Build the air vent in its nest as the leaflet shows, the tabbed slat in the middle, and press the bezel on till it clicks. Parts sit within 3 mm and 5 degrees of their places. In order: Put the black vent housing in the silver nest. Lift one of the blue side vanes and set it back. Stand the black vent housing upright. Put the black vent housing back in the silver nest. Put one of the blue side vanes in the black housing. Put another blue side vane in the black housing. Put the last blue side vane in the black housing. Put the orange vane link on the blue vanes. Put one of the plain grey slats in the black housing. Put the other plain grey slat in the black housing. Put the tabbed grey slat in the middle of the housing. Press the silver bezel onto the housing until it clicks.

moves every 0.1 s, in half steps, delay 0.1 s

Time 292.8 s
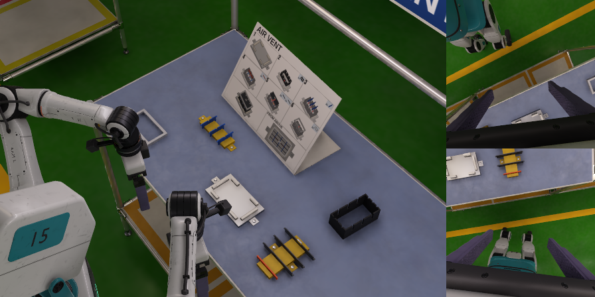C552 R473812405500600500534500406128e470757331 L433829474500600500466500594128e360765494

hold
B503500495
B513500483
B525499468
L507502501 B536498453
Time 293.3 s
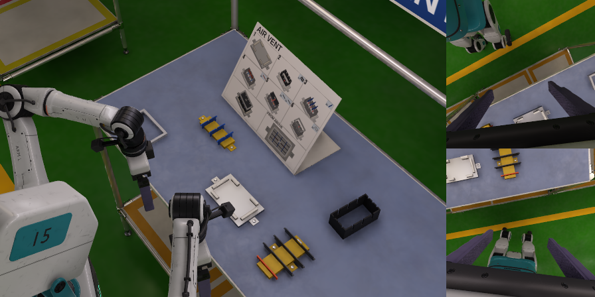C552 R477812403500600500531500405128e471757330 L439829474501600500469500595128e365765495

R508502498 B544498442
L504500498 B550498435
B552497432
B550496433
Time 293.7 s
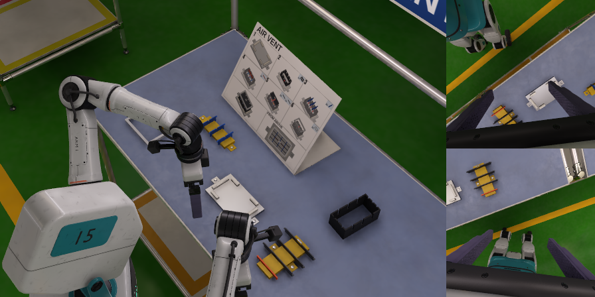C552 R501812391500600500513500401128e480757321 L476829468500600500487500599128e403765502

L501500497 B545497439
B538498449
B529499461
B517499476
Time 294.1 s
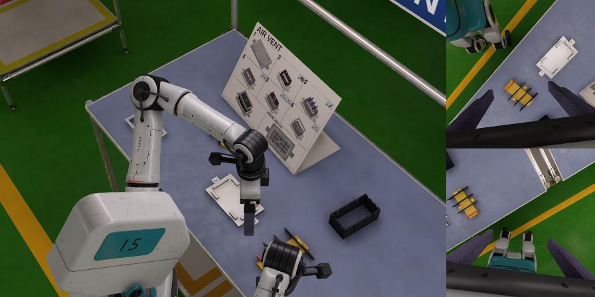C552 R521812375500600500496500400128e488758309 L509829455500600500504500600128e446765501

R496500502 L496498502 B506500490
L493498504 B500500490
B499500481
B500500478
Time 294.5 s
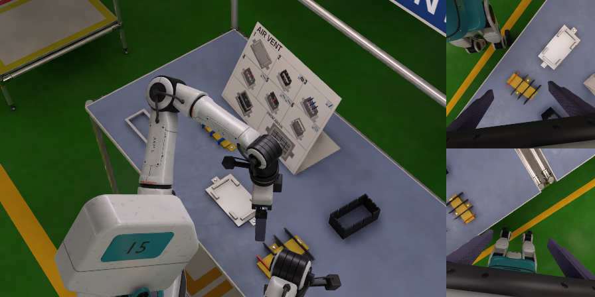C552 R522812371500600500491500400128e489758305 L515829451501600500509500600128e457765500

B500500487
hold
R497498504
hold
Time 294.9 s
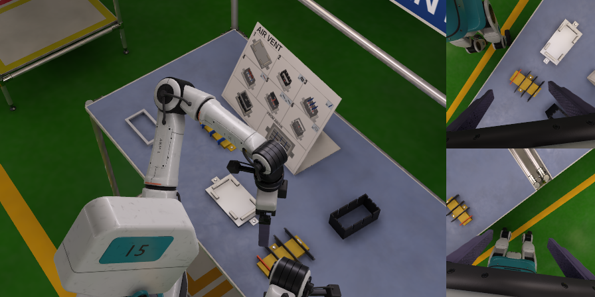C552 R522812368500600500488500401128e485758303 L517829448500600500512500599128e462765499

hold
hold
hold
hold
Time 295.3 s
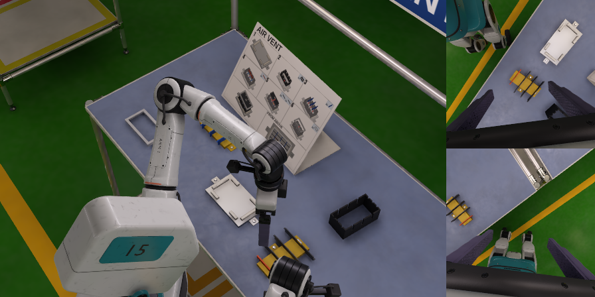C552 R522812368500600500488500401128e486757303 L517829448500600500512500599128e461765499

hold
L502500504499498498500
L506498511497496499500
L507496519495494498500
L510494524494492497500e483516515
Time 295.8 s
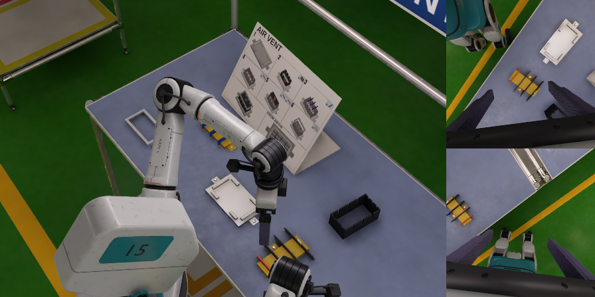C552 R522812368500600500488500401128e486757303 L518829449501600499511501599128e461766500

L511494530493488495500e477518516
L512496536490486494500e475528522
L514500540488486495500e477536525
L516504544488484495500e480542526
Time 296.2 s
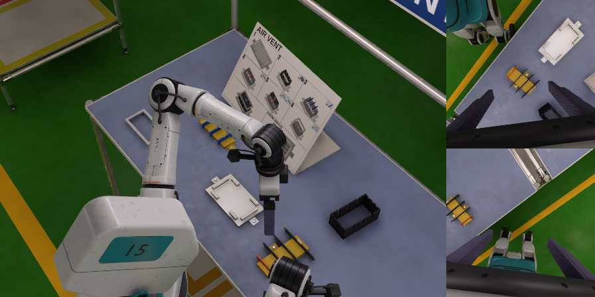C552 R522812368500600500488500401128e486757303 L520828456505600493503507600128e456772504

L515508546487484496500e481550528
L515512546485484497500e485558528
L518518543483486498500e492562527
L519526537484488499500e499562523
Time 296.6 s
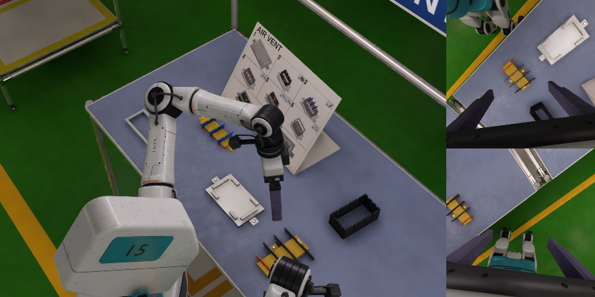C552 R522812368500600500488500401128e486758303 L523829466510598482491519598128e452783510

L522534529484490499500e508568520
L524540519483494502500e515568517
L528542510484498504500e529570512
L530544500488500504500e538566507
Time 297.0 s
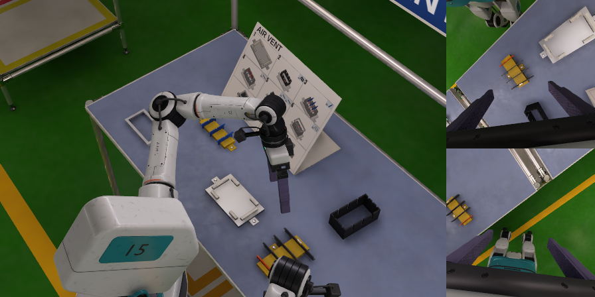C552 R522812368500600500488500401128e486757303 L528836472511594469484533593128e454798515

L535544489491504505500e547562500
L536544479494508505500e558558495
Re498498501 L539542471496510505500e562548490
Re499498503 L542534464500512504500e566532484
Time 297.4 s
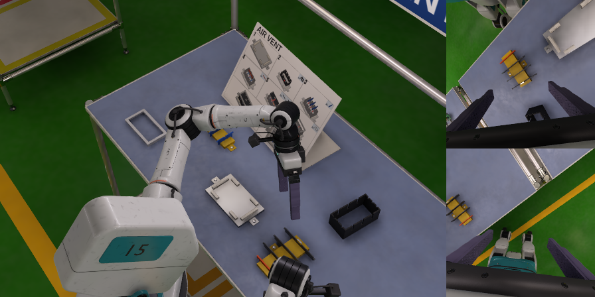C552 R522812368500600500488500401128e486757303 L536846470507592461486540591128e464812515

L544526459504514503500e573518480
L541520458508516503500e568510476
L539514462513516502500e569498473
L538508464514514502500e566486470
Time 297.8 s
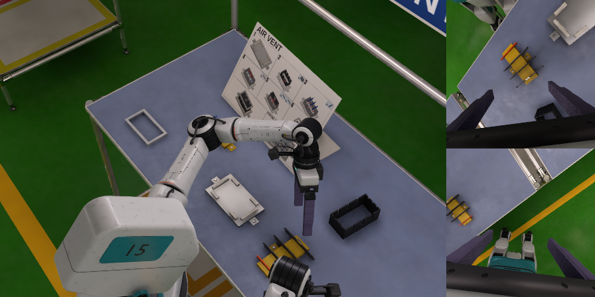C552 R522812368500600500488500401128e485757303 L545852462500593463494537593128e479817511

L538500469517514498500e560482469
Re502498499 L536496474519512497500e551476469
Re503500501 L533492481521510496500e545470470
L529488487521510496500e537470472
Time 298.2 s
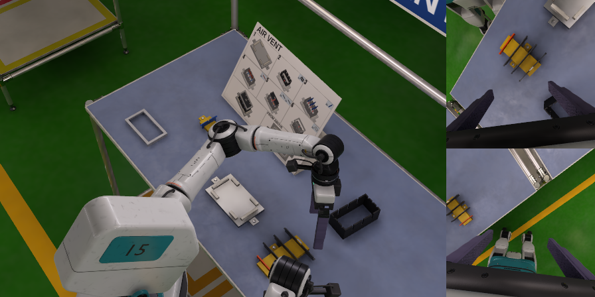C552 R522812368500600500488500401128e485757303 L553853455496597475504525597128e493813504

L526486489519508497500e534468471
L523484492518506495500e527470474
L521482496518504495500e518470479
L516484501515504494500e514472484
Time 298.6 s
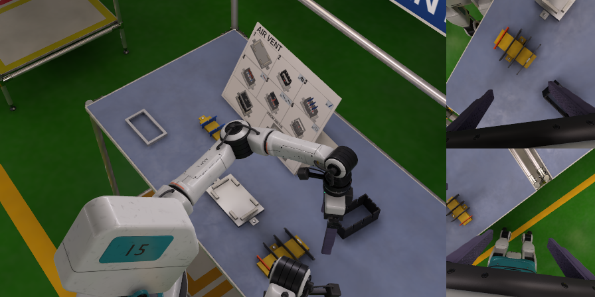C552 R522812368500600500488500401128e485757303 L559850452497599490511510599128e501807497

L512488501512502496500e512478485
L510492502508502498500
L507494501
hold
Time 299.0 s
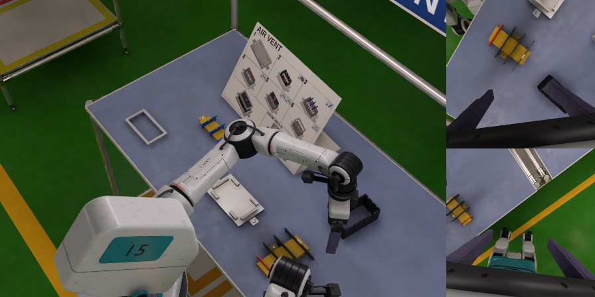C552 R522812368500600500488500401128e485758303 L562847452500600499513501599128e503802494

hold
hold
hold
L514506518502492499468
L528512537502480499500
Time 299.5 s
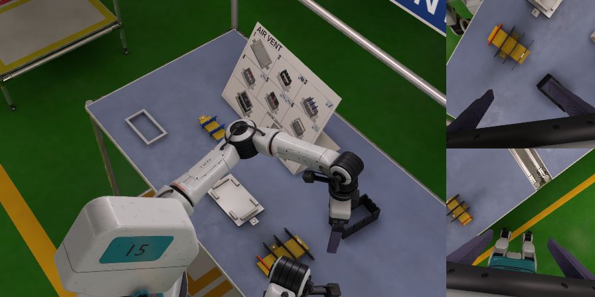C552 R522812368500600500488500401128e485758303 L562847452500600500513500599128e503802494

L545518556500466500500
L556524568500454500500
L561528574500448500500
L561530574502444499500
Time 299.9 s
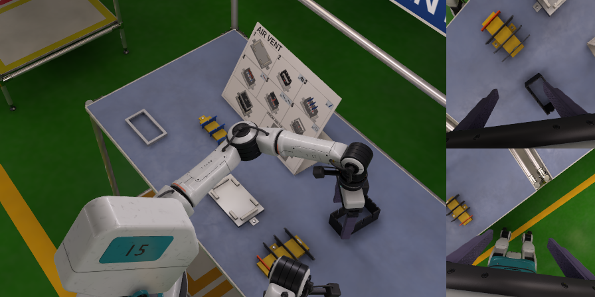C552 R522812368500600500488500401128e485757303 L571850464500600500489500599096e505803492

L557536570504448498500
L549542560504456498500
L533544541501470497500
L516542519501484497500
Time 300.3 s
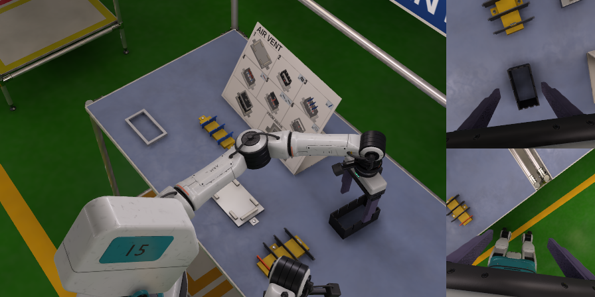C552 R522812368500600500488500401128e485757303 L583858479499600500453499588096e510805487

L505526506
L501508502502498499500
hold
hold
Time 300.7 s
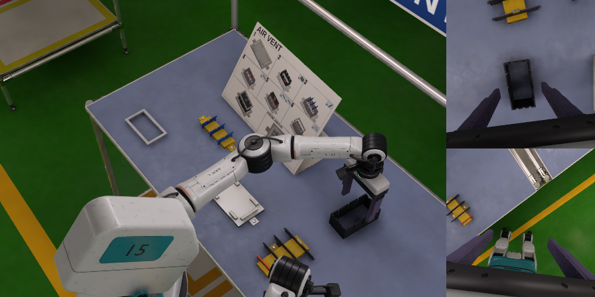C552 R522812368500600500488500401128e485757303 L585864481500600500447500584096e511807486

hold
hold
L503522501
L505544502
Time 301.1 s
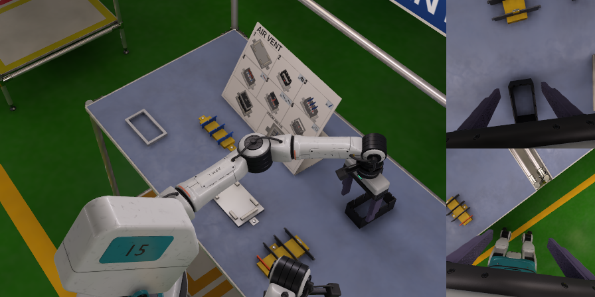C552 R522812368500600500488500401128e485758303 L585864481500600501446500584096e511807486

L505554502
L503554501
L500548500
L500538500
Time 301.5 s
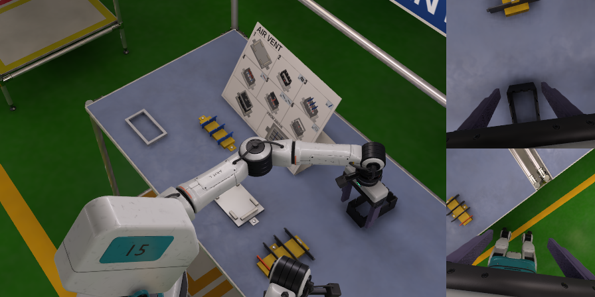C552 R522812368500600500488500401128e485758303 L586874481500600501447499585096e511811486

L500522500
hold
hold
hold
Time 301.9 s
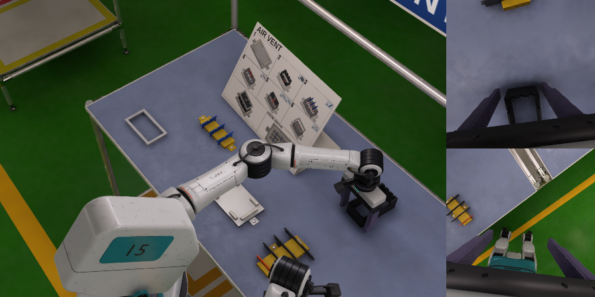C552 R522812368500600500488500401128e485758303 L586880482500600500447500584096e511814487

L514500509
L524500517
L527500517499500498500
L524498515
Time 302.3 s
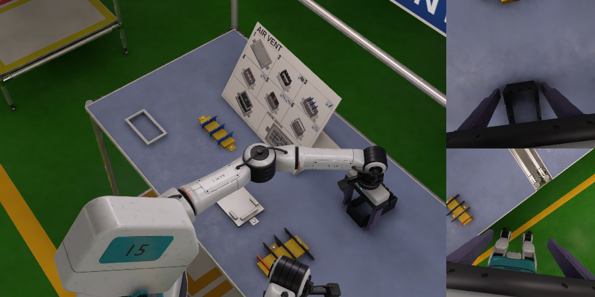C552 R522812368500600500488500401128e485758303 L589880484500600500447500585096e514814483

L512498510
L504500503
hold
hold
L500500500500500500460
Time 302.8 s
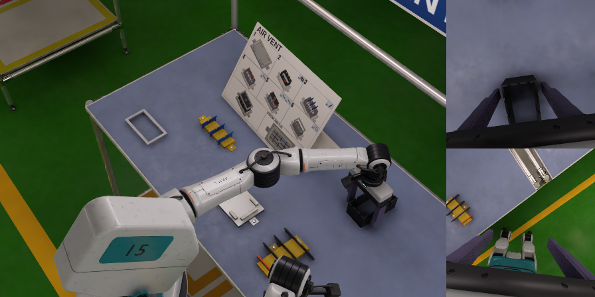C552 R522812368500600500488500401128e485757303 L592879485501600500447500585096e516814479

L500500500500500500460
L500500500500500500460
L500500500500500500460
L500500500500500500460
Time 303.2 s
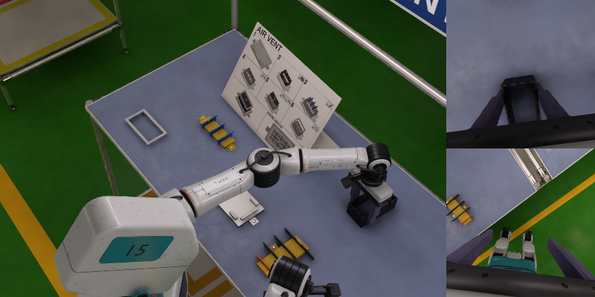C552 R522812368500600500488500401128e485758303 L592880485501600500447500585068e516814479

L500500500500500500490
L500500500500500500490
L500500500500500500490
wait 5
L500472500
L497444499500496500500
L484418490500478500500
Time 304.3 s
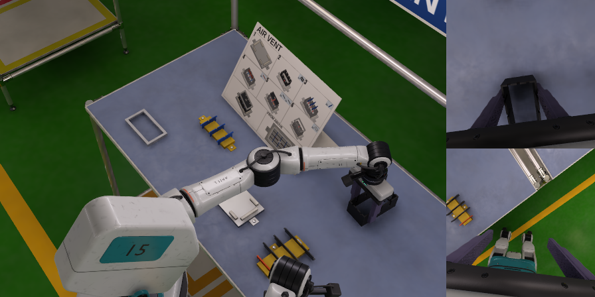C552 R522812368500600500488500401128e485758303 L592876486501600500446500584067e516813479

L467410481501456502500
L448430473501440502500e462470552
L432458465498432501500e447482564
L425480460498428501500
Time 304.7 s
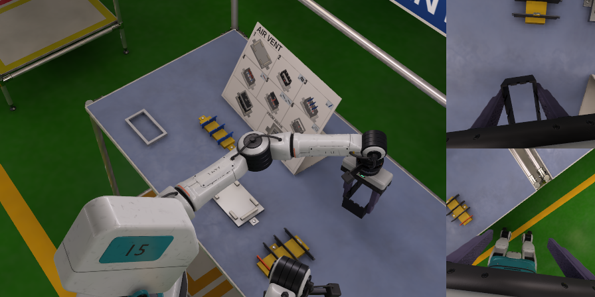C552 R522812368500600500488500401128e485757303 L583860481501600502420500560067e511805486

L422494459497426504500
L421500456497426504500
L418504455498428501500
L429510463498442501500
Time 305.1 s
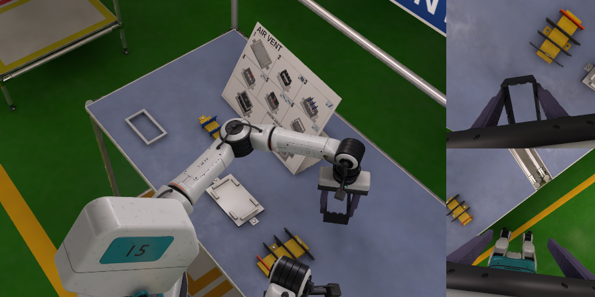C552 R522812368500600500488500401128e485758303 L566858472501600501400500509067e499806498

L447514471499460503500
L470512482499480503500
L489506492498494501500
L497500499
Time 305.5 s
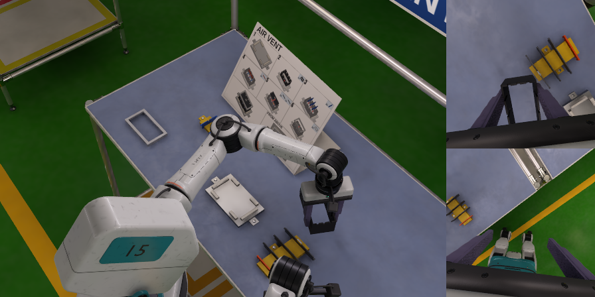C552 R522812368500600500488500401128e485758303 L557860466500600501401500484067e493807503

hold
hold
B492500504
B477500510
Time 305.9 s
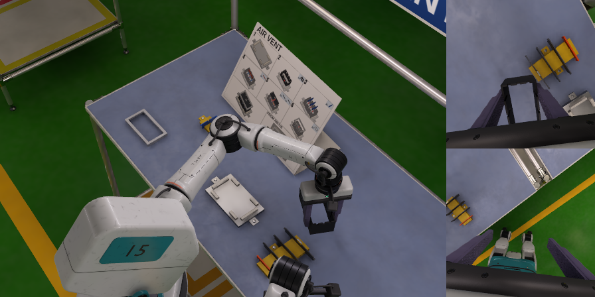C552 R522812368500600500488500401128e485758303 L557860467500600500401500484067e493808503

B462499515
B455499518
B457500517
B467500513
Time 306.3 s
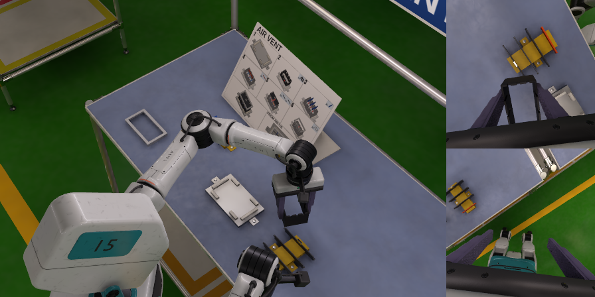C552 R506812374500600500492500400128e475758307 L536860474500600500402500479067e474807507

B484500507
B498500510
B503500524
B502500541
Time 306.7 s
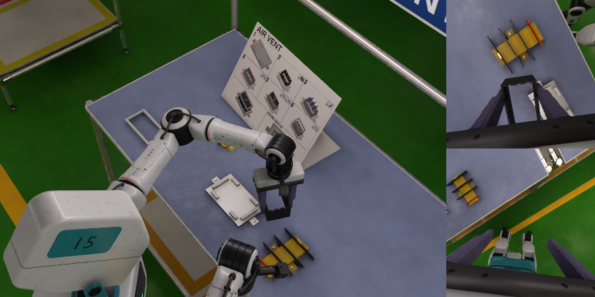C552 R500812377500600500496500400128e468758310 L526860479500600500403500476067e460808510

R496498505 L496500505 B500500551
L496498505500498500500 B499500551
B499500541
B500500524
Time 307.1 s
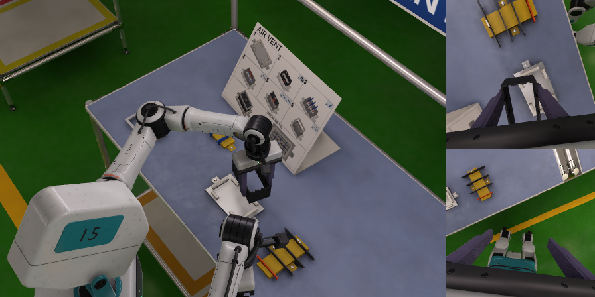C552 R500812392500600500511500401128e478758319 L511860496500600500408500461067e443808516

L501500497
R501500497 L503500496
hold
hold
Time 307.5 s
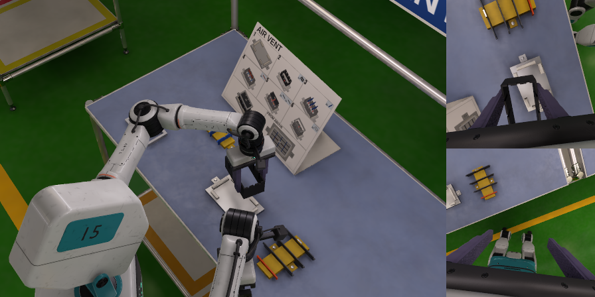C552 R500812394500600500513500401128e481758322 L509860498500600500409500459067e437807517

hold
L482500482500484500500
L465506467500470500500
L467522472499470498500
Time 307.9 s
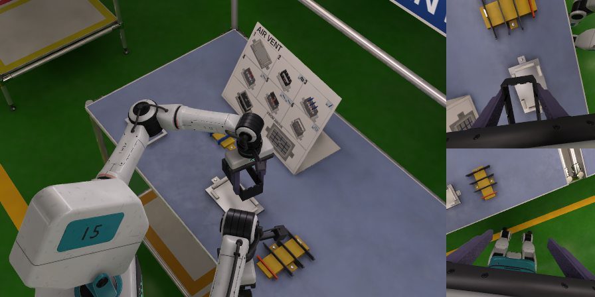C552 R500812394500600500513500401128e481758322 L506861495500600501413500451067e437808518

L481536485499476498500
L494526492500486500500
L498508496
hold
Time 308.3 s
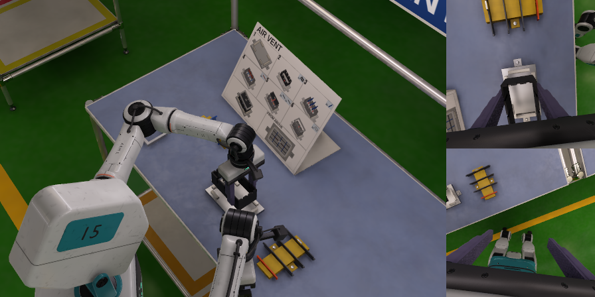C552 R500812394500600500513500401128e481758322 L502866492501600500421501439067e432810519

hold
L501516502
L503532501
L500536500
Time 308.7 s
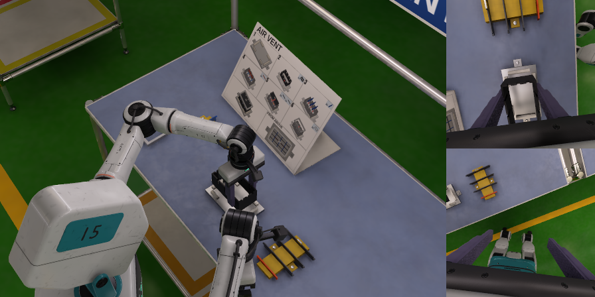C552 R500812394500600500513500401128e481758322 L502869492501600500421501439067e432810519

L500532500
L500526500
L500520500
L500512500
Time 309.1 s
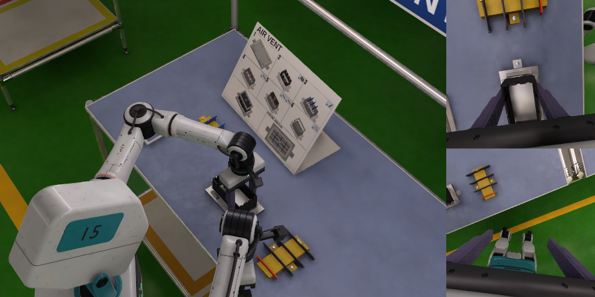C552 R500812394500600500513500401128e481758322 L502875492500600500420501439067e432812519

L500510500
L500508500
L500504500498500501500
L500502500
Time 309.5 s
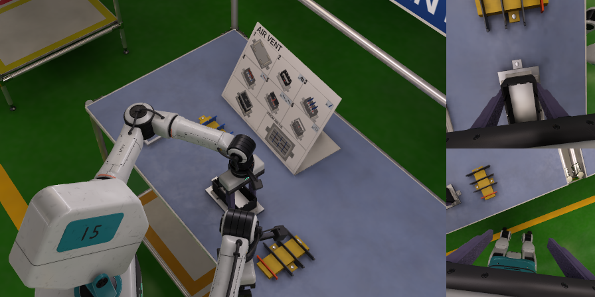C552 R500812394500600500513500401128e481758322 L502877492501600500420501439067e432813519

hold
hold
L500502500500500500516
hold
hold
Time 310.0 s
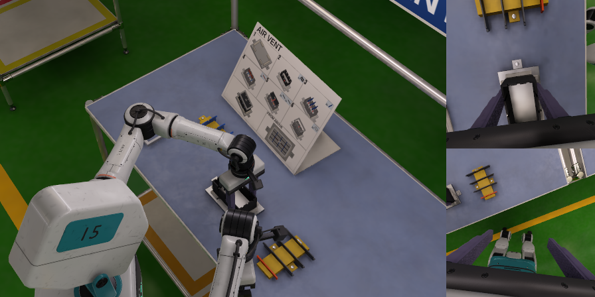C552 R500812394500600500513500401128e481758322 L502877492500600501420501439067e432813519

hold
hold
hold
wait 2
L500476500
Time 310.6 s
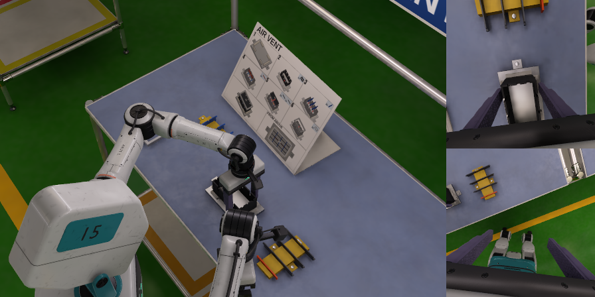C552 R500812394500600500513500401128e481758322 L502877492500600500420500439083e432813519

L499452503499500498460
L497436520499494498460
L493434542500484500460
L487454570499466503460
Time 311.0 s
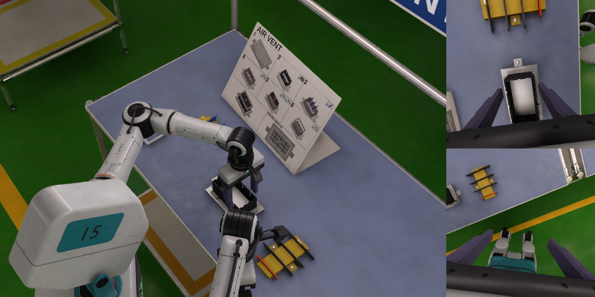C552 R500812394500600500513500401128e481758322 L502869494501600500422501438075e431811519

L482482595501448502464
L481496602501436502500
L482502600501432502500
L480506596503432501500
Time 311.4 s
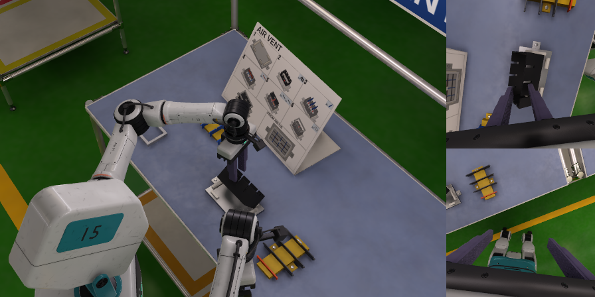C552 R500812394500600500513500401128e481758322 L499861512501600499448499415024e426810521

L481506593503432501500
L484504590503432501500e491496500
L484504587503432501500e496492500
L485504589503432501500
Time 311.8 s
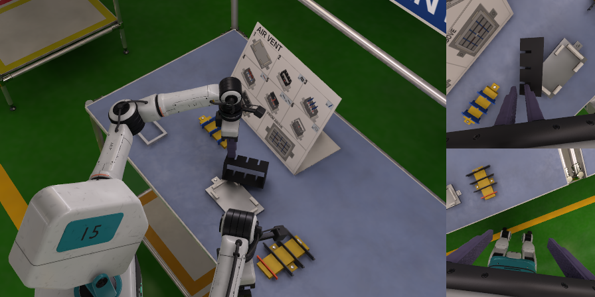C552 R500812394500600500513500401128e481758322 L495862532500600499498499400018e422811521

L485510592500434500500
L485522589500440500500
L487534579503448501500
L491540552503466501500
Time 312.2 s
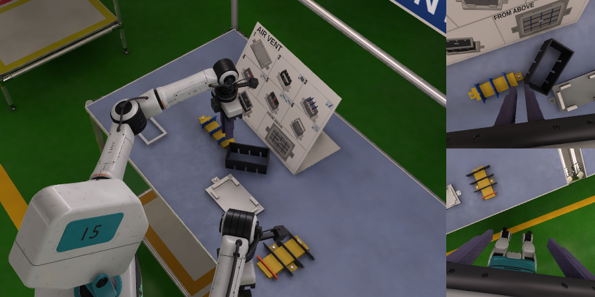C552 R500812394500600500513500401128e481758322 L491865552500600498546498411018e424810521

L496542522502482499500
L501526506502492499500
L501508502
hold
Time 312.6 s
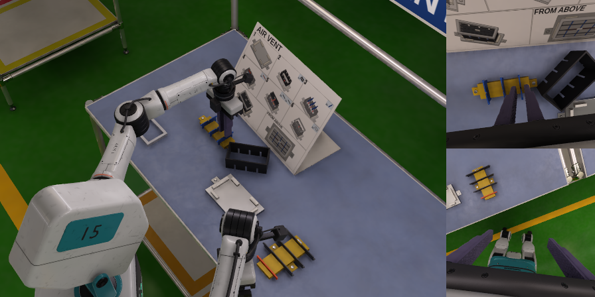C552 R500812394500600500513500401128e481758322 L490872559500600499561499421018e426812521

hold
hold
hold
L502500499
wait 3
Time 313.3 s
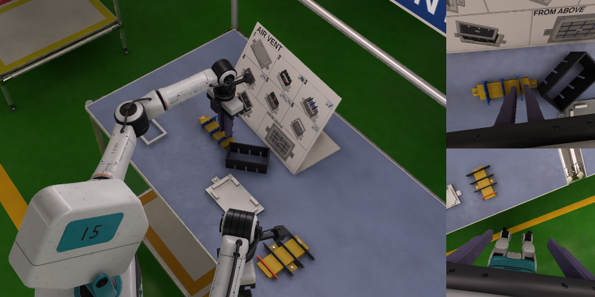C552 R500812394500600500513500401128e481758322 L490872559500600499561499421018e426812521

L496516497502500499500
L494532497
L496534500
L498526501
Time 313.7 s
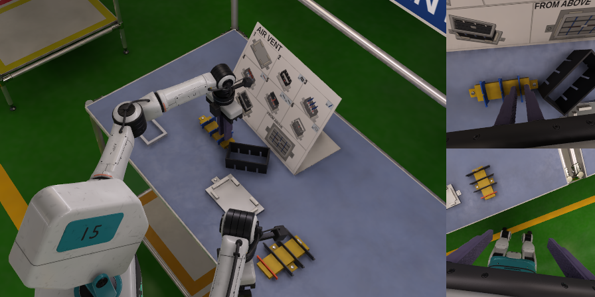C552 R500812394500600500513500401128e481758322 L489877558500600500561500421018e424813521

L500514500
hold
L500500500
L500500500501500502482
hold
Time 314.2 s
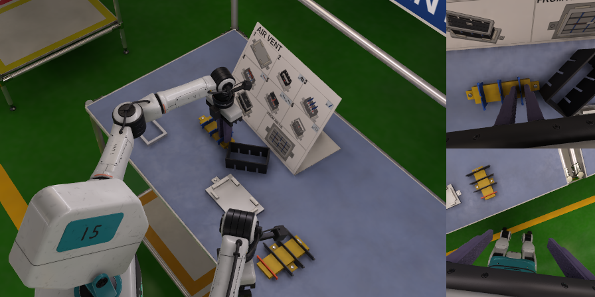C552 R500812394500600500513500401128e481758322 L489879558500600500561500421018e424813521

hold
hold
hold
hold
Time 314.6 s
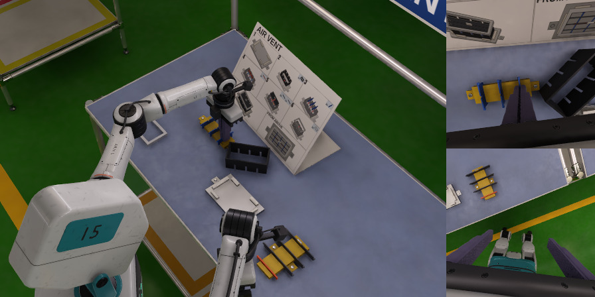C552 R500812394500600500513500401128e481758322 L489879558500600500561501421002e424813521

L500476500
L501448497
L505426479
L508420455
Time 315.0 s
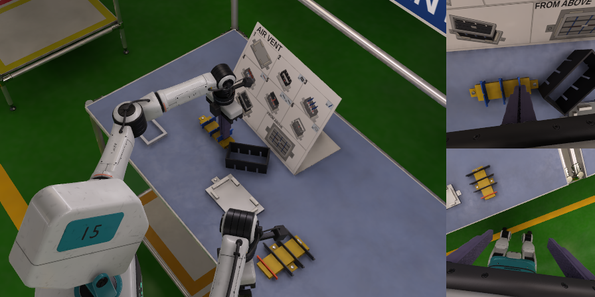C552 R500812394500600500513500401128e481758322 L489874558500600500561500421002e424812521

L512436428
L517460408
L521480397
L522492391
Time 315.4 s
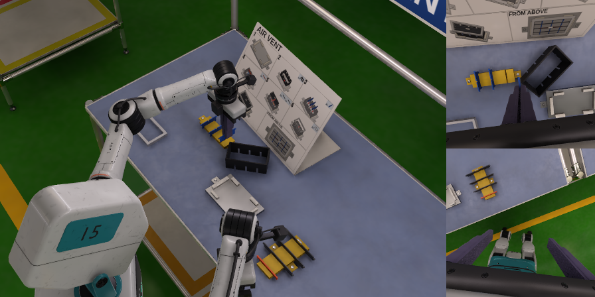C552 R500812394500600500513500401128e481758322 L492860544500600501561501421002e422810521

L521500390e505492497
L521502390
L522502391
L521504392
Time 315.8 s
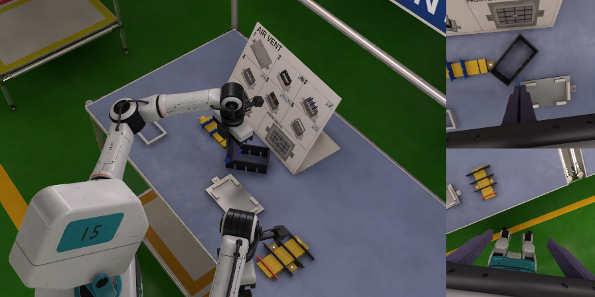C552 R500812394500600500513500401128e481758322 L497859520500600502561501421002e424809521

L520506395
L520510404
L515520429
L507526458
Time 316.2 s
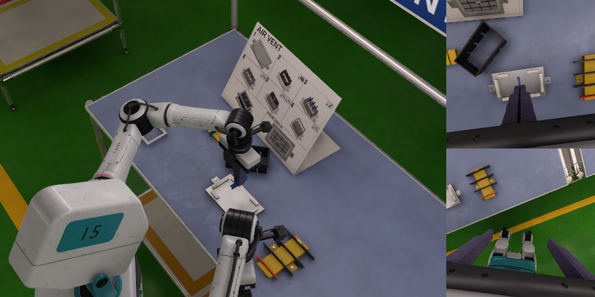C552 R500812394500600500513500401128e481758322 L501860498500600501561501421002e431809519

L503518480
hold
hold
hold
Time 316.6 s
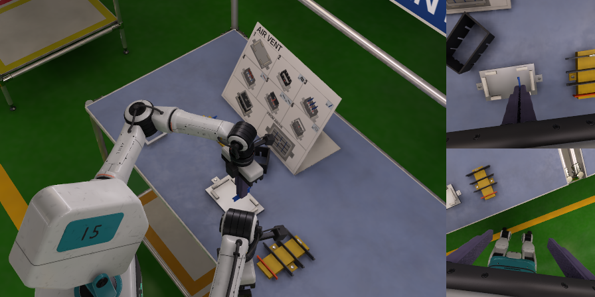C552 R500812394500600500513500401128e481758322 L502864492500600500561500421002e433809519

hold
hold
L499500503
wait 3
L496488518
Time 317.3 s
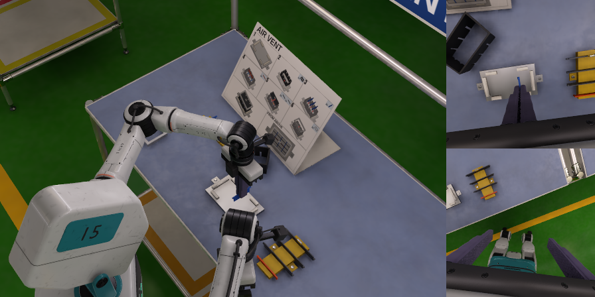C552 R500812394500600500513500401128e481758322 L502864492500600500561500421002e433809519

L492476540
L487476570
L483484592
L481492602
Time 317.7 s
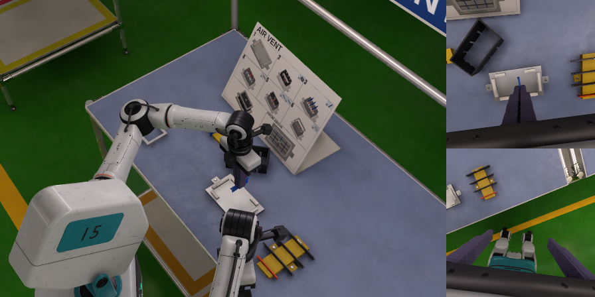C552 R500812394500600500513500401128e481758322 L501860501500600500561500421002e430809520

L480498605
L479500606
L479500606
L480502605
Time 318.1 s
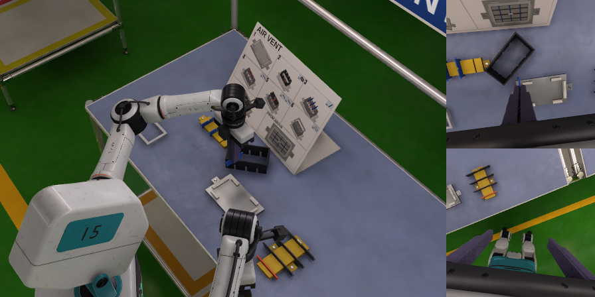C552 R500812394500600500513500401128e481758322 L496859524500600500561500421002e423810521

L482506604e499490498
L482514600e504494500
L484522594e512498498
L487546574
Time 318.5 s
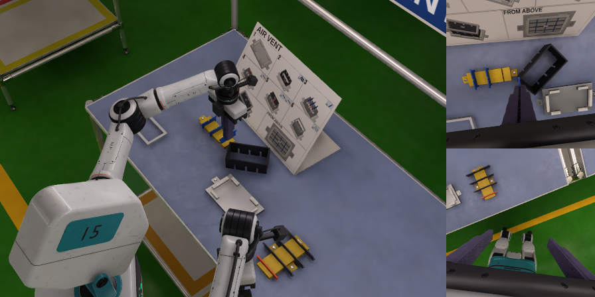C552 R500812394500600500513500401128e481758322 L492860546500600499561500421002e423810521

L493560551
L496562527
L500552509
L500530500
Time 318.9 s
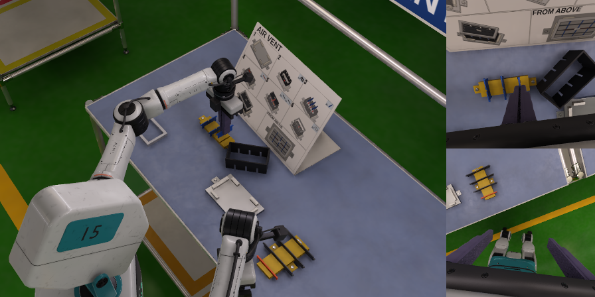C552 R500812394500600500513500401128e481758322 L489872558499600500561500421002e425811521

L502510499
hold
hold
L499504498
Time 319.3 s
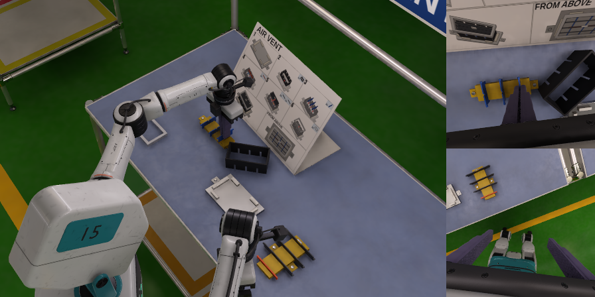C552 R500812394500600500513500401128e481758322 L489876559500600500561501421002e424812521

L497508499
L498510501
L500510500
L500508500
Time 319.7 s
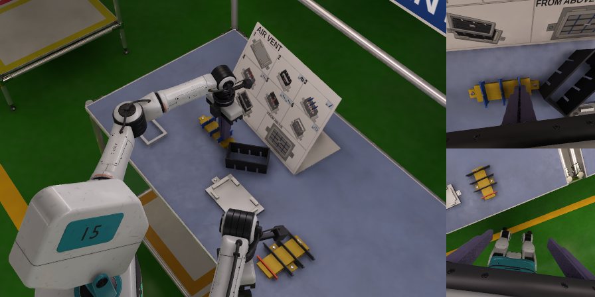C552 R500812394500600500513500401128e481758322 L489877558500600500561501421002e424813521

L500506500
hold
hold
hold
L500504500
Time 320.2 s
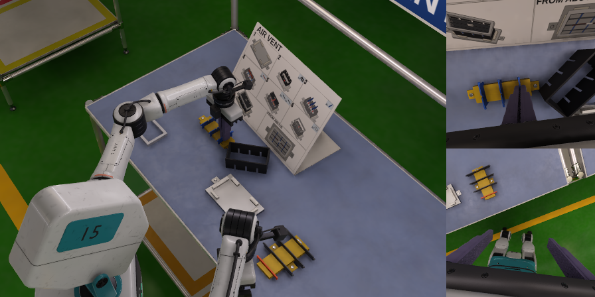C552 R500812394500600500513500401128e481758322 L489879558500600500561501421002e424813521

L500506500500502500512
hold
L500502500
hold
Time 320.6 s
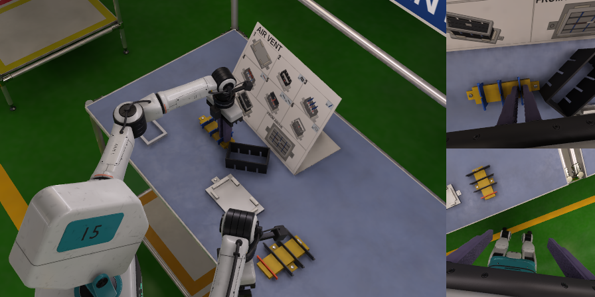C552 R500812394500600500513500401128e481758322 L489879558500600500561501420014e424813521

hold
hold
L500472500
L502444499501502497540
L507432496510518486540
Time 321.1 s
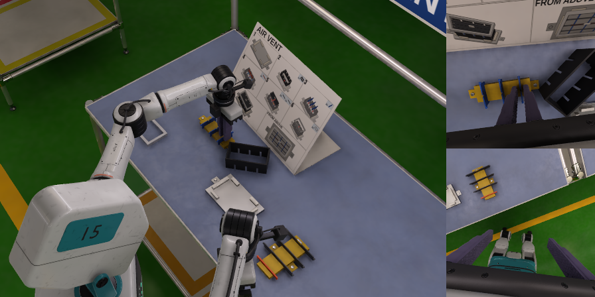C552 R500812394500600500513500401128e481758322 L489875558500600500560500420014e424813521

L512434494521536471540
L520448483526544459540
L529468469523548454540
L532484458518552452540
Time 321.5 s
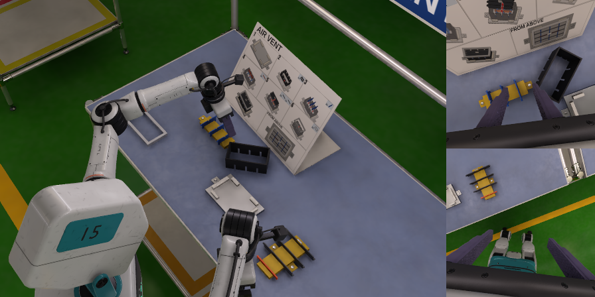C552 R500812394500600500513500401128e481758322 L493863556525596513537503407066e409813522

L534494453514552450500
L534498448506552447500
L532498445502550447500e432528477
L528498445498544454500
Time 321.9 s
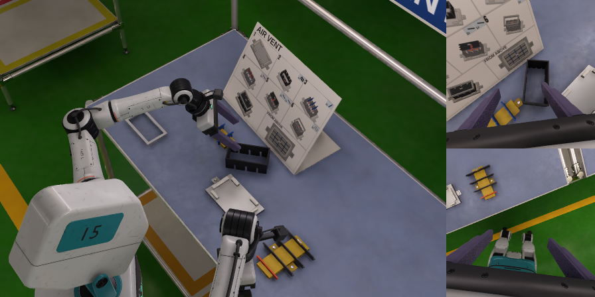C552 R500812394500600500513500401128e481758322 L500861545562578504500505400096e389817519

L525498449496536462500
L515500472496522475500
L505500493
hold
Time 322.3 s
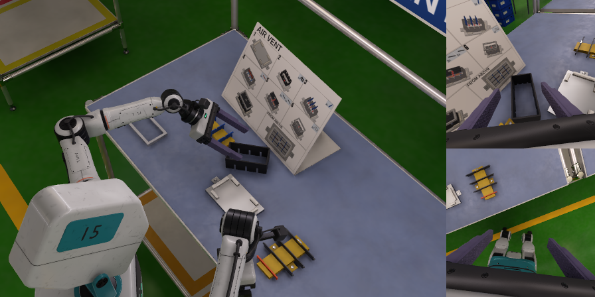C552 R500812394500600500513500401128e481758322 L504861536578561488480506402096e382822516

hold
L506524499
L510546497
L510558497501498502500
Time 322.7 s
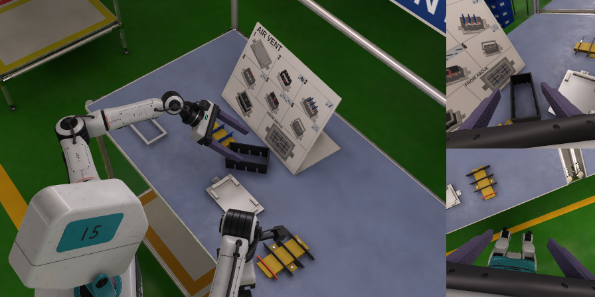C552 R500812394500600500513500401128e481758322 L505864536578561487479506402096e383822516

L506556499
L503548501
L501540502
L500524500
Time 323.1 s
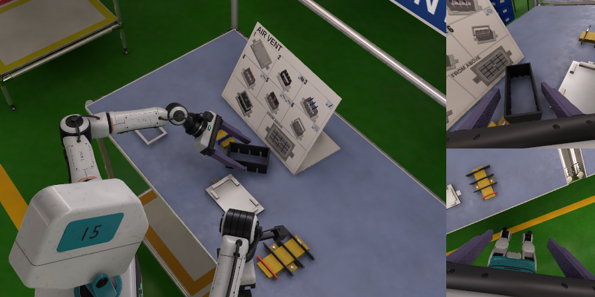C552 R500812394500600500513500401128e481758322 L506875536578562488480506402096e385821517

hold
hold
hold
L500500500498500501460
L500500500498500501460
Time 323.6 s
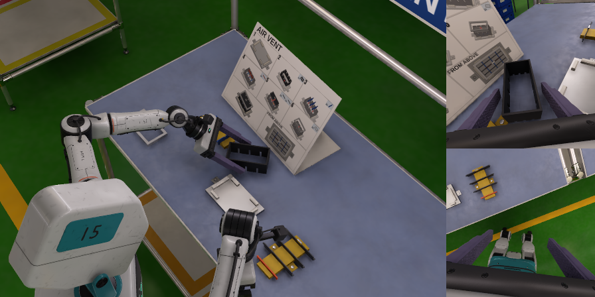C552 R500812394500600500513500401128e481758322 L506877536578562488480506402096e385821517

L500500500500500500460
hold
hold
L500500500500500500460
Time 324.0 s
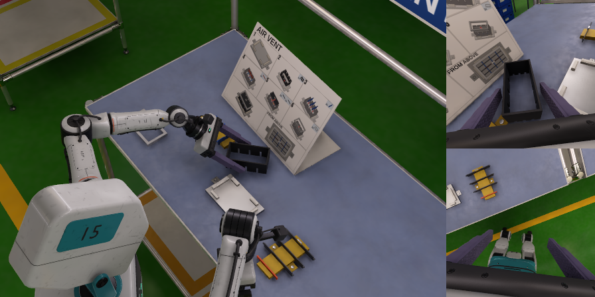C552 R500812394500600500513500401128e481758322 L506877536578562488480506402079e385821517

L500500500500500500490
L500500500500500500490
L500500500500500500490
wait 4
L500488500501500502500
L499478498501502506500
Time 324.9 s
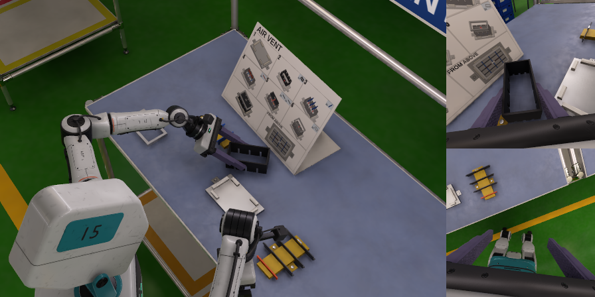C552 R500812394500600500513500401128e481758322 L506877536578562488480506402068e385821517

L499470498502504517500
L499464498505506527500
L499462498508506537500
L498460496511508544500
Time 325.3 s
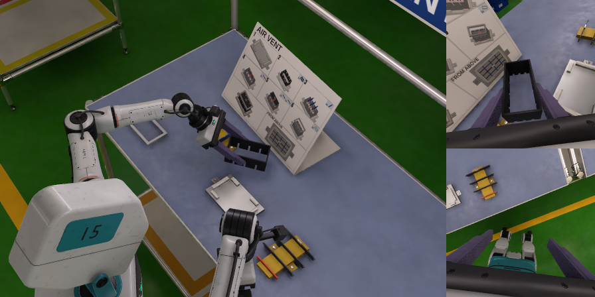C552 R500812394500600500513500401128e481758322 L506870536567573487476505403068e389818518

L496464497514508549500
L496470500516508553500
L496476500518510556500
L495480498519510558500e622462493
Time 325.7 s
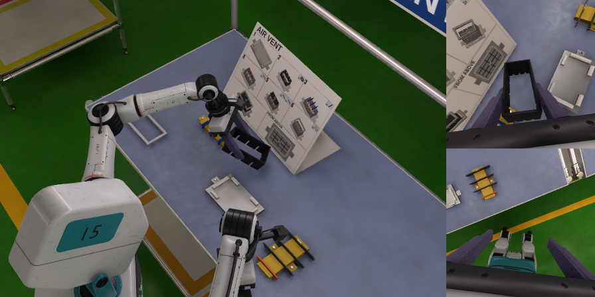C552 R500812394500600500513500401128e481758322 L505863536534594493468505405068e407814522

L496484500521510557500
L495482503522512556500
L492490502522512556500
L494496501521510554500
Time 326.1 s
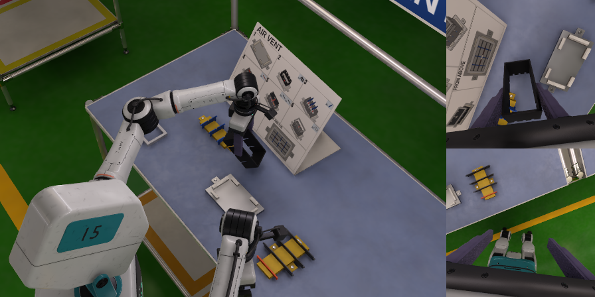C552 R500812394500600500513500401128e480758322 L504859536492599507459503409068e433806519

L495504503521510550500
L496508502522510547500
L497512504520508539500e577498449
L499512503517506532500e561502452
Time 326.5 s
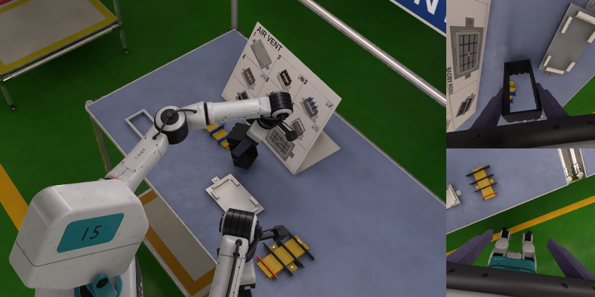C552 R500812394500600500513500401128e480758322 L503861536458588523453500412068e455803508

L499510503511504521500
L498512501506504512500
hold
hold
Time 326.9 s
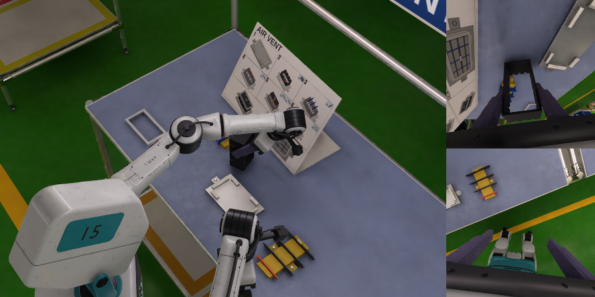C552 R500812394500600500513500401128e481758322 L502863536446579531450500413068e465805500

hold
hold
L502506499501500502500
L501512497
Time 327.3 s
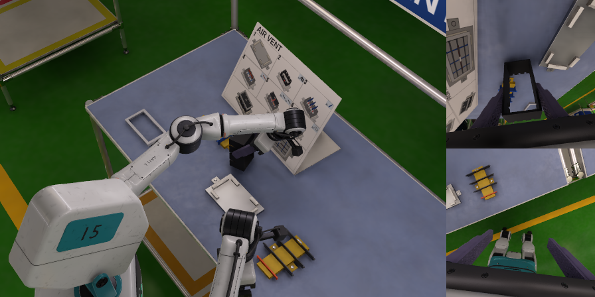C552 R500812394500600500513500401128e481758322 L502863536447579531450500413068e465805500

L500512500
L500508500
L500506500
L500506500502500499538
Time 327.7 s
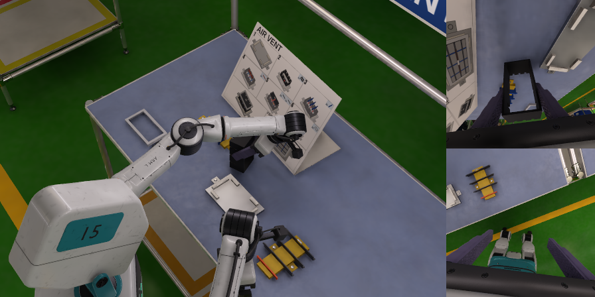C552 R500812394500600500513500401128e481758322 L502865536446578531450500414068e465806500

L500504500
hold
hold
hold
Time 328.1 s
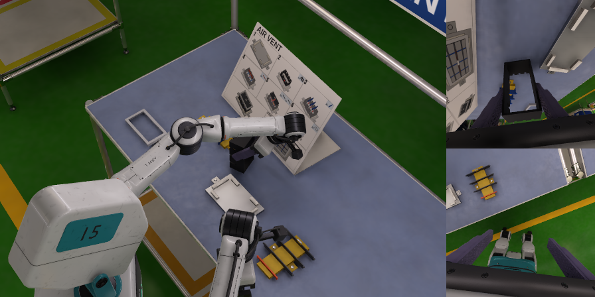C552 R500812394500600500513500401128e481758322 L502866536446578532450501414071e465806500

hold
hold
hold
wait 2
L500502500493500490500
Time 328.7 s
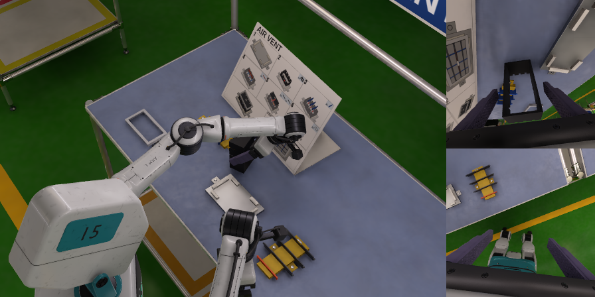C552 R500812394500600500513500401128e481758322 L502866536446578532450501414106e465806500

L502504499486500478500
L502504499482498469500
L502504499480498465500
L504504498477500460500
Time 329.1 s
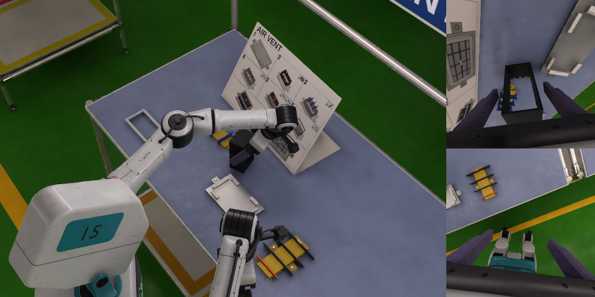C552 R500812394500600500513500401128e481758322 L503867536458587525450500413106e457804507

L505504497475500457500
L505502497473500453500
L505502497471500452500
L505500497470500450500
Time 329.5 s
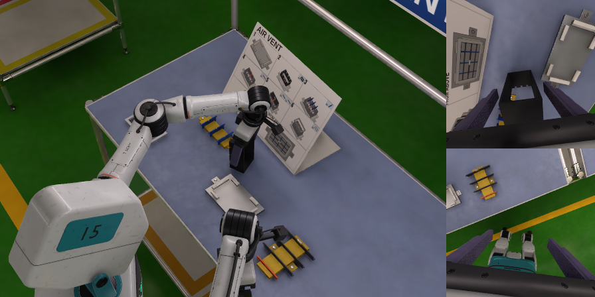C552 R500812394500600500513500401128e481758322 L504868536488599508450501413106e438806517

L505498497469500449500
L504496495467500445500
L504494495466500443500
L505490497467500445500
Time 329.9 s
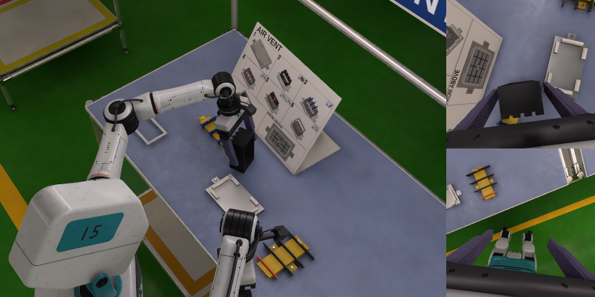C552 R500812394500600500513500401128e481758322 L505867535527595484450500413106e415812522

L505488497469500449500
L502490499471500449500
L500488500471500449500e455516492
L500486500471500452500e471516492
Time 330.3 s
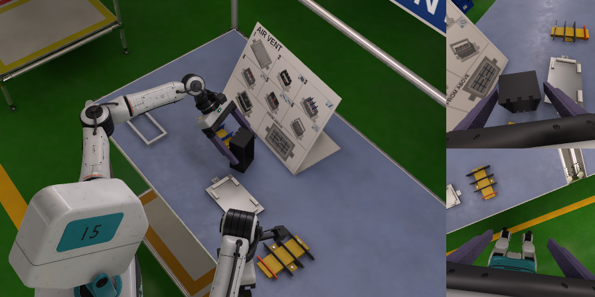C552 R500812394500600500513500401128e481758322 L506865534561571465450500414106e399815521

L501486502471500454500e487516496
L499486503476500458500
L496488502479500464500
L497488499481500467500
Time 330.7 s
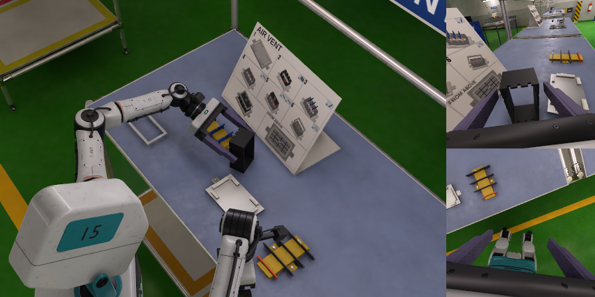C552 R500812394500600500513500401128e481758322 L505862534580539453450500414106e395819520

L498488501483500473500
L499492503492500484500
hold
hold
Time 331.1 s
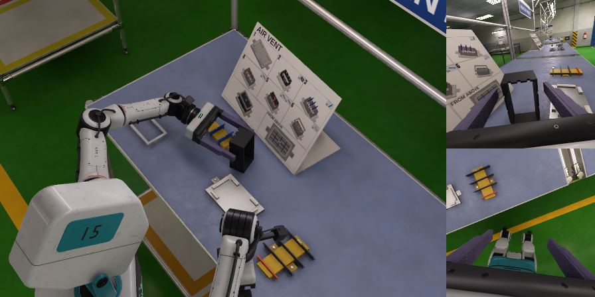C552 R500812394500600500513500401128e481758322 L505860535585517450449500414106e397819521

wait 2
L500500500500500500460
L500500500500500500460
L500500500500500500460
hold
L500500500500500500460
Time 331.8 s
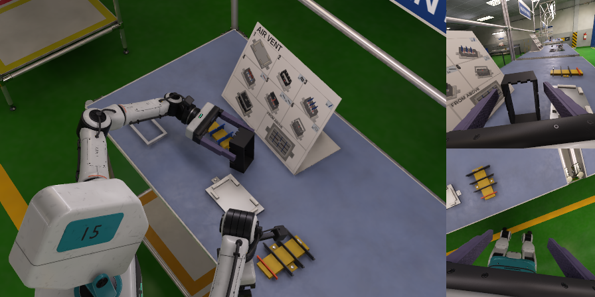C552 R500812394500600500513500401128e481758322 L505860535585517450449500414100e397819521

L500500500500500500460
L500500500500500500490
L500500500500500500490
L500500500500500500490
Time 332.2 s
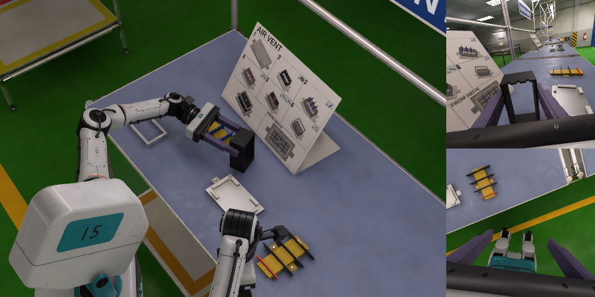C552 R500812394500600500513500401128e481758322 L505860535585517450449500414067e397819521

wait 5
L501488497501500502500
L501476493503502505500
L500466482507504514500
L499460469514508522500
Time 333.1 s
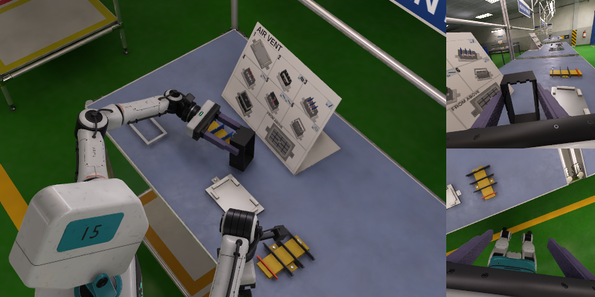C552 R500812394500600500513500401128e481758322 L505857534584521450449500414067e396819520

L499466460520510530500
L498478454524512537500
L496488450528514542500
L495492446532514544500
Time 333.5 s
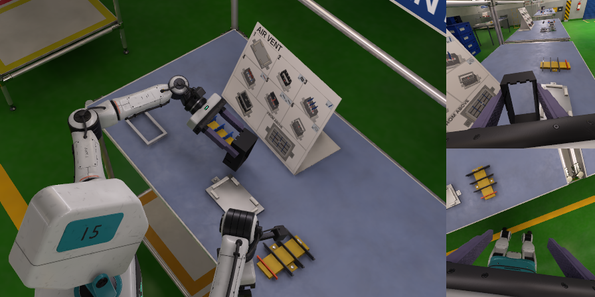C552 R500812394500600500513500401128e481758322 L504850524571549449442500418067e392818519

L496502445535514545500
L495512446537514546500
L493520447539514545500
L493522447541514544500
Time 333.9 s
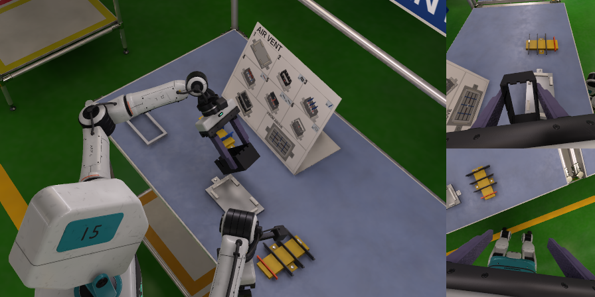C552 R500812394500600500513500401128e481758322 L503852513544581462434500425067e401814521

L494524449540514542500
L494528454539514540500
L493532456539514536500
L495532460537512532500
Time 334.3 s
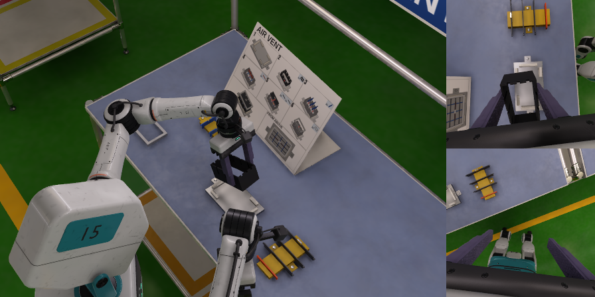C552 R500812394500600500513500401128e481758322 L502857502513598487426500432067e419811522

L495532464533512528500
L496530471526510525500
L497524481517506516500
L499514489511504508500
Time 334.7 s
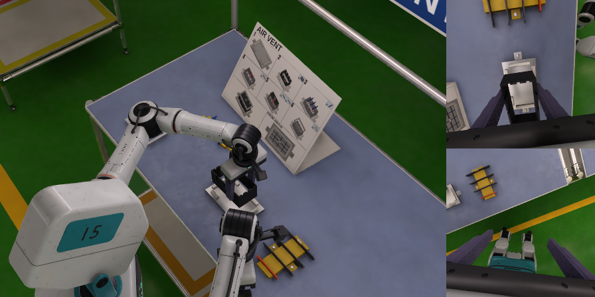C552 R500812394500600500513500401128e481758322 L501864495492599510421500439067e437809518

L497506495505502504500
L499502498
hold
hold
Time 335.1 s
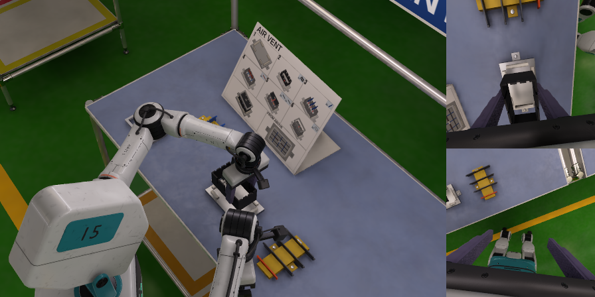C552 R500812394500600500513500401128e481758322 L501865494490599513420500439067e440809516

L501516502
L503532501
L502536499
L500532500e498504501
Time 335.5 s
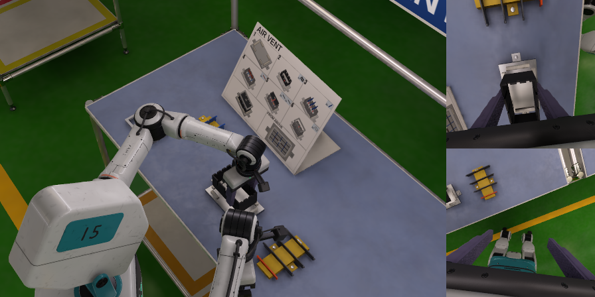C552 R500812394500600500513500401128e481758322 L501870494490599513420500439067e440810517

L500526500e496502502
L500518500e498504501
L500512500e500504500
L500510500e500502500
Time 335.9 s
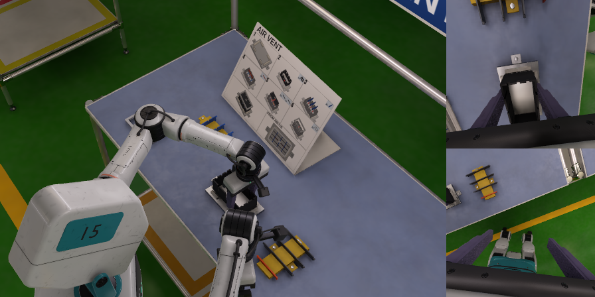C552 R500812394500600500513500401128e481757322 L501875494490599513420500439067e440811517

L500506500e500502500
L500504500e500502500
Le500500500
hold
L500502500499500498500
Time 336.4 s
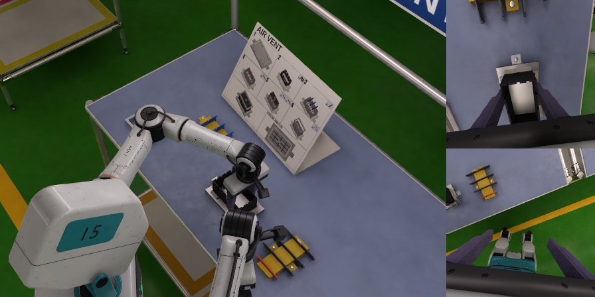C552 R500812394500600500513500401128e481758322 L501876494490599513420500439067e440812517

hold
hold
L502502499500500500516
hold
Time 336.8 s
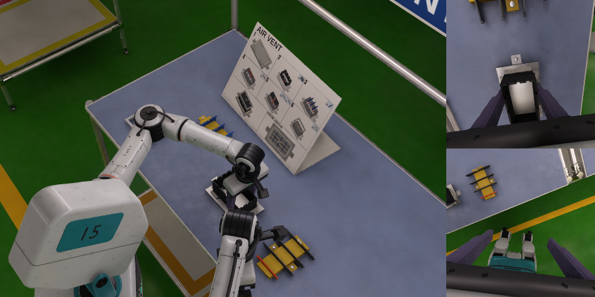C552 R500812394500600500513500401128e481758322 L501877494490599513421501439067e440812517

hold
L500502500
hold
hold
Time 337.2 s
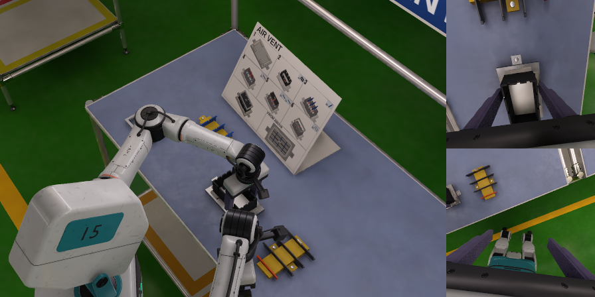C552 R500812394500600500513500401128e481758322 L501877494490599514421501439083e440812517

L500474500
L499448503
L498432513500496500500
L494430532498490501500
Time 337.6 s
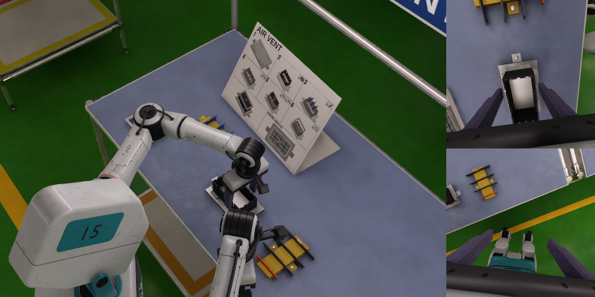C552 R500812394500600500513500401128e481758322 L501869494490599513421501439083e440810517

L486452564497472499500
L482480591496450497460
L479496599495436496460
L480500596497432495460
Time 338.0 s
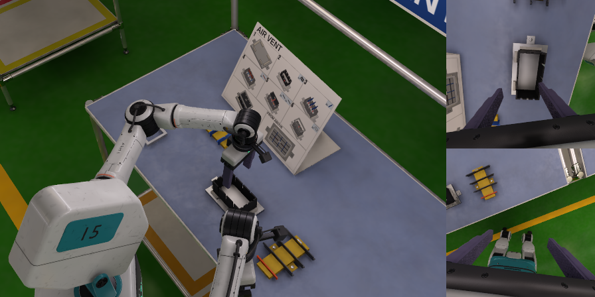C552 R500812394500600500513500401128e481758322 L498861510489599507440500420083e434809518

L482500591499430494460
L484500587501430493464
L486502586501432493500
L486502586501432493500
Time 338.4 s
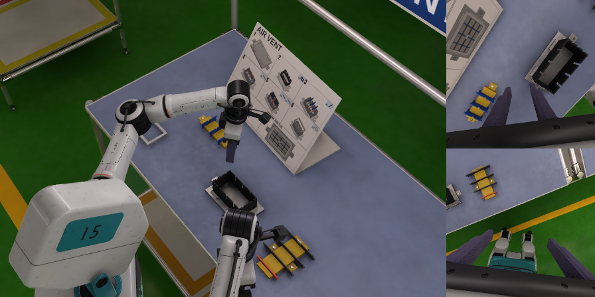C552 R500812394500600500513500401128e481758322 L494861529492600500490499401043e427810520

L486506591503432492500
L485512592503432494500
L485526589503438494500e497496499
L487538579504448495500
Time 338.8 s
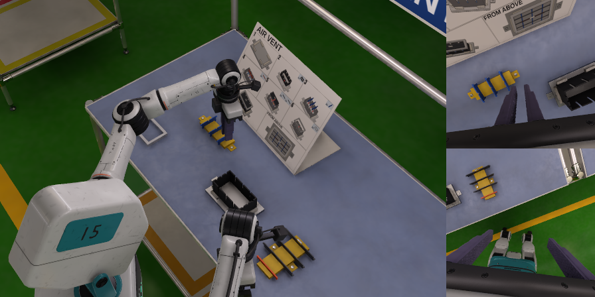C552 R500812394500600500513500401128e481758322 L491863549497600498541499409018e425811521

L493544551504464495500
L498546522504480498500
L501528506
L501508502502498499500
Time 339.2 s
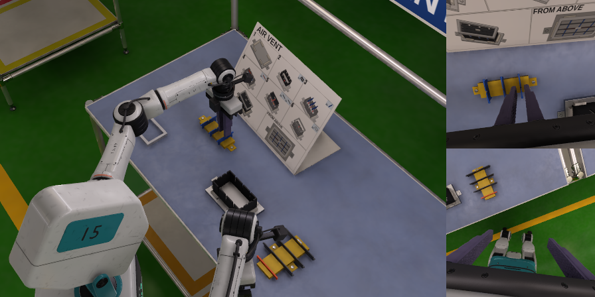C552 R500812394500600500513500401128e480758322 L489872558500600499561499421018e425811521

hold
hold
hold
hold
L501516497501502502500
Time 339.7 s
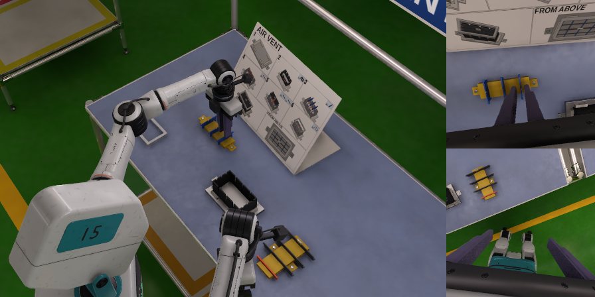C552 R500812394500600500513500401128e480758322 L489872559500600500561499421018e424812521

L501532497
L500534500
L498528501
L500516500
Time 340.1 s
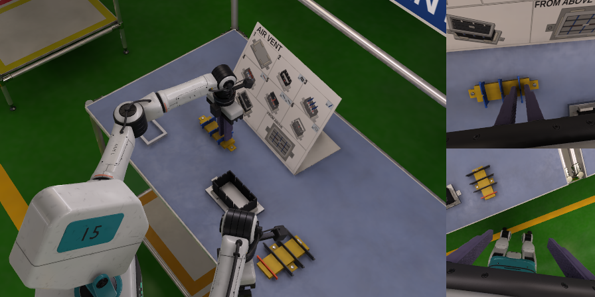C552 R500812394500600500513500401128e480758322 L489878558499600500561500421018e425813521

hold
hold
L500500500500500500482
hold
hold
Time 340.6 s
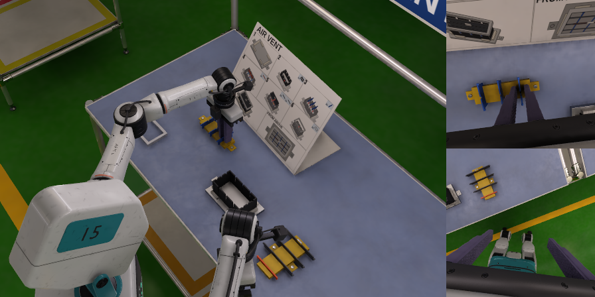C552 R500812394500600500513500401128e481758322 L489880558500600500561500421018e424813521

hold
hold
hold
hold
hold
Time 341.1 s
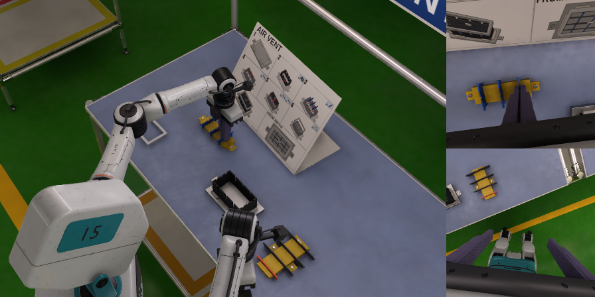C552 R500812394500600500513500401128e480758322 L489880558500600500561500421002e424813521

L500474500
L500448496
L504426478
L509420457
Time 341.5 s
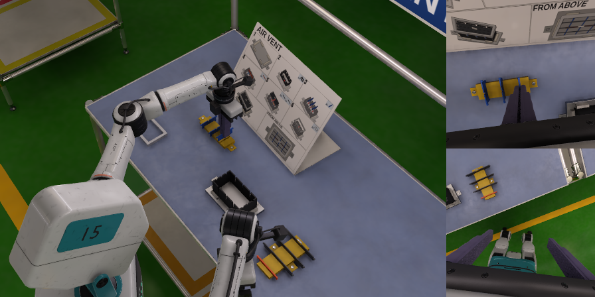C552 R500812394500600500513500401128e481758322 L489872557500600500561500421002e424812521

L513436430
L517460408
L521480397
L521492392
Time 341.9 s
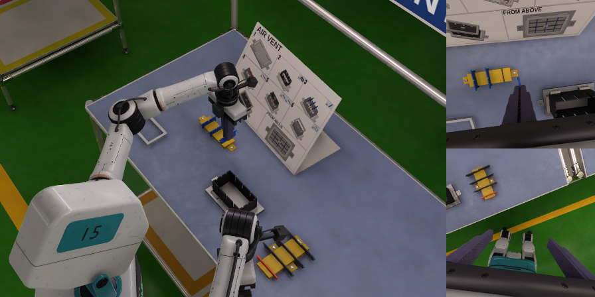C552 R500812394500600500513500401128e481758322 L493860541500600501561501421002e422810521

L520498391
L521502390498500501500
L521504390e527492495
L521504392e529490494
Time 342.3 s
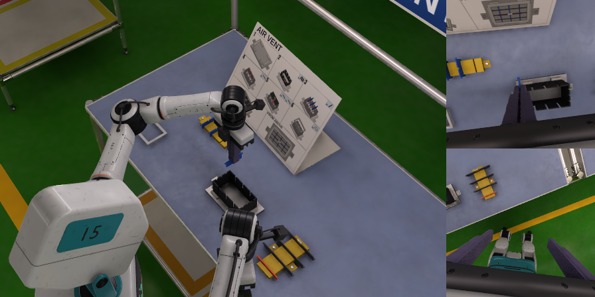C552 R500812394500600500513500401128e481758322 L497859517500600501561501421002e424810521

L521504397e538490491
L518510405
L513520430498500501500
L509524457
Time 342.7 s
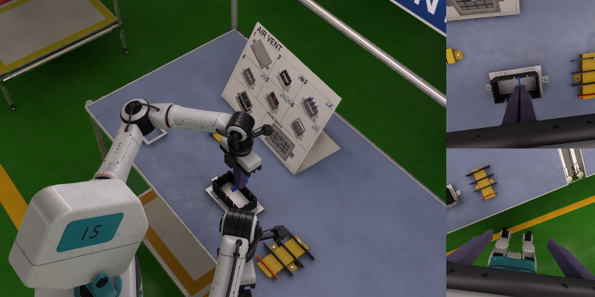C552 R500812394500600500513500401128e481758322 L501861496499600501561501421002e431808519

L505516479
hold
hold
hold
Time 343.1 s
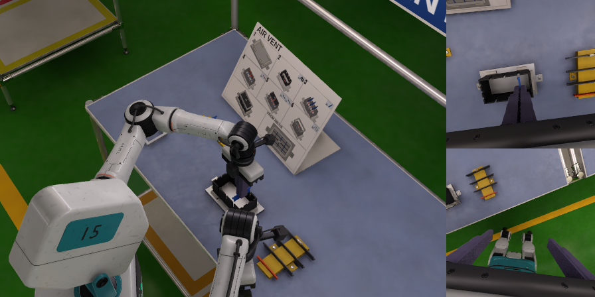C552 R500812394500600500513500401128e481758322 L502864492499600500561501421002e434809519

L501514502
L502526504
L502530504
L501528502
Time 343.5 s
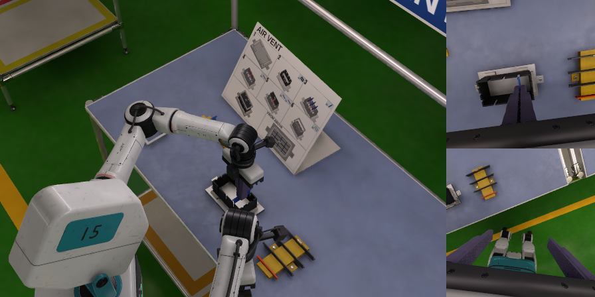C552 R500812394500600500513500401128e481758322 L502867492499600500561501421002e434810519

L500526500
L500522500
L500512500
hold
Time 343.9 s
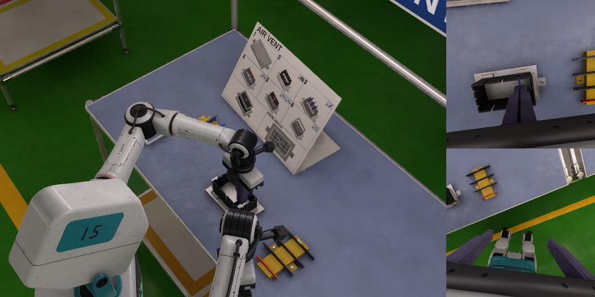C552 R500812394500600500513500401128e481758322 L502873492499600500561501421002e433811519

L500500500
hold
L500502500
L500508500
L500516500
L500518500
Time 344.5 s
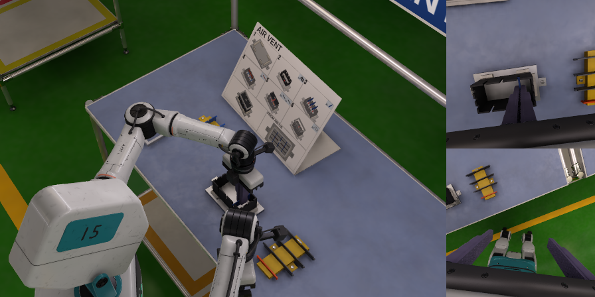C552 R500812394500600500513500401128e481758322 L502873492499600500561501421002e433812519

L500514500500498500511
hold
L500502500500500500500
hold
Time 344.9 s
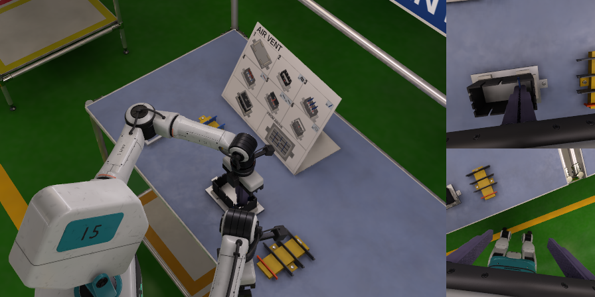C552 R500812394500600500513500401128e481758322 L503876492499600500561501421002e433812519

hold
hold
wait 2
L500474500
L498450505500500500505
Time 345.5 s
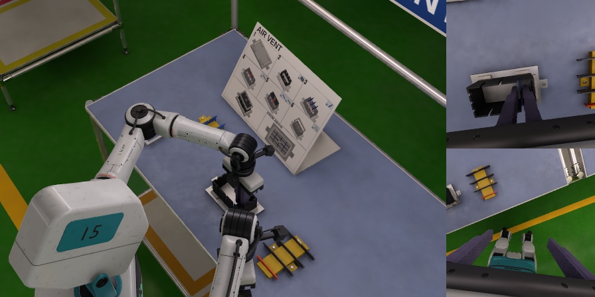C552 R500812394500600500513500401128e481758322 L502876493499600500561501421013e433812519

L493440526
L486444555
L479462581
L474482597
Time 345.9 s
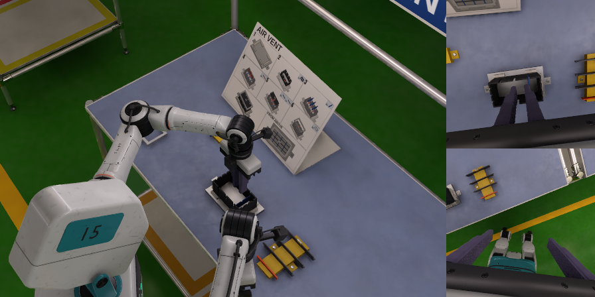C552 R500812394500600500513500401128e481758322 L500863501500600500561500421018e430810520

L471496605500500500500
L471500605
L471500605
L473500604502500499500
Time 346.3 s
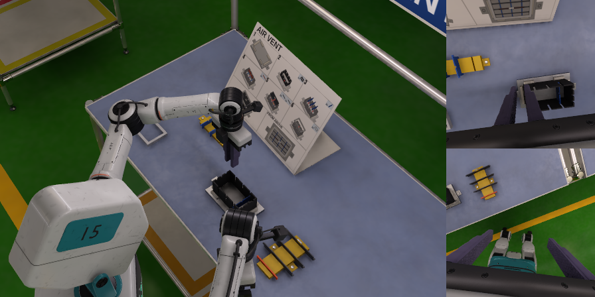C552 R500812394500600500513500401128e481758322 L494862524499600500561500421018e422811521

L473500604
L473502604
L473504604502500499500e502494499
L474508602e512492498
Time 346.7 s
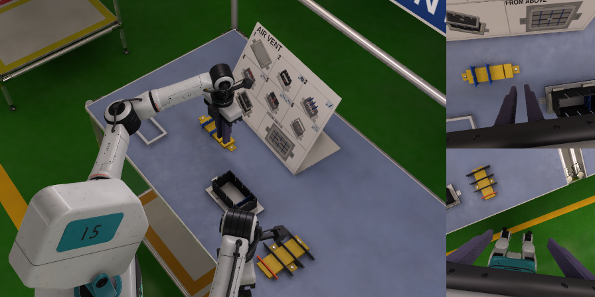C552 R500812394500600500513500401128e481758322 L488863546500600499561500421018e419812522

L477520595502500499500e516496496
L481532584
L488540556
L495544525
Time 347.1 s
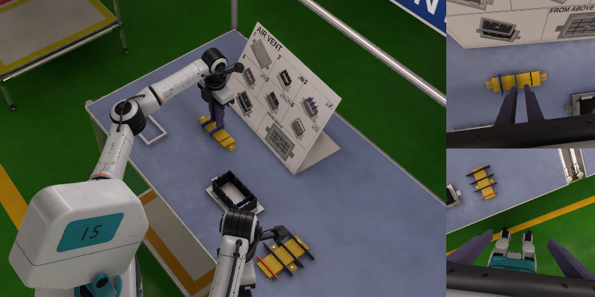C552 R500812394500600500513500401128e481758322 L482868566500600499561499421018e423811521

L499528507
hold
L503500501
hold
hold
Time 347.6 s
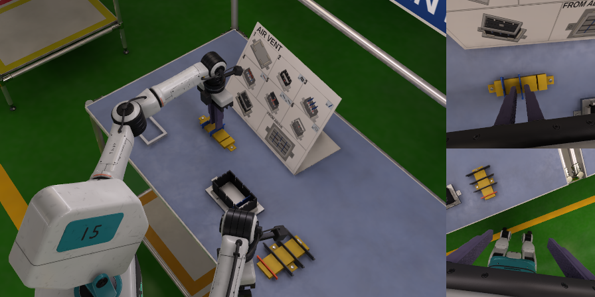C552 R500812394500600500513500401128e481758322 L482873568500600500561500421018e424812521

hold
hold
L499516498
L499530498
L499532498
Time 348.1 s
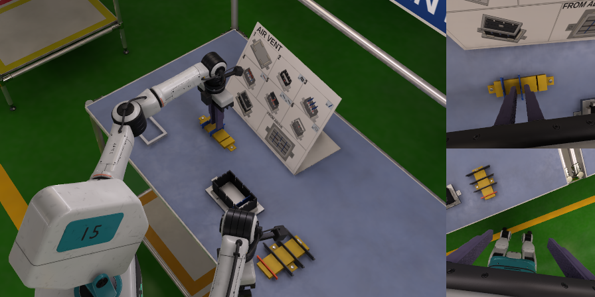C552 R500812394500600500513500401128e481758322 L482874567500600500561500421018e424812521

L502526499
L500516500
hold
hold
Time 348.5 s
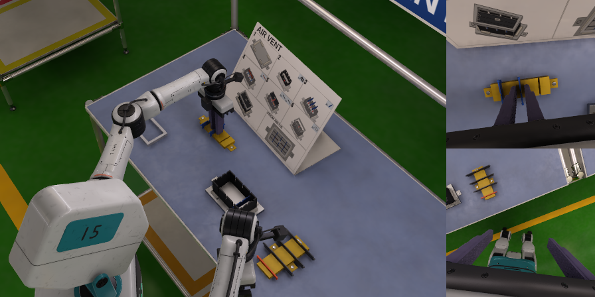C552 R500812394500600500513500401128e481758322 L482880567500600500561500421018e423814521

L500498500501500497482
hold
L500500500500500500500
hold
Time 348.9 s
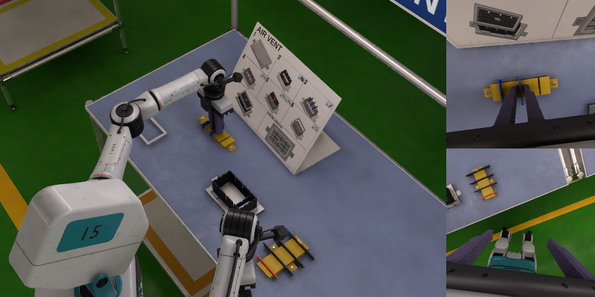C552 R500812394500600500513500401128e481758322 L482879567501600500561500421018e422814521

hold
hold
hold
hold
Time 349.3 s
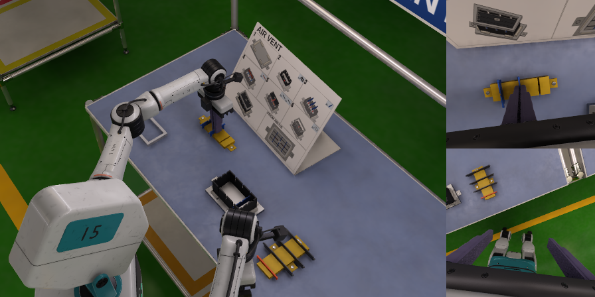C552 R500812394500600500513500401128e481758322 L482879567501600500561500421002e422814521

L500476500
L501448497
L504424478
L509418452
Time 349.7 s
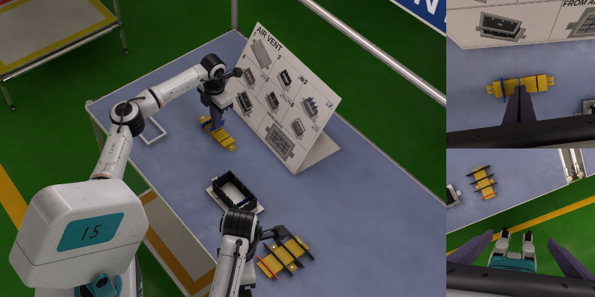C552 R500812394500600500513500401128e481758322 L482872567501600500561500421002e422813521

L516436426
L521460406
L521482394
L521492390
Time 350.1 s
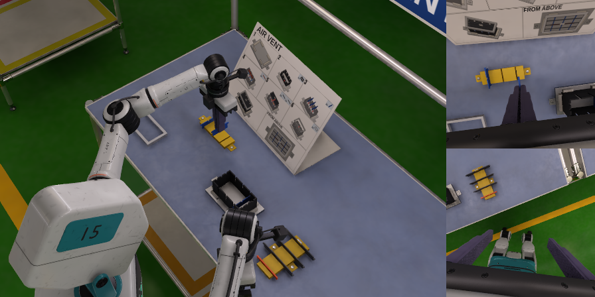C552 R500812394500600500513500401128e481758322 L486859549501600501561501421002e418811522

L522500387
L523502389
L523502389498500501500e516492496
L523504389
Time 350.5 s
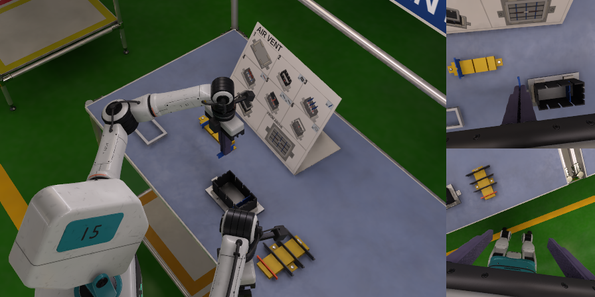C552 R500812394500600500513500401128e481758322 L491859525501600501561501421002e417811522

L523504393
L521510401
L516518426
L510524454
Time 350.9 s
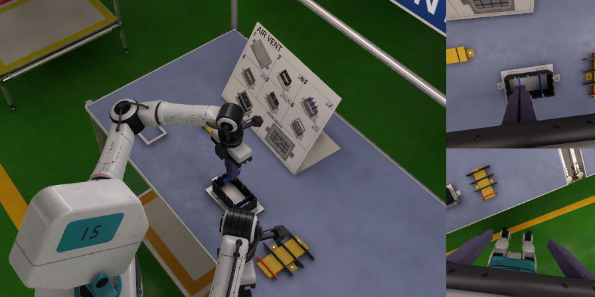C552 R500812394500600500513500401128e481758322 L496860503501600501561501421002e423810521

L504518478
hold
hold
hold
L502512504
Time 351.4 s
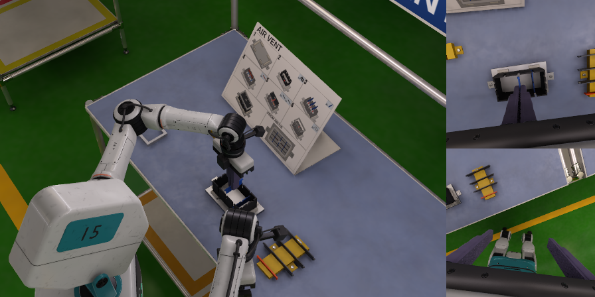C552 R500812394500600500513500401128e481758322 L496863499501600501561500421002e426810521

L504524503
L504530503
L501528502
L500526500
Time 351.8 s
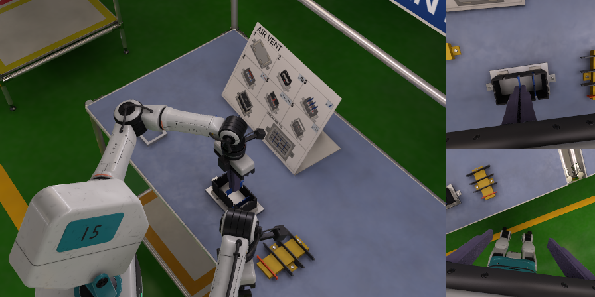C552 R500812394500600500513500401128e481758322 L497868500500600501561500421002e426811521

L499522498502500499500
L500514500
L500504500
hold
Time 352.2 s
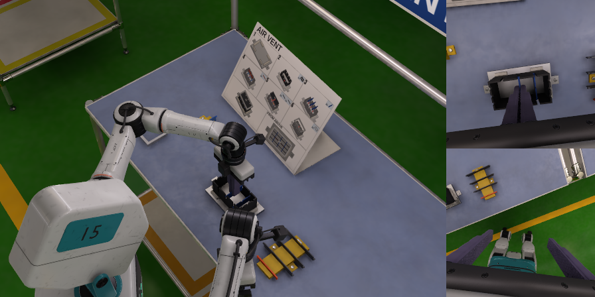C552 R500812394500600500513500401128e481758322 L497872500501600501561501421002e425812521

hold
hold
L500508500
L500518500
L500518500
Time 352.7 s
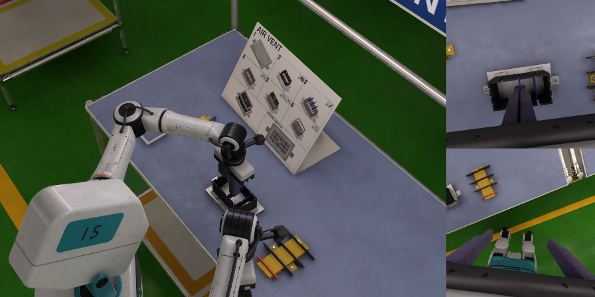C552 R500812394500600500513500401128e481758322 L497873500501600501561501421002e425812521

L500514500500500500511
hold
hold
hold
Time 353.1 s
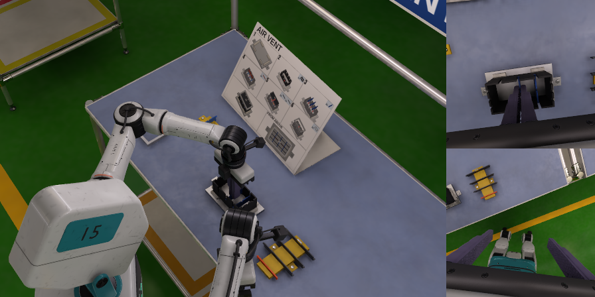C552 R500812394500600500513500401128e481758322 L497876499501600501561501421013e425813521

hold
hold
L500474500
L498450505500500500505
L492440529
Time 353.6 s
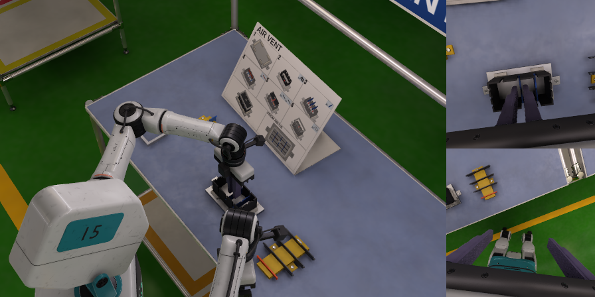C552 R500812394500600500513500401128e481758322 L497872500501600501561501421013e425813521

L485446558
L476464584
L473484600
L470496606
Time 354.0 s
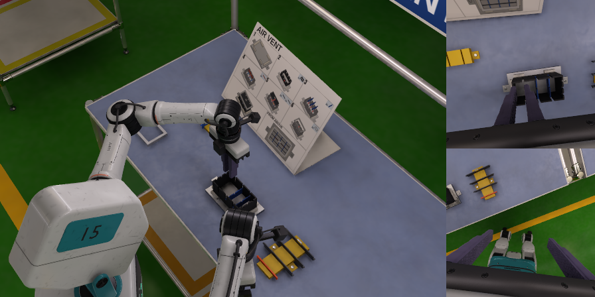C552 R500812394500600500513500401128e481758322 L493862514501600501561500421018e421811521

L470500606500500500500
L470500606500500500500
L472500607
L472500607
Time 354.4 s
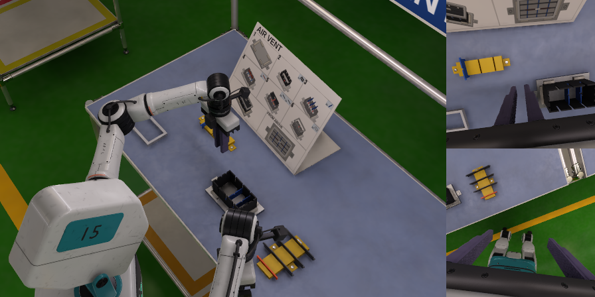C552 R500812394500600500513500401128e481758322 L486862537501600500561500421018e415812522

L472502607
L471504605e517490498
L472508602502500499500e526488498
L477518598e534492496
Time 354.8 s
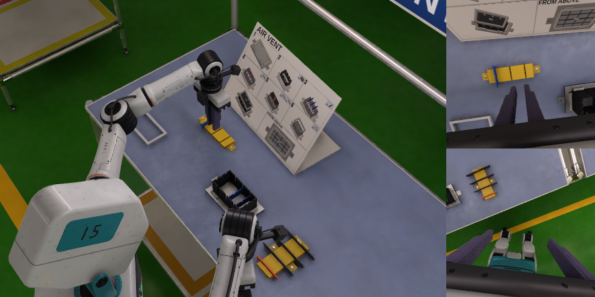C552 R500812394500600500513500401128e481757322 L480862560500600499561499421018e416812522

L479532585
L488542558
L495544530
L501528511
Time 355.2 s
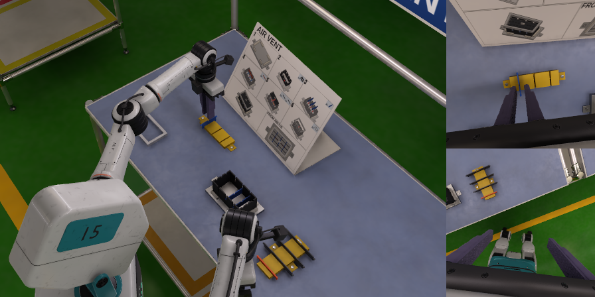C552 R500812394500600500513500401128e481758322 L475870576501600499561499421018e424811521

hold
hold
L500500500
L500502500
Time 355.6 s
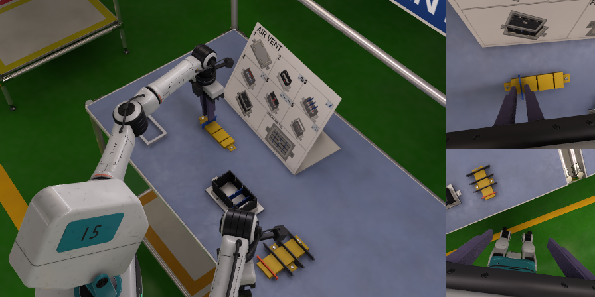C552 R500812394500600500513500401128e481758322 L475872577501600500561500421018e425812521

L499516498
L499530498498500501500
L499534498
L502528499
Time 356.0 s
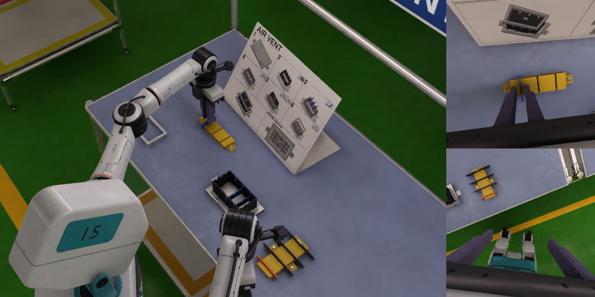C552 R500812394500600500513500401128e481758322 L475877576500600500561500421018e424813521

L500514500
hold
L500500500
L500500500500500500482
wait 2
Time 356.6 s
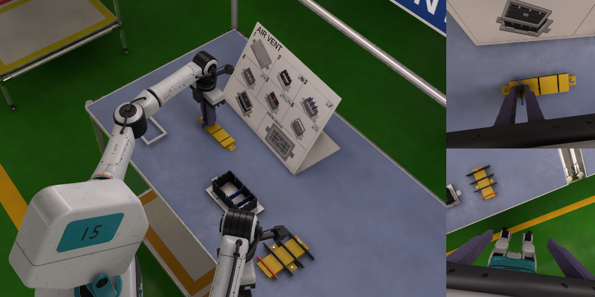C552 R500812394500600500513500401128e481758322 L475879576500600500561500421018e424814521

hold
hold
hold
hold
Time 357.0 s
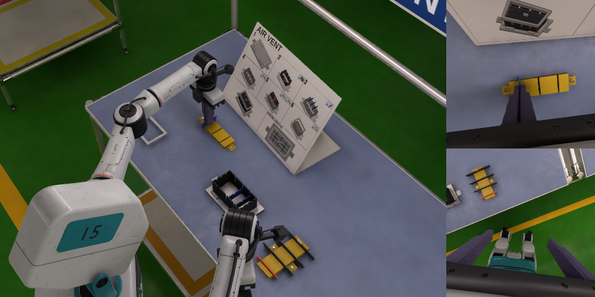C552 R500812394500600500513500401128e481758322 L475879576500600500561500421002e424814521

hold
L500478500
L501454497
L505432484
L507422467
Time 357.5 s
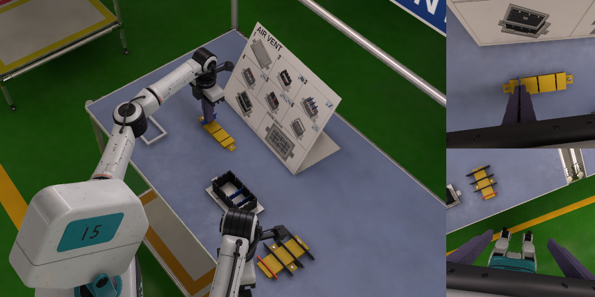C552 R500812394500600500513500401128e481758322 L475875576501600500561499421002e424812521

L512434442
L517456419
L521476406
L522488400
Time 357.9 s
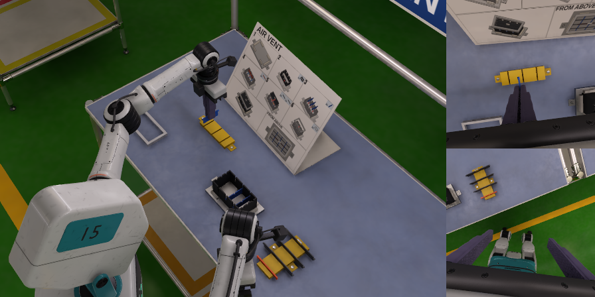C552 R500812394500600500513500401128e481758322 L478861564501600501561500421002e418811522

L522496399
L522502399
L522502399
L524502399
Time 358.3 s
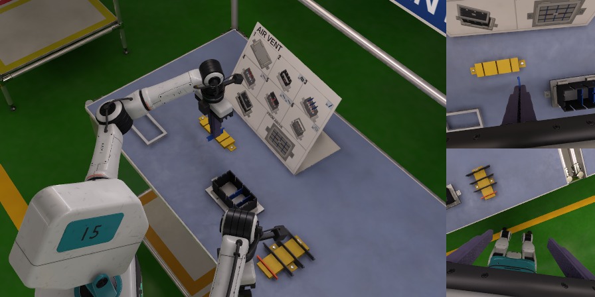C552 R500812394500600500513500401128e481758322 L483859543501600501561500421002e413812522

L524504399
L522504400
L523506405498500501500e522490495
L520510413
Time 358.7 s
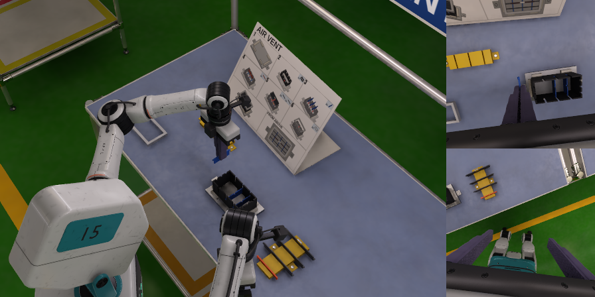C552 R500812394500600500513500401128e481758322 L488859521501600501561500421002e415812522

L514516436
L507524462
L502518483
hold
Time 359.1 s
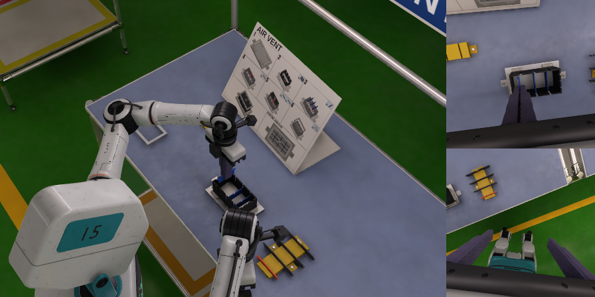C552 R500812394500600500513500401128e481758322 L491862507500600500561500421002e419811522

hold
hold
L504512503
L504524503501500502500
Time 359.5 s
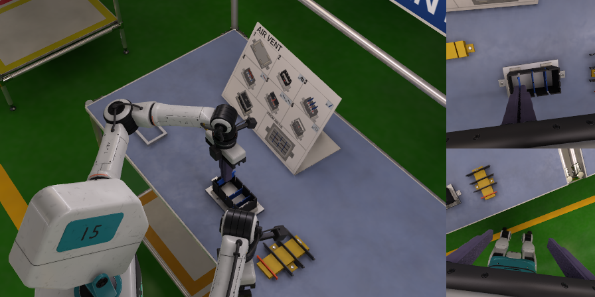C552 R500812394500600500513500401128e481758322 L491864506500600500561500421002e419811522

L503530501
L502530499
L500526500
L498522501
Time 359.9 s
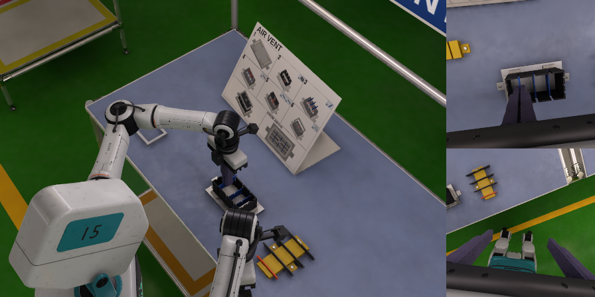C552 R500812394500600500513500401128e481758322 L492870507499600500561501421002e419812522

L500514500
L500504500
L500500500
hold
L500502500
L500508500
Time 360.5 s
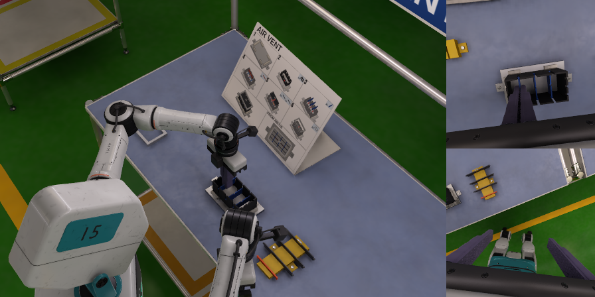C552 R500812394500600500513500401128e481758322 L491872507500600500561500421002e418812522

L500516500
L500518500
L500514500500500500511
hold
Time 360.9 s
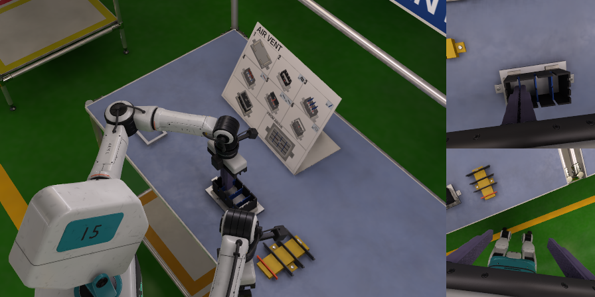C552 R500812394500600500513500401128e481758322 L491875507499600500561501421002e418813522

hold
hold
hold
hold
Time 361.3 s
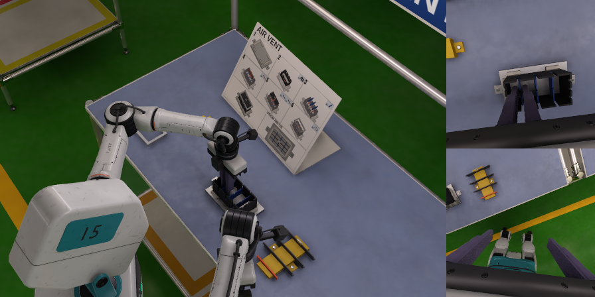C552 R500812394500600500513500401128e481758322 L492876507499600500561501421013e418813522

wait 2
L500478500
L503454496500502500505
L509442477500508500500
L518444457500518500500
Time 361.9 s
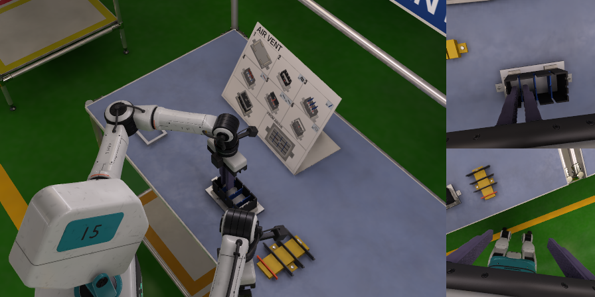C552 R500812394500600500513500401128e481758322 L492871506500600500561500421013e419812522

L529460431500538500500
L536482414500554500500e559480487
L537494411500562500500e561480484
L536498414500566500500e562488481
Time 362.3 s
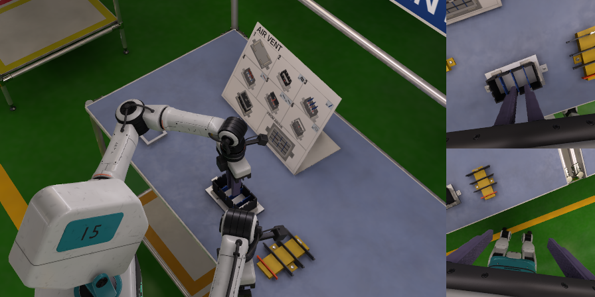C552 R500812394500600500513500401128e481758322 L497862492500600500538500407018e429809520

L533500417498568501500
L533500420497568499500
L533500420499566498500
L533502420500566500500
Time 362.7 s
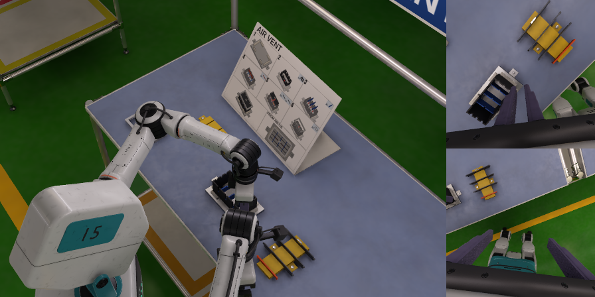C552 R500812394500600500513500401128e480758322 L505862474500600500487500401018e443807515

L534504419498566501500
L535508416497564499500
L533518417499558498500
L529528426499550498500
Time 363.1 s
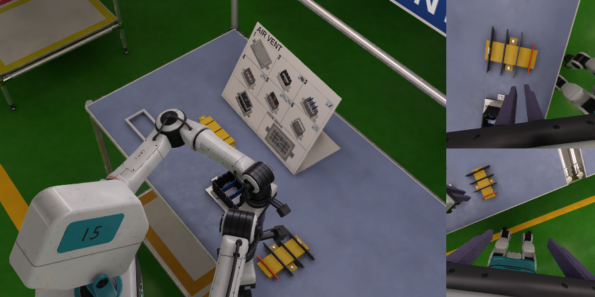C552 R500812394500600500513500401128e480758322 L512863456500600500441500419018e458806506

L520538451498534501500
L509540479498518501500
L503524494499508498500
L499508498
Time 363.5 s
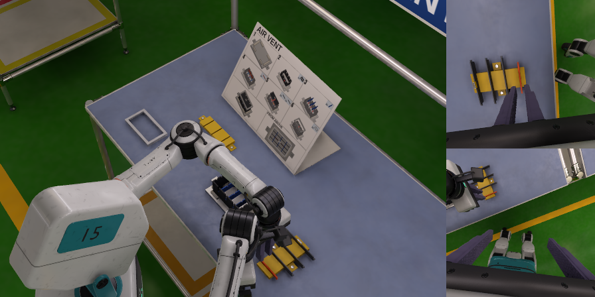C552 R500812394500600500513500401128e480758322 L517870445499600500421499438018e466809499

hold
hold
L501518502
L501536502500498500500
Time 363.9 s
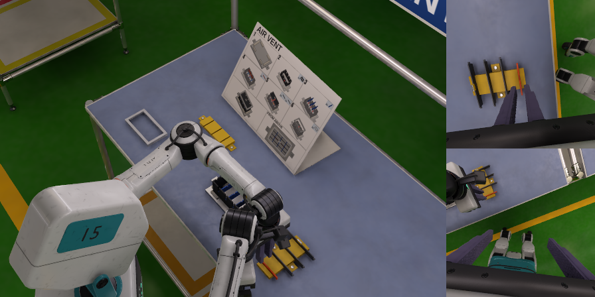C552 R500812394500600500513500401128e480758322 L517871444500600500420500439018e466810500

L500540500
L500532500
L500518500499500498500
hold
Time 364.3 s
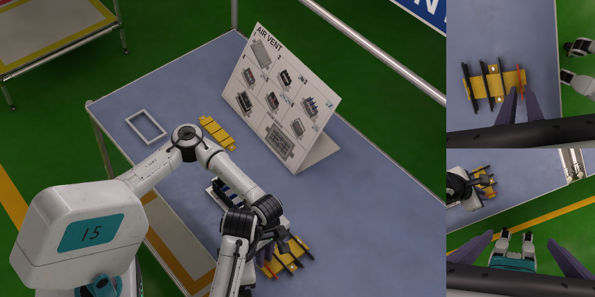C552 R500812394500600500513500401128e480758322 L517879445500600500421500439018e466813500

L500500500
L500500500500500500482
hold
hold
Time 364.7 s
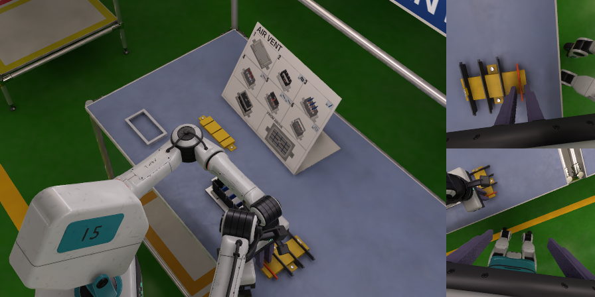C552 R500812394500600500513500401128e480758322 L517880445501600500421500439018e466814500

hold
hold
hold
L500476500e498480501
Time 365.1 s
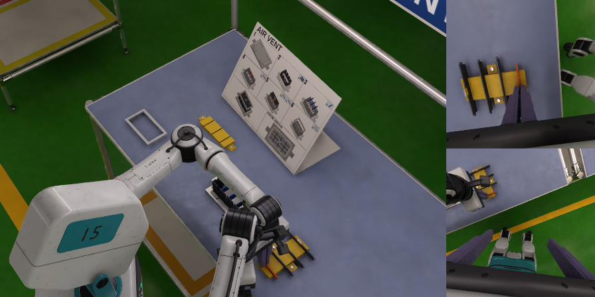C552 R500812394500600500513500401128e480758322 L517880445501600500421500439003e466814500

L500450504e496470502
L491430523502500499500
L480426544504500495500
L471440569505500493500
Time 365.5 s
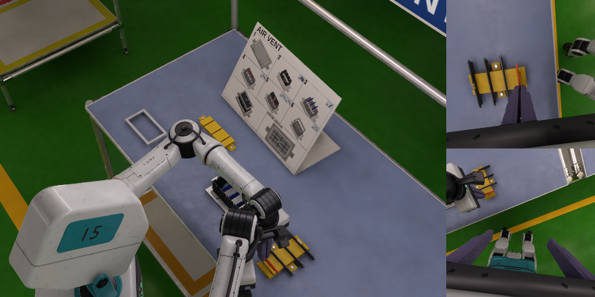C552 R500812394500600500513500401128e481758322 L516870447501600500421501439003e464809501

L463462589507500492500
L461480597507500492500
L460492600509500491500
L460498600511500490500
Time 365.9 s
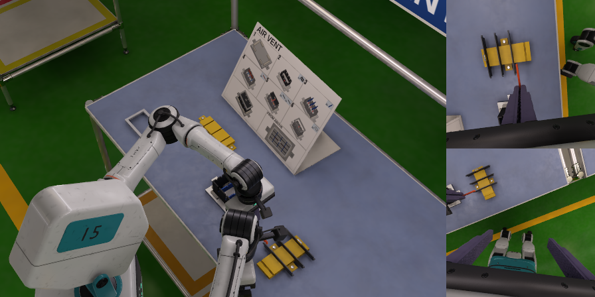C552 R500812394500600500513500401128e481758322 L509861465508600505421509439003e449806512

L461500599511500490500
L461502599509498491500
L461506597507498492500
L462514592507500492500
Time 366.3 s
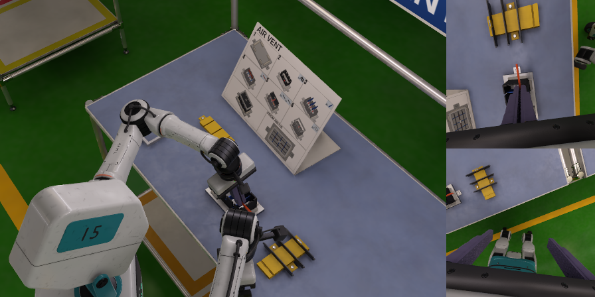C552 R500812394500600500513500401128e481758322 L500861487516598511423520440003e428810520

L467524580506500495500
L478534550
L492540520502500499500
L500528504
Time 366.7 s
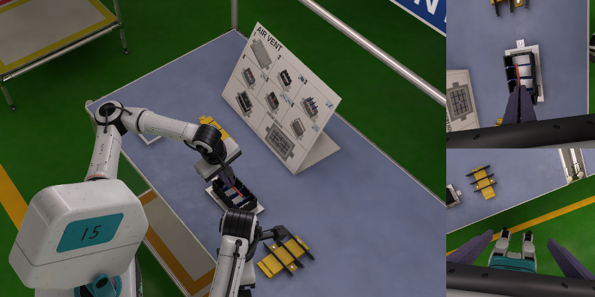C552 R500812394500600500513500401128e481758322 L493866503521597515424525440003e411813522

hold
hold
hold
hold
L500508500
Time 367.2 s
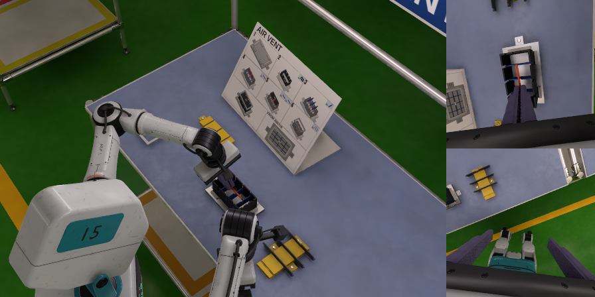C552 R500812394500600500513500401128e480758322 L493869504521597515424526441003e410814522

L503514501502500499500
L503514501
L500508500
L496504497
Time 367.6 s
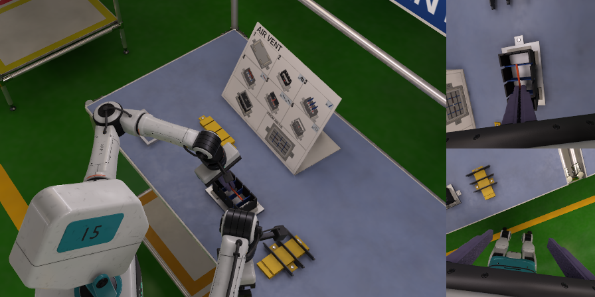C552 R500812394500600500513500401128e480758322 L494871504522596516424527441003e410814522

hold
L496504497497500504500
L496500497493500508500
L500502500488500515500
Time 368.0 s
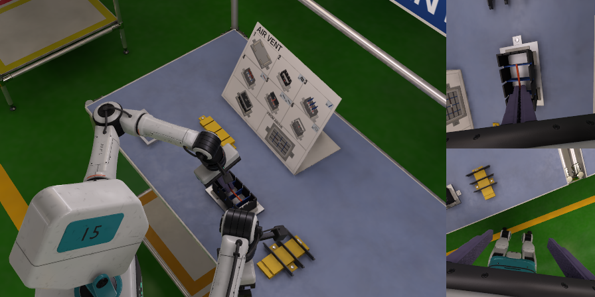C552 R500812394500600500513500401128e480758322 L493872503520597515423525441003e410814522

L503504501484500522500
L503504501482500523500e541492497
L504504500483500520500
L506504499490500512500
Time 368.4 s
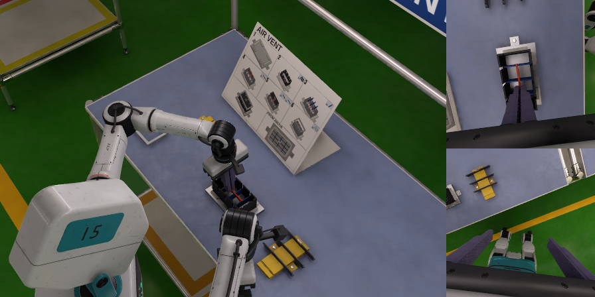C552 R500812394500600500513500401128e481758322 L493872503504600502421505439003e417813522

hold
L505504497
L505504497
L504504495
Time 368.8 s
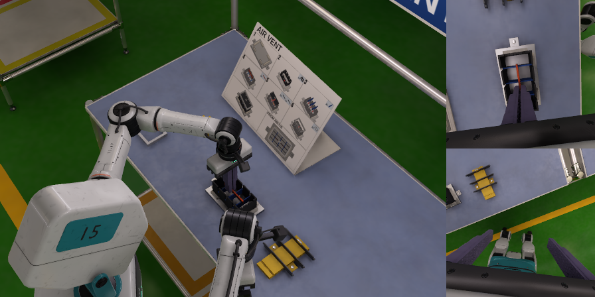C552 R500812394500600500513500401128e481758322 L494873503501600500421500439003e421813521

hold
L501506502
hold
L499502503
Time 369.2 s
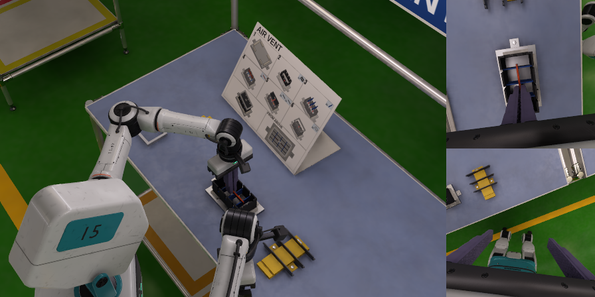C552 R500812394500600500513500401128e481758322 L494873503501600500421500439003e421813521

hold
L500500500
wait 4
L499500498
hold
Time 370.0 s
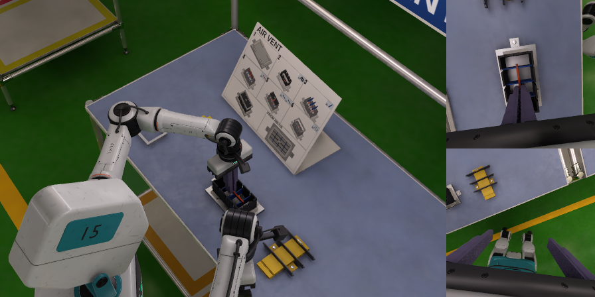C552 R500812394500600500513500401128e481758322 L494874503501600500421501439003e421813521

hold
hold
hold
L500502500500500500510
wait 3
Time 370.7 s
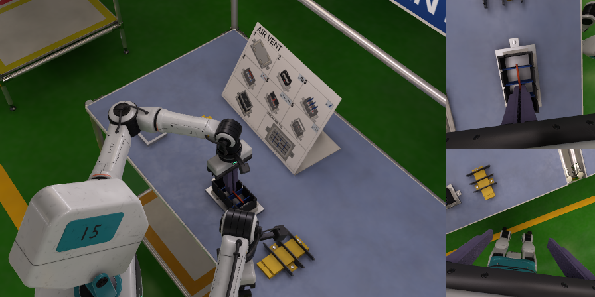C552 R500812394500600500513500401128e481758322 L494874503501600500421501439012e421813521

hold
hold
L500476500
L503454496500500500505
L517448473
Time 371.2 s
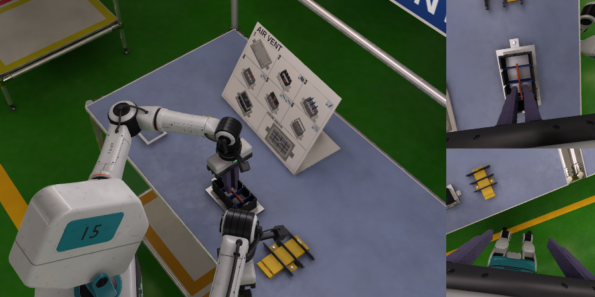C552 R500812394500600500513500401128e481758322 L494870503501600500421501439018e421813521

L534456444e557482488
L546470424e572480483
L552486414e578484477
L552496410e584486470
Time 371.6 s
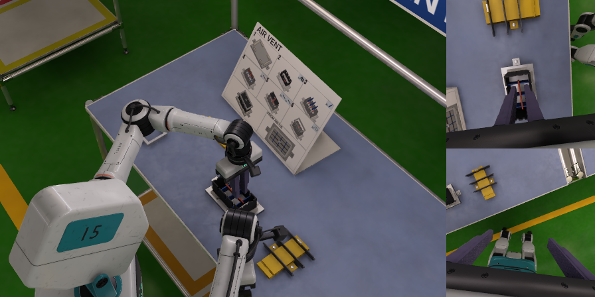C552 R500812394500600500513500401128e481758322 L502862490501600500421501439018e431809519

L555500411500502500500e581484465
L555500411
L554500409500500500500
L553504411
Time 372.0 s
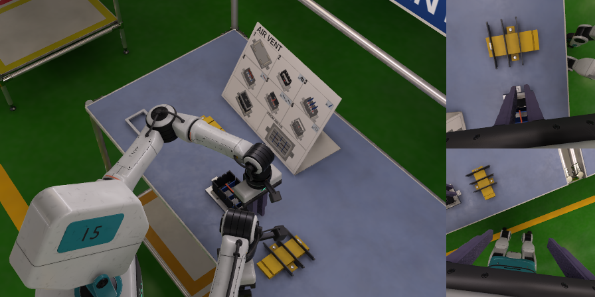C552 R500812394500600500513500401128e480758322 L514862470500600500421500439018e449806512

L552510414
L549520420
L542532429
L526540455
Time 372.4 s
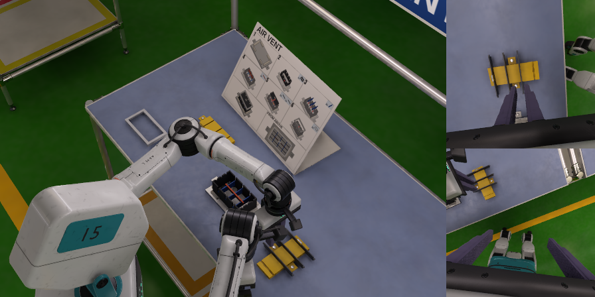C552 R500812394500600500513500401128e480758322 L525865451500600500421500439018e466806500

L512542480
L503528496
hold
L501500502
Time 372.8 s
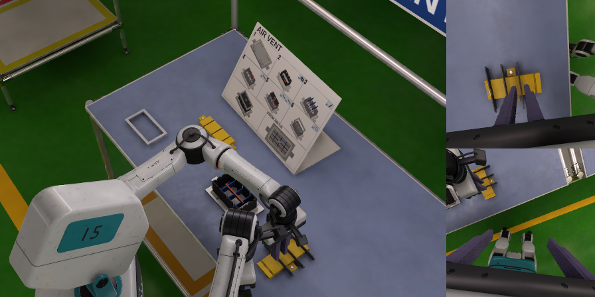C552 R500812394500600500513500401128e480758322 L528872447500600500421500439018e470809495

hold
L500502500
L500514500
L500524500
L500526500
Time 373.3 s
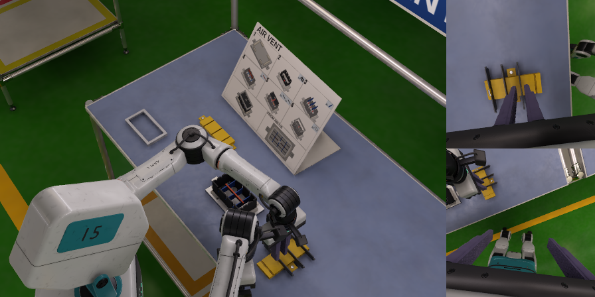C552 R500812394500600500513500401128e480758322 L528873447501600500421501439018e470810495

L498522501
L498514501
hold
hold
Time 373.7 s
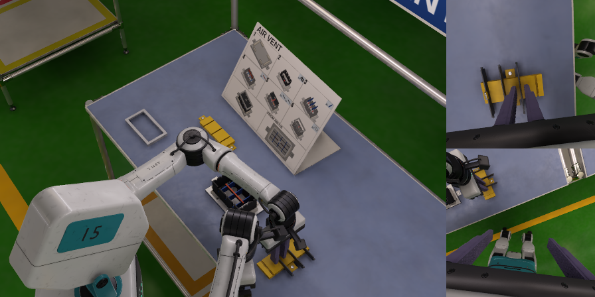C552 R500812394500600500513500401128e480758322 L528878447500600500421500439018e470812496

L500500500498500501482
hold
L500500500500500500500
hold
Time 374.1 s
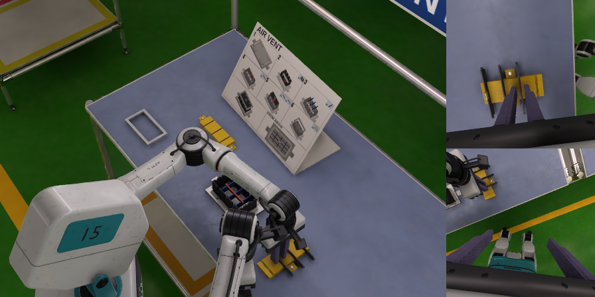C552 R500812394500600500513500401128e480758322 L528878447500600499421500439007e470812496

hold
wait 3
L502476499
L499452503
L491432514
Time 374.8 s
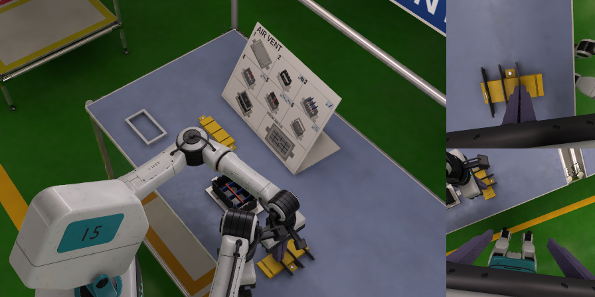C552 R500812394500600500513500401128e480758322 L528876447500600500421500439002e470811496

L479426529
L465438550501500502500
L453456570e451478544
L446474578502500504500
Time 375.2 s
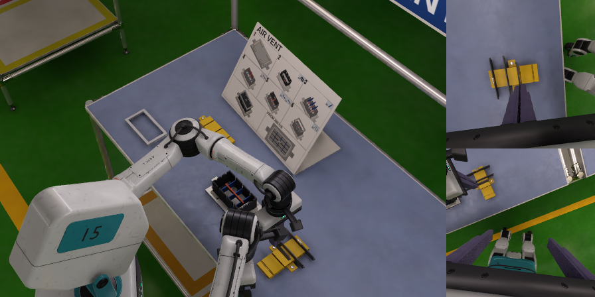C552 R500812394500600500513500401128e480758322 L523862453501600500421500439002e465805500

L441488582
L442498584504500503500
L444500583
L443502581
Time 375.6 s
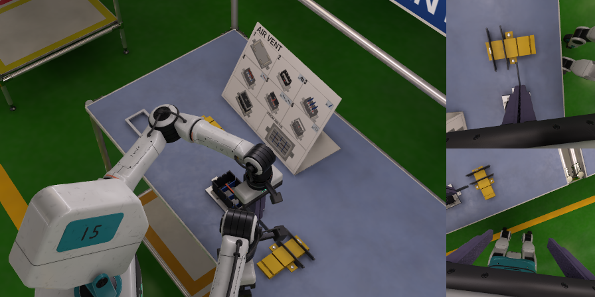C552 R500812394500600500513500401128e481758322 L511858471500600501421500439002e450805511

L442502580
L446506578502500504500
L451510571
L465518550
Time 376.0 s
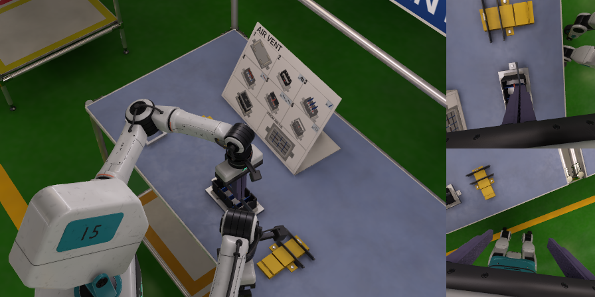C552 R500812394500600500513500401128e481758322 L499859489499600502421500439002e433808519

L479522529
L491516514
hold
hold
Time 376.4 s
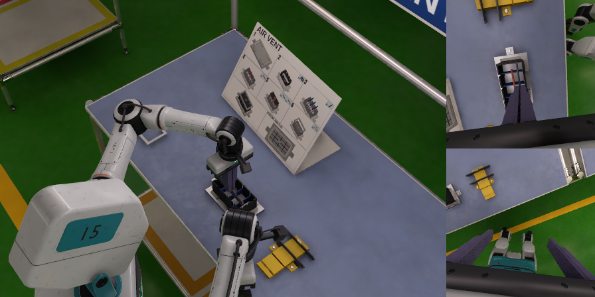C552 R500812394500600500513500401128e481758322 L493862497498600502421500439002e426810521

L500500500502500499500
hold
hold
L500506500
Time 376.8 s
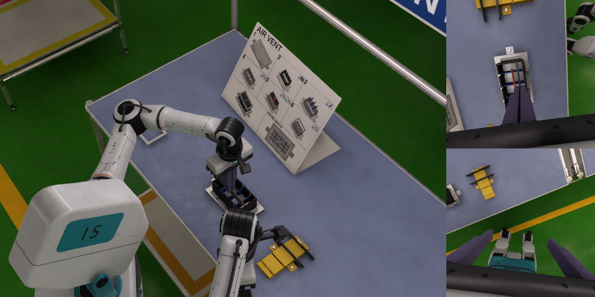C552 R500812394500600500513500401128e481758322 L493863497498600503421501439002e426810521

L499514498
L499514498
L500510500
L502506499
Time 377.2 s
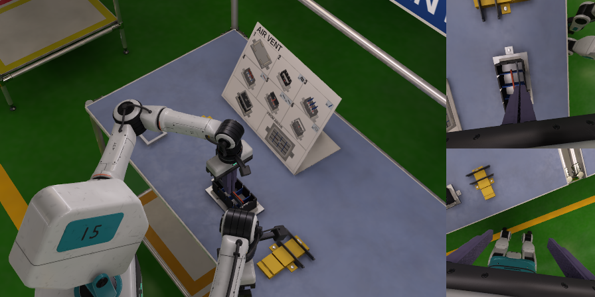C552 R500812394500600500513500401128e481758322 L493865496498600503421501439002e425811521

L503504496
L502506499496498497500
L500508500
L498508501495500496500
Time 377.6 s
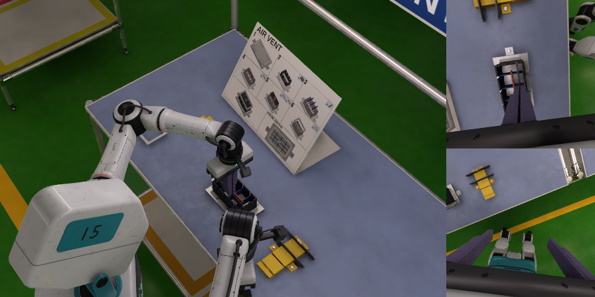C552 R500812394500600500513500401128e481758322 L493866496499600502421501439002e425811521

L498510501
L498506501497500499500
hold
hold
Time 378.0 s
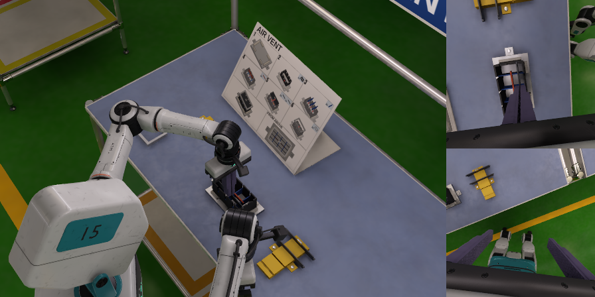C552 R500812394500600500513500401128e481758322 L493868496501600500421501439002e422812521

L500500500500500500510
hold
hold
hold
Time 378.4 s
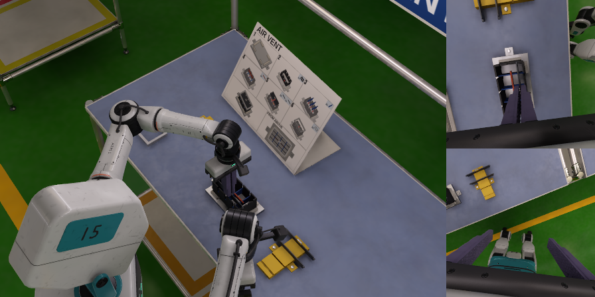C552 R500812394500600500513500401128e481758322 L493868496501600500421500439012e422812521

hold
hold
L508480494500500500506
L519464484
L541470458
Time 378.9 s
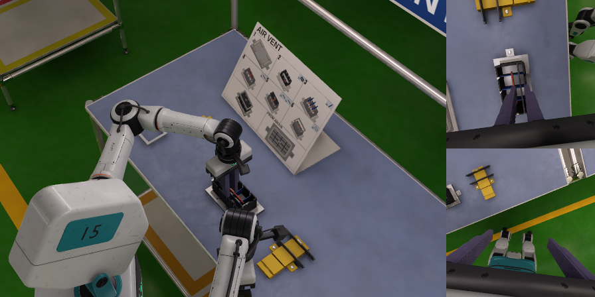C552 R500812394500600500513500401128e481758322 L494865495501600499421500439018e423811521

L563486435e579480479
L573494424e594480469
L575496423e592486464
L575500423e590488456
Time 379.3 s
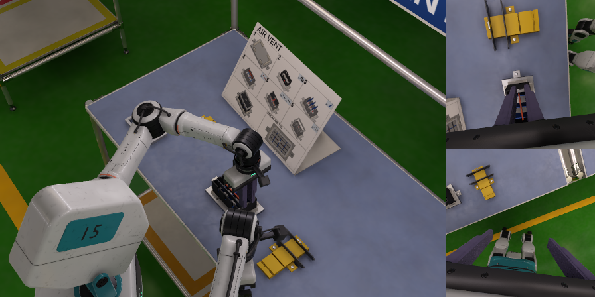C552 R500812394500600500513500401128e481757322 L508862481500600500421500439018e439808517

L577502424e588488448
L576504424
L574508425500500500500
L568520431
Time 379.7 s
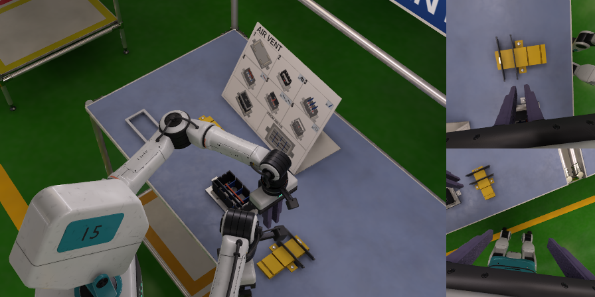C552 R500812394500600500513500401128e481758322 L525862465500600500421500439018e459805505

L561532439
L539542462
L516546483
L505530497
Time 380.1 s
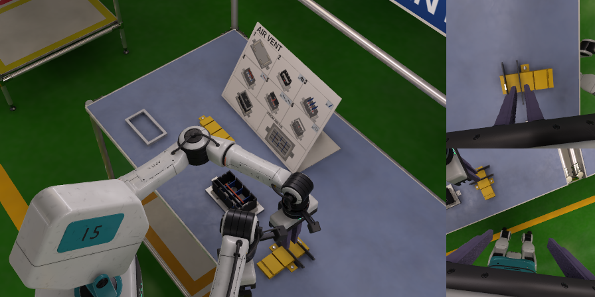C552 R500812394500600500513500401128e481758322 L535870453499600500421499439018e472807493

hold
hold
hold
L498512501
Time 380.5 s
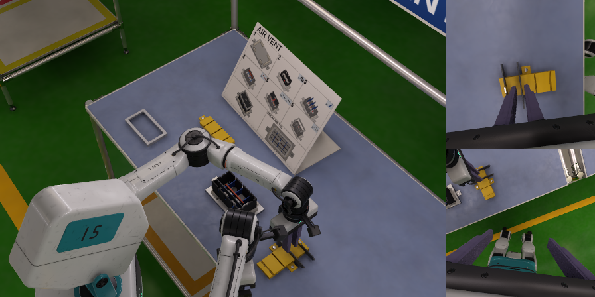C552 R500812394500600500513500401128e481758322 L536872453500600500421500439018e472809493

L497526499
L497528499
L500522500501500497500
L501512502
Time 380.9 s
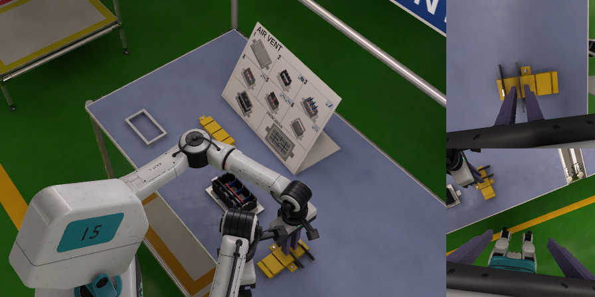C552 R500812394500600500513500401128e481758322 L535877453500600500421500439018e472811493

L500504500500500500500
hold
L499500498500500500482
L500500500
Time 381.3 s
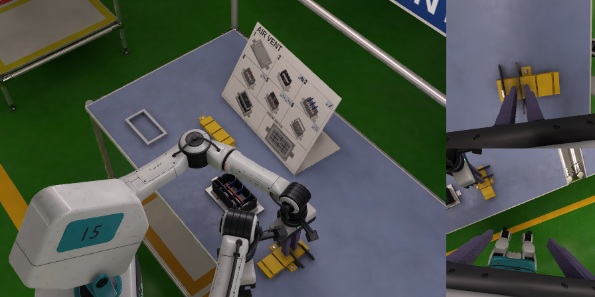C552 R500812394500600500513500401128e481758322 L535878453501600500421500439018e472812494

hold
hold
hold
hold
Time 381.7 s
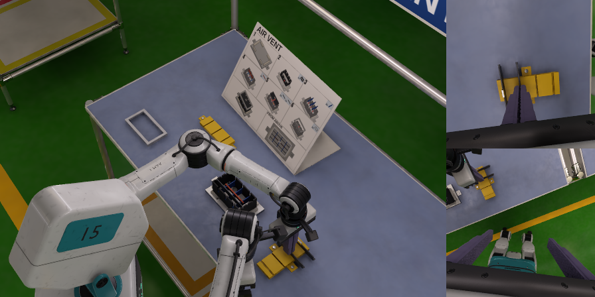C552 R500812394500600500513500401128e481758322 L535878453501600500421501438002e472812494

hold
hold
L500478500
L498454501
L490432512
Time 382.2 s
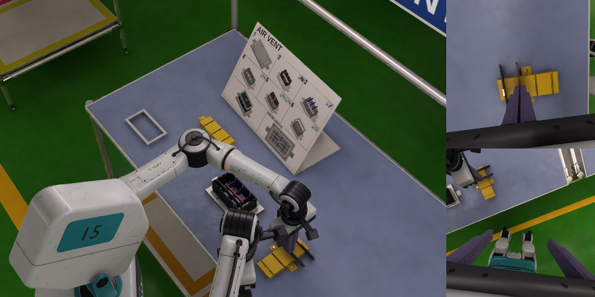C552 R500812394500600500513500401128e481758322 L535875453501600500421501439002e471811494

L479426529501502502500
L463436551
L452456568501500502500
L443476577
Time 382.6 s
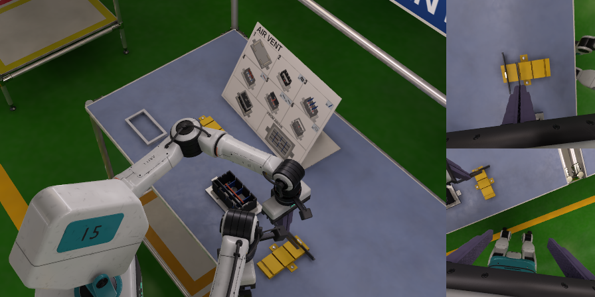C552 R500812394500600500513500401128e481758322 L529860461501600501421501439002e467805498

L441488581502500504500e436496551
L441494582e434496546
L443498581502500504500
L442502580
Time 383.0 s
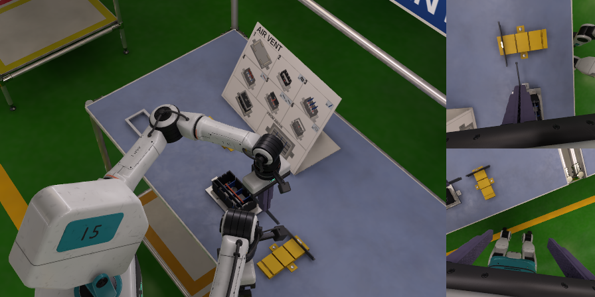C552 R500812394500600500513500401128e481758322 L517858479500600501421501439002e452804510

L442502580
L445506576503500501500
L449510572
L463518551
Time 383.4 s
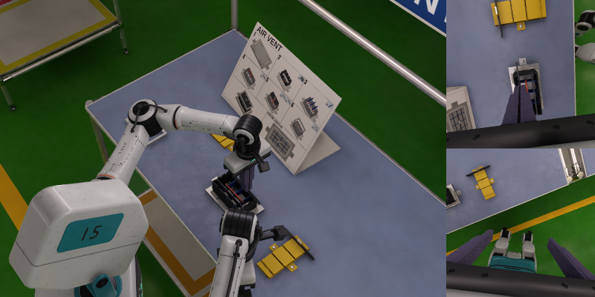C552 R500812394500600500513500401128e481758322 L504859496499600502421501439002e437807517

L479522529
L491516514
L497506504501500502500
hold
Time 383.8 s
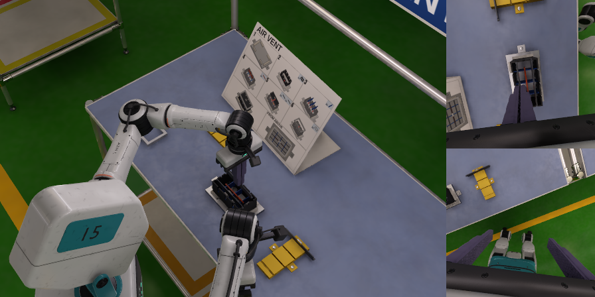C552 R500812394500600500513500401128e481758322 L500862502499600503421501439002e430809520

hold
L502506499500498500500
L502512499499498503500
L502514499
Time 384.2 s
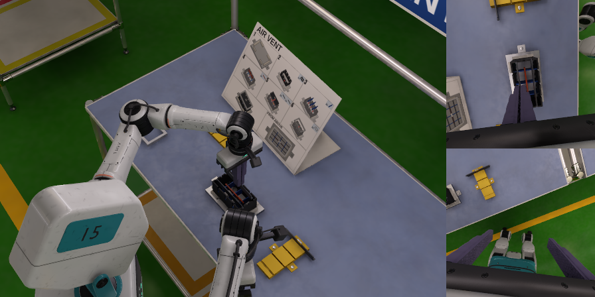C552 R500812394500600500513500401128e480758322 L500863502498600503421500439002e430809520

L502510499
L502506499
L502504499499500498500
L502506499498500496500
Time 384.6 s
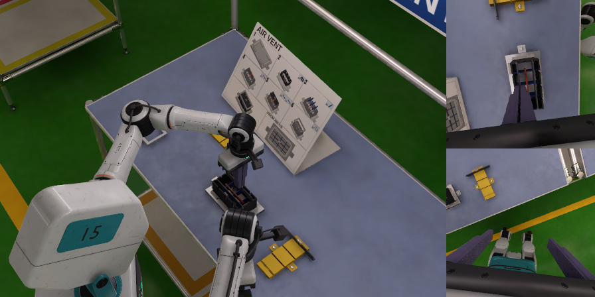C552 R500812394500600500513500401128e480758322 L501865502497600502421499439002e431810519

L500508500495500496500
L498510501
L498510501496500497500
hold
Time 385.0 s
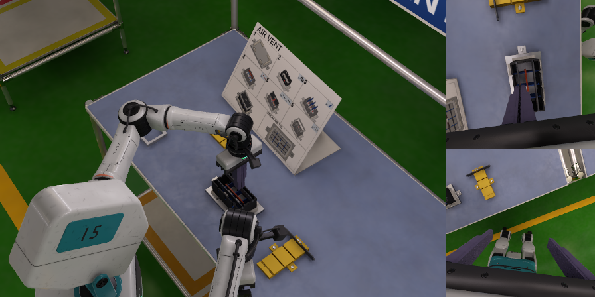C552 R500812394500600500513500401128e480758322 L500867502500600500421500439002e429811520

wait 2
L500500500500500500510
hold
L500500500
hold
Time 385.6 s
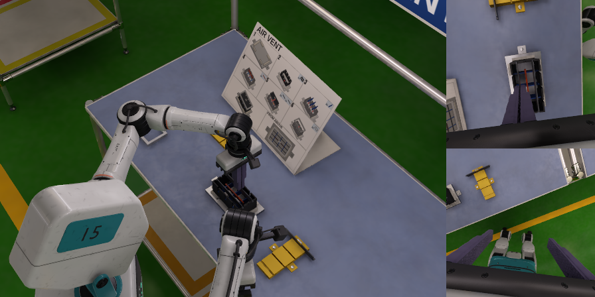C552 R500812394500600500513500401128e480758322 L500868502500600499421500439003e428811520

hold
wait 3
L508480494500500500506
L519464484
L540470459
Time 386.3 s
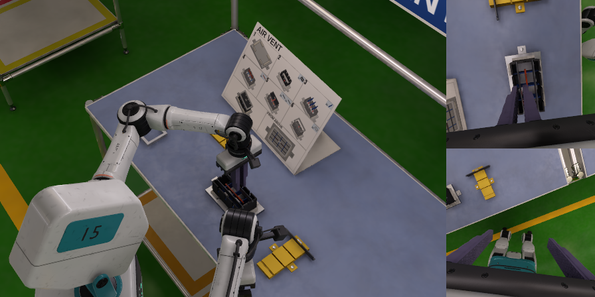C552 R500812394500600500513500401128e480758322 L501866501500600499421500439012e429811520

L563486435e575480475
L577496426
L578498425
L576500424
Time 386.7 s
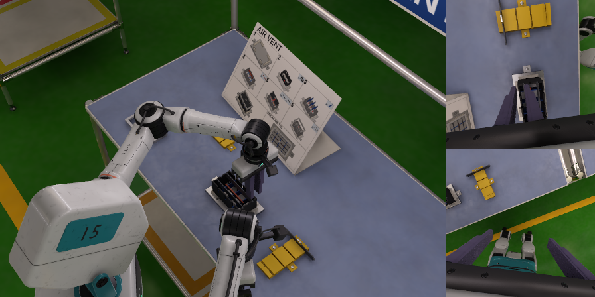C552 R500812394500600500513500401128e481758322 L513862489500600499421499439018e444807515

L576500424
L576504424
L575508427502500499500
L570518432
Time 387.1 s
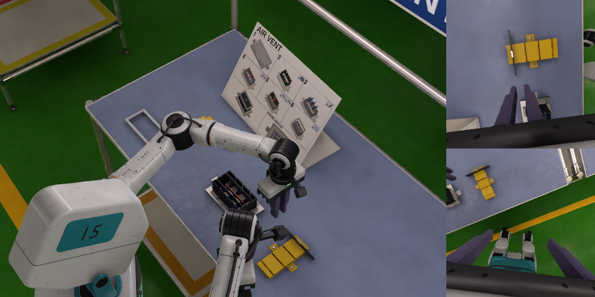C552 R500812394500600500513500401128e481758322 L530862473499600499421499439018e462806503

L563528440
L541540463
L519542484
L505528497
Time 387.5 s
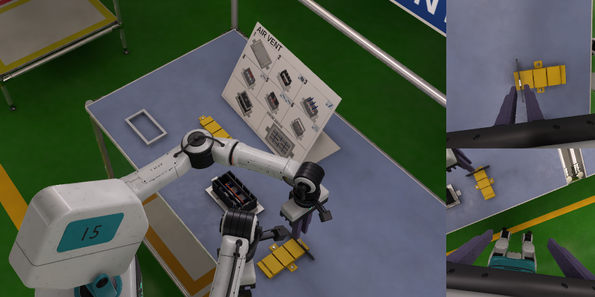C552 R500812394500600500513500401128e481758322 L543868460499600500421499439018e475807489

hold
hold
hold
L500522500
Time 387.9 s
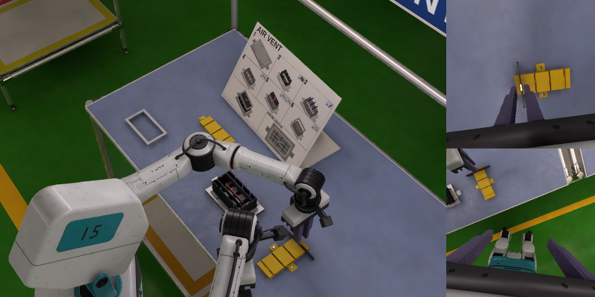C552 R500812394500600500513500401128e481758322 L544871460500600500421500439018e475809489

L498538501499500498482
L498530501
hold
hold
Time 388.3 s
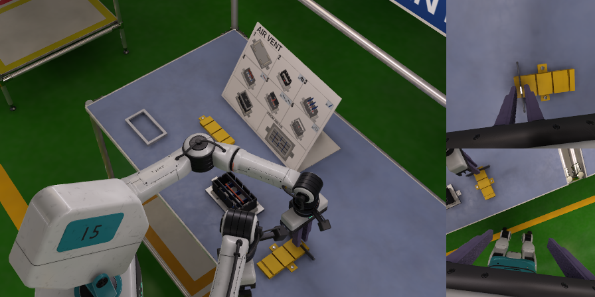C552 R500812394500600500513500401128e481758322 L544877460500600500421500439009e474811490

L499500498
hold
hold
L500478500
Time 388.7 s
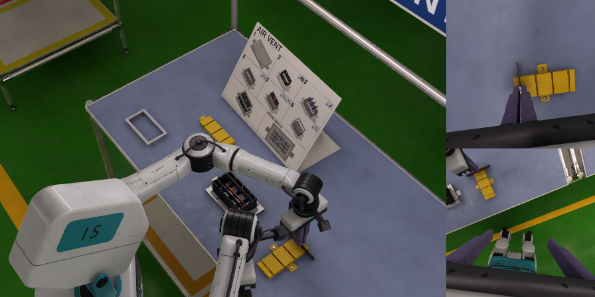C552 R500812394500600500513500401128e481758322 L543877459501600500421500439004e474811490

L498452501
L488430511
L472424524
L451436541501500502500e460466541
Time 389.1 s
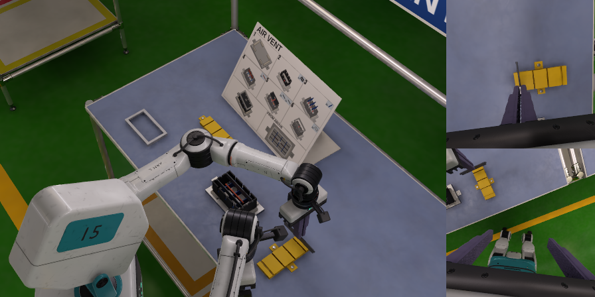C552 R500812394500600500513500401128e481758322 L542865461501600500421501439004e473808491

L434456555
L427476563501500502500
L424490567502500504500
L422498568
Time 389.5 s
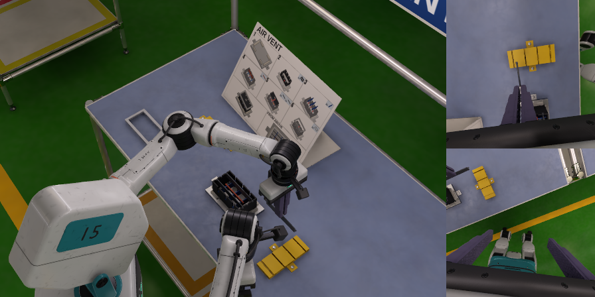C552 R500812394500600500513500401128e481758322 L527857473501600501421501439004e462803503

L422500566
L422502566502500504500
L423502565
L427506563
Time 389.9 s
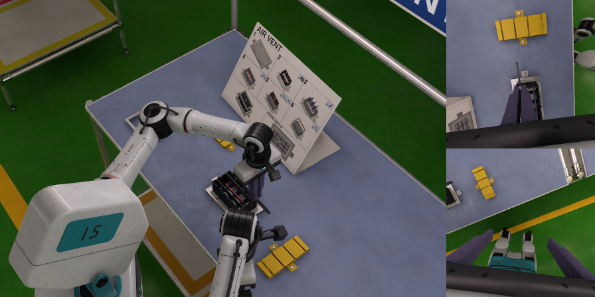C552 R500812394500600500513500401128e481758322 L510857488499600502421501439004e445805514

L433510557501500502500
L451518541
L472522524
L488516511
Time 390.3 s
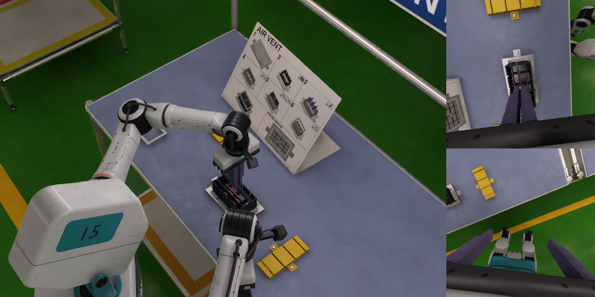C552 R500812394500600500513500401128e481758322 L498860498499600502421501439004e429808520

hold
hold
hold
L502508499501500502500
L502514499
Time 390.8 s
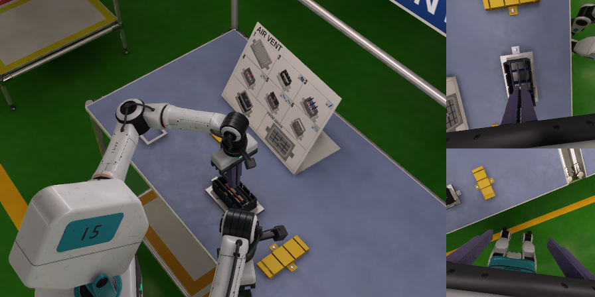C552 R500812394500600500513500401128e481758322 L497861499499600502421500439004e428809520

L500514500
L500510500
L500506500
L502504499
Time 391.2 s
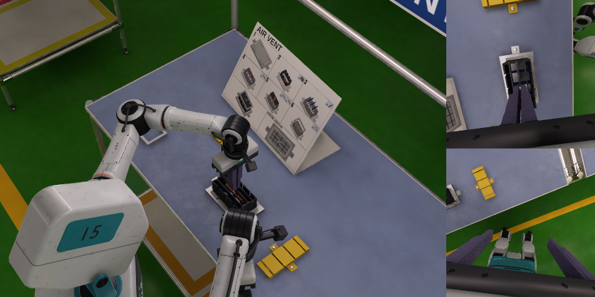C552 R500812394500600500513500401128e481758322 L497864499498600503421500439004e428810520

L502506499499500498500
L500508500495500496500
L498510501
L498508501496500497500
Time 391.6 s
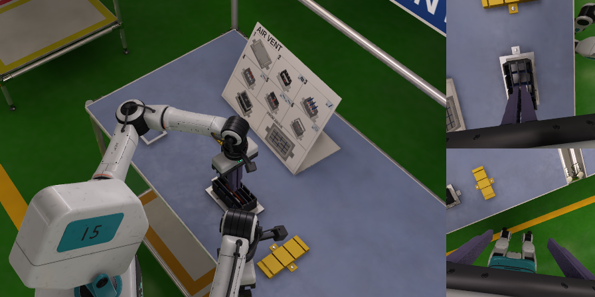C552 R500812394500600500513500401128e481758322 L497865499499600501421500439004e427810520

L500506500
L500502500
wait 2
L500500500500500500510
hold
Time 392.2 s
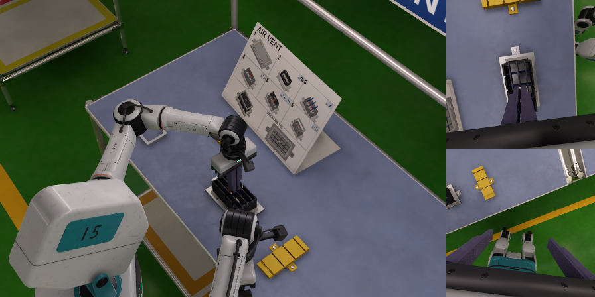C552 R500812394500600500513500401128e481758322 L497867499500600500421500439004e425811521

hold
hold
hold
hold
L493482508500500500540
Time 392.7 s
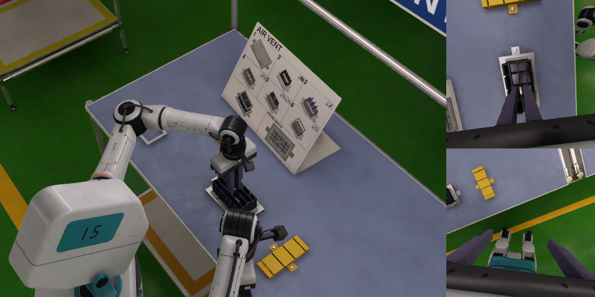C552 R500812394500600500513500401128e481758322 L497867499500600500421500439014e425811521

L482468518500500500540
L458472540500500500540
L438486562500498500540
L427494572500498500531
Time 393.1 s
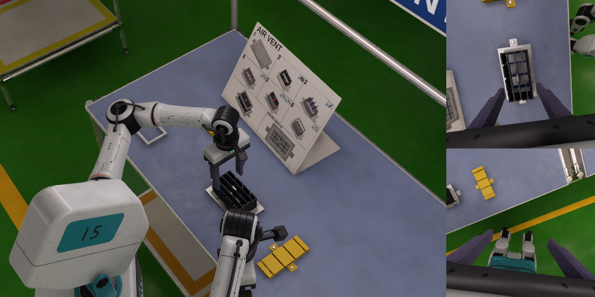C552 R500812394500600500513500401128e481758322 L490862506501600500421500439085e420811521

L423498574
L425498573
L426500575
L426500575e437516488
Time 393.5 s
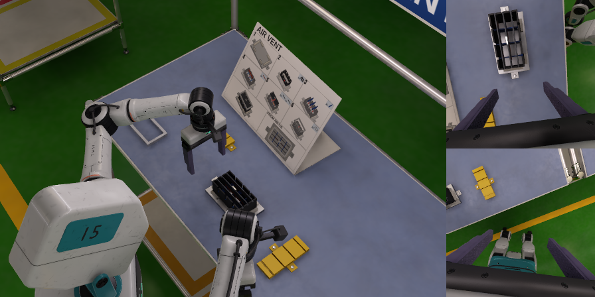C552 R500812394500600500513500401128e481758322 L474861522501600500421500438106e403814522

L426500575e445520486
L425500573
L425500573
L424500576e457498486
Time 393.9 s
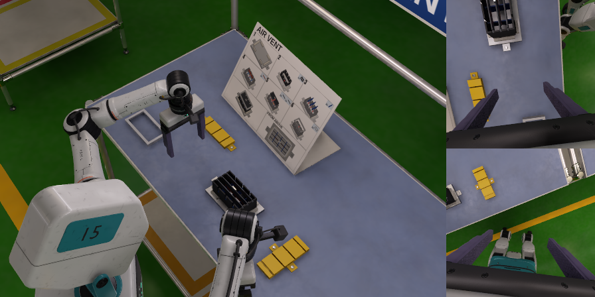C552 R500812394500600500513500401128e481758322 L457861538501600499421500438106e390817519

L426500575e460482487
Re501498502 L426500575e463472485
L425500573503498501500e470468486
L425502573e476476488
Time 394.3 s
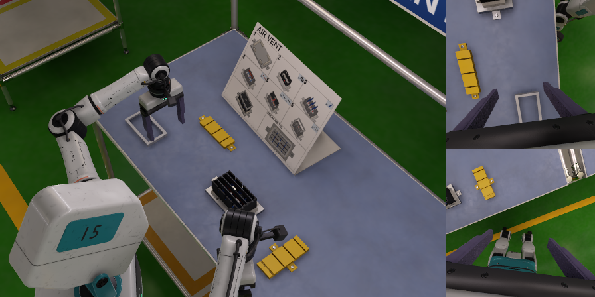C552 R500812394500600500513500401128e481758322 L441861555500600499421500438106e381814516

L430508573e488490495
L436520567
L443532559
L460542536
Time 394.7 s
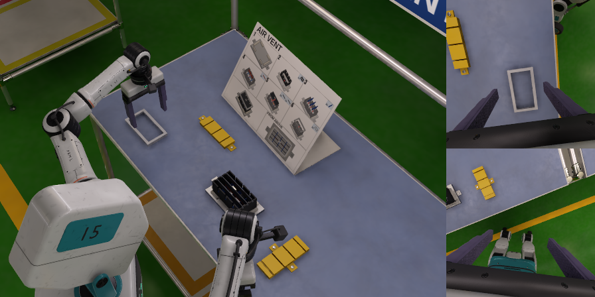C552 R500812394500600500513500401128e481758322 L426864570500600499422500438106e377811514

L483542515
L496526505
hold
hold
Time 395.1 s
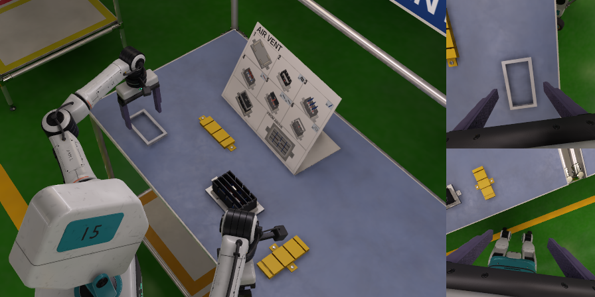C552 R500812394500600500513500401128e481758322 L422871573500600500422500438106e376812514

hold
L502526504
L502552504
L503556501
L501544502e501510502
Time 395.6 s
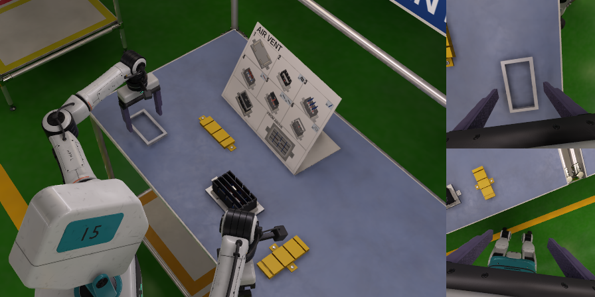C552 R500812394500600500513500401128e481758322 L422877574500600500422500438106e376812514

L500524500
L500508500
hold
hold
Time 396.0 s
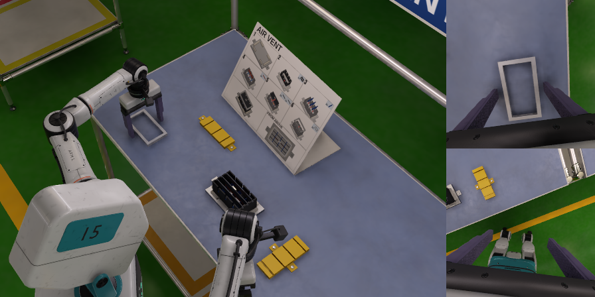C552 R500812394500600500513500401128e481758322 L422883574500600500422500438106e377813514

L500500500500500500460
L500500500500500500460
L500500500500500500460
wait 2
L500500500500500500460
L500500500500500500490
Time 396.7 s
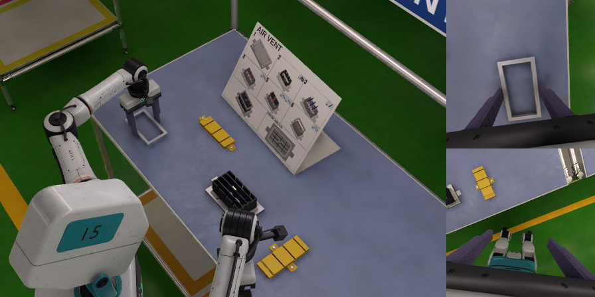C552 R500812394500600500513500401128e481758322 L422883574500600500422500438079e376813514

L500500500500500500490
L500500500500500500490
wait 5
L500474500
L504444498
L511422487
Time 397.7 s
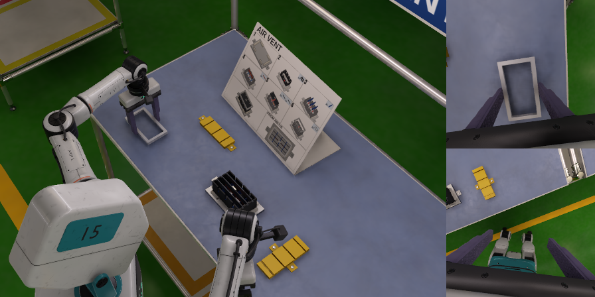C552 R500812394500600500513500401128e481758322 L422879574500600500422500438079e376813514

L526414473e506496503
L548428453
L566450436499500498500
L574474425e508484503
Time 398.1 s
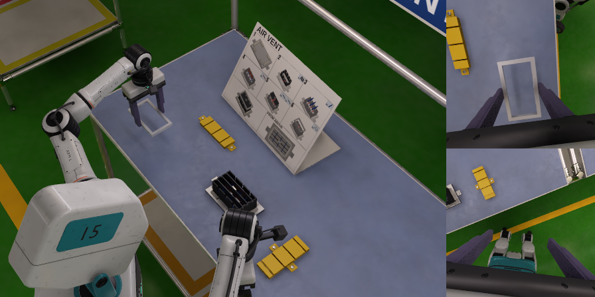C552 R500812394500600500513500401128e481758322 L430862566500600501422501438079e377812514

L578488421e514488506
L579498418498502496500
L580500420
L580500420
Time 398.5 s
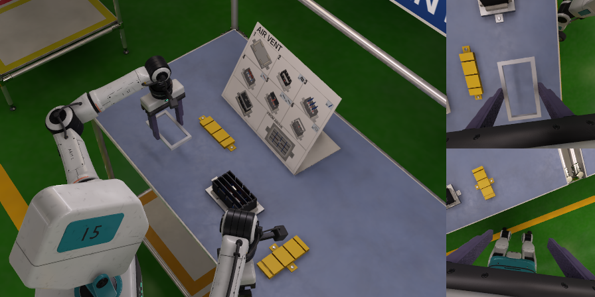C552 R500812394500600500513500401128e481758322 L447860549502600501421502438079e380810515

L581500417
L580500420498500496500
L578500421
L578500421500502496500
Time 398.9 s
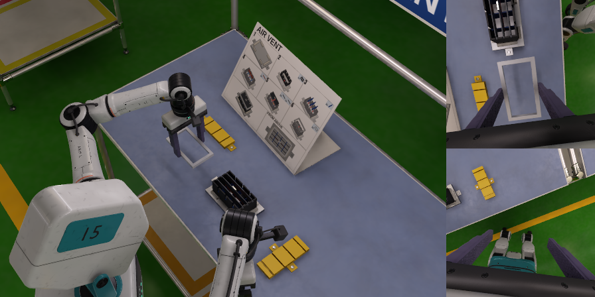C552 R500812394500600500513500401128e480758322 L464860531503600501422503438079e389810518

L580500420
L578502421
L576502422499500498500
L576504424e582508502
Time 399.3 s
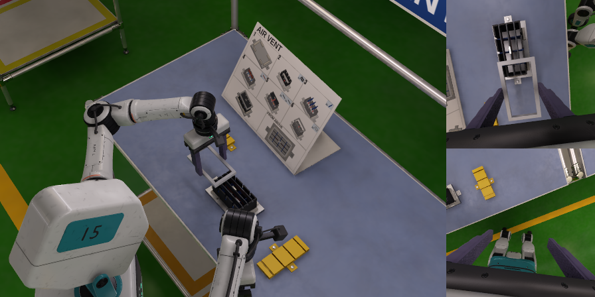C552 R500812394500600500513500401128e480758322 L482860514505600501421504439079e404813522

Re504496498 L569506430e578502498
L552516448
L533522467
L515516485
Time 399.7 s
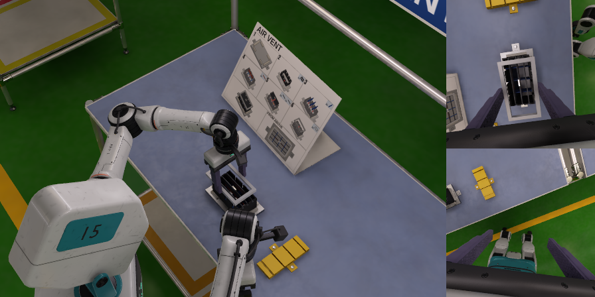C552 R500812394500600500513500401128e481757322 L495863500505600501421505439079e421814521

hold
hold
hold
L499508498501502497500
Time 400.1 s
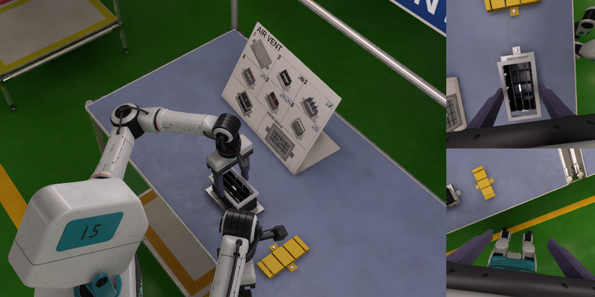C552 R500812394500600500513500401128e481757322 L496864499505600501421505439079e423815521

L501514497
L500514500
L503512501
hold
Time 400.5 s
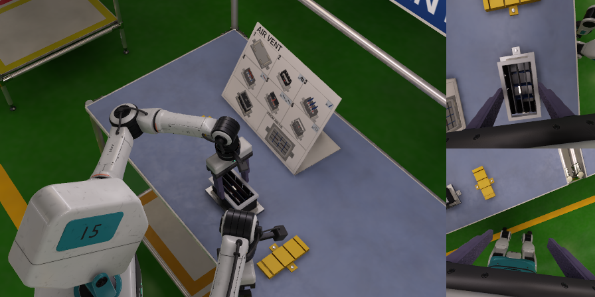C552 R500812394500600500513500401128e481757322 L496866499507600501421506439079e422815521

L504502500
L506502499
L504502498501500502500
L504504498498500505500
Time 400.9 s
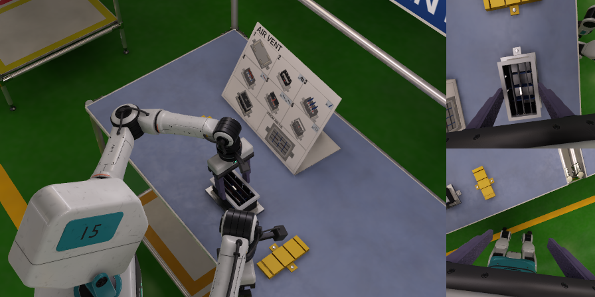C552 R500812394500600500513500401128e481757322 L497867499506600501421505439079e423816521

L502508499498500510500
L500508500
L500508500
hold
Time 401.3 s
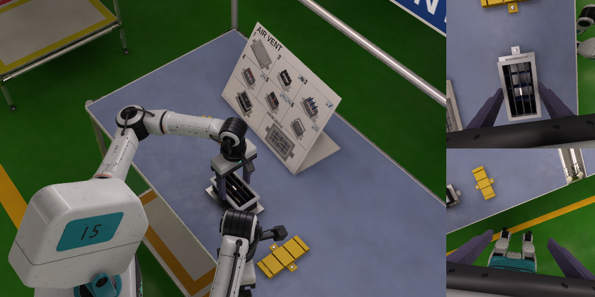C552 R500812394500600500513500401128e481757322 L497868499501600500421501439079e426816521

L500506500500500500500
hold
hold
L500512500
L500518500
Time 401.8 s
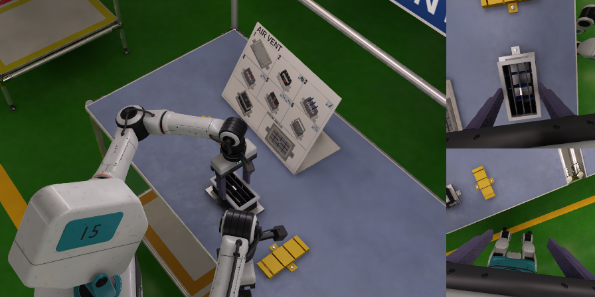C552 R500812394500600500513500401128e481757322 L497868499501600500421501439079e426816521

L500524500
L500528500
hold
hold
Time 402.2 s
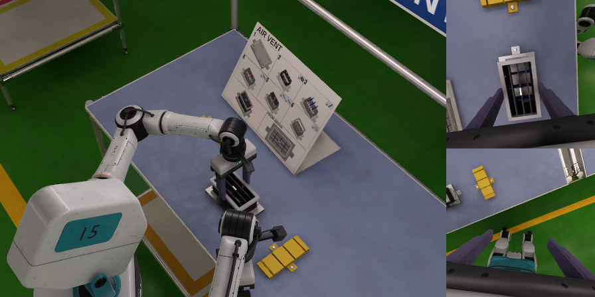C552 R499812393500600500513500401128e481757322 L497868499501600500421501439079e426816521

L500518500
L500510500
L500504500
L500498500
L500494500
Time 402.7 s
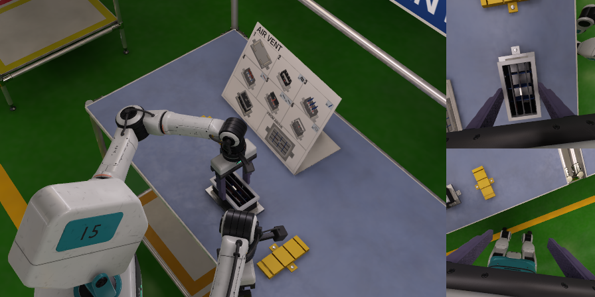C552 R500812394500600500513500401128e481758322 L497868499501600500421501439079e426816521

L502490499
hold
L500496500
hold
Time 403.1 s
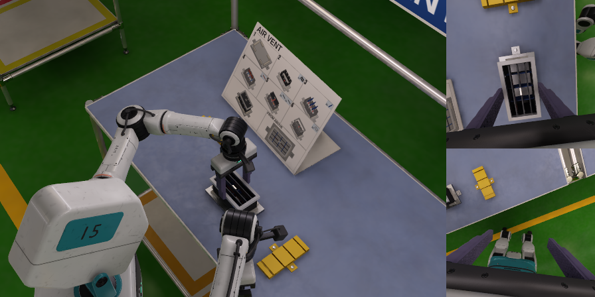C552 R500812394500600500513500401128e481757322 L497867499500600501421501439079e427816521

hold
L500502500
L500506500
L500506500
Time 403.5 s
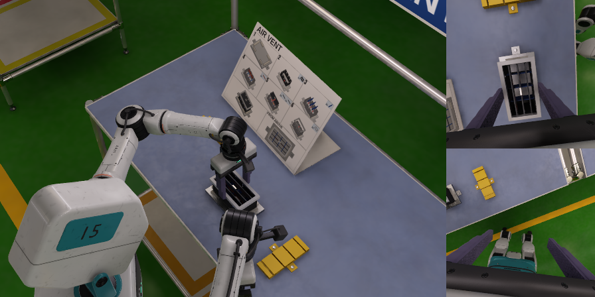C552 R500812394500600500513500401128e481757322 L497867499501600500421501439079e426816521

L500504500500500500519
hold
hold
hold
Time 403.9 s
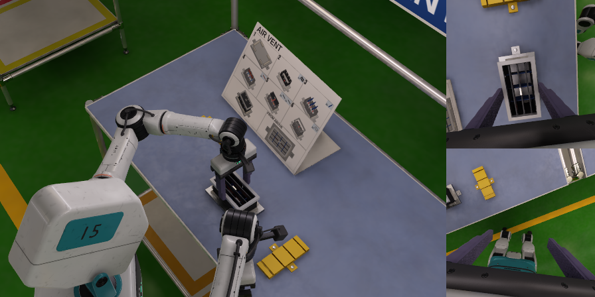C552 R500812394500600500513500401128e481757322 L497868499501600500421501439091e426816521

hold
L500502500
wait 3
L500476500
L499450498
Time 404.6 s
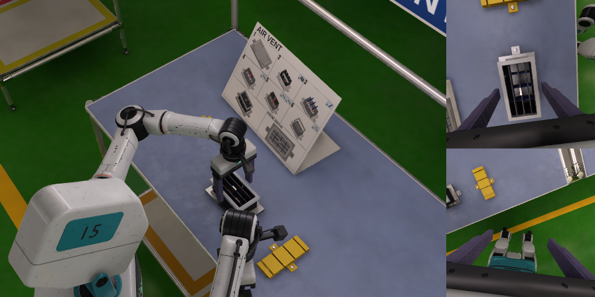C552 R500812394500600500513500401128e481757322 L497868499501600500421501439098e426816521

L495426496
L490412494
Re500502500 L473418483e504476498
L457432473e485470501
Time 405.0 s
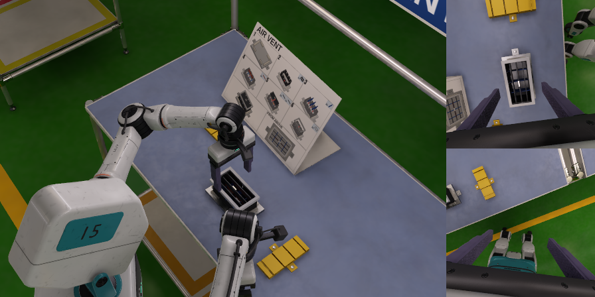C552 R500812394500600500513500401128e481757322 L495851498501600500421501439098e429814520

L450452470e477474503
L452474469e471482504
L465492480
L486498491
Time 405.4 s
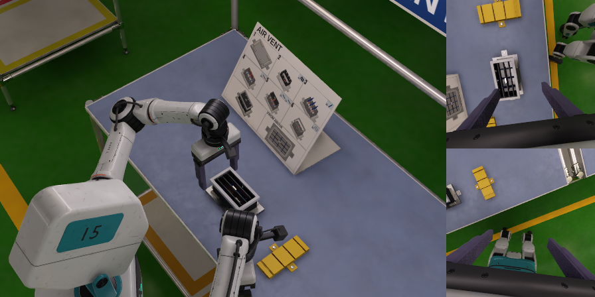C552 R500812394500600500513500401128e481758322 L485842492502600501421502439098e424808521

hold
hold
hold
hold
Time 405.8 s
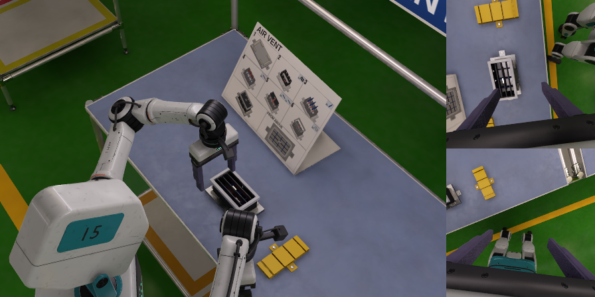C552 R500812394500600500513500401128e481758322 L484842491501600500421501439098e423808521

hold
hold
hold
hold
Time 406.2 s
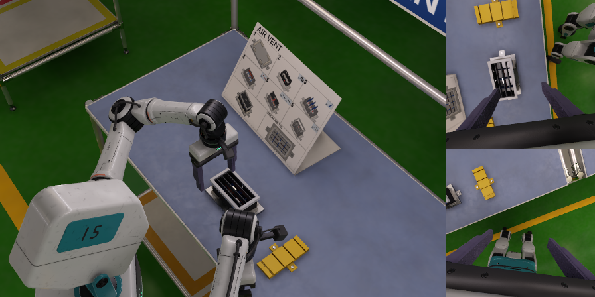C552 R500812394500600500513500401128e481758322 L484842491501600500421501439098e423808521

hold
hold
hold
hold
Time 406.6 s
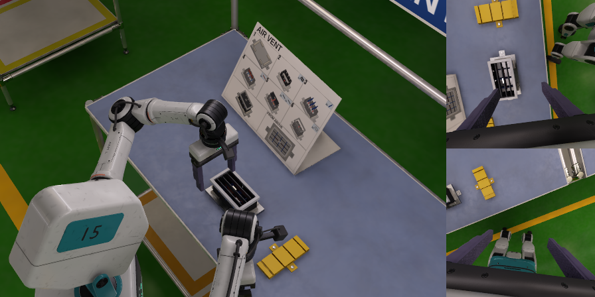C552 R500812394500600500513500401128e481758322 L484842491501600500421501439098e423808521

done
